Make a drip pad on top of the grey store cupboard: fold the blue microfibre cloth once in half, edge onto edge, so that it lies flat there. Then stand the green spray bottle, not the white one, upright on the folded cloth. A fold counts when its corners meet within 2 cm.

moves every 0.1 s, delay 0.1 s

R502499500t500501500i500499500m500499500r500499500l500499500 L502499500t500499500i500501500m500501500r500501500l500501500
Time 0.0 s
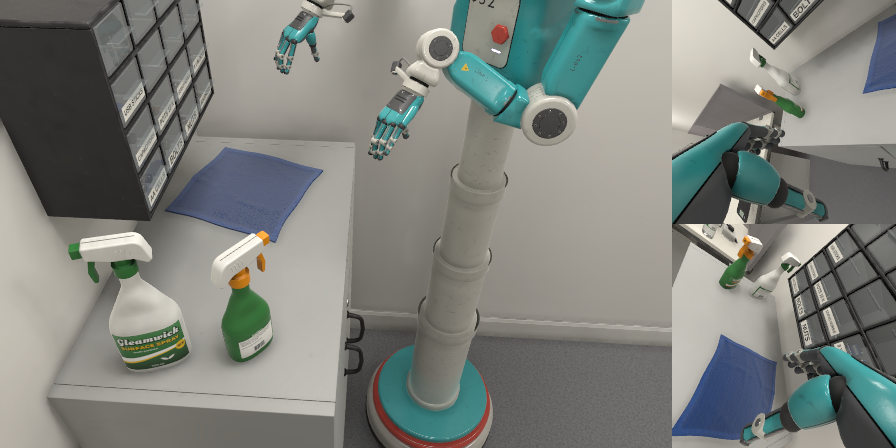C542 R484608491500600500425500434063t510492581i514569582m503570583r492570580l481569568e531571545 L523617437500600500575500566064t510508581i514431582m503430583r492430580l481431568e585603436

R500499496t500512501i500488501m500488500r500488500l500491504 L499499492500502500500t500488501i500512501m500512500r500512500l500509504
R496498490t500514501i500487501 L495499480500506500500t500486501i500513501r500512500
R492498484500501500500t500512500i500489500m500488500r500489500l500492503 L490499468500511500500t500488500i500511500m500512500r500511500l500508503
R489498479t500504500i500499500m500499500l501495501 L485497460500515501500t500490500i500510500m500512500r500512500l501509501e494489459
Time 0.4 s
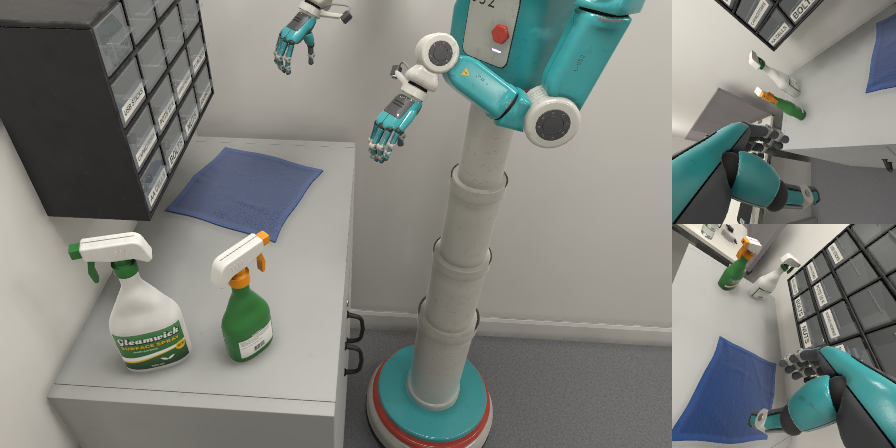C542 R481608487500600500424500435040t510506582i514556583m503557583r492557580l481559572e526571543 L519617427500600500583500556040t510493582i514445583m503444583r492443580l481441572e584602430

R487497475500502500500t501521496i500489499m500493499r500495500l500495501 L483496460500517501500t500499500i500501500m500503500r500506500e492483451
R486496472t500510499i500496500m500497500 L483494466500517500500t501485498i500508499m500505499r500507500l500507500e490481461
R486496474500502501500t502525492i500486497m500491498l500498500 L483492478500516500500t500495500i500505500m500504500
R487497478500502501500t500491501i500503500m500499500e478501480 L483491491500516500500t500498500i500503500m500503500
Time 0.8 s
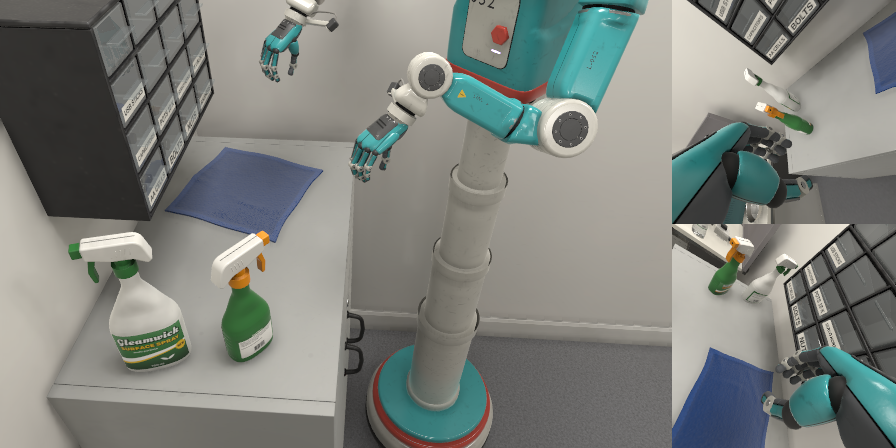C542 R474607475500600501423500437012t511526579i514545582m503550582r492553580l482555572e512564536 L511615414500600500594500535023t510484582i514452583m503451583r492452580l482450572e580595414

R487497479499502500500 L483489501500516500500t499502500i500501500m500502500l500501500
R488496475499501500500t499484503m500503501 L481487511500517501500e479484491
R488496473500501500500 L480485520500517501500e476483495
R488496474500501500500 L480484529500517500500
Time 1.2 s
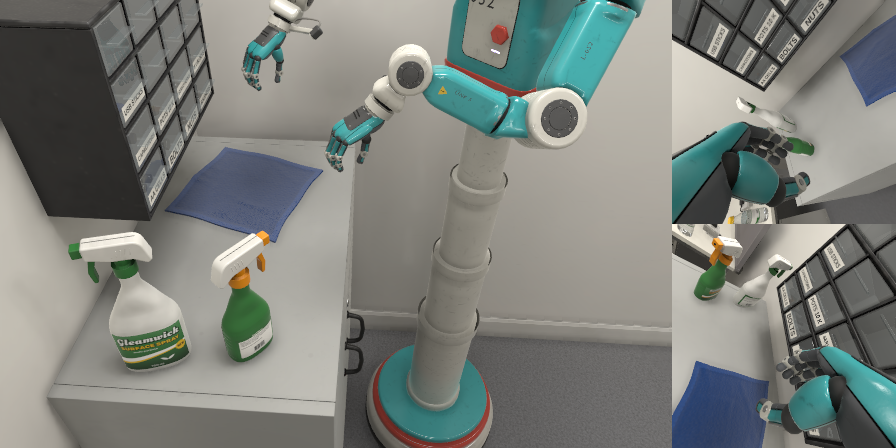C542 R469606466500600500421500439033t510510582i514553583m503553583r492553580l482555572e507574525 L503610419500600500599500513024t510486582i514453583m503452583r492452580l482450572e572589411

R489496477 L481484534500516500500
R491496483500501501500 L485486531500513500500
R495497488 L490490523500509500500
L497495512
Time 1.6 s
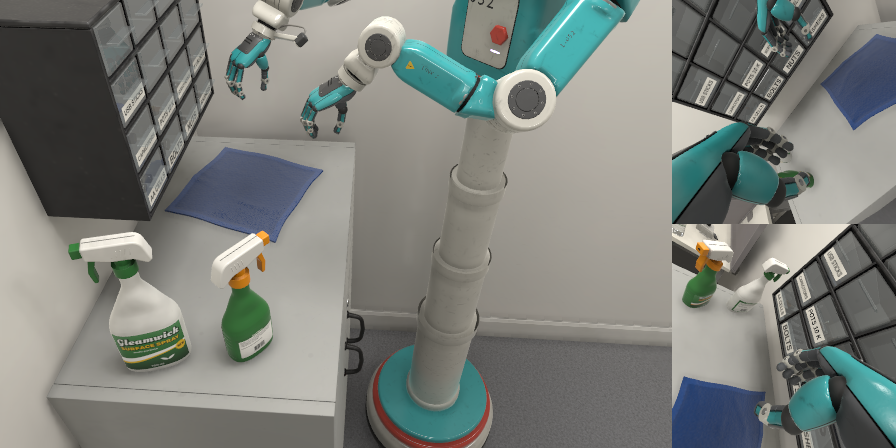C542 R464605458500600500420500439034t510509582i514553583m503553583r492553580l482555572e504578516 L495604431500600500600500494024t510486582i514453583m503452583r492452580l482450572e563585415

hold
L503499500
hold
hold
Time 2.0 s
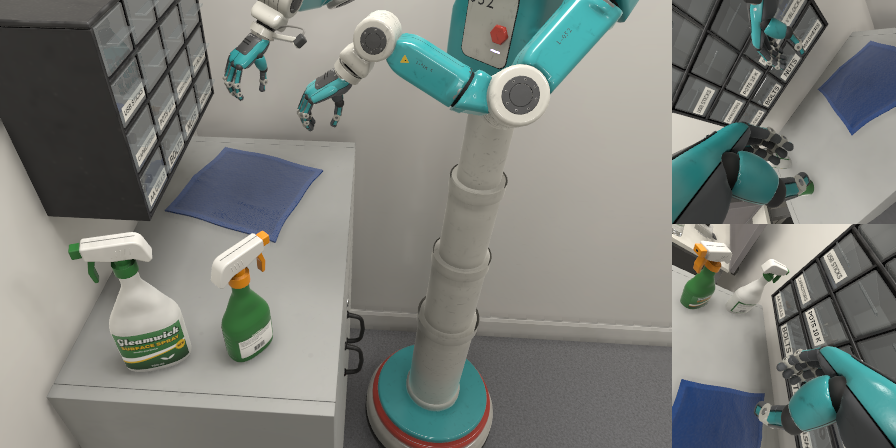C542 R464605458500600500420500439034t510509582i514553583m503553583r492553580l482555572e504578516 L495604432500600500600500493024t510486582i514453583m503452583r492452580l482450572e562585416

hold
R503499500 L503499500
hold
R503499501
hold
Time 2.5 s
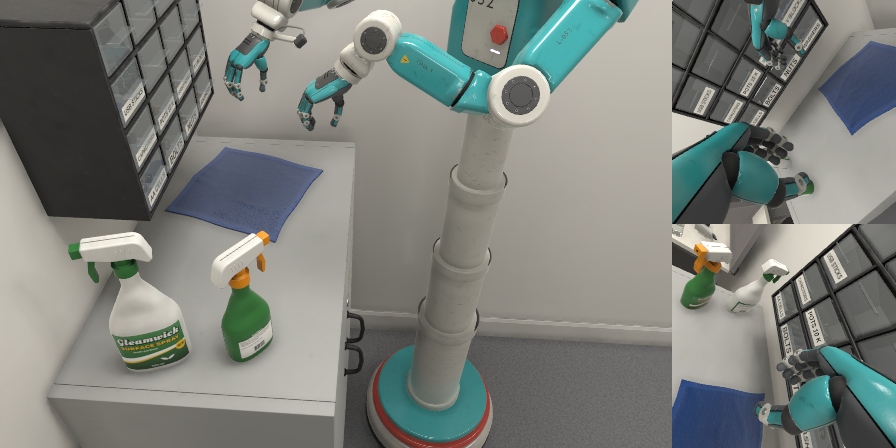C542 R464605458500600500420500439034t510509582i514553583m503553583r492553580l482555572e504578516 L496604432500600500600500493024t510486582i514453583m503452583r492452580l482450572e563585416

hold
R502499500
R502501500 L502501500
R502504500e499507497 L502505500e499505501
R502509500e499513497 L503510500e499511501
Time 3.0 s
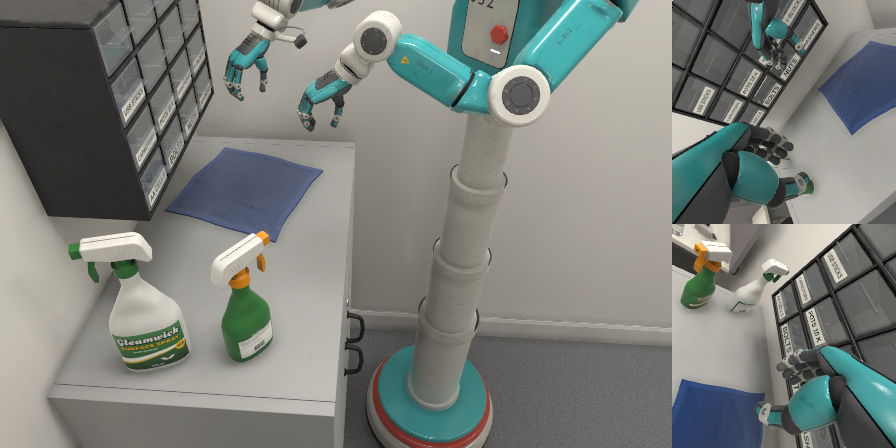C542 R464606458500600500420500439034t510509582i514553583m503553583r492553580l482555572e504579516 L496606432500600500600500493024t510486582i514453583m503452583r492452580l482450572e563586416

R502514500e499518497 L503514500e498516501
R502518500e500521497 L502518499e498519501
R502522500e500523497 L502522500e499521502
R502525500e501524498 L502525500e500523503
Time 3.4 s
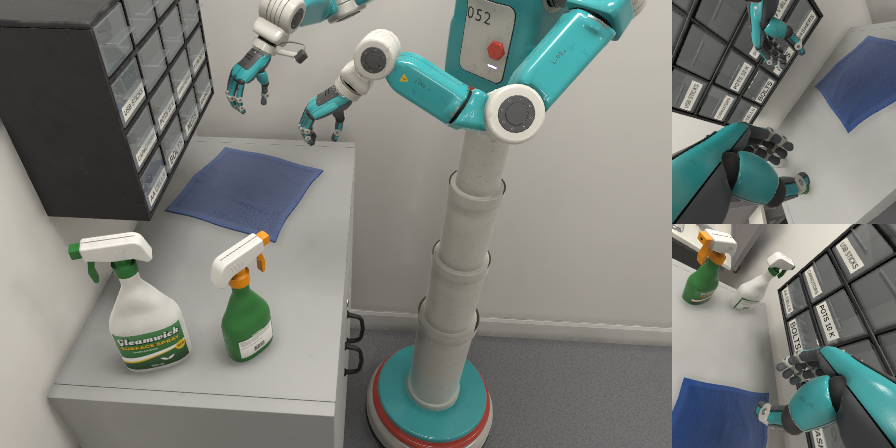C542 R464614458500600500420500439034t510509582i514553583m503553583r492553580l482555572e504587516 L496613432500600500600500493024t510486582i514453583m503452583r492452580l482450572e563595416

R503524500e501524498 L502524500e499522502
R503521500e500523498 L502521500e498521501
R502521500e499522498 L502521500e498521501
R502521500e499523498 L502521500e498521501
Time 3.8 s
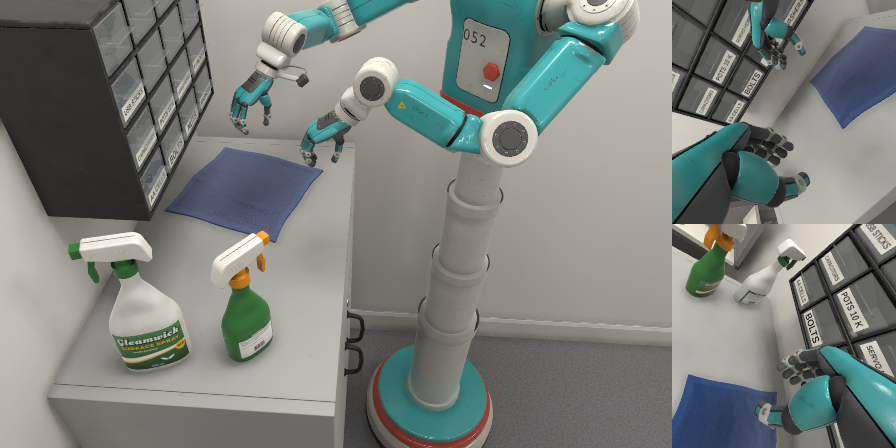C542 R464625458500600500420500439034t510509582i514553583m503553583r492553580l482555572e505597515 L496625432500600500600500493024t510486582i514453583m503452583r492452580l482450572e563604417

R502521500e500523498 L502521500e498521501
R502520500e499522498 L502520500e498521501
R502520501e499522498 L502520500e498521501
R502519501e499522498 L502520500e498521500
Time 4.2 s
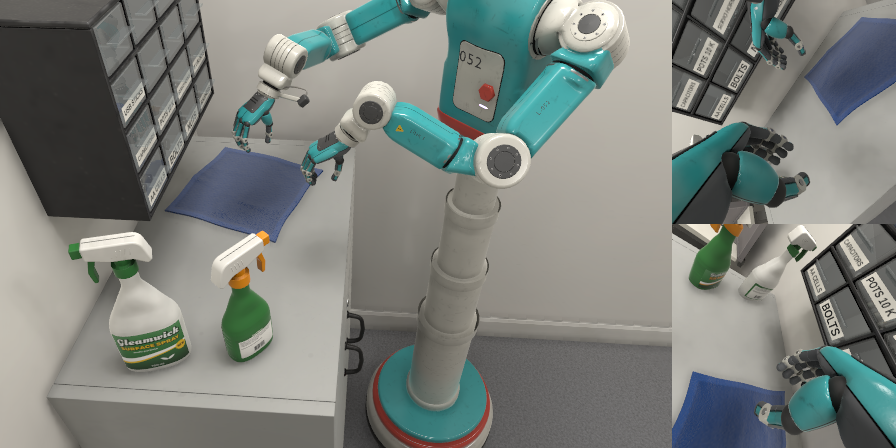C542 R464634458500600500420500439034t510509582i514553583m503553583r492553580l482555572e505607516 L496634432500600500600500493024t510486582i514453583m503452583r492452580l482450572e563614417

R502520500e499523497 L502520500e498521500
R502522500e499523497 L502521500e498522501
R502522500e499523498 L502522500e499522501
R502520500e499522498 L502521500e498521500
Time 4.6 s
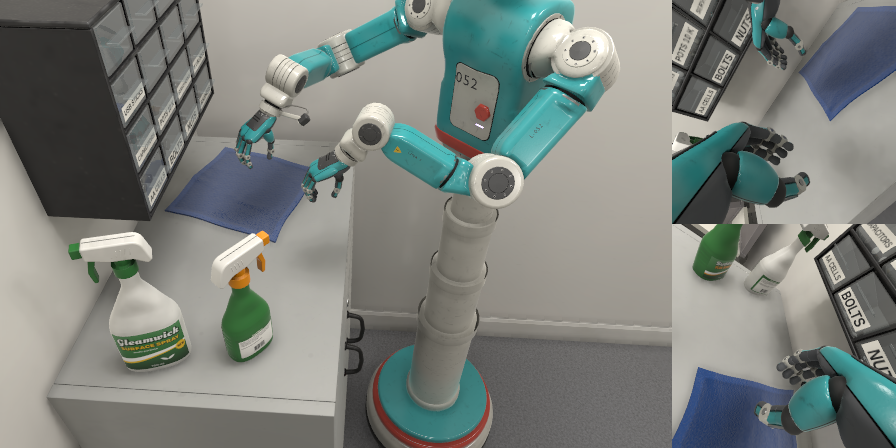C542 R464643458500600500420500439034t510509582i514553583m503553583r492553580l482555572e505616515 L496642432500600500600500493024t510486582i514453583m503452583r492452580l482450572e563624417

R502520500e499522497 L502520500e498521500
R502520500e499522498 L502520500e498521501
R502520500e499522498 L502520500e498521501
R502521500e499522498 L502521500e499521500
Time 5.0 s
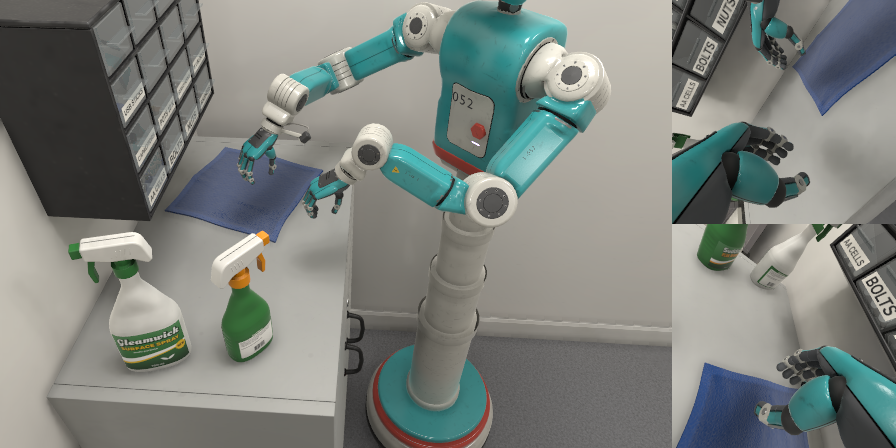C542 R464653458500600500420500439034t510509582i514553583m503553583r492553580l482555572e504626515 L496652432500600500600500493024t510486582i514453583m503452583r492452580l482450572e563633417

R502520500e499522498 L502520500e498521500
R502519500e499522498 L502519500e498521500
R501519501e499522498 L502519500e498521501
R501520501e499522498 L502520500e498521501
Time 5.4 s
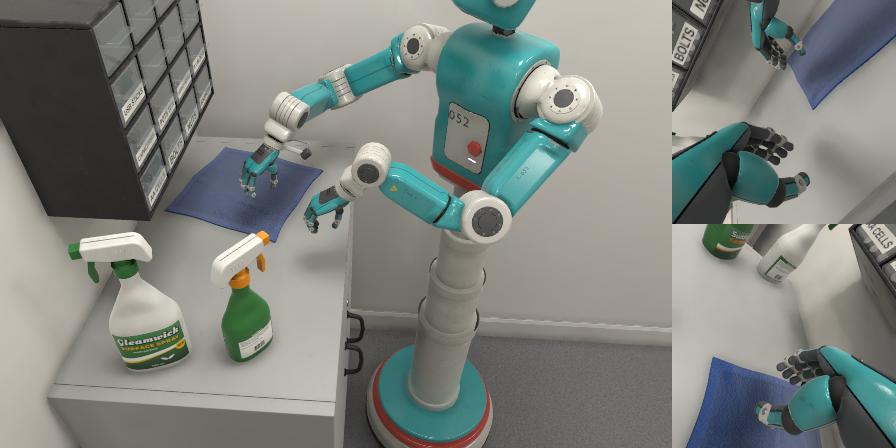C542 R464662458500600500420500439034t510509582i514553583m503553583r492553580l482555572e504635515 L496661432500600500600500493024t510486582i514453583m503452583r492452580l482450572e562643417

R502520500e499522498 L502520500e498521500
R502517500e498521498 L502518500e497520500
R502513500e497520498 L501514500e496519500
R502508500e498514498 L501508500e497513500
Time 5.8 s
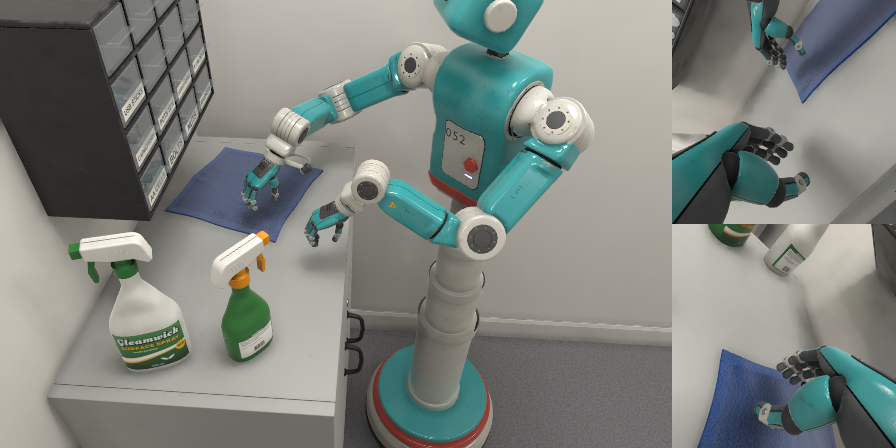C542 R464668458500600500420500439034t510509582i514553583m503553583r492553580l482555572e504644515 L496668432500600500600500493024t510486582i514453583m503452583r492452580l482450572e562652417

R502503500 L502503500e498505501
hold
hold
hold
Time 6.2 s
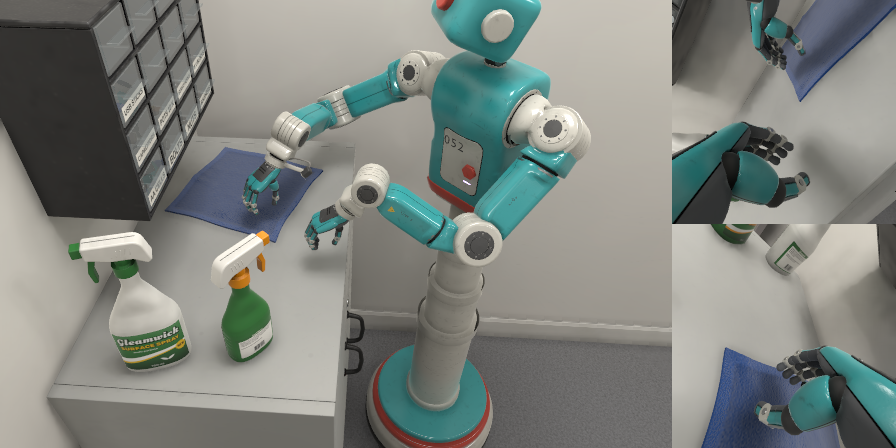C542 R464669458500600500420500439034t510509582i514553583m503553583r492553580l482555572e504645515 L496669432500600500600500493024t510486582i514453583m503452583r492452580l482450572e562654417

R501501500
R501507500
R501516500
R501519500
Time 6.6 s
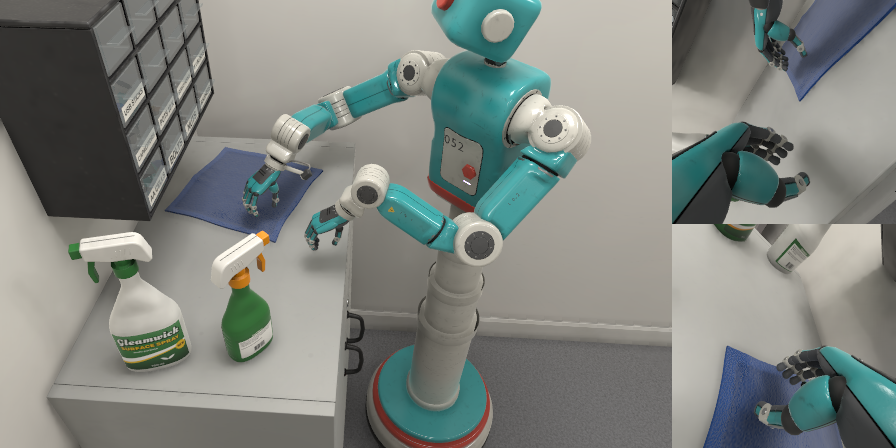C542 R464674458500600500420500439034t510509582i514553583m503553583r492553580l482555572e505646515 L496669432500600500600500493024t510486582i514453583m503452583r492452580l482450572e562654417

R501516500500501500500
R501514500
R501513500
R502509500
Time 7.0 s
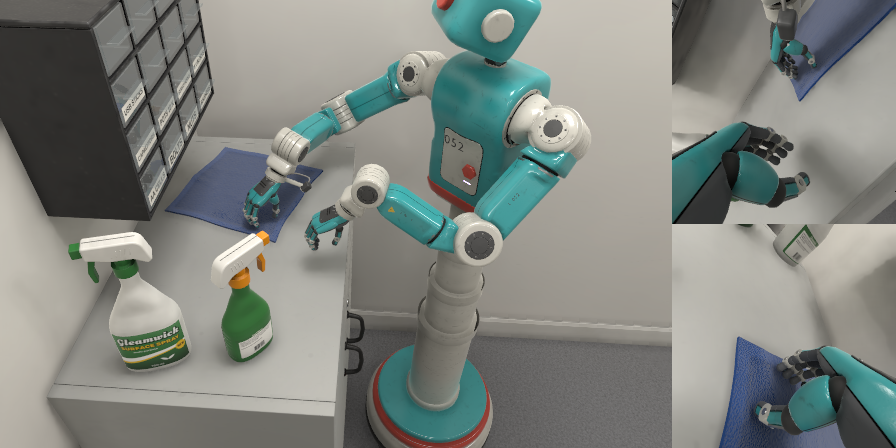C542 R464679458500600500420500440034t510509582i514553583m503553583r492553580l482555572e506648515 L496669432500600500600500493024t510486582i514453583m503452583r492452580l482450572e562654417

R502505500
hold
hold
R505501500500497499500
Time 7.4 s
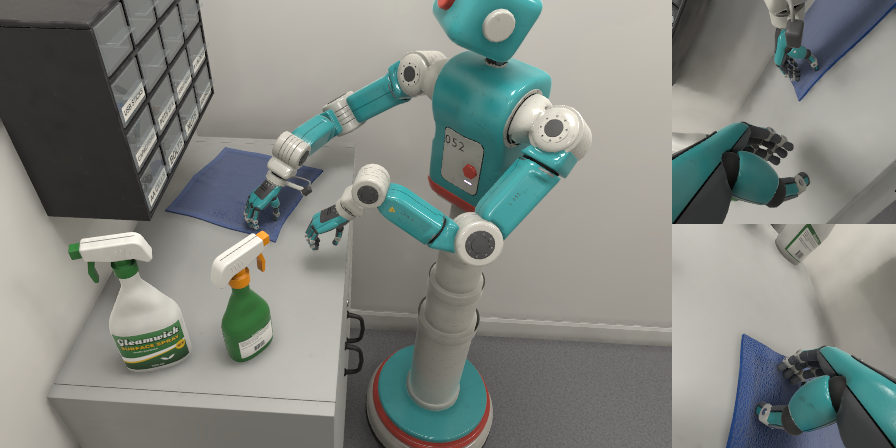C542 R464680458500600500420500440034t509509582i514553583m503553582r492553580l482555572e506649514 L496669432500600500600500493024t510486582i514453583m503452583r492452580l482450572e561654417

R510501499500493499500
R515501498500489500500t501499500
R521501498500485500500
R524501497500482500500
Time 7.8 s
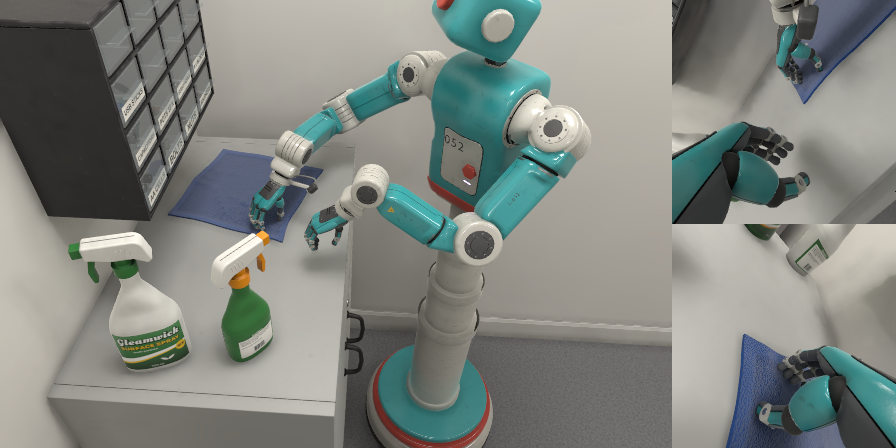C542 R469680457500600500430500429033t509510582i514553583m502553582r492553580l482555572e507648517 L496669432500600500600500493024t510486582i514453583m503452583r492452580l482450572e561654417

R524501497500481500500t501498501
R524500497500482500500
R525501497500482500500i500499500
R523501497500483500500
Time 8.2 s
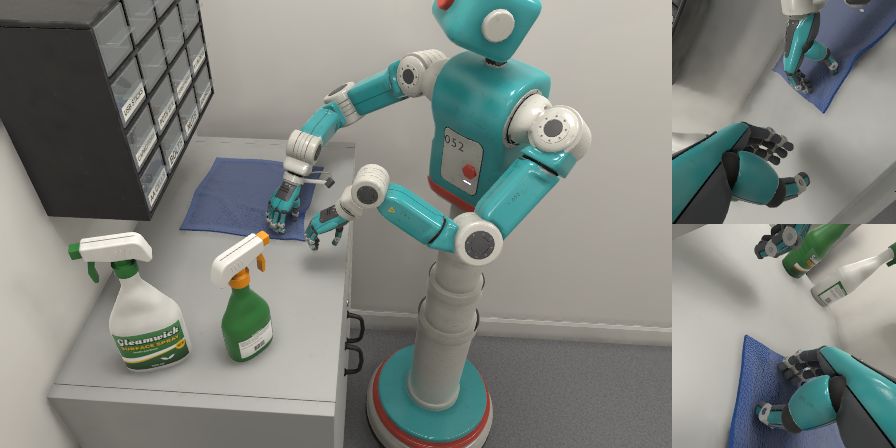C542 R478680456499600499451499413034t509509582i514553583m503553582r492553580l482555572e507646521 L496669432500600500600500493024t510486582i514453583m503452583r492452580l482450572e561654417

R520501498501486499500t502498500i501499500
R513501499500491499500
R507501499500495500500m500500501
hold
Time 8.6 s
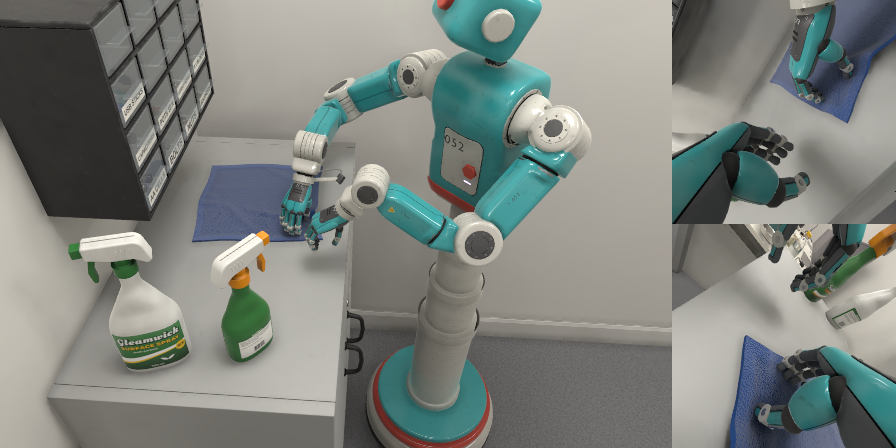C542 R483680455500600500464500407034t510508582i514552583m503552583r492553580l482555572e507645522 L496669432500600500600500493024t510486582i514453583m503452583r492452580l482450572e561654417

hold
R502489501t501501500i500497500m500497500r500498500l500497500 L501500504
R502478505500501499500t500504500i500495500m500496500r500495500l500495500 L500500508e497497500
R502477515500506500500 L499500511e495496500
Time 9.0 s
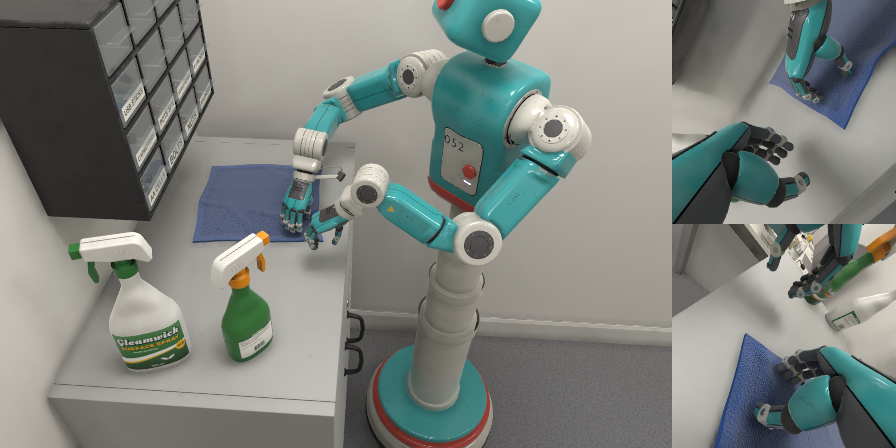C542 R483674457500600500463500407029t510510582i514549583m503549583r492550580l482551572e506642523 L495669434500600500600500493024t510486582i514453583m503452583r492452580l482450572e561653418

R502483525500510500500t499505500 L499500512e495496501
R502491527500510500500t501517496i499491498m500494498r500493500l500493500e503469523 L500499511e495497502
R502498523500508500500t500502500i499500500m500499500r500499500l500499500e502467518 L500500509e496497501
R502501520500507500500i500502500m500501500r500501500l500501500e504474514 L500500507e496496500
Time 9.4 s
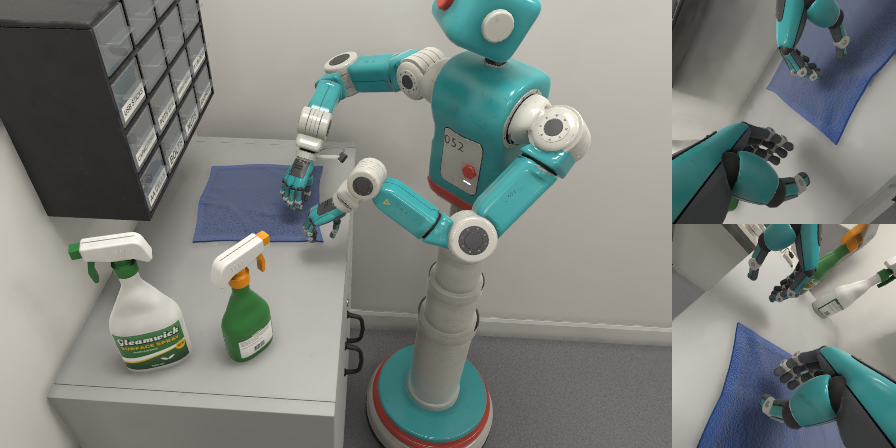C542 R483672467500600500451500413017t510518581i513545582m503546582r492546581l482547572e507629532 L494669438500600500600500493024t510486582i514453583m503452583r492452580l482450572e559652418

R503502519500507500500e510491512 L500500506e496496500
R504502523500508500500e523514515 L500500509e495496501
R505501534500512500500 L499500514500499501500e493495503
R507500543500516500500 L498500518e491493504
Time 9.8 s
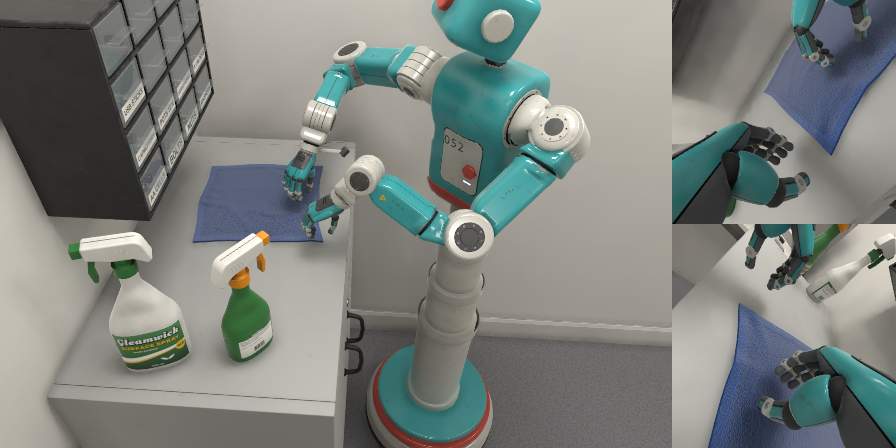C542 R484673479501600499438500421024t510514582i514547582m503548583r492548581l482549572e517633539 L493670443500600500600500494024t510486582i514453583m503452583r492452580l482450572e558651418

R509499545501518500500 L498500518e490491504
R510497543501518500500e548515508 L498501516e491491504
R511495540501517501500e548518501 L498501514e492493505
R512495536501516500500e543517496 L499500512e493494505
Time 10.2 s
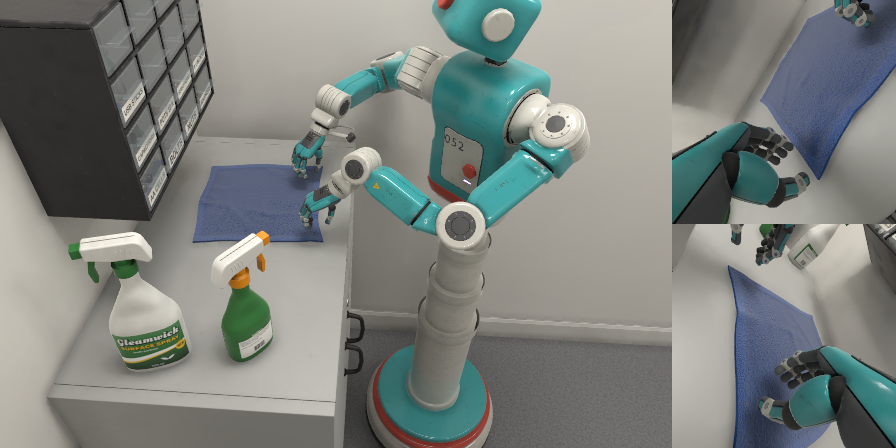C542 R487672495500600500422500438024t510514582i514547582m503548583r492548581l482549572e539640544 L492670449499600500600501494024t510486582i514453583m503452583r492452580l482450572e554647420

R511496529501513500500e533514493 L500500510e494495504
R508497520500509500500e522510493 L500500507e495496503
R505499510
hold
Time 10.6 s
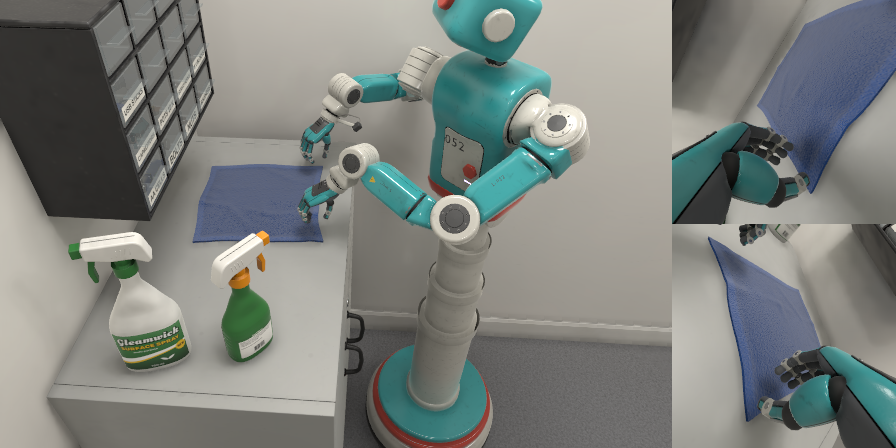C542 R491671504500600500414500449024t510514582i514547582m503548583r492548581l482549572e550644541 L491670452499600500600500494024t510486582i514453583m503452583r492452580l482450572e553646421

hold
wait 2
R501499499
hold
R501499499
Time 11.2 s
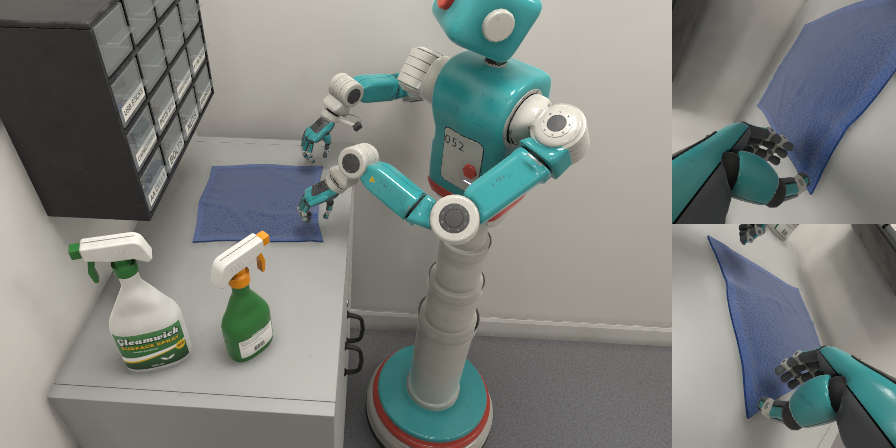C542 R490671504501600500414500449024t510514582i514547582m503548583r492548581l482549572e550644541 L491670452499600500600501494024t510486582i514453583m503452583r492452580l482450572e553646421

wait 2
R502500500
R500507501 L500507498500499500500
R498515502 L499516495501499499500
R498517501 L500518495
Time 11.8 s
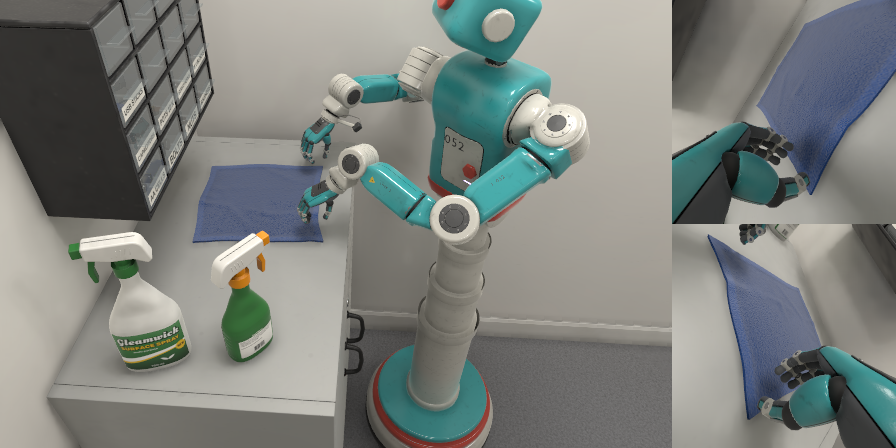C542 R490673504501600500414500449024t510514582i514547582m503548583r492548581l482549572e550645541 L491672452500600500600500495024t510486582i514453583m503452583r492452580l482450572e553647421

R500515501500500501500 L501515497500500500500
R501513500 L501513499
R502512500 L502512500
R502508500 L502509500
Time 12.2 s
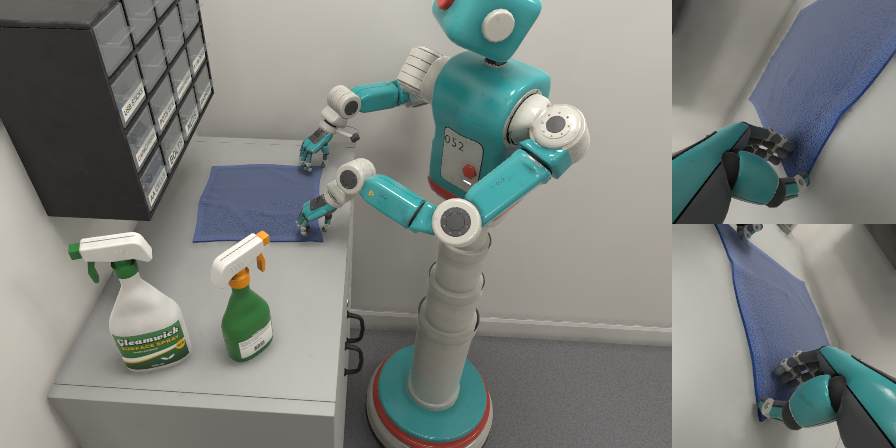C542 R489679504500600500414500449024t510514582i514547582m503548583r492548581l482549572e551647539 L490679451500600500600500495024t510486582i514453583m503452583r492452580l482450572e555649422

R502504500 L502505499
hold
R501502500i500500501 L501503500
Rm500500501 L501502500
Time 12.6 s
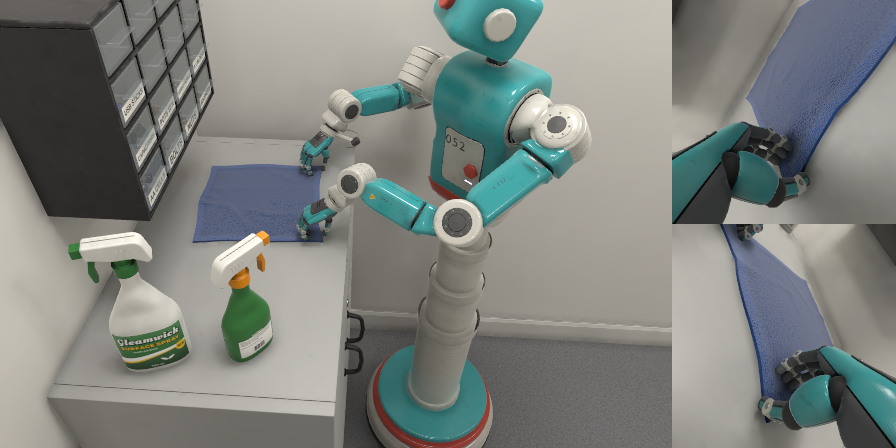C542 R489680504499600500414499449024t510514582i514548582m502548582r492548581l482549572e551647539 L490680451499600500600501495024t510486582i514453583m503452582r492452580l482450572e555649422

Li500499500m500500501
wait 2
Rt501506500i500495500m500496501r500495500l500495500 Lt500496500i500503501m500504501r500505500l500505500
R502501501 L502501500
Rt500506500i500494500m500495500r500494500l500495500 Lt500496500i500504500m500504500r500506500l500505500
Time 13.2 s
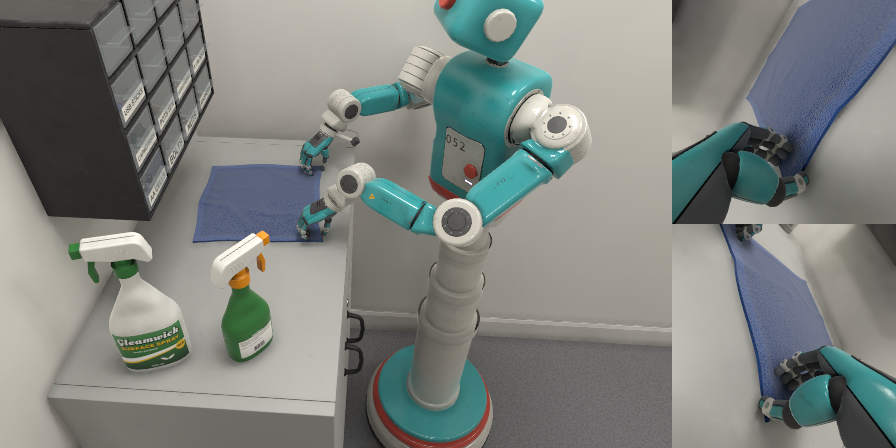C542 R489680504499600500414499449016t510518582i514544583m502544583r492544581l481545572e551647539 L490680451500600500600500495018t510483582i514455583m503455583r492457581l482455572e554649422

Rt500505500i500494500m500495500r500494500l500495500 Lt500496500i500506500m500505500r500506500l500505500
Rt500505500i500494500m500495500r500494500l500495500 Li500506500m500505500r500506500l500505500
R502501500t500506500i500493500m500495501r500494500l501494500 Lt500496500i500505500r500506500l500505500
R502501500t500506499i500493499m500495500r500494500l501494500 L503501499t500496500i500506499m500504500r500506500l500505500
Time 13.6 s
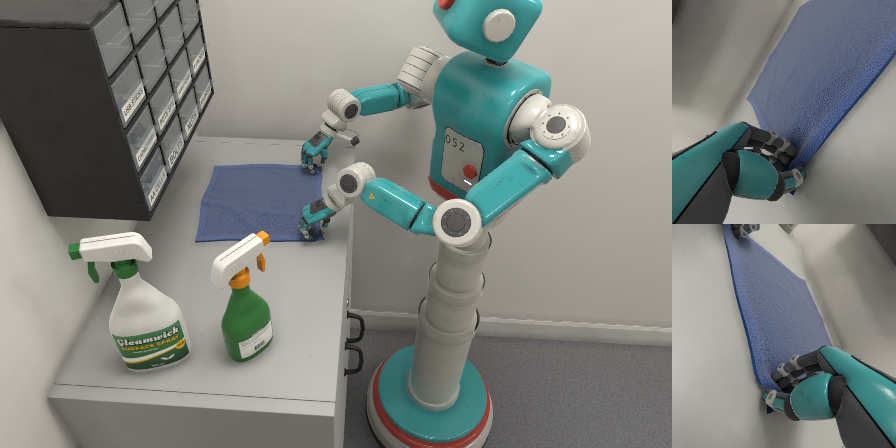C542 R489680504499600500414499449006t510523583i514539584m502540583r492537581l481539572e551647539 L490680451500600500600500495010t510479582i514460583m503460582r492463581l481460572e554649422

Rt500507500i500492499m500494500r500494500l500494500 Lt500496500i500506499m500504500r500506500l500505500
Rt500507499i500493498m500494499r500494499l500495500 Lt500496500i500505500m500504500r500506499l500505500
Rt500508499i500493498m500499499r500495499l501495500 Lt500495500i500505500m500504500r500505499l501505500
R502501501t500505499i500495499m500498499 L502502500t500494500i500506499m500504500l501505500
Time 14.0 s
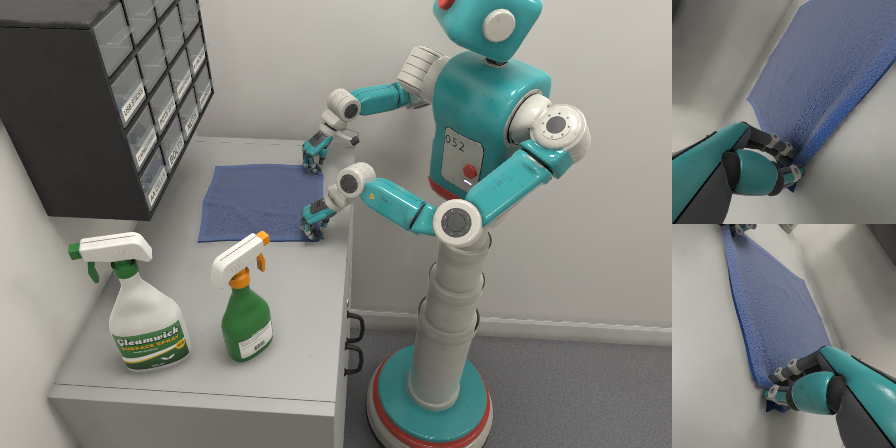C542 R489680504499600500414499449003t510524584i515535584m502538583r491530580l482532573e551647539 L490680451500600500600500495003t510477583i514465583m503464583r492471580l482467572e555649422

Rt500511496i499494498m501496498 Lt500492499i500507498m500505500
Rt500516495i498491497m501493498 L502502499t500493499m500505500
L502501499t500492498i499504499m500501499
Lt500485496i498507497m500503498
Lt501483495i498508497m500504498
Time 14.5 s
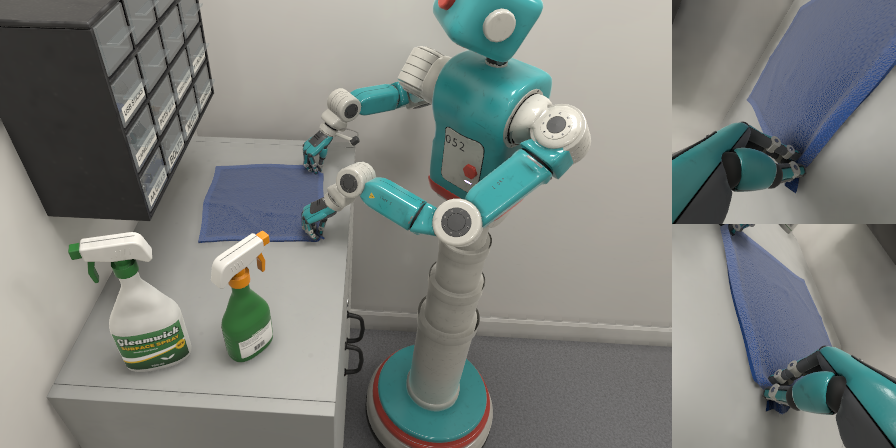C542 R489680504499600500414499449002t510524584i514535583m503537584r491529580l483530572e551647539 L491680451500600500600500495000t510476584i514466583m502465583r492471580l482470572e554649422

hold
Rt501516495
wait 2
R501489499498500499500 L505489500500497502500e499495493
R500475498495500499500 L508475500500495504500e498489485
R499465497494500500500 L511465500500494505500e496483482
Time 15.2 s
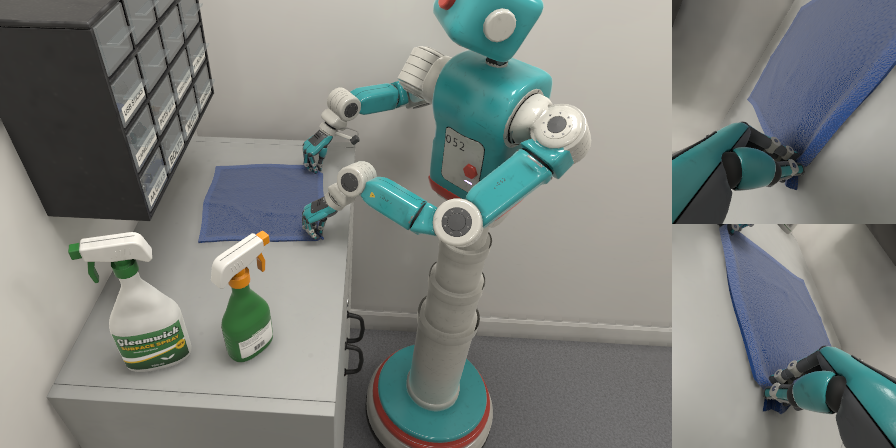C542 R489675504501600496414499449002t510524584i514535583m503536584r491529580l483530572e550645540 L492675451497600500600503499000t510475584i514466583m502465583r492471580l482470572e554647419

R499462497493499499500 L513462501501494505500e494479482
R499460498492499499500 L513460501501493507500e493477485
R498460499490499499500 L512460501500491508500e492475488
R498461500489500499500 L512461502500490509500e491472491
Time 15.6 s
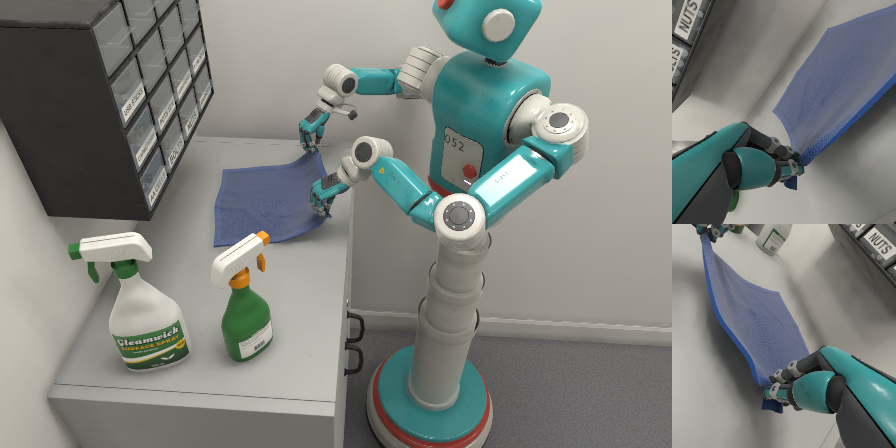C542 R488659502502599485415494448001t510524584i514535583m503536584r491529580l483530572e545642543 L496659451488599500599512510000t509475584i514466583m502465583r492471580l482470572e552637412

R498462500489500499500 L511462502501490509500e491471494
R498466499490499499500 L510466501501491508500e493473496
R499473499492499499500 L509473501501493506500e494477499
R500485500495500500500 L506485501500496503500e496486500
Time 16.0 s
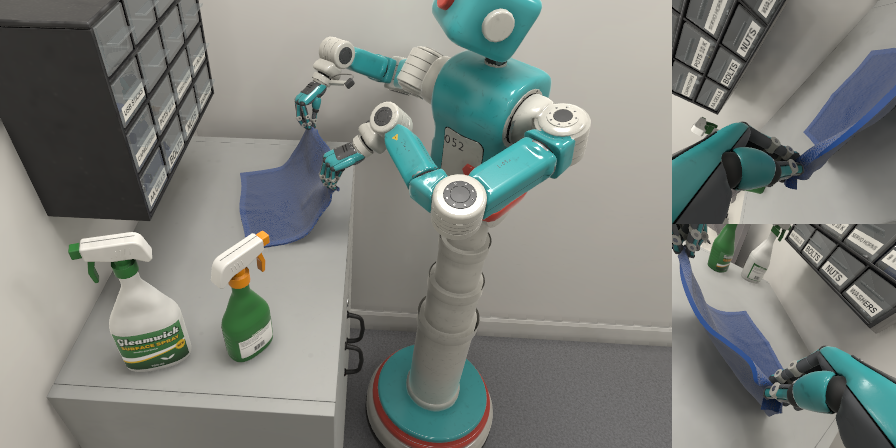C542 R486646502504596472415489449001t510524584i514535583m503536584r491529580l483530572e540640544 L499646452477597499595523521000t509475584i514466583m502465584r492471580l482470572e549626410

R501495500 L503495500
hold
hold
hold
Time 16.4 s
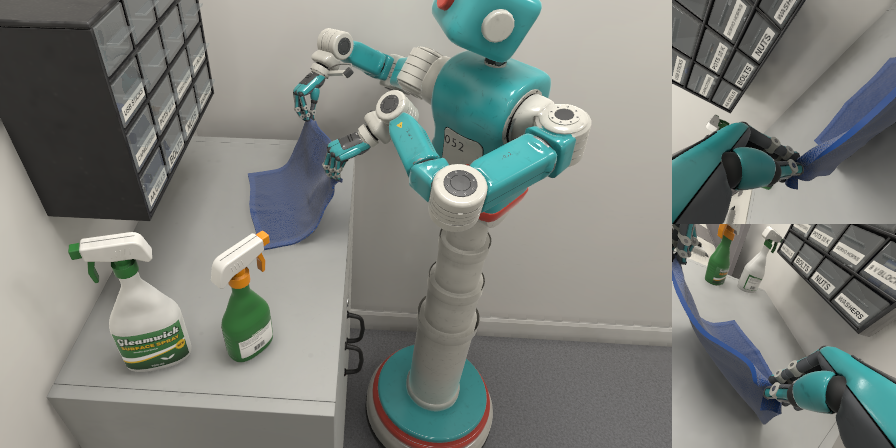C542 R486643502504595469415487449001t510524584i514535583m503536584r491529580l483530572e540640544 L500643452476597498594524524000t509475583i514466583m502465584r492471580l482470572e548625410

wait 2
R494509499502504504500 L493509499501503504500e502502498
R487519498504508507500 L484519497502506507500e505508495
R482525497505510509500 L478525496502507509500e507514495
R480527497505511510500 L476527495502508510500
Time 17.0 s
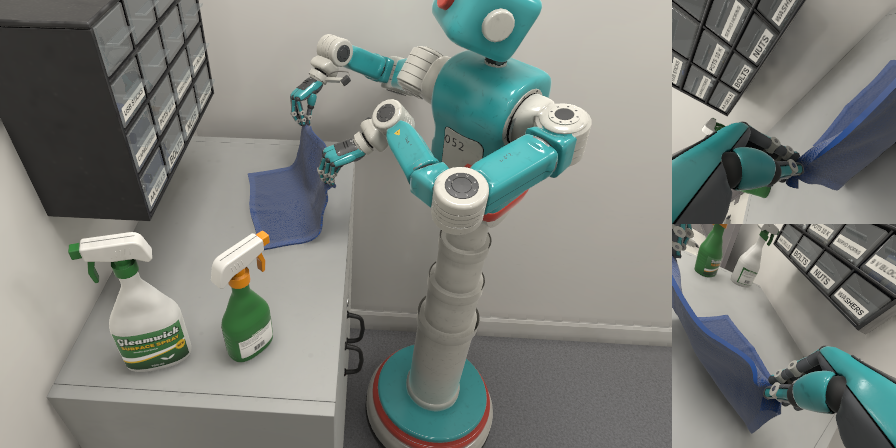C542 R480650501493596474411482457001t510524584i514535583m503536584r491529580l483530572e541642543 L493650451468595502593531518000t509475583i514466583m502465584r492471580l482470572e550628408

R479527497506512511500 L475528496502509511500
R480527497506512511500 L476528495502509511500
R481524496504510509500 L479525495501507509500
R483521496503507506500 L481521496501505506500
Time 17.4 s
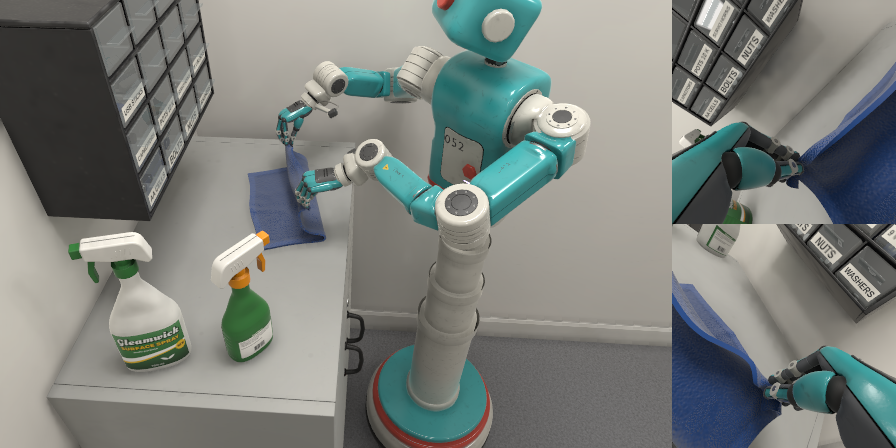C542 R471662500476596483409472470001t510525584i514535583m503536584r491529580l483530572e540648539 L482662449455589509589544508000t510475583i514466583m502465584r492471580l482470572e553636409

R483519497502504503500 L482519497501503503500
R483518498 L483518496
R483517498500500501500 L483517496
R484516497 L483516496
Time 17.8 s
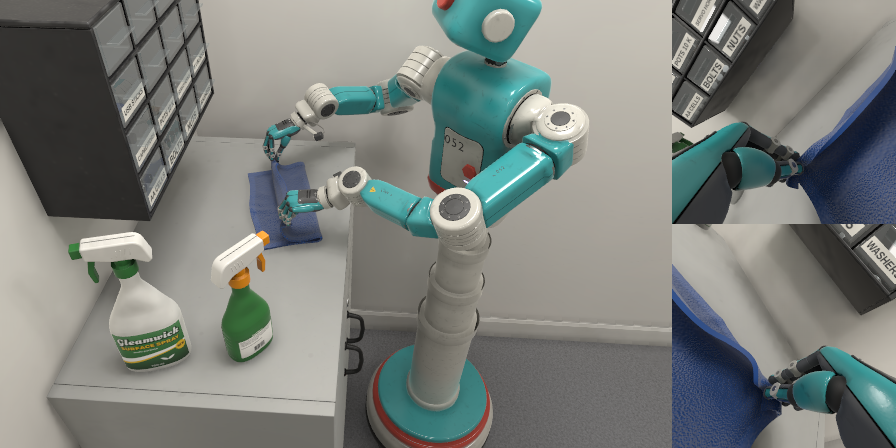C542 R463670499473595485409469473001t510525584i514535583m503536584r491529580l483530572e535651535 L474670448453588511588546506000t510475583i514466583m502465584r492471580l482470572e551639415

R484515497 L484515496
R486513497 L486513496
R492508498 L493508497
hold
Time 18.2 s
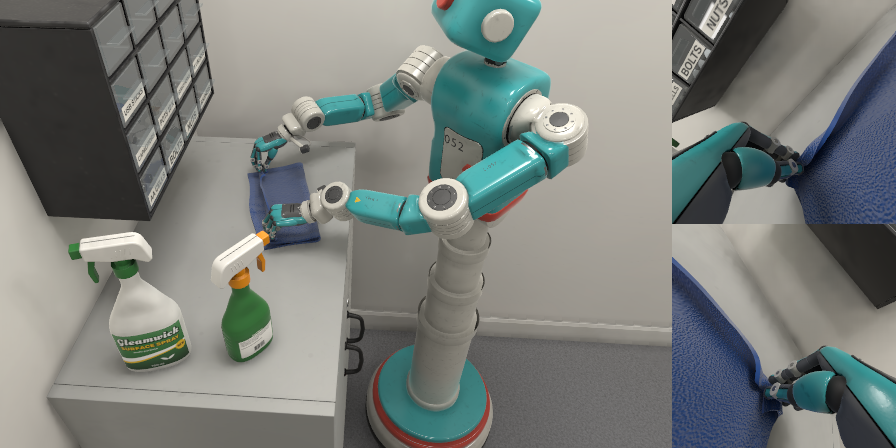C542 R457676497472595485409469473001t510525584i514535583m503536584r491529580l483530572e530652533 L467676446453588511588546506000t510475583i514466583m502465584r492471580l482470572e548640423

L502499499
hold
hold
hold
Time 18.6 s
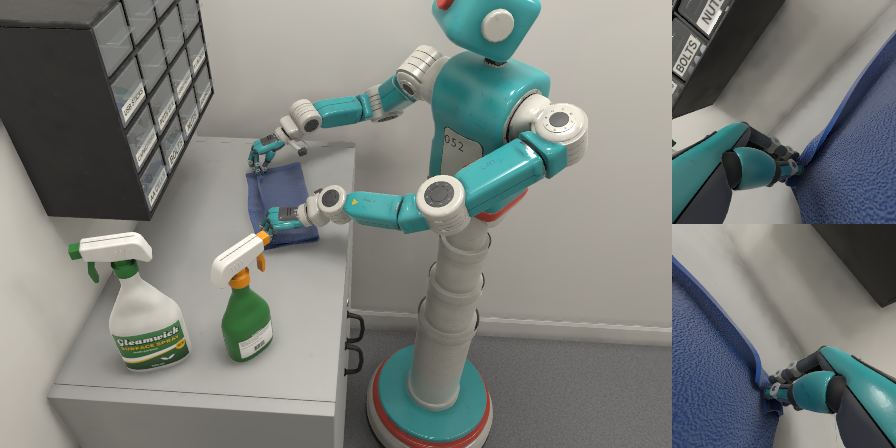C542 R456676497472595485409469473001t510525584i514535583m503536584r491529580l483530572e530652533 L467676446453588511588546506000t510475583i514466583m502465584r492471580l482470572e548640423

hold
L503498500
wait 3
Rt501513496i500493498m500496498r500502501l499502500 Lt501488496i500506497m501502498r500498501l499499501
Rt500502499i500503500m499504499r499507501l497510502 Lt501499499i500497500m500494499r499493501l497492502
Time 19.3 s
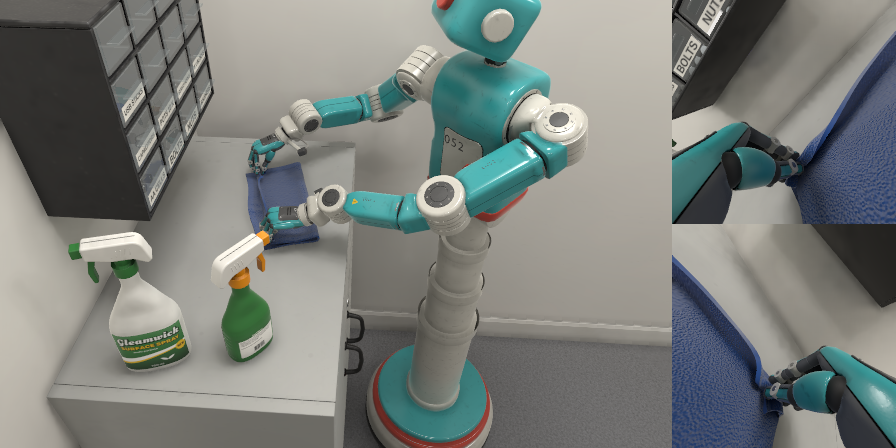C542 R456676497472595485409469473001t510525584i514535583m503537584r491529580l483531572e530652533 L467676446453588511588546506000t510475583i514466583m502465584r492471580l482469573e548640423

Rt500489499i500514500m500512499r499520501l497518501 Lt500512499i500486500m500488499r499480501l498481501
Rt500485498i500517499m500514499r500519500l500521499 Lt500515499i500482500m500485500r500480501l501481499
Rt500485498i500515498m500512499l502514498 Lt500515499i500484499m500488500r501484499l502484498
Rt500492499i500508499m500506500r501508499 Lt500508499i500492499l501491498
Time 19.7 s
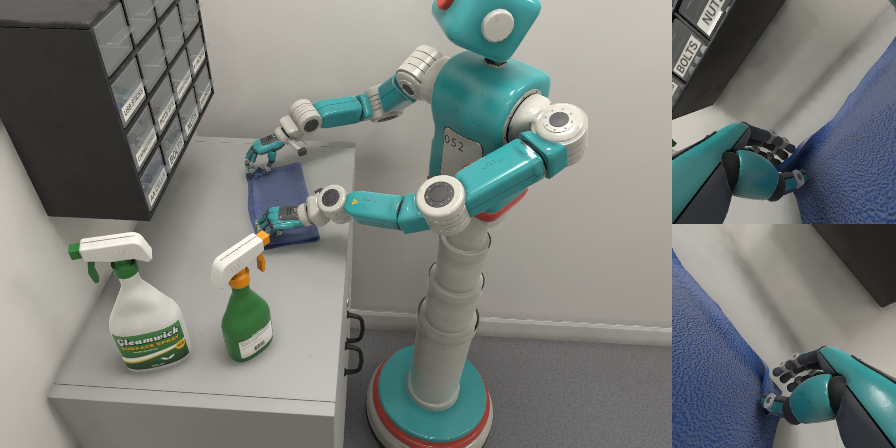C542 R456676497472595485409469473028t510512582i514550583m503550583r491549581l481552573e530652533 L467676446453588511588546506029t510488583i514450583m502450583r491450581l482451574e548640423

Rl501503499 Lm500497500l500494498
hold
Rl500501500 Lr500499500l500497499
Ll500497499
R501499500 L502498500
R499498500 L501497500l499497499
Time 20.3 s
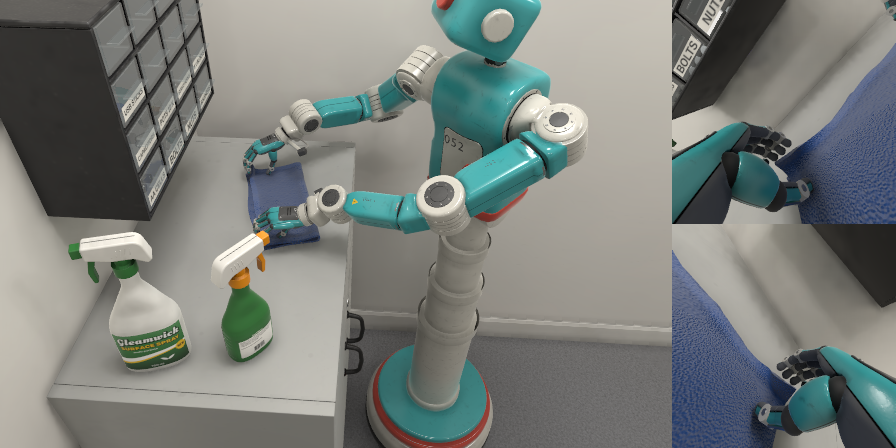C542 R456676497472595485409469473034t510509582i514553583m503553583r491553580l482555572e530652533 L467676446453588511588546506034t510491582i514447583m502447583r492447580l483448574e548640423

R498495499 L499495500
R498491499 L499492499
R499488499 L499488499
R499486499 L500485499
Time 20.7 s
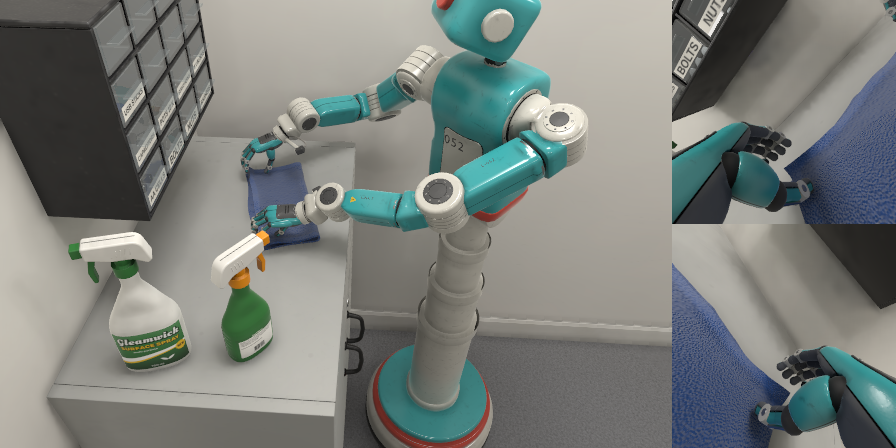C542 R455674497472595485409469473034t510509582i514553583m503553583r491553580l482555572e528651533 L466673446453588511588546506034t510491582i514447583m502447583r492447580l482447574e547638423

R500488500 L501488500
R501493500
L502498500
hold
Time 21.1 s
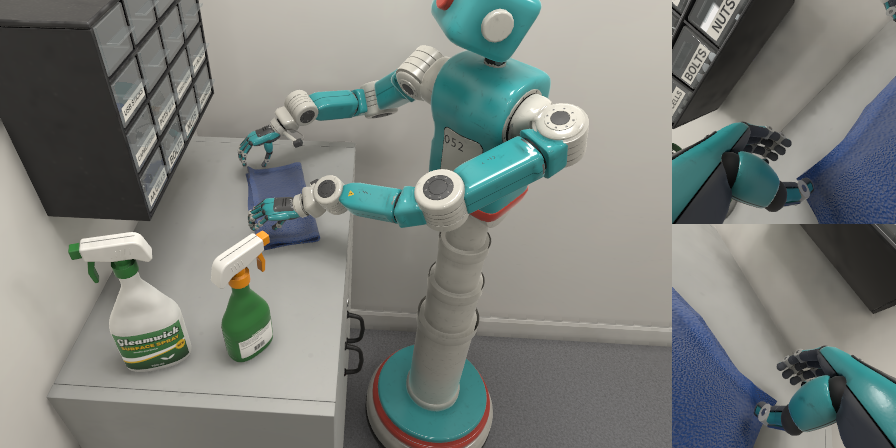C542 R454670497472595485409469473034t510509582i514553583m503553583r491553580l482555572e527650533 L465670446453588511588546506034t510491582i514447583m502447583r492447580l482447574e546636422

hold
R504501501502500494500 L502489499t500510500i500490500m500490500r500490500l499489497
R506502502503500489500 L501479496499500501500
R507503503504501486500 L501476490495501500500l500492497
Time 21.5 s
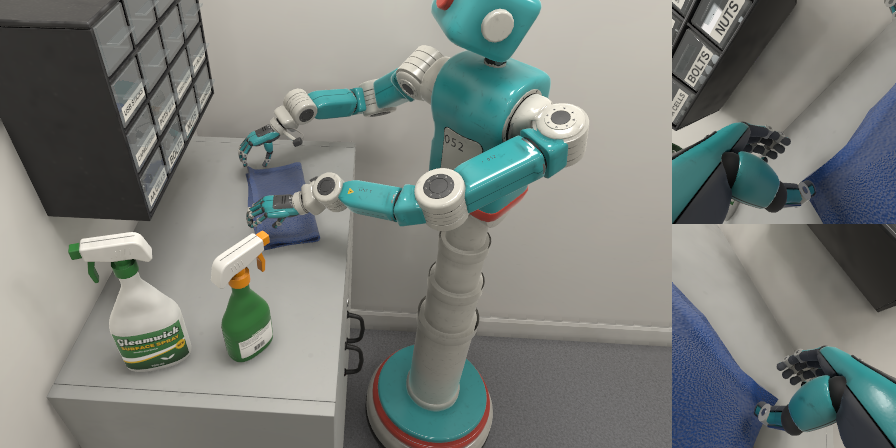C542 R456671498483598488406480472034t510509582i514553583m503553583r491553580l482555572e525648534 L465664444453588509588547505051t510499582i514439583m502439583r492438580l481438571e546634420

R507503503504501485500 L503477484491502500500l500497499
R506504502503500486500 L505476479488502500500m500499500
R504505501503500488500 L506475476486503499500e503483484
R501508501502500493500 L506474474485503499500
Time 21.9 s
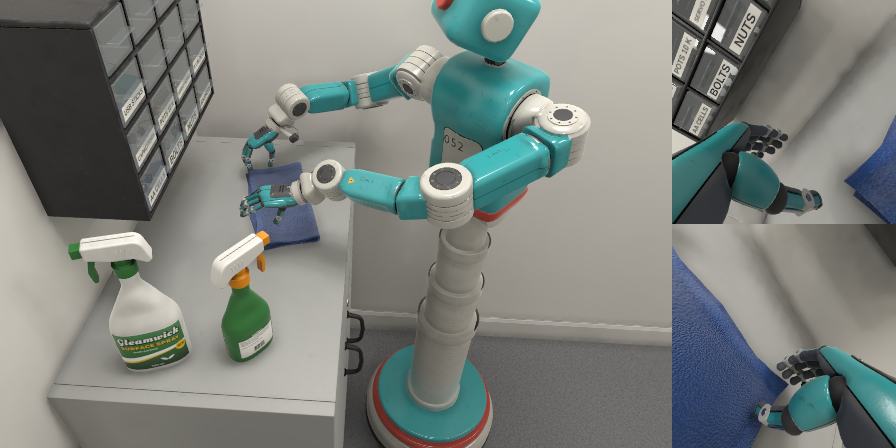C542 R458673499500600493404498472034t510509582i514553583m503553583r491553580l482555572e520644535 L466656436454589497589546495054t510501582i514437583m502437583r492437580l482436570e547626413

R498511502 L507473474486503499500
R496510502 L509472475486503500500
R496508502 L510472475485503500500
R498507502 L513471476485503499500
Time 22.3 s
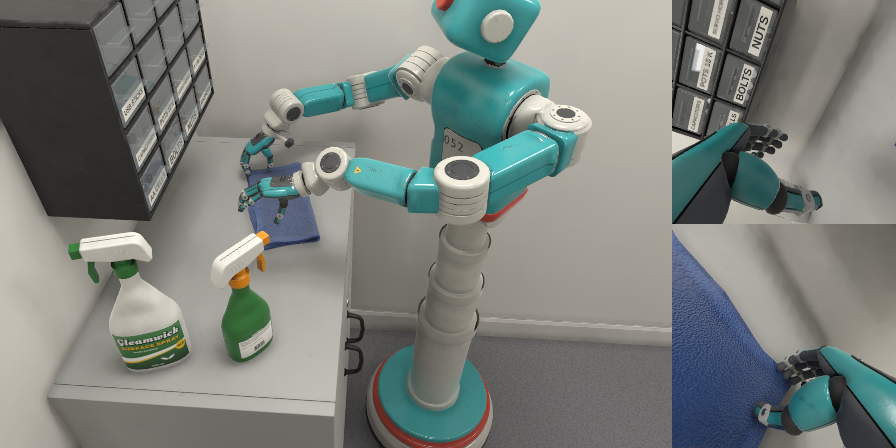C542 R456677499502600493404500472034t510509582i514553583m503553583r491553580l482555572e519645534 L468644425454587480589542481054t510501582i514437583m502437583r492437580l482437570e550616406

R500505501 L515470477486502499500
R501503500 L517469478486502499500
L518468479486503499500
Rm500501500 L518469479486503500500e516475490
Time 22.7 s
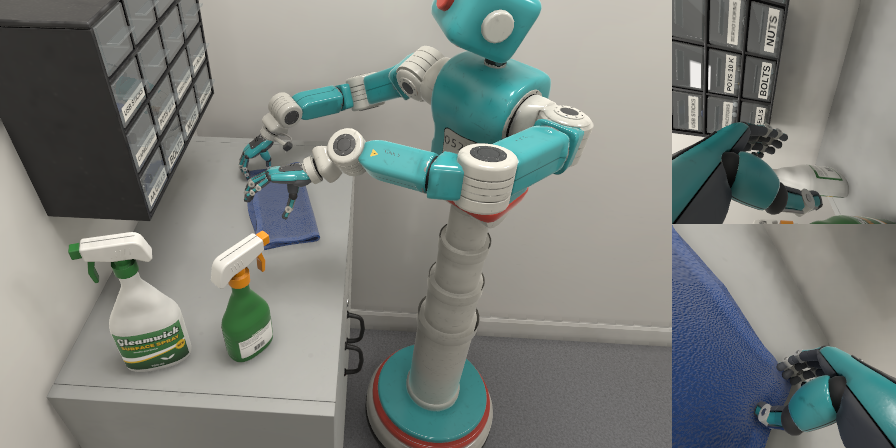C542 R455679499502600493404500472034t510509582i514553583m503552583r491553580l482555572e519645533 L475631415455581464588536469054t510501582i514437583m502437583r492437580l482437570e556606400

R502498500 L518471479485503500500
R502488500 L515474478485503499500
R502478500m500501500 L512478476486503499500
R501473500 L510482473487502499500
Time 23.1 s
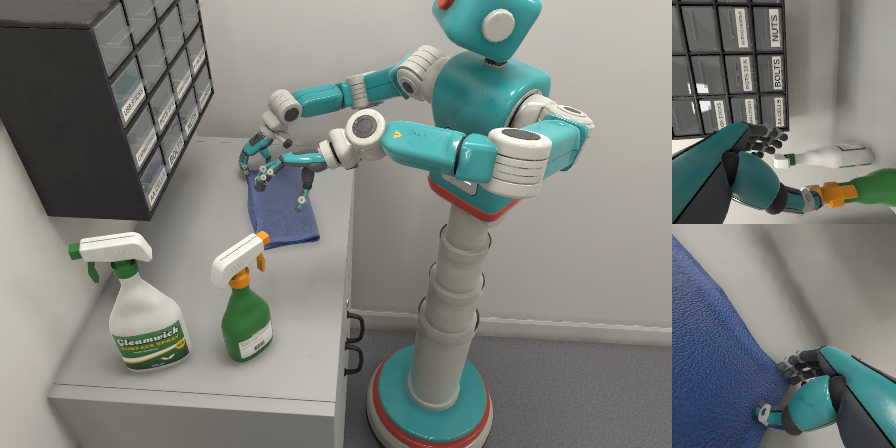C542 R455675499502600493404500472034t510509582i514553583m503553583r491553580l482555572e518643534 L480620405453573449587527458054t510501582i514437583m502437583r492437580l482437570e563597396

R502475500 L508486472487502500500
R502484500 L505490475489502500500
L503494482492502500500
L502497491495501500500
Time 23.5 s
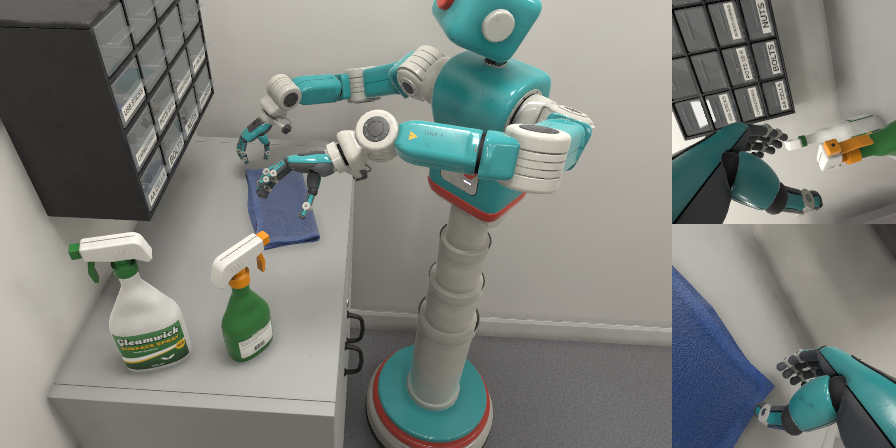C542 R455668499502600493404500472034t510509582i514553583m503553583r491553580l482555572e517641535 L482615394452563439586519452054t510501582i514437583m502437583r492437580l482437570e567595395

L502499497
L502499500
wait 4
L502501501
hold
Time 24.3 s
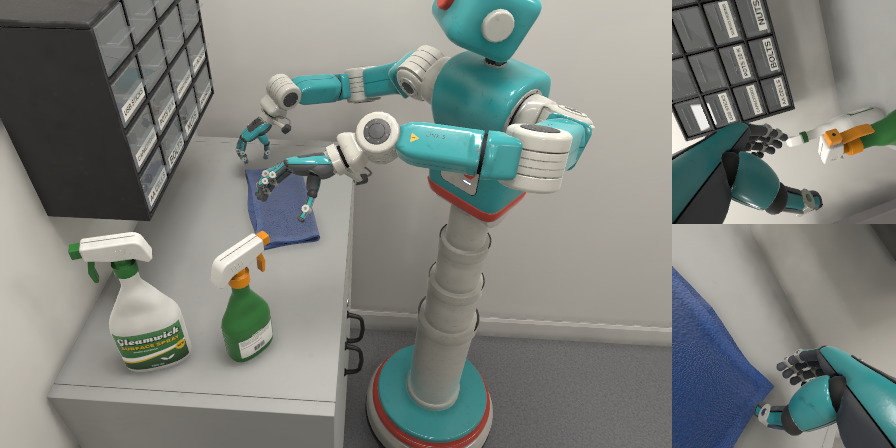C542 R455668499502600493404500472034t510509582i514553583m503553583r491553580l482555572e517641535 L482615393452563439586518452054t510501582i514437583m502437583r492437580l482437570e567595395

hold
hold
R504498488501501500500
R506498473502502500500
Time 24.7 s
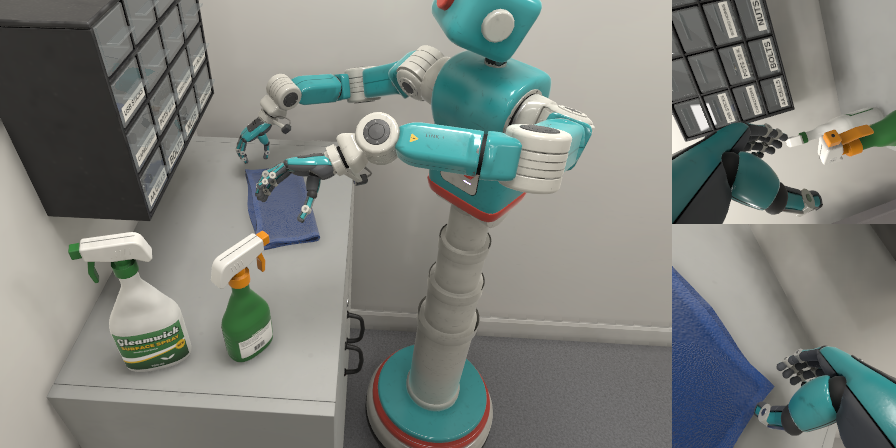C542 R456668496502600494404501473034t510509582i514553583m503553583r491553580l482555572e516641534 L482615394452563439586518452054t510501582i514437583m502437583r492437580l482437570e567595395

R508497460502503501500
R510497452502503501500
R511499449503504501500
R511500448503504501500
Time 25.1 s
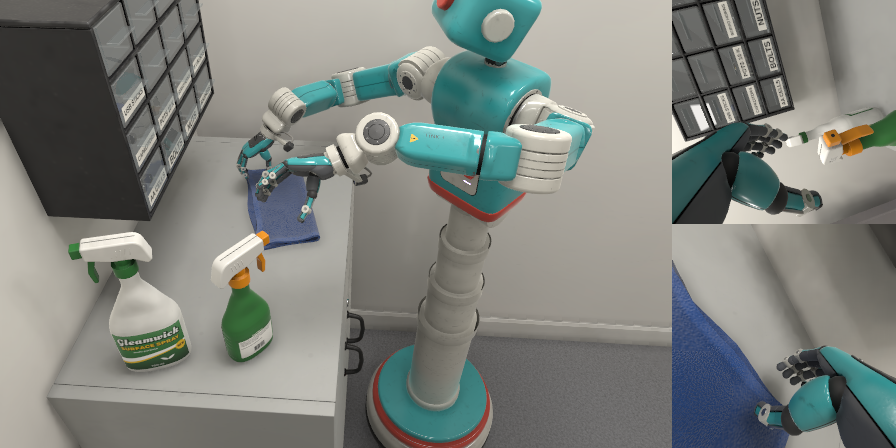C542 R459668479501600498403501478034t510509582i514553583m503553583r491553580l482555572e508641526 L482615393452563439586518452054t510501582i514437583m502437583r492437580l482437570e567595395

R510501447503503501500
R510502446503503501500
R511504447503503501500
R511505450503503501500
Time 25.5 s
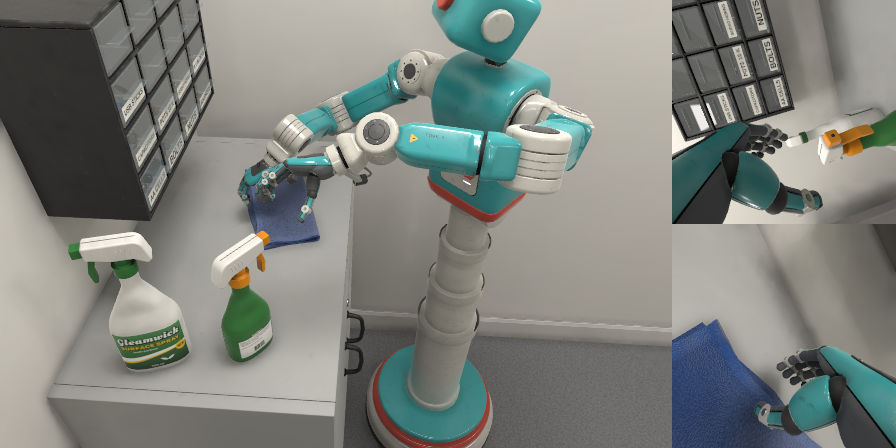C542 R462669456500600502401500483034t510509582i514553583m503553583r491553580l482555572e503648506 L482615393452563439586518452054t510501582i514437583m502437583r492437580l482437570e567595395

R509505458502503501500
R507503469501502500500
R505502484501501500500
hold
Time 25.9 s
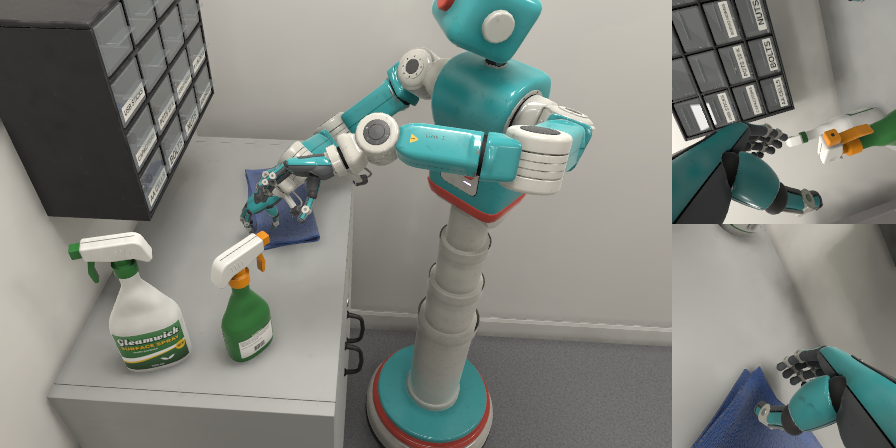C542 R465671442499600505401500486034t510509582i514553583m503553583r491553580l482555572e503650492 L482615393452563439586518452054t510501582i514437583m502437583r492437580l482437570e567595395

R501499501
R501499501
R501501500
R502508500 L499500499
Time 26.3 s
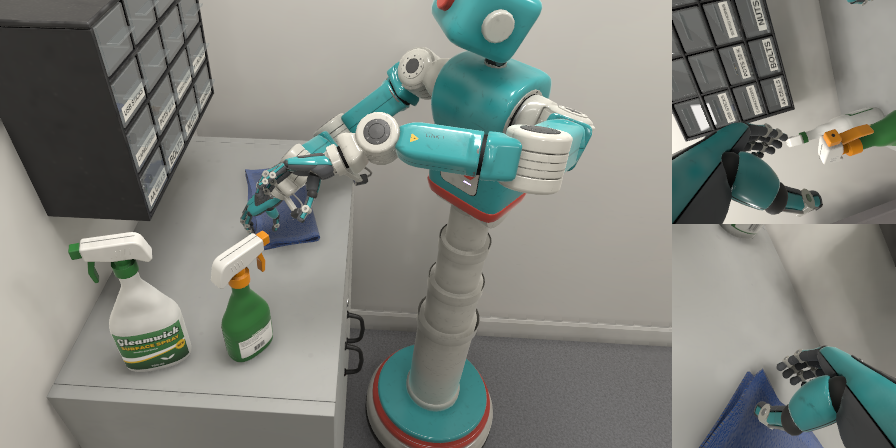C542 R465672442499600505401500486034t510509582i514553583m503553583r491553580l482555572e503650492 L482615393452563439586518452054t510501582i514437583m502437583r492437580l482437570e567595395

R502515500 L496500499
R503515499499499500500 L493500499
R503513499 L491500499
R502510499 L490500498
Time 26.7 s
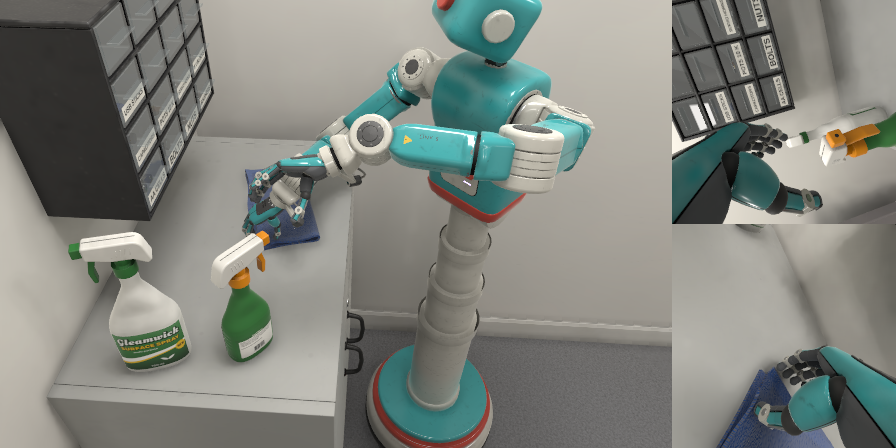C542 R465677442499600505401500486034t510509582i514553583m503553583r491553580l482555572e504652492 L478615392452563439586518452054t510501582i514437583m502437583r492437580l482437570e563596397

R502507500 L490499498500500499500
R502504500 L491499499
L493500499
L495500499
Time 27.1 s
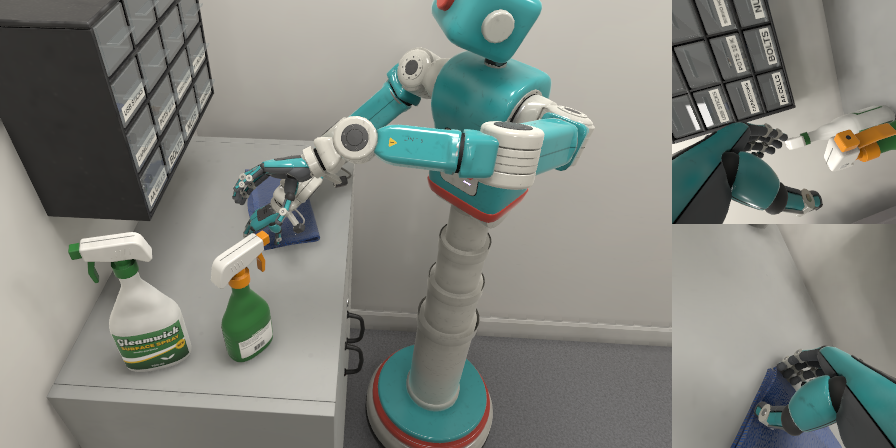C542 R465680442499600505401500485034t509509582i514553583m503553583r491553580l482555572e505652492 L473615392453563439586517452054t510501582i514437583m502437583r492437580l482437570e559597400

R502497500 L497500499
R502489501 L499500500
R501480502
R501476503
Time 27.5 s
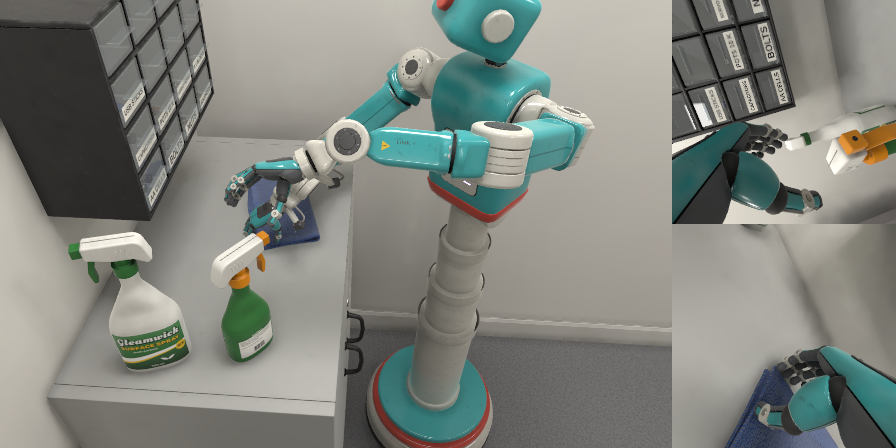C542 R465675442500600505401500486034t510509582i514553583m503553583r491553580l482555572e504651492 L472615391453563439586517452054t510501582i514437583m502437583r492437580l482437570e557598402

R501478503
R502486502
hold
hold
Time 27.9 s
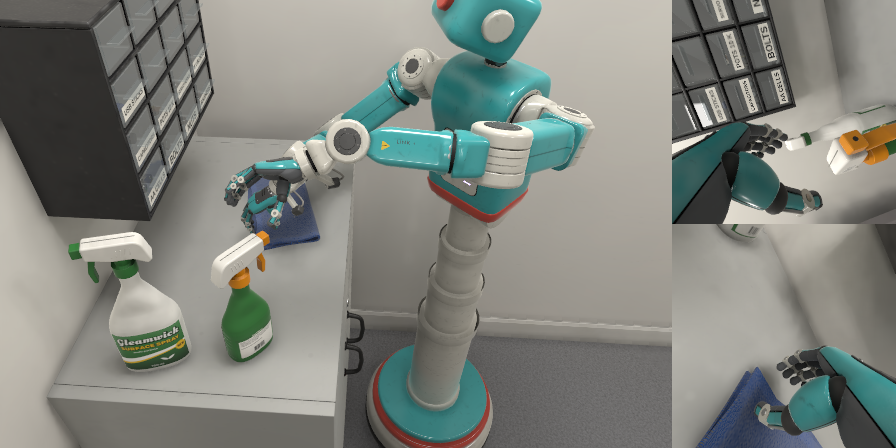C542 R465670443499600505401500486034t510509582i514553583m503553583r491553580l482555572e503650492 L472615391453563439586517452054t510501582i514437583m502437583r492437580l482437570e557598402

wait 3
L504499501
hold
hold
L503500501
hold
R501498502 L503501501t500494500i500504500m500505500r500505500l500504502
R500493513 L500508497
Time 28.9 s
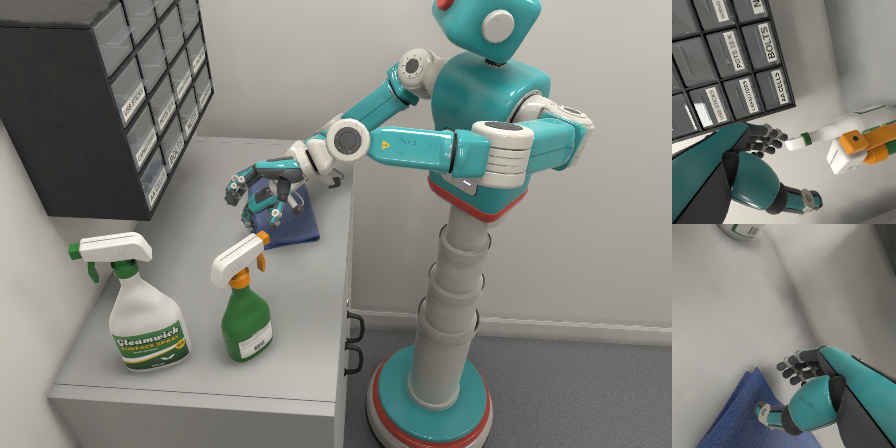C542 R465670443499600505401500486034t510509582i514553583m503553583r491553580l482555572e503650492 L472615391453563439586517452054t510501582i514438583m502437583r492437580l482437570e557598401

R499487526 L498515494t500494500i500504500m500505500r500505500l500504501
R497484538 L496519493t500495500i500504500m500505500r500505500l500505501
R496482547 L495520492t500495500i500504500m500505500r500505500l500505500
R495484552499500502500 L495520491500501501500t500495500i500504500m500505500r500505500l500505500
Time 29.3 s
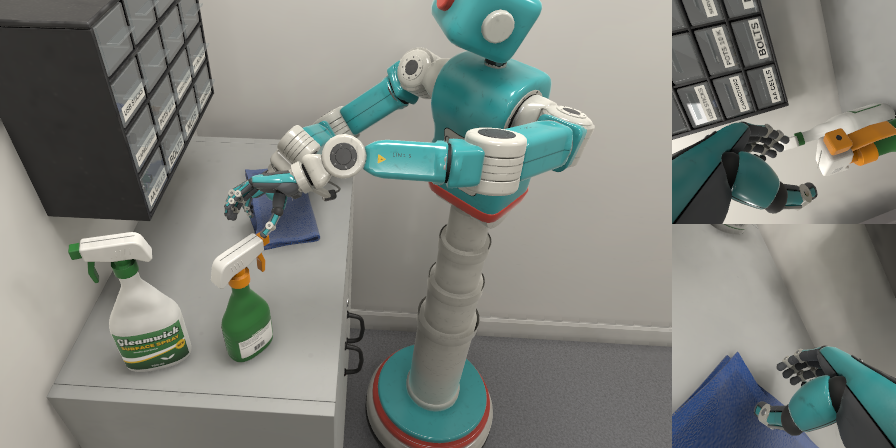C542 R463663458499600504401500485034t510509582i514553583m503553583r491553580l482555572e502647505 L469623387453563439586517452038t510493582i514444583m502445583r492445580l482444572e554603402

R495488554499499503500e507482551 L496519492t500495500i500505500m500505500r500505500l500504500
R496491554499498503500e513478553 L497518492t500496500i500505500m500505500r500505500l500505500
R497493554498498504500e520480547 L498515494t500496500i500505500m500505500r500505500l500505500
R496494553498498504500e527491537 L501510497t500496500i500505500m500506500r500505500l500504500
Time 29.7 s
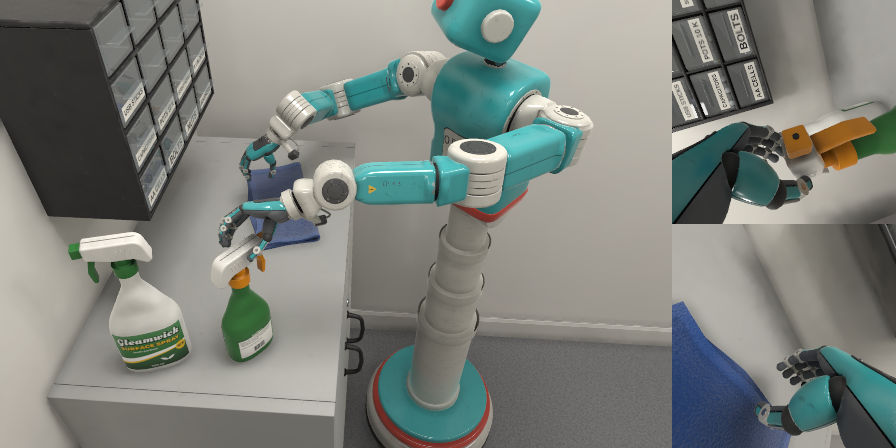C542 R460659480494600502402495483034t510509582i514553583m503553583r491553580l482555572e508639528 L465630384452563439585518451028t510488582i514450583m502451583r492451580l482451572e550610406

R496493553498498504500e530504525 Lt500496500i500506500m500500499r500505500l500505500
R496494554498498504500 Lt500501500i500506500m500499499r501505500l500505500
R495494553499499504500 Li500506500r501501500l500505500
R496495546499499504500 Lt501495499i500503499m500502500r501502499
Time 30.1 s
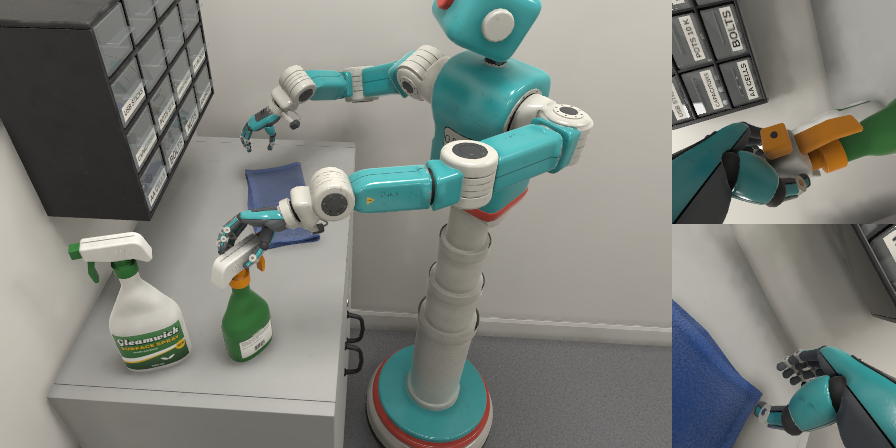C542 R458657503489599498403489480034t510509582i514553583m503553583r491553580l482555572e521643536 L466631384451563439585518451025t509488582i514455583m502451582r491452581l481457572e549611407

R498496535 Lt502481495i500507497m500505499r501503499
R500497519500500502500 Lt502483496r501503499
Lt502484496i499509498m500505499
Li499510497
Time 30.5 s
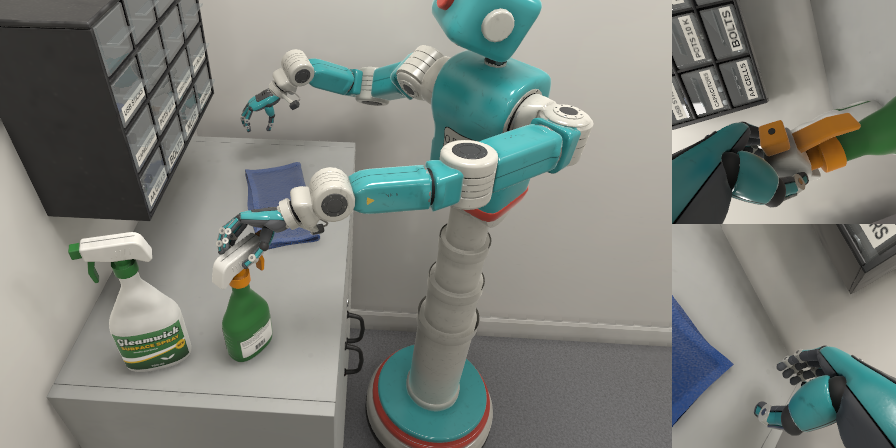C542 R456656512486599497403486480034t510509582i514553583m503553583r491553580l482555572e524644537 L466631384451563439585518451021t509484582i514455583m502452582r491451580l481458572e549611407

Lt502483495i499512497m501506499
Lt502481494i499513496m501507498l500501500
Lt503480493
Lt503478492i500514495m500508497r501504499
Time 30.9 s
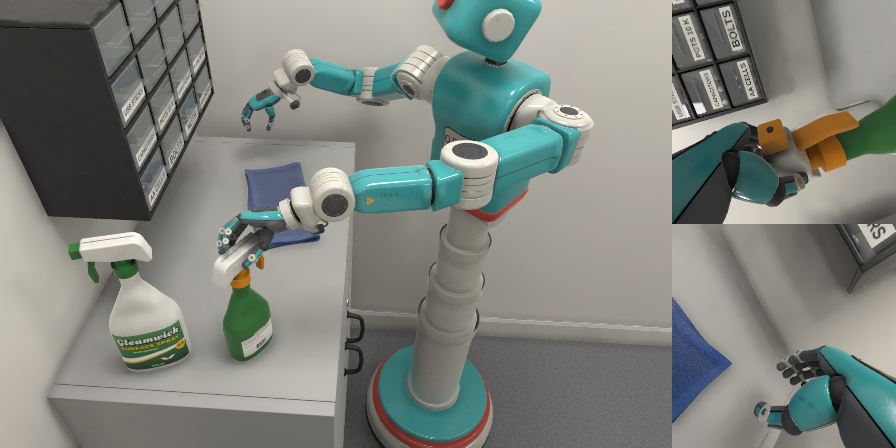C542 R457656512486599497403486480034t510509582i514553583m503553583r491553580l482555572e524644537 L466631384451563439585518451021t509484582i514455583m503452583r491452580l481459572e549611407

hold
L504499500t503476491i499516495
L504492500t504475489i499516494m500508497
L503483502500501500500t504474489
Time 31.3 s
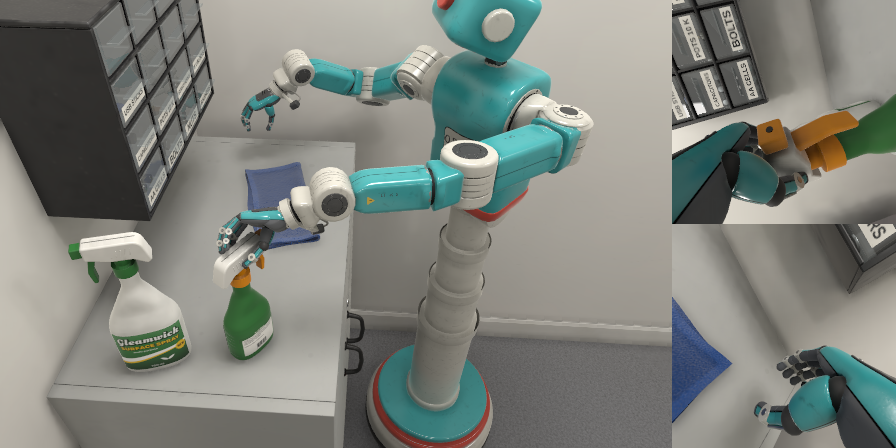C542 R456656512486599498403486480034t510509582i514553583m503553583r491553580l482555572e524644537 L466630383452563439585518451020t510484582i514456583m503453582r491453580l481459572e549611407

L504477512500504500500t502474489i499516494r501503500
L507476524500506500500t501472487i497518493m500509497
L509483535500509501500e509485491
L510492543500512501500r500503500e508488492
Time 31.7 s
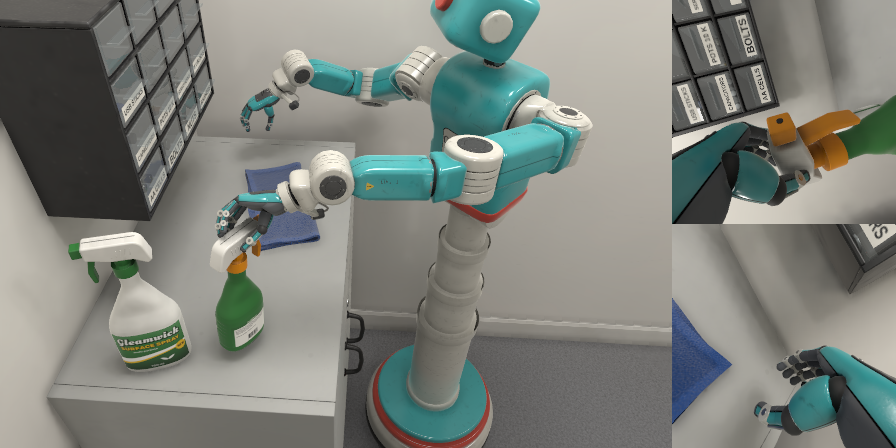C542 R456656512486599498403486480034t510509582i514553583m503553583r491553580l482555572e525644537 L466623390448563443582518445020t511484582i513455583m503453582r491453580l481459572e552605404

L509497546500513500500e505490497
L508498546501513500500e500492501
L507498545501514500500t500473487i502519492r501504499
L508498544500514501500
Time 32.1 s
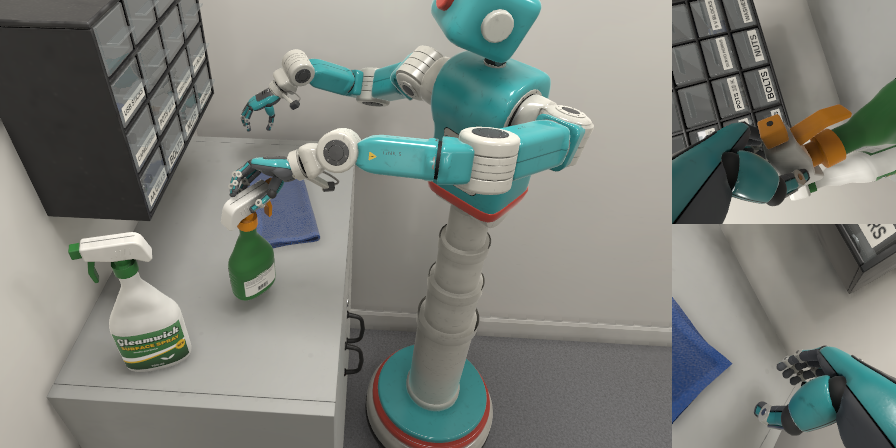C542 R456656512486599498403486480034t510509582i514553583m503553583r491553580l482555572e525644537 L468622411437564456568518429020t511483582i512455583m502453582r491454580l481459572e554601403

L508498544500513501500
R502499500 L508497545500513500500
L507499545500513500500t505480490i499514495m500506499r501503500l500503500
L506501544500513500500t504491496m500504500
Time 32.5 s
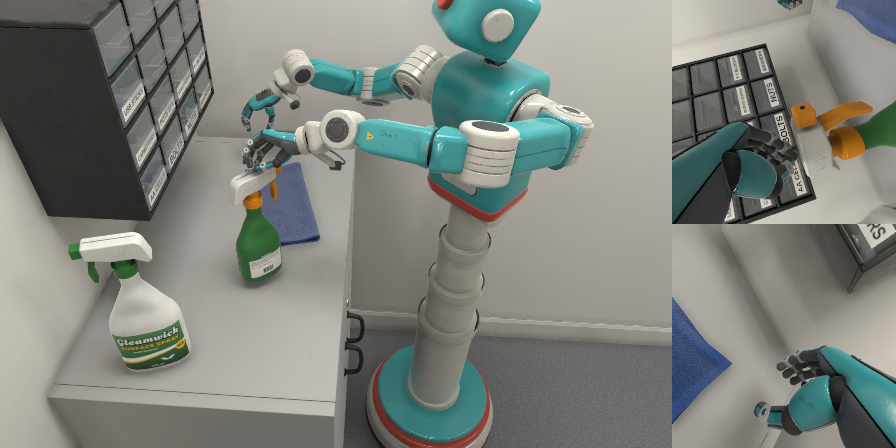C542 R457656512486599498403486480034t510509582i514553583m503553583r491553580l482555572e524644537 L470621431429563468553518417000t508464575i514468579m503460580r492458579l481460572e552600406

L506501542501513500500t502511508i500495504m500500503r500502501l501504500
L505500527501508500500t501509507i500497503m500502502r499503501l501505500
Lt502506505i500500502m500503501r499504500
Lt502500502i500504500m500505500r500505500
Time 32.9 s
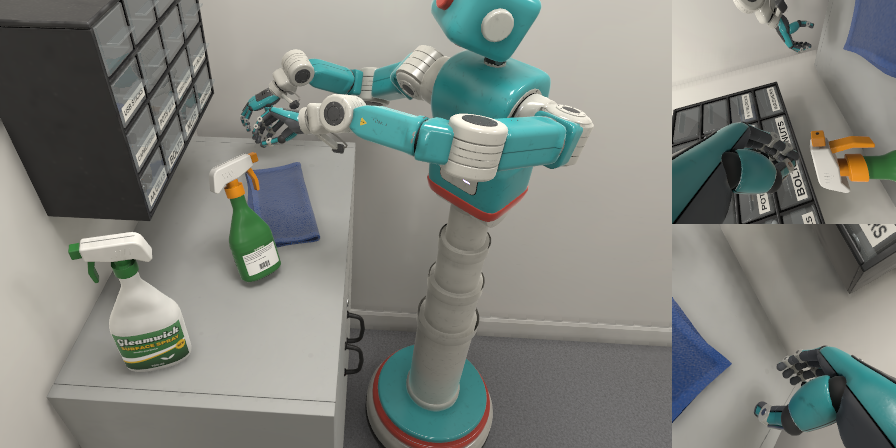C542 R456656512486599498403486480034t510509582i514553583m503553583r491553580l482555572e524644537 L470621443426563478543519411000t509472582i514465583m502462583r491462580l482465572e550600409

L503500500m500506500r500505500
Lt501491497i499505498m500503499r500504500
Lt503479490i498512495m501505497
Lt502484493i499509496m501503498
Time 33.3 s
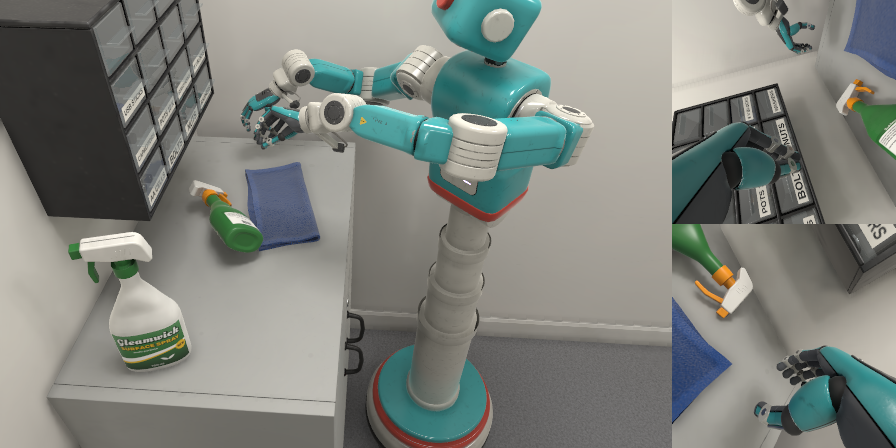C542 R456656512486599498403486480034t510509582i514553583m503553583r491553580l482555572e524644537 L470621443426563478543519411000t509469582i514467583m503466583r491467580l482466572e550600409

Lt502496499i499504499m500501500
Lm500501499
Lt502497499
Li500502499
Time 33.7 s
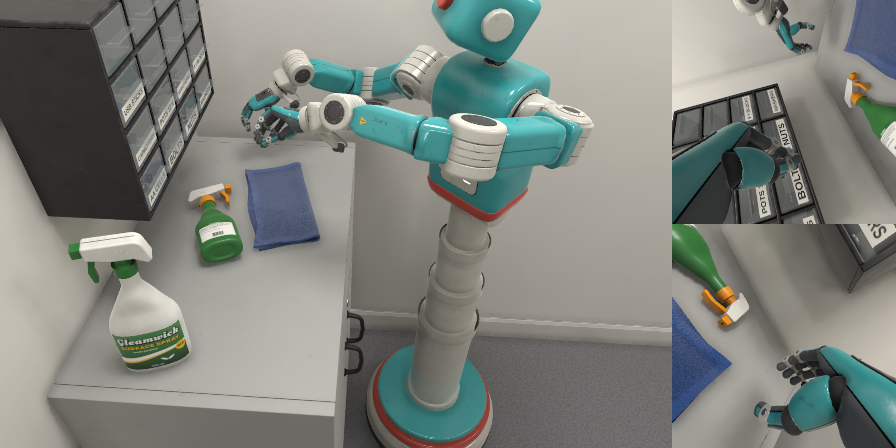C542 R456656512486599498403486480034t510509582i514553583m503553583r491553580l482555572e524644537 L470621443426563478543519411000t508470582i514468582m503465583r491467580l482466572e550600409

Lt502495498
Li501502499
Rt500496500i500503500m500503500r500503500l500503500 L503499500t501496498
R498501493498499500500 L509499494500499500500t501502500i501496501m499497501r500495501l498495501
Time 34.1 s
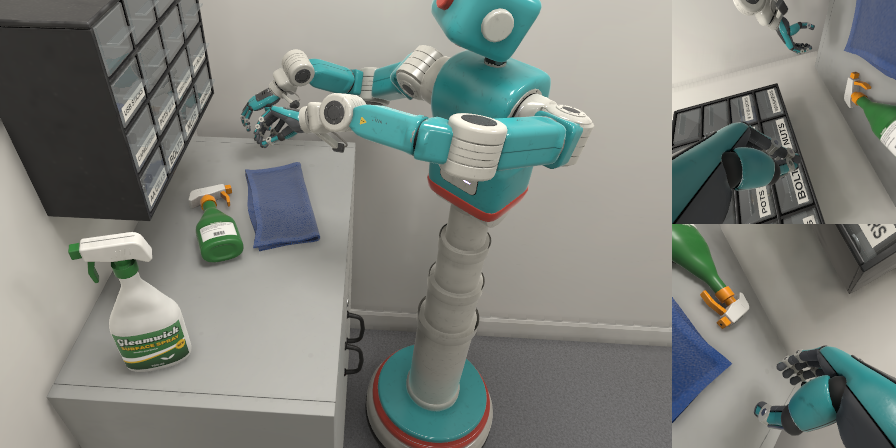C542 R456656512486599498403486480036t510508582i514554583m503554583r491554580l482556572e524644537 L470621442426563478543519412000t508469582i515469582m503465583r491467580l482466572e550600409

R494502485496499499500t500497500r500503500 L518500485500498500500t500518502i501482503m499488501r499483502l497485502
R489504477493498499500 L526500475500496500500t501530501i501470502m500476501r499473501l499474499
R486506472491498499500 L532500468500495500500t501528499i501472500m500476499r500479500l501478497
R485507469491497499500 L536500465500494500500t501517498i499481498r501489499
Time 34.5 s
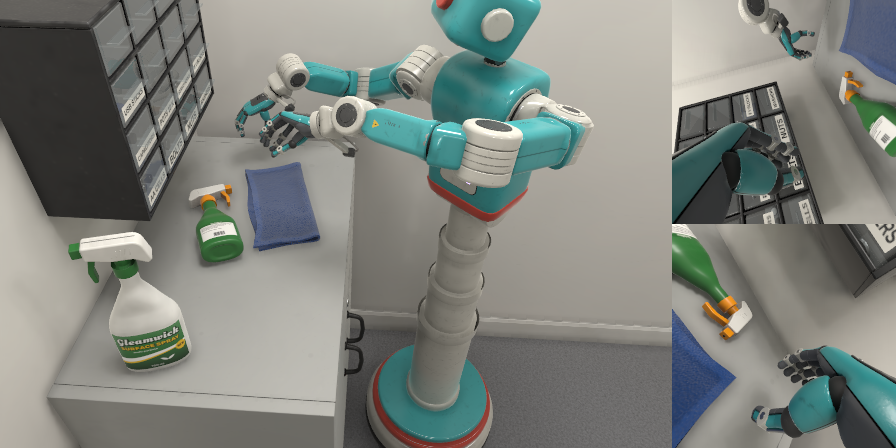C542 R452658505487599490403485479041t510506582i514556583m503556583r491557580l482558572e519643534 L478621435427563474546519413032t509490584i516450585m502448584r490447582l479446573e559599399

R484507468490497499500 L538500464500494500500i499490498r501493498l502494498
R484507468490497498500 L538500464500494500500t501502500i498494498
R484507468490497498500 L537500463500494500500i499496498e540501481
R484507469490497499500 L537500463500494500500i499497498e542500485
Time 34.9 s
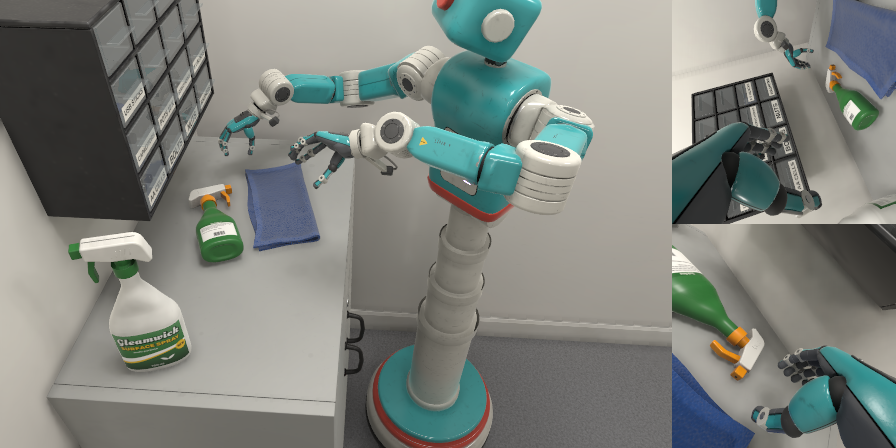C542 R445661490491597475404485477041t510506582i514556583m503556583r491557580l482558572e510642528 L493621419429563468554519418054t510501582i514438584m502437582r491437580l482437571e576601388

R484507469490498499500 L537500463500494500500i500497498e543500489
R485507469490498499500 L536501464500494500500
R485506469491497499500 L535500466500495500500
R488505473492497499500 L529500472500495500500
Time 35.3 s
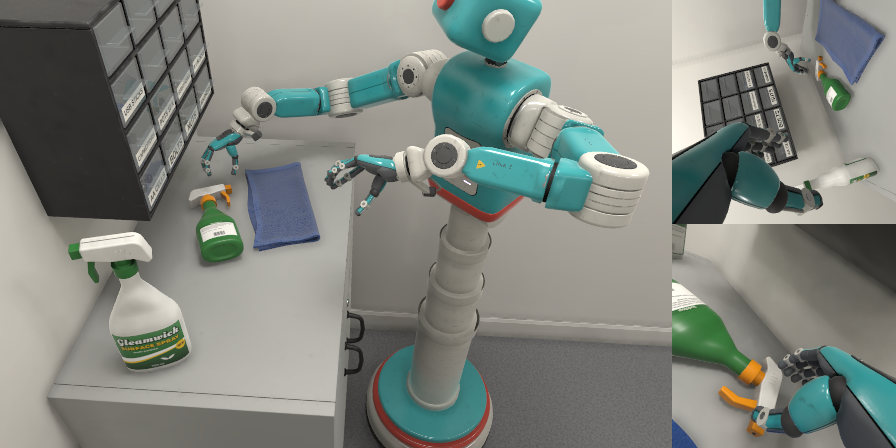C542 R438665477494592461404484476041t510506582i514556583m503556583r491557580l482558572e504644517 L508621403432563462561519423054t510501582i514438584m502437582r491436580l482437570e595602385

R491504479494498499500 L523500478500496500500
R496502489 L514500488
R500500497499500500500 L506500496i500498499
R501499500 Li500498499
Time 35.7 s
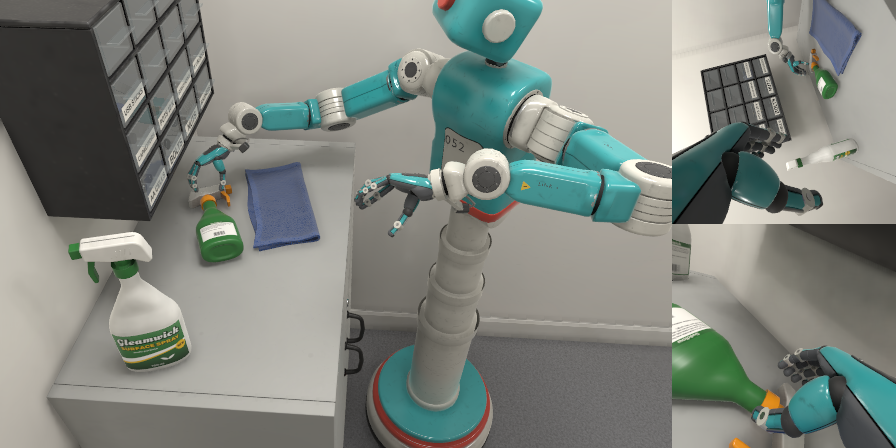C542 R434666469497589455405483474041t510506582i514556583m503556583r491557580l482558572e501644511 L516622395434563460564519425054t510501582i514438584m502437582r491436580l482437570e602604385

Li500497498
Li500497498
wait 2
R502499501 L501499501
R502499502 L500499500
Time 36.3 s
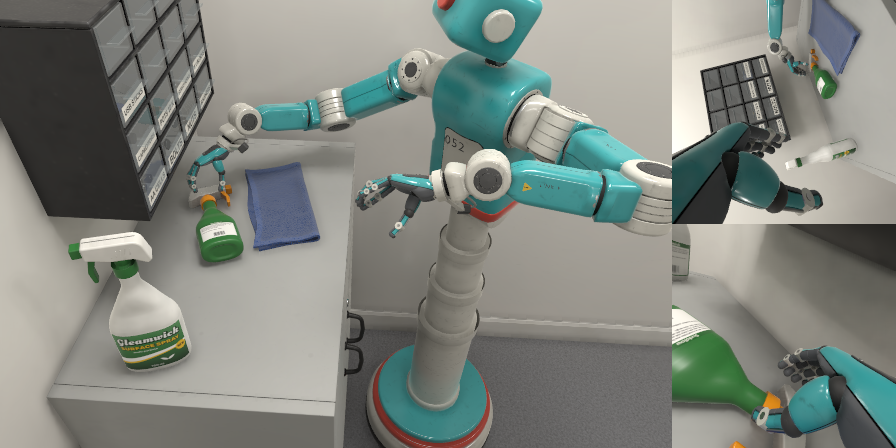C542 R434666469497589455405483475041t510506582i514556583m503556583r491557580l482558572e501644511 L516622395434563460564519425054t510501582i513438584m502437582r491436580l482437570e602603385

R502499502
hold
hold
R502507497
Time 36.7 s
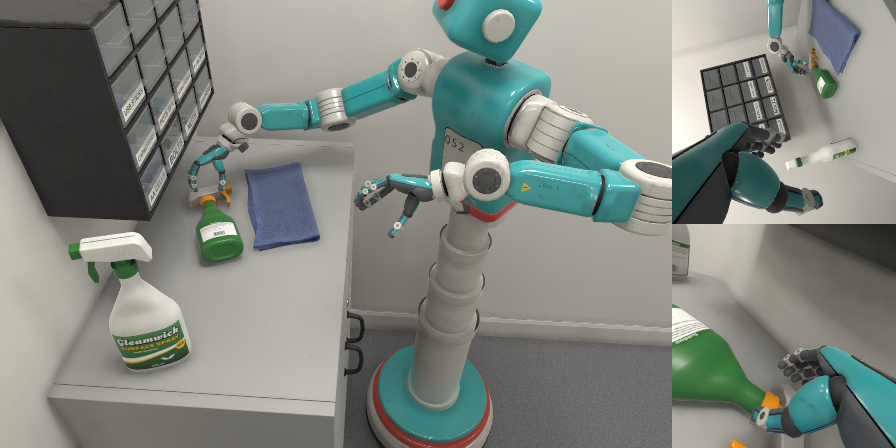C542 R434666469497589455405483475041t510506582i514556583m503556583r491557580l482558572e501644511 L516621395434563460564519425054t510501582i513438584m502437582r491436580l482437570e602603385

R502515494
R502518493
R501518493
R501517493
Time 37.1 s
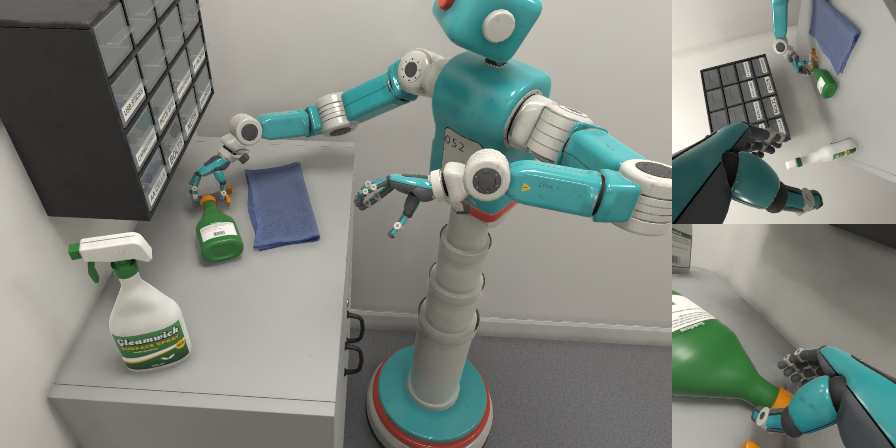C542 R433675466497589455405483475041t510506582i514556583m503556583r491557580l482558572e502646507 L516621395434563460564519425054t510501582i513438584m502437582r491436580l482437570e602603385

R502515494
R503510496
R502507498500499499500 L500500501
Rl498496501
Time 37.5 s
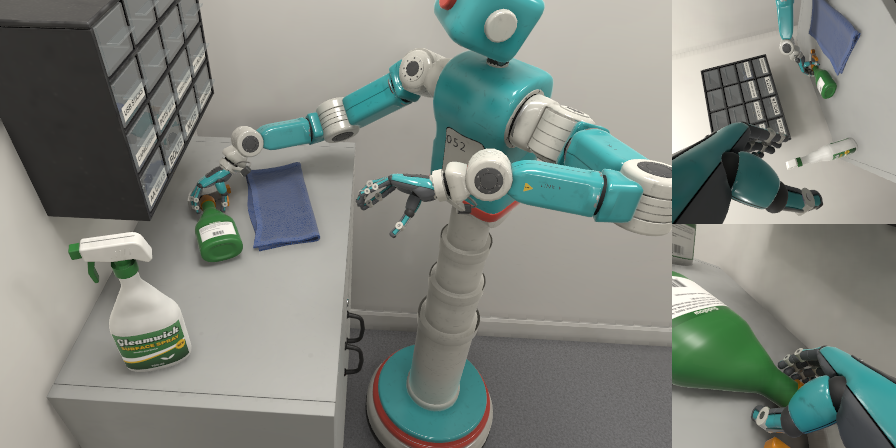C542 R434678465497589455405483474041t510506582i514556583m503556583r492557580l483558572e502647505 L516622394434563460564519425054t510501582i513438584m502437582r491436580l482437570e602603385

Rl498498501
hold
hold
hold
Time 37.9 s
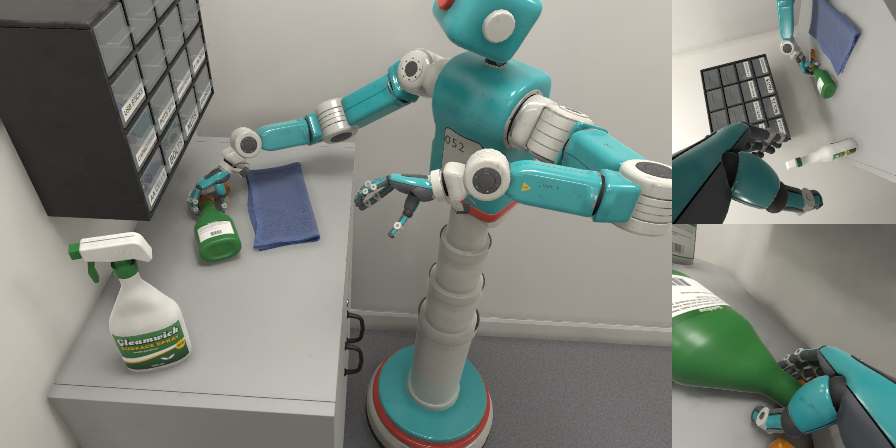C542 R434678465497589455405483474041t510505582i514556583m503556583r491557580l482557573e502647505 L516621395434563460564519425054t510501582i513438584m502437582r491436580l482437570e602603385

R502498501
Rl499500500
hold
Rl500501500
hold
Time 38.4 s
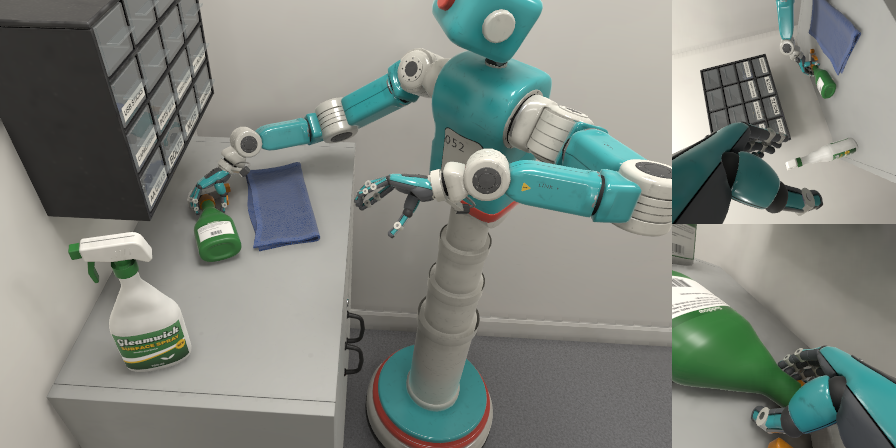C542 R434678465497589455405483474041t510505582i514556583m503556583r491557580l481557573e502647505 L516621395434563460564519425054t510501582i513438584m502437582r491436580l482437570e602603385

Rl500501499
Rt500506500i500495500m500495500r500495500l500497500
R503500501l500497500
Ri500495500m500495500r500495500l500503499
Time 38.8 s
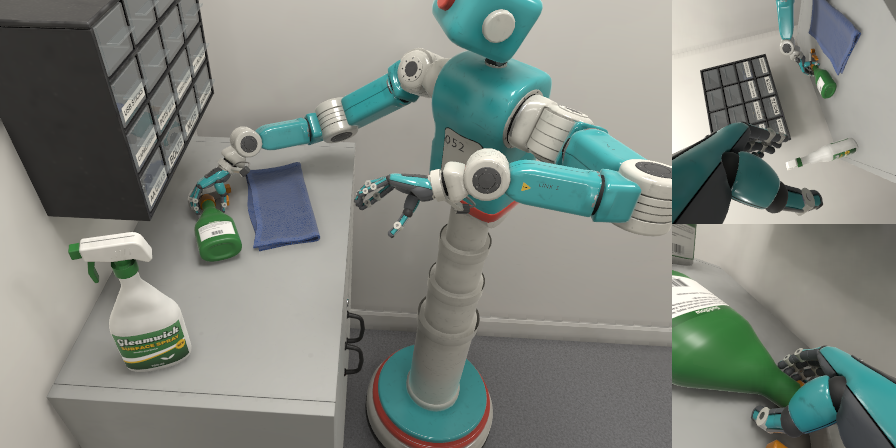C542 R434678465497589455405483474033t510509582i514552583m503553583r492553580l482554573e502647505 L516621395434563460564519425054t510501582i513438584m502437582r491436580l482437570e602603385

Rt500504500i500495500m500495500r500495500
R503500500t500504500i500495500m500495500r500495500
Rt500504500i500494500m500495500r500495500
Rt500504500i500499500m500495500r500495500
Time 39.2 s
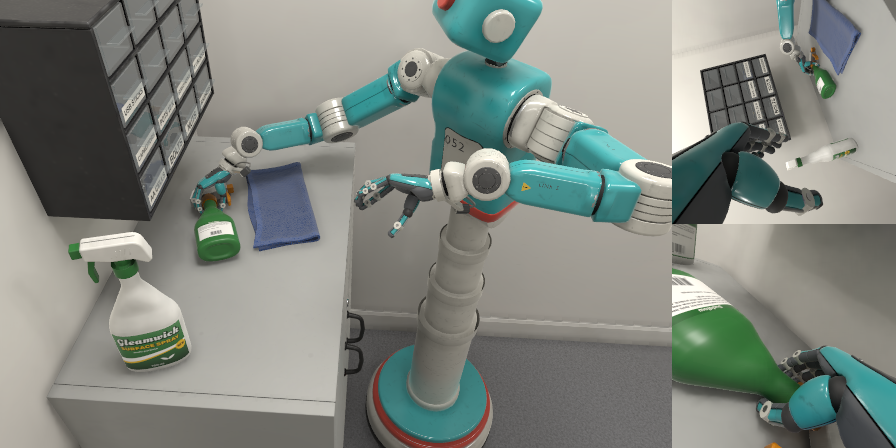C542 R434678465497589455405483474025t510513582i514548583m503547583r492549580l482557573e502648506 L516621395434563460564519425054t510501582i513438584m502437582r491436580l482437570e602603385

Rt500499500m500495500r500494500
Rt500505499i500495499m500499499r500499500
Rt502518495i499489497m500497498r500498499l500501500
Rt503529489i499485495m500495497r500497499
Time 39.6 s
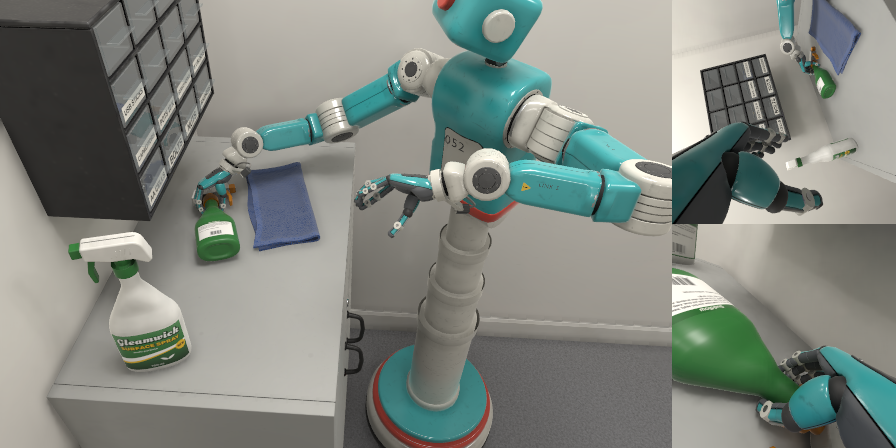C542 R434678465497589455405483474022t510513582i514546583m503545582r492545581l482558572e502648506 L516621395434563460564519425054t510501582i513438584m502437582r491436580l482437570e602603385

Rt504530487i499484494m500493497r500495499l500499500
Ri500483494m500492498
Rt504527488
Rr501496499l499499500
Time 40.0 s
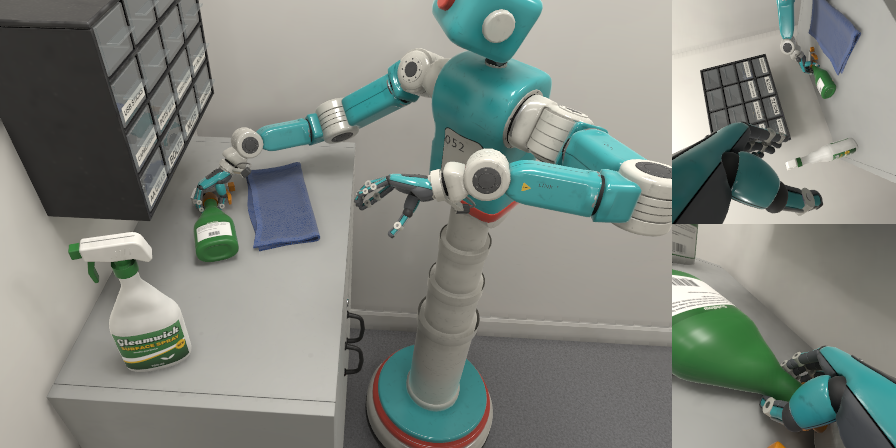C542 R434678465497589455405483474019t510516581i514546583m502544583r491544580l482556572e502648506 L516621395434563460564519425054t510501582i513438584m502437582r491436580l482437570e602603385

Ri499482493m501492497r501495499
hold
R501498499
hold
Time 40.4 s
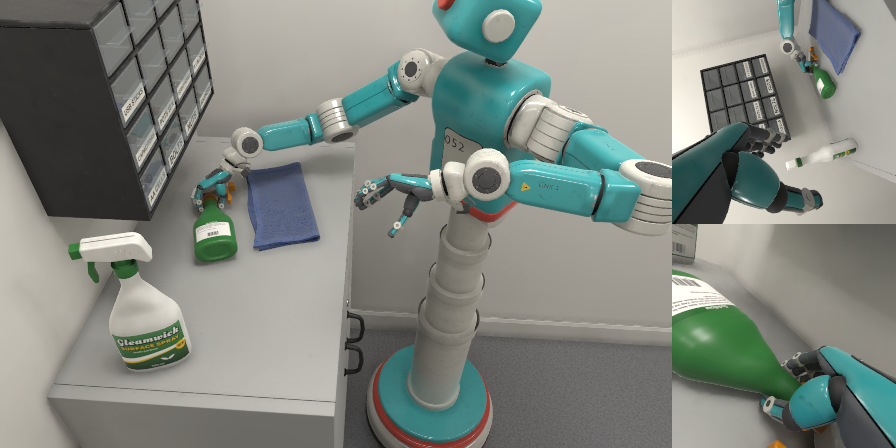C542 R434678465497589455405483474019t510516582i512546583m502544583r492543581l482555573e502648505 L516621395434563460564519425054t510501582i513438584m502437582r491436580l482437570e602603385

hold
hold
R504495500503501502500
R507491499507503504500
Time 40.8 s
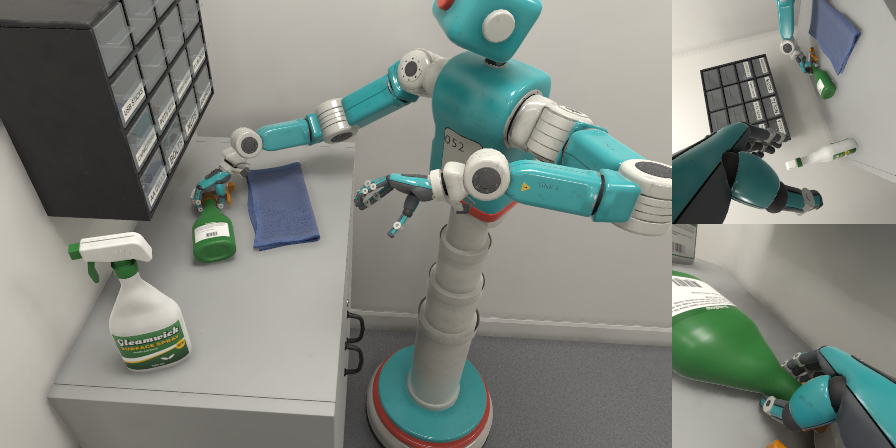C542 R434678465496590456405483474019t510516582i512546583m502544583r492543580l482555573e502648506 L516621395434563460564519425054t510501582i513438584m502437582r491436580l482437570e602603385

R510486498511504506500
R512483497513505508500
R514481496514506510500
R515481495513507511500
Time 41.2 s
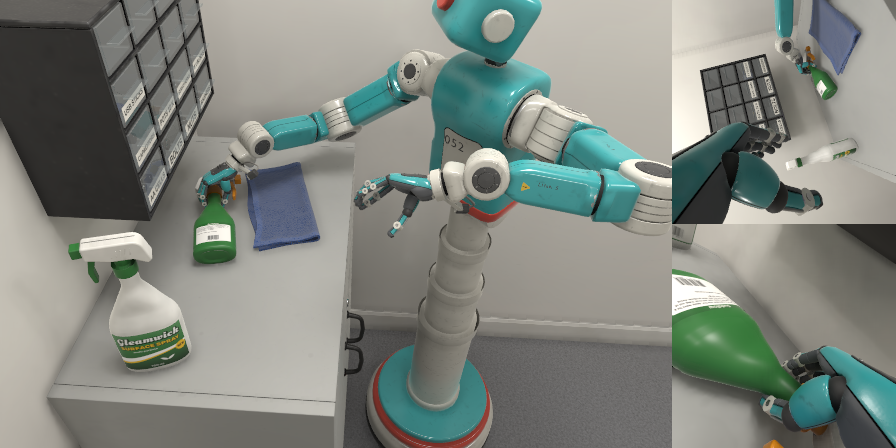C542 R439671464480595477406475478019t511516582i512546583m502544583r492542580l482555573e505649509 L516621395434563460564519425054t510501582i513438584m502437582r491436580l482437570e602603385

R516481494512508512500
R516482493513507512500t501527488i501481493r500497499l498500500
R515481492514506512500
R514481490514504511500
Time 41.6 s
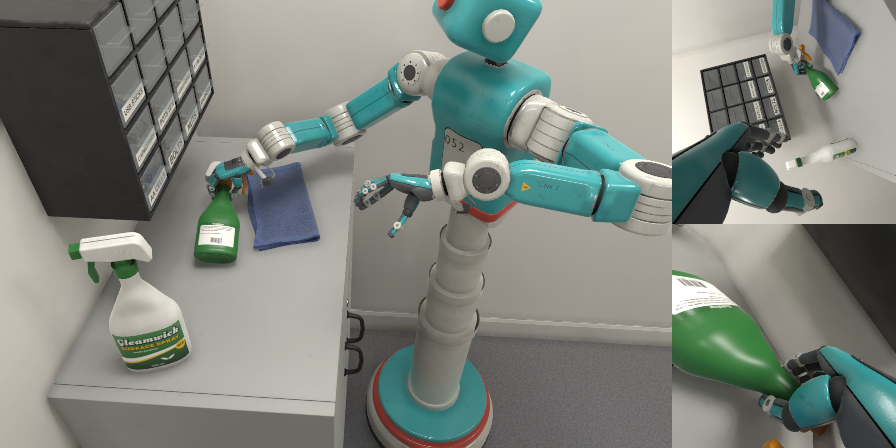C542 R444664461463593498409463481019t510516582i512546583m502544583r492542580l482555573e506652507 L516621395434563460564519425054t510501582i513438584m502437582r491436580l482437570e602603385

R513482489515503510500
R512483487516502510500
R510483486516500510500
R509483485516499509500
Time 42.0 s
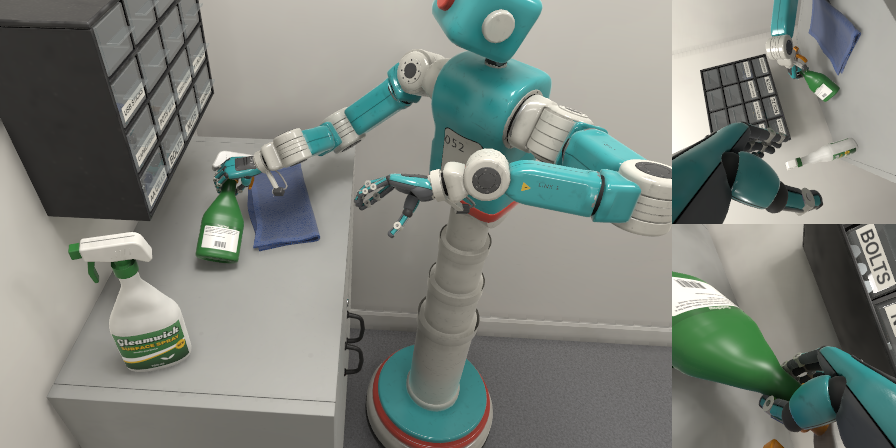C542 R448658457451585517414456474019t510516582i512546583m502544583r492542580l482555572e505652501 L516621395434563460564519425054t510501582i513438584m502437582r491436580l482437570e602603385

R507485484516498508500
R506486483516496507500
R505487482516494507500
R504487482516493506500
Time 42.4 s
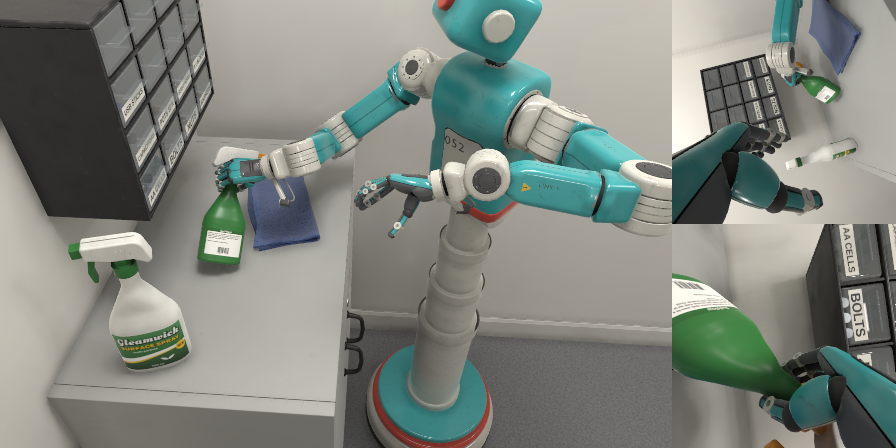C542 R449652450441573534421455459019t510516582i512546583m502544583r492542580l483556572e503650494 L516621395434563460564519425054t510501582i513438584m502437582r491436580l482437570e602603385

R504489481516492505500
R503490481515491504500r499497499l496500500
R502491482514490504500
R502492482514490504500
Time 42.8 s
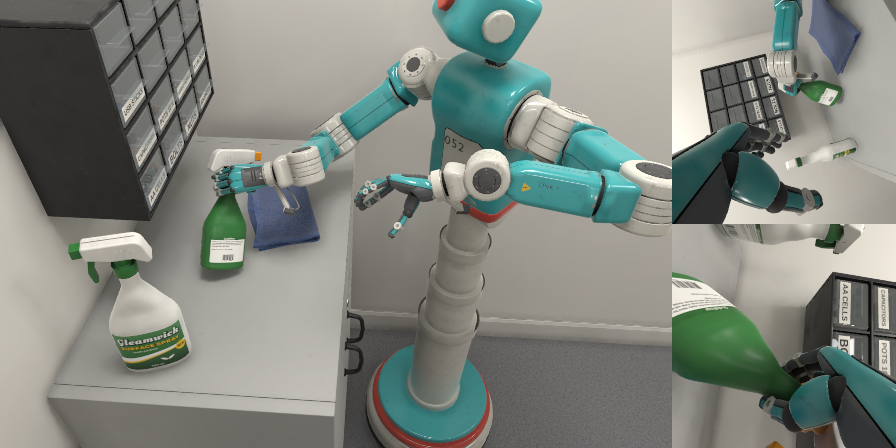C542 R450648440430558542432463437019t509515582i512546583m502544583r491542580l482555572e501647488 L516621394434563460564519425054t510501582i513438584m502437582r491436580l482437570e602603385

R502494482514489503500
R502495482514488502500
R502496483513487502500
R502497484513487501500
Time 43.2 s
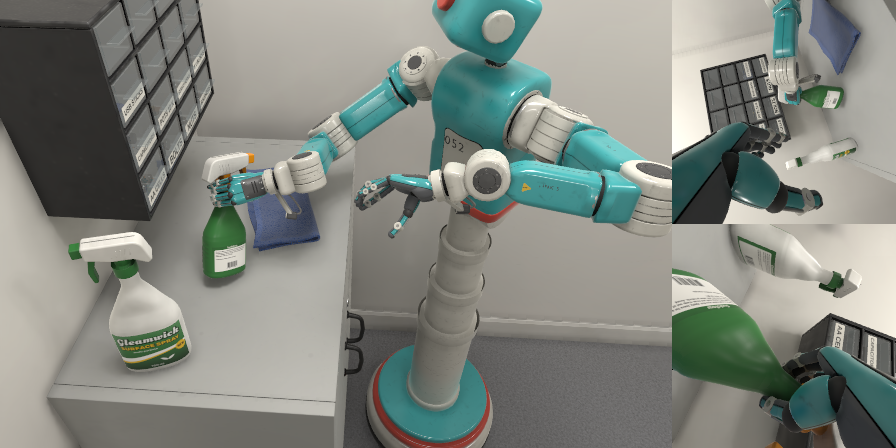C542 R450646433422548540444475421019t509516582i512546583m502544583r491542580l482555572e500644485 L516621394434563460564519425054t510501582i513438584m502437582r491436580l482437570e602603385

R502497484512487501500
R503497485512486501500
R504493488512486500500
R504488492511486500500
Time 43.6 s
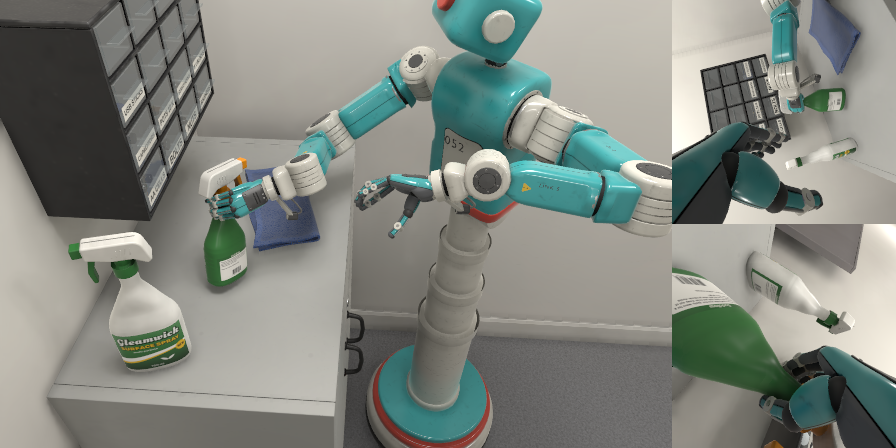C542 R450644426413540530464492407019t510516582i512546583m502544582r491542580l481555573e499642483 L516621394434563460564519425054t510501582i513438584m502437582r491436580l482437570e602603385

R504485497509488500500
R504484501506490500500
R503488503503494500500t501527489l496501500
hold
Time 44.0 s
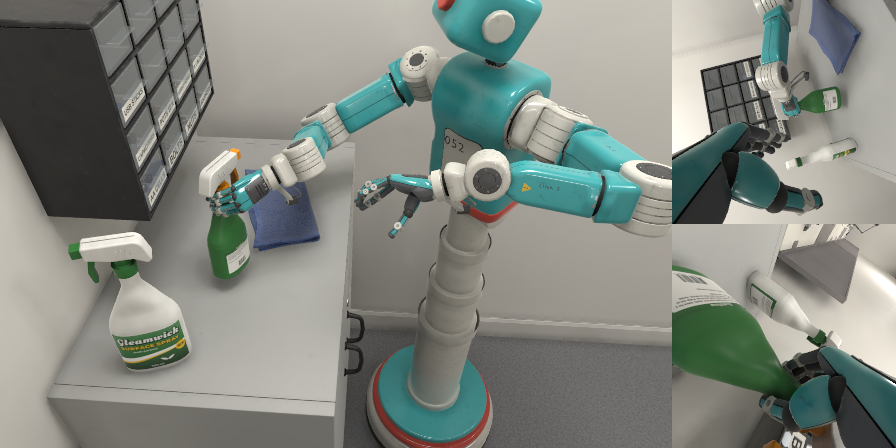C542 R451639425410537523476500403019t510516582i512546583m502544583r491542580l481555573e496638485 L516621395434563460564519425054t510501582i513438584m502437582r491436580l482437570e602603385

hold
hold
hold
Rt500527488l498501499
R501499502
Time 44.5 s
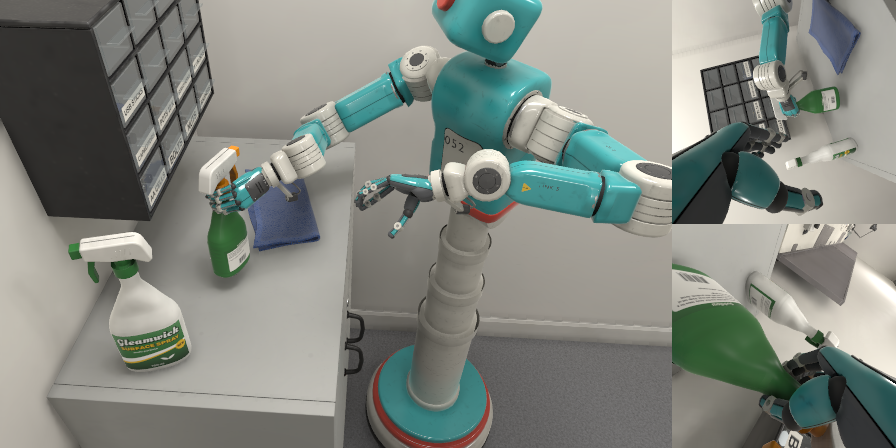C542 R451639425410537523476500403019t510516582i512546583m502544583r491542580l481555573e496638485 L516621394434563460564519425054t510501582i513438584m502437582r491436580l482437570e602603385

hold
Rl498500500
hold
hold
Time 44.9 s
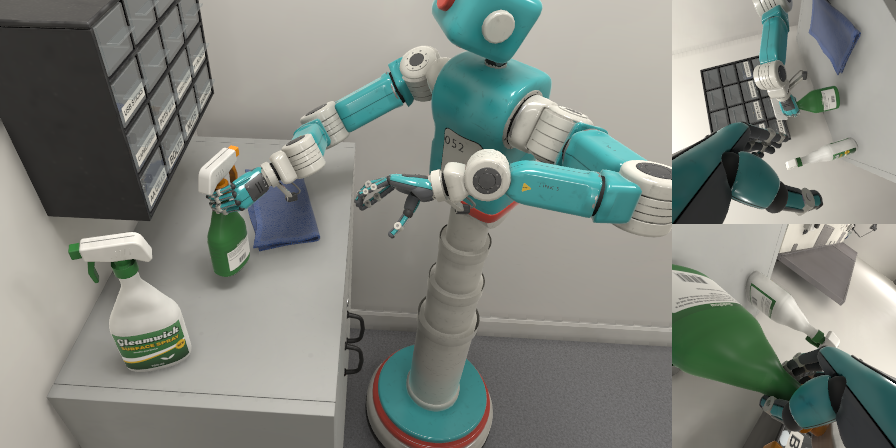C542 R451640425410537523475500403019t510516582i512546583m502544583r491542580l481554572e496639485 L516621394434563460564519425054t510501582i513438584m502437582r491436580l482437570e602603385

R504498507501497500500
R506497513501493500500
R508496519501489500500e495495528
R510495524501486500500t499527488
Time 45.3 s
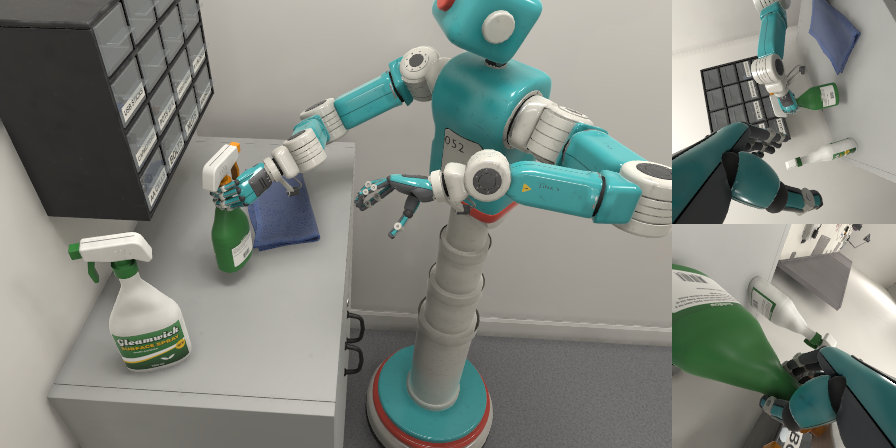C542 R453639429408537515485501401019t510516582i512546583m502544583r491542580l481554572e495638493 L516621394434563460564519425054t510501582i513438584m502437582r491436580l482437570e602603385

R511495528502484500500
R512495530502483500500
R512495531501483500500
R513496532500482500500
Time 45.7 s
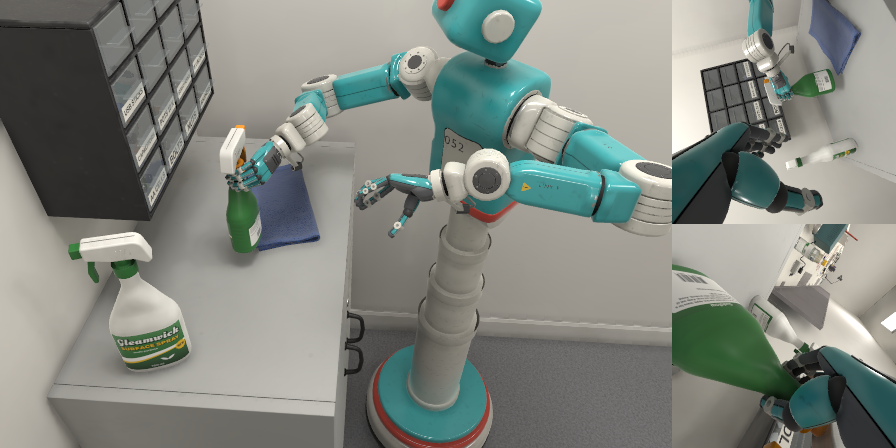C542 R458637443407536489513504401019t509516582i512546583m502544583r491542580l481554572e496632513 L516621395434563460564519425054t510501582i513438584m502437582r491436580l482437570e602603385

R513497534500482500500
R514498535500482500500
R514498535500482500500
R514499535500483499500
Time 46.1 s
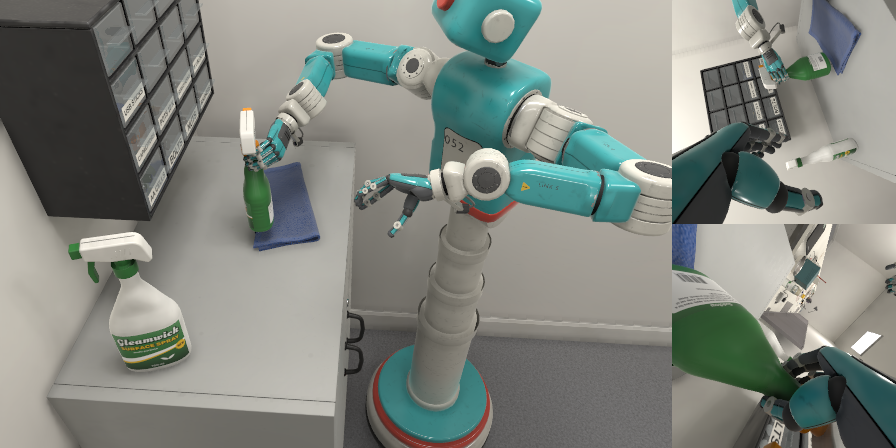C542 R463637457414537465539504408019t509516582i512546583m502544583r491542580l481554572e504615532 L516621395434563460564519425054t510501582i513438584m502437582r491436580l482437570e602603385

R513500536499483499500
R513500535499483500500
R513500530500484501500
R511502524500486500500
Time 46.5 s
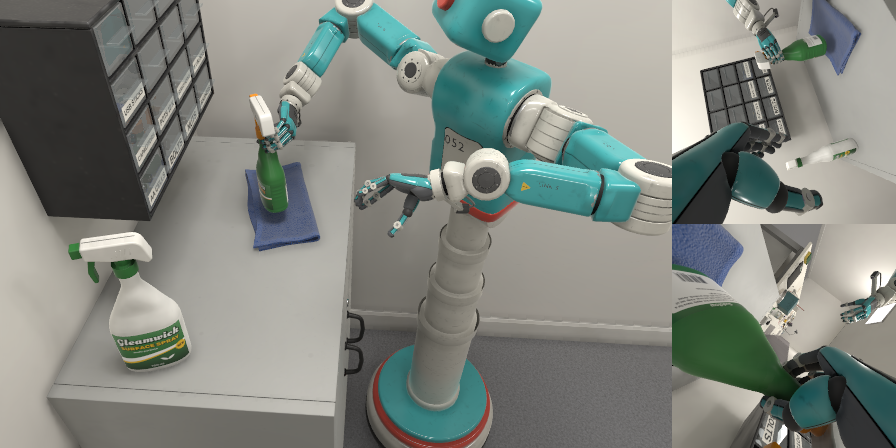C542 R468637469425537445560504420019t509516582i512546583m502544583r491542580l481554572e513596536 L516621395434563460564519425054t510501582i513438584m502437582r491436580l482437570e602603385

R507507517500491500500
R504510510
R503507505
hold
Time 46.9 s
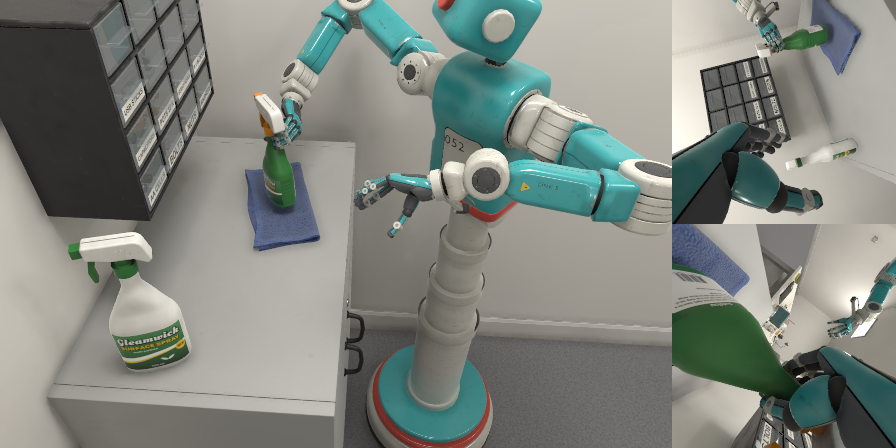C542 R469641473428536441564503423019t509516582i512546583m502544583r491542580l481554572e514595536 L516621395434563460564519425054t510501582i513438584m502437582r491436580l482437570e602603385

hold
hold
hold
hold
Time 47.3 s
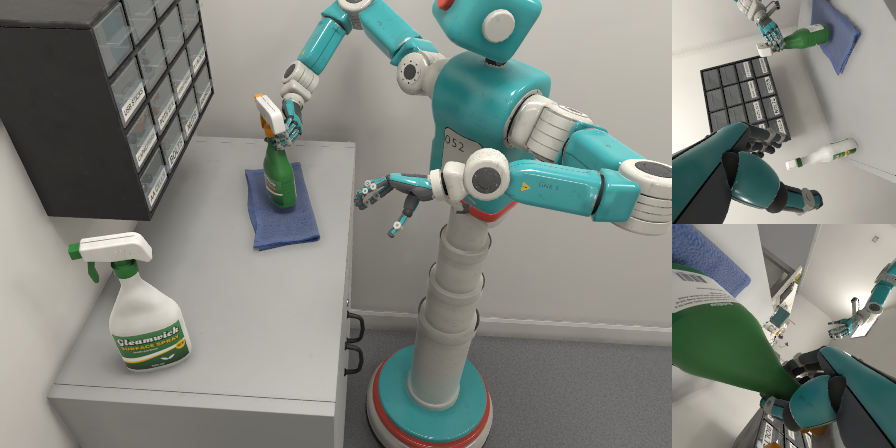C542 R470641473428536441564504423019t509516582i512546583m502544583r491542580l481554572e514595536 L516621395434563460564519425054t510501582i513438584m502437582r491436580l482437570e602603385

R502499499
hold
hold
hold
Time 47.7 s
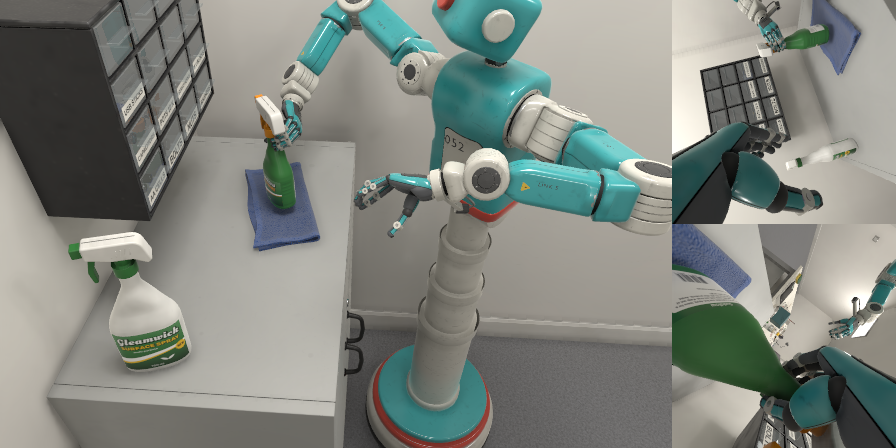C542 R469641473428537441564504423019t509516582i512546583m502544583r491542580l481554572e514596536 L516621395434563460564519425054t510501582i513438584m502437582r491436580l482437570e602603385

R503499500
R503501500
R502503500
R502503501t499526489m500493497
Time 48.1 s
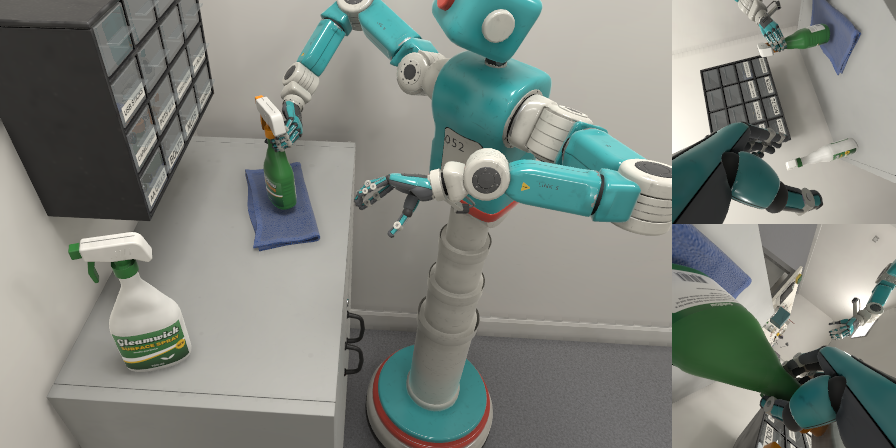C542 R470642473428537441564504423019t509516582i512546583m502544583r491542580l481554572e513596536 L516621395434563460564519425054t510501582i513438584m502437582r491436580l482437570e602603385

R502504501500499501500
R502503500
R502503500
R502503500
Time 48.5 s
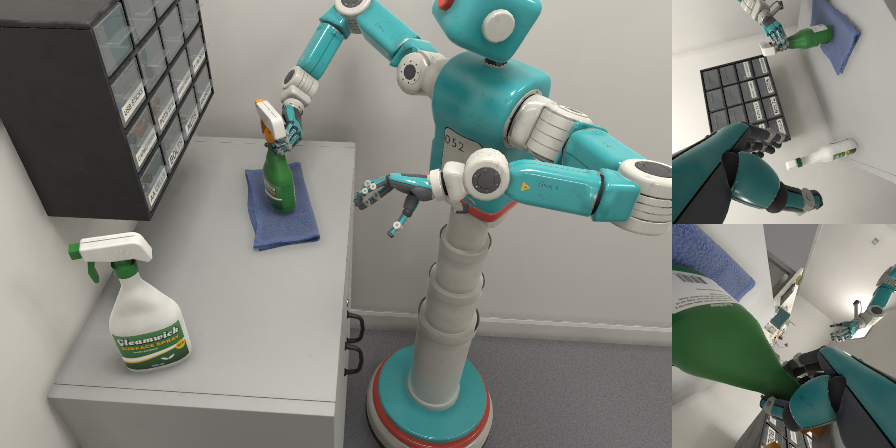C542 R469644473428536441565504424019t509516582i512546583m502544582r491542580l481554572e513598536 L516621395434563460564519425054t510501582i513438584m502437582r491436580l482437570e602603385

R503502501
R503501501
hold
hold
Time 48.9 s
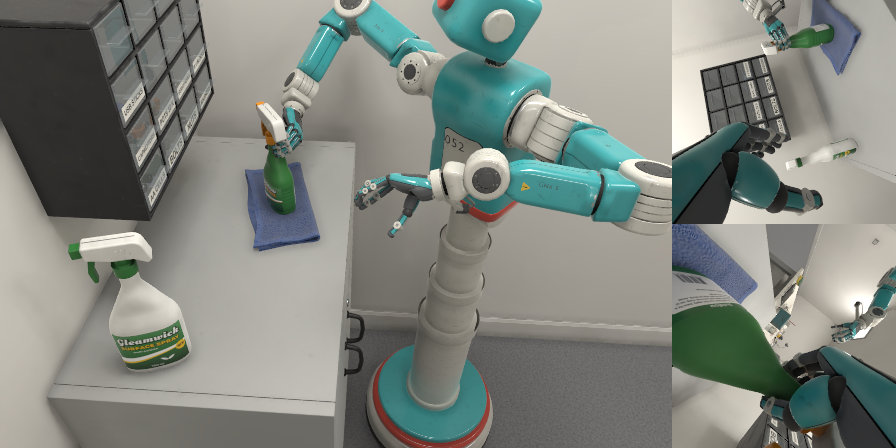C542 R470645473428536441565504424019t509516582i512546583m501544582r491542580l481554572e512599536 L516621395434563460564519425054t510501582i513438584m502437582r491436580l482437570e602603385

hold
R502499500
R502501500
hold
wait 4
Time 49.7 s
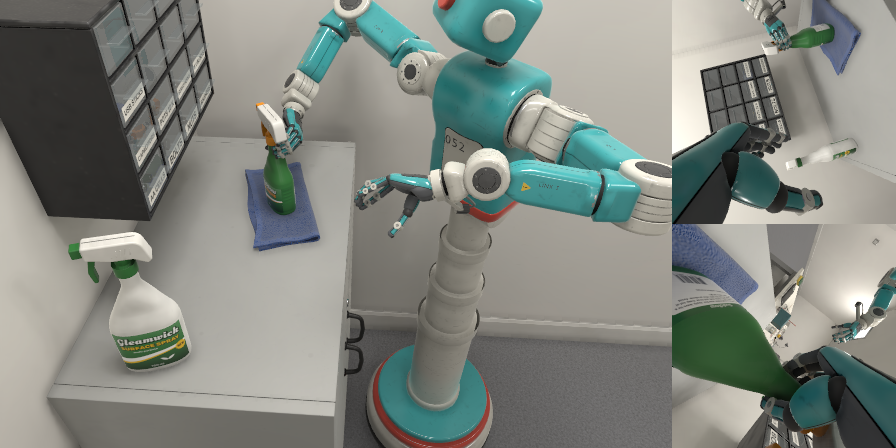C542 R470646473428536441565504424022t508514582i512547583m501545583r490543581l480554572e512599536 L516621395434563460564519425054t510501582i513438584m502437582r491436580l482437570e602603385

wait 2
Rt499517495i501487496m501496499r500498499l499500500
Rt500503500i500498500m500499500r500499500l499500500
Rt500498500i500502500m500502500r500502500l500501500
Rt500497500i500504500m500504500r500504500l500504500
Rt500493500i500507500m500508500r500510500l499507499
Rt501490500i501511500m500511500r500514500l500509497
Rt501493500i501507500m501508500r501511500l501504498
Ri501503500r501505499l502499500
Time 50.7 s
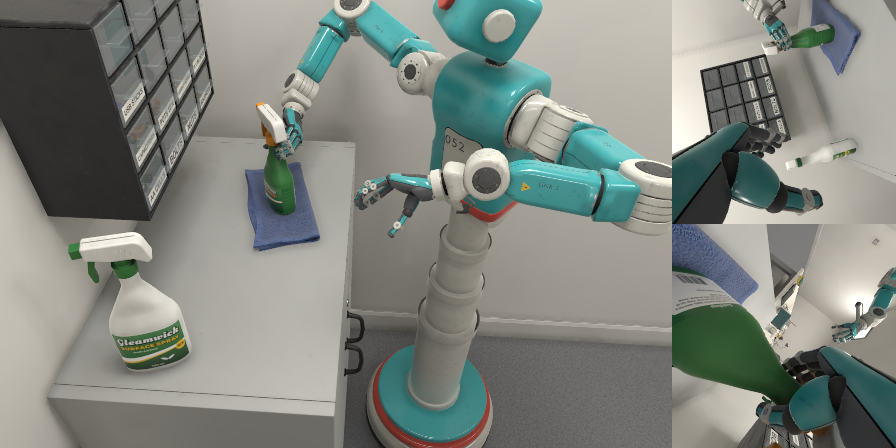C542 R470646473428536441565504424039t509506582i512556583m501554583r490555581l480563571e512599536 L516621395434563460564519425054t510501582i513438584m502437582r491436580l482437570e602603385

Rt501499500i501500500l501496502
Rt501500500
R504499502
R508499506
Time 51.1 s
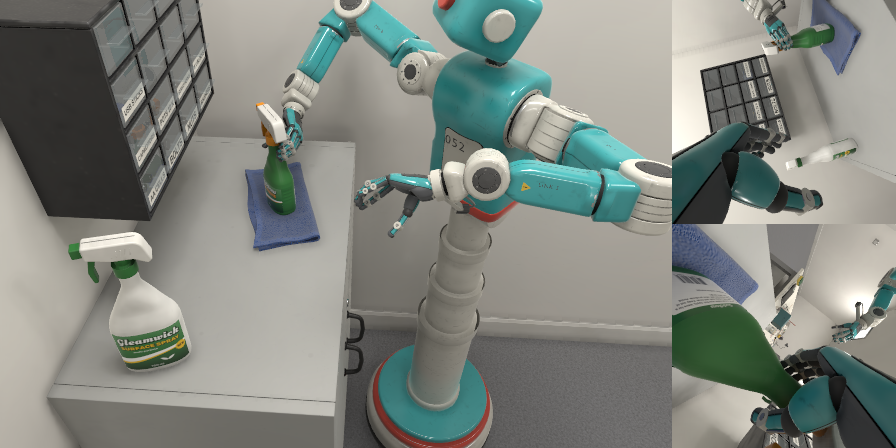C542 R470646473428536441565504424042t510505582i514557583m502556583r491557580l482560572e512599537 L516621395434563460564519425054t510501582i513438584m502437582r491436580l482437570e602603385

R515499512
R523498518
R528496524
R529494529
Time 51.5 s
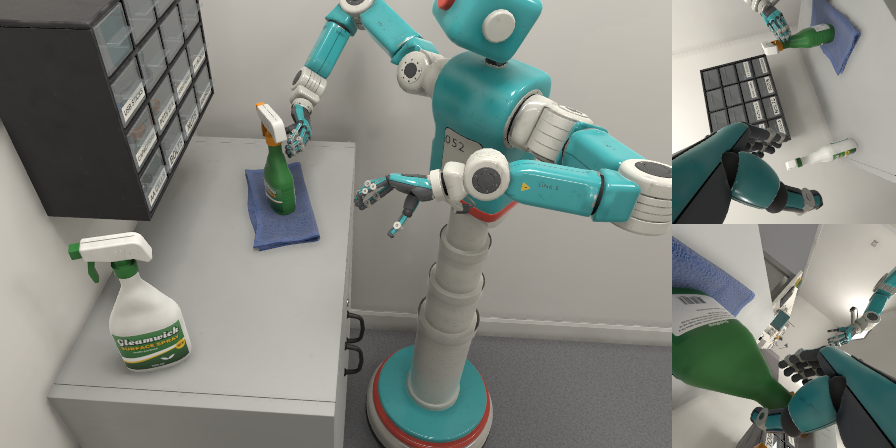C542 R478645480428536441565504424042t510505582i514557583m502556583r491557580l482559572e519593539 L516621395434563460564519425054t510501582i513438584m502437582r491436580l482437570e602603385

R526494529
R522495526
R516496519
R508498510
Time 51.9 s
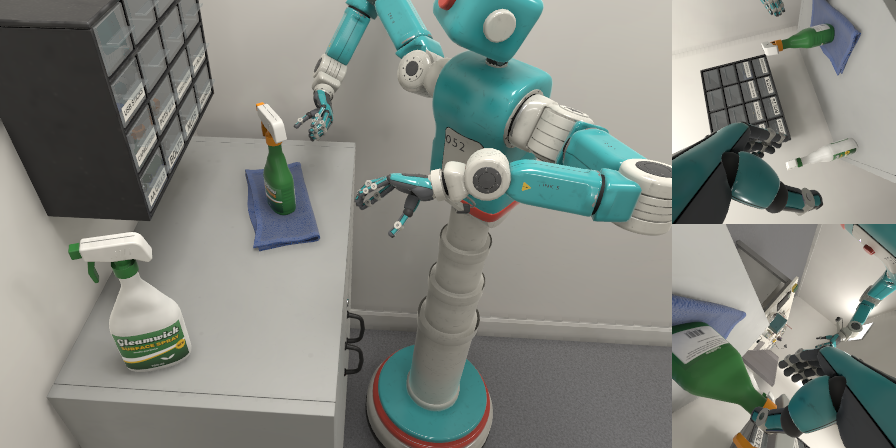C542 R487643491428536441564504424042t510505582i514557583m502556583r491557580l482559572e528586539 L516621395434563460564519425054t510501582i513438584m502437582r491436580l482437570e602603385

hold
hold
R501499500
hold
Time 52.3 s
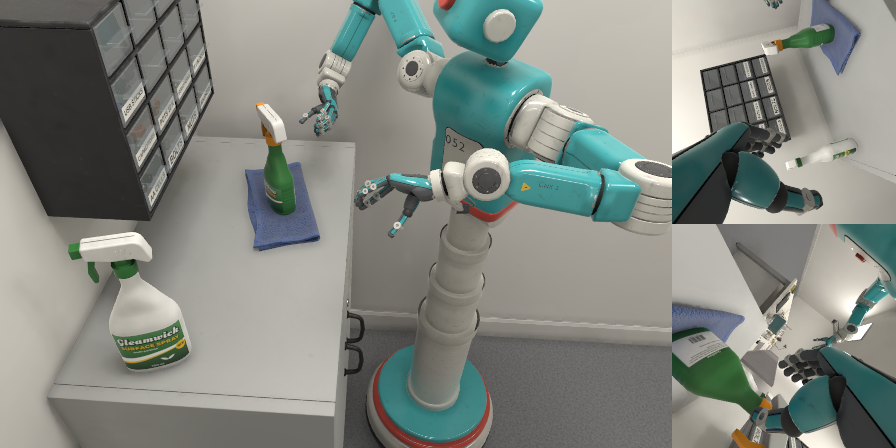C542 R488643492428536441565504424042t510505582i514557583m502556583r491557580l482559572e528586539 L516621395434563460564519425054t510501582i513438584m502437582r491436580l482437570e602603385

hold
hold
hold
hold
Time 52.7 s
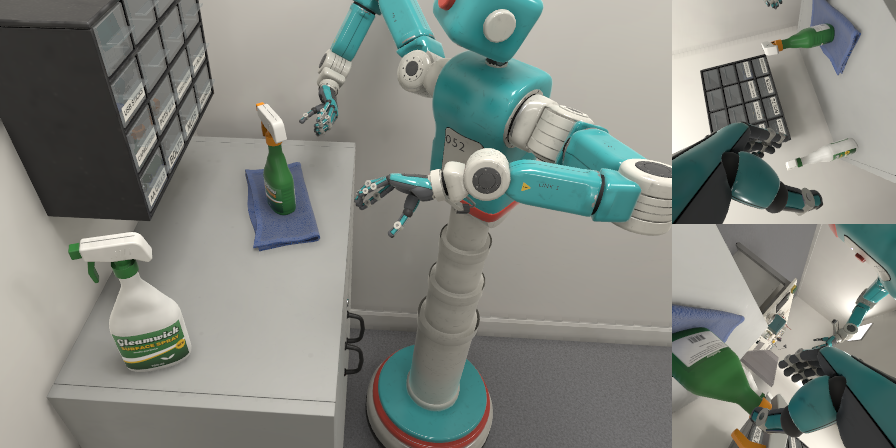C542 R488643492428536441565504424042t510505582i514557583m502556583r491557580l482559572e528586539 L516621395434563460564519425054t510501582i513438584m502437582r491436580l482437570e602603385

hold
hold
hold
hold
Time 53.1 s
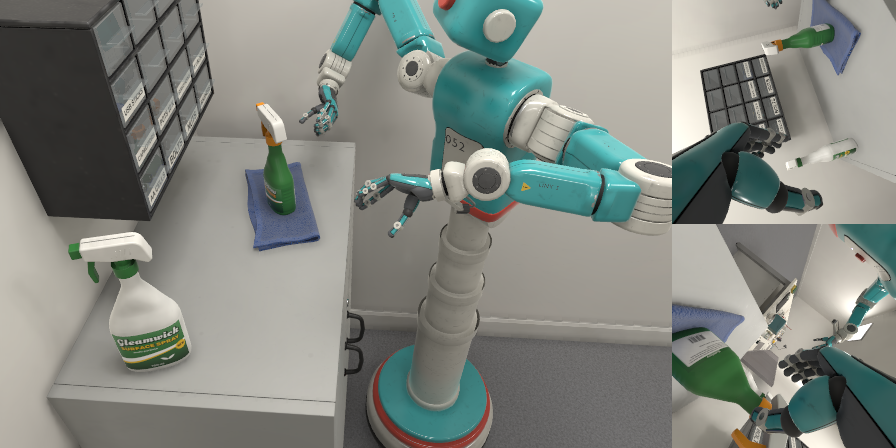C542 R488643492428536441565504424042t510505582i514557583m502556583r491557580l482559572e528586539 L516621395434563460564519425054t510501582i513438584m502437582r491436580l482437570e602603385

done
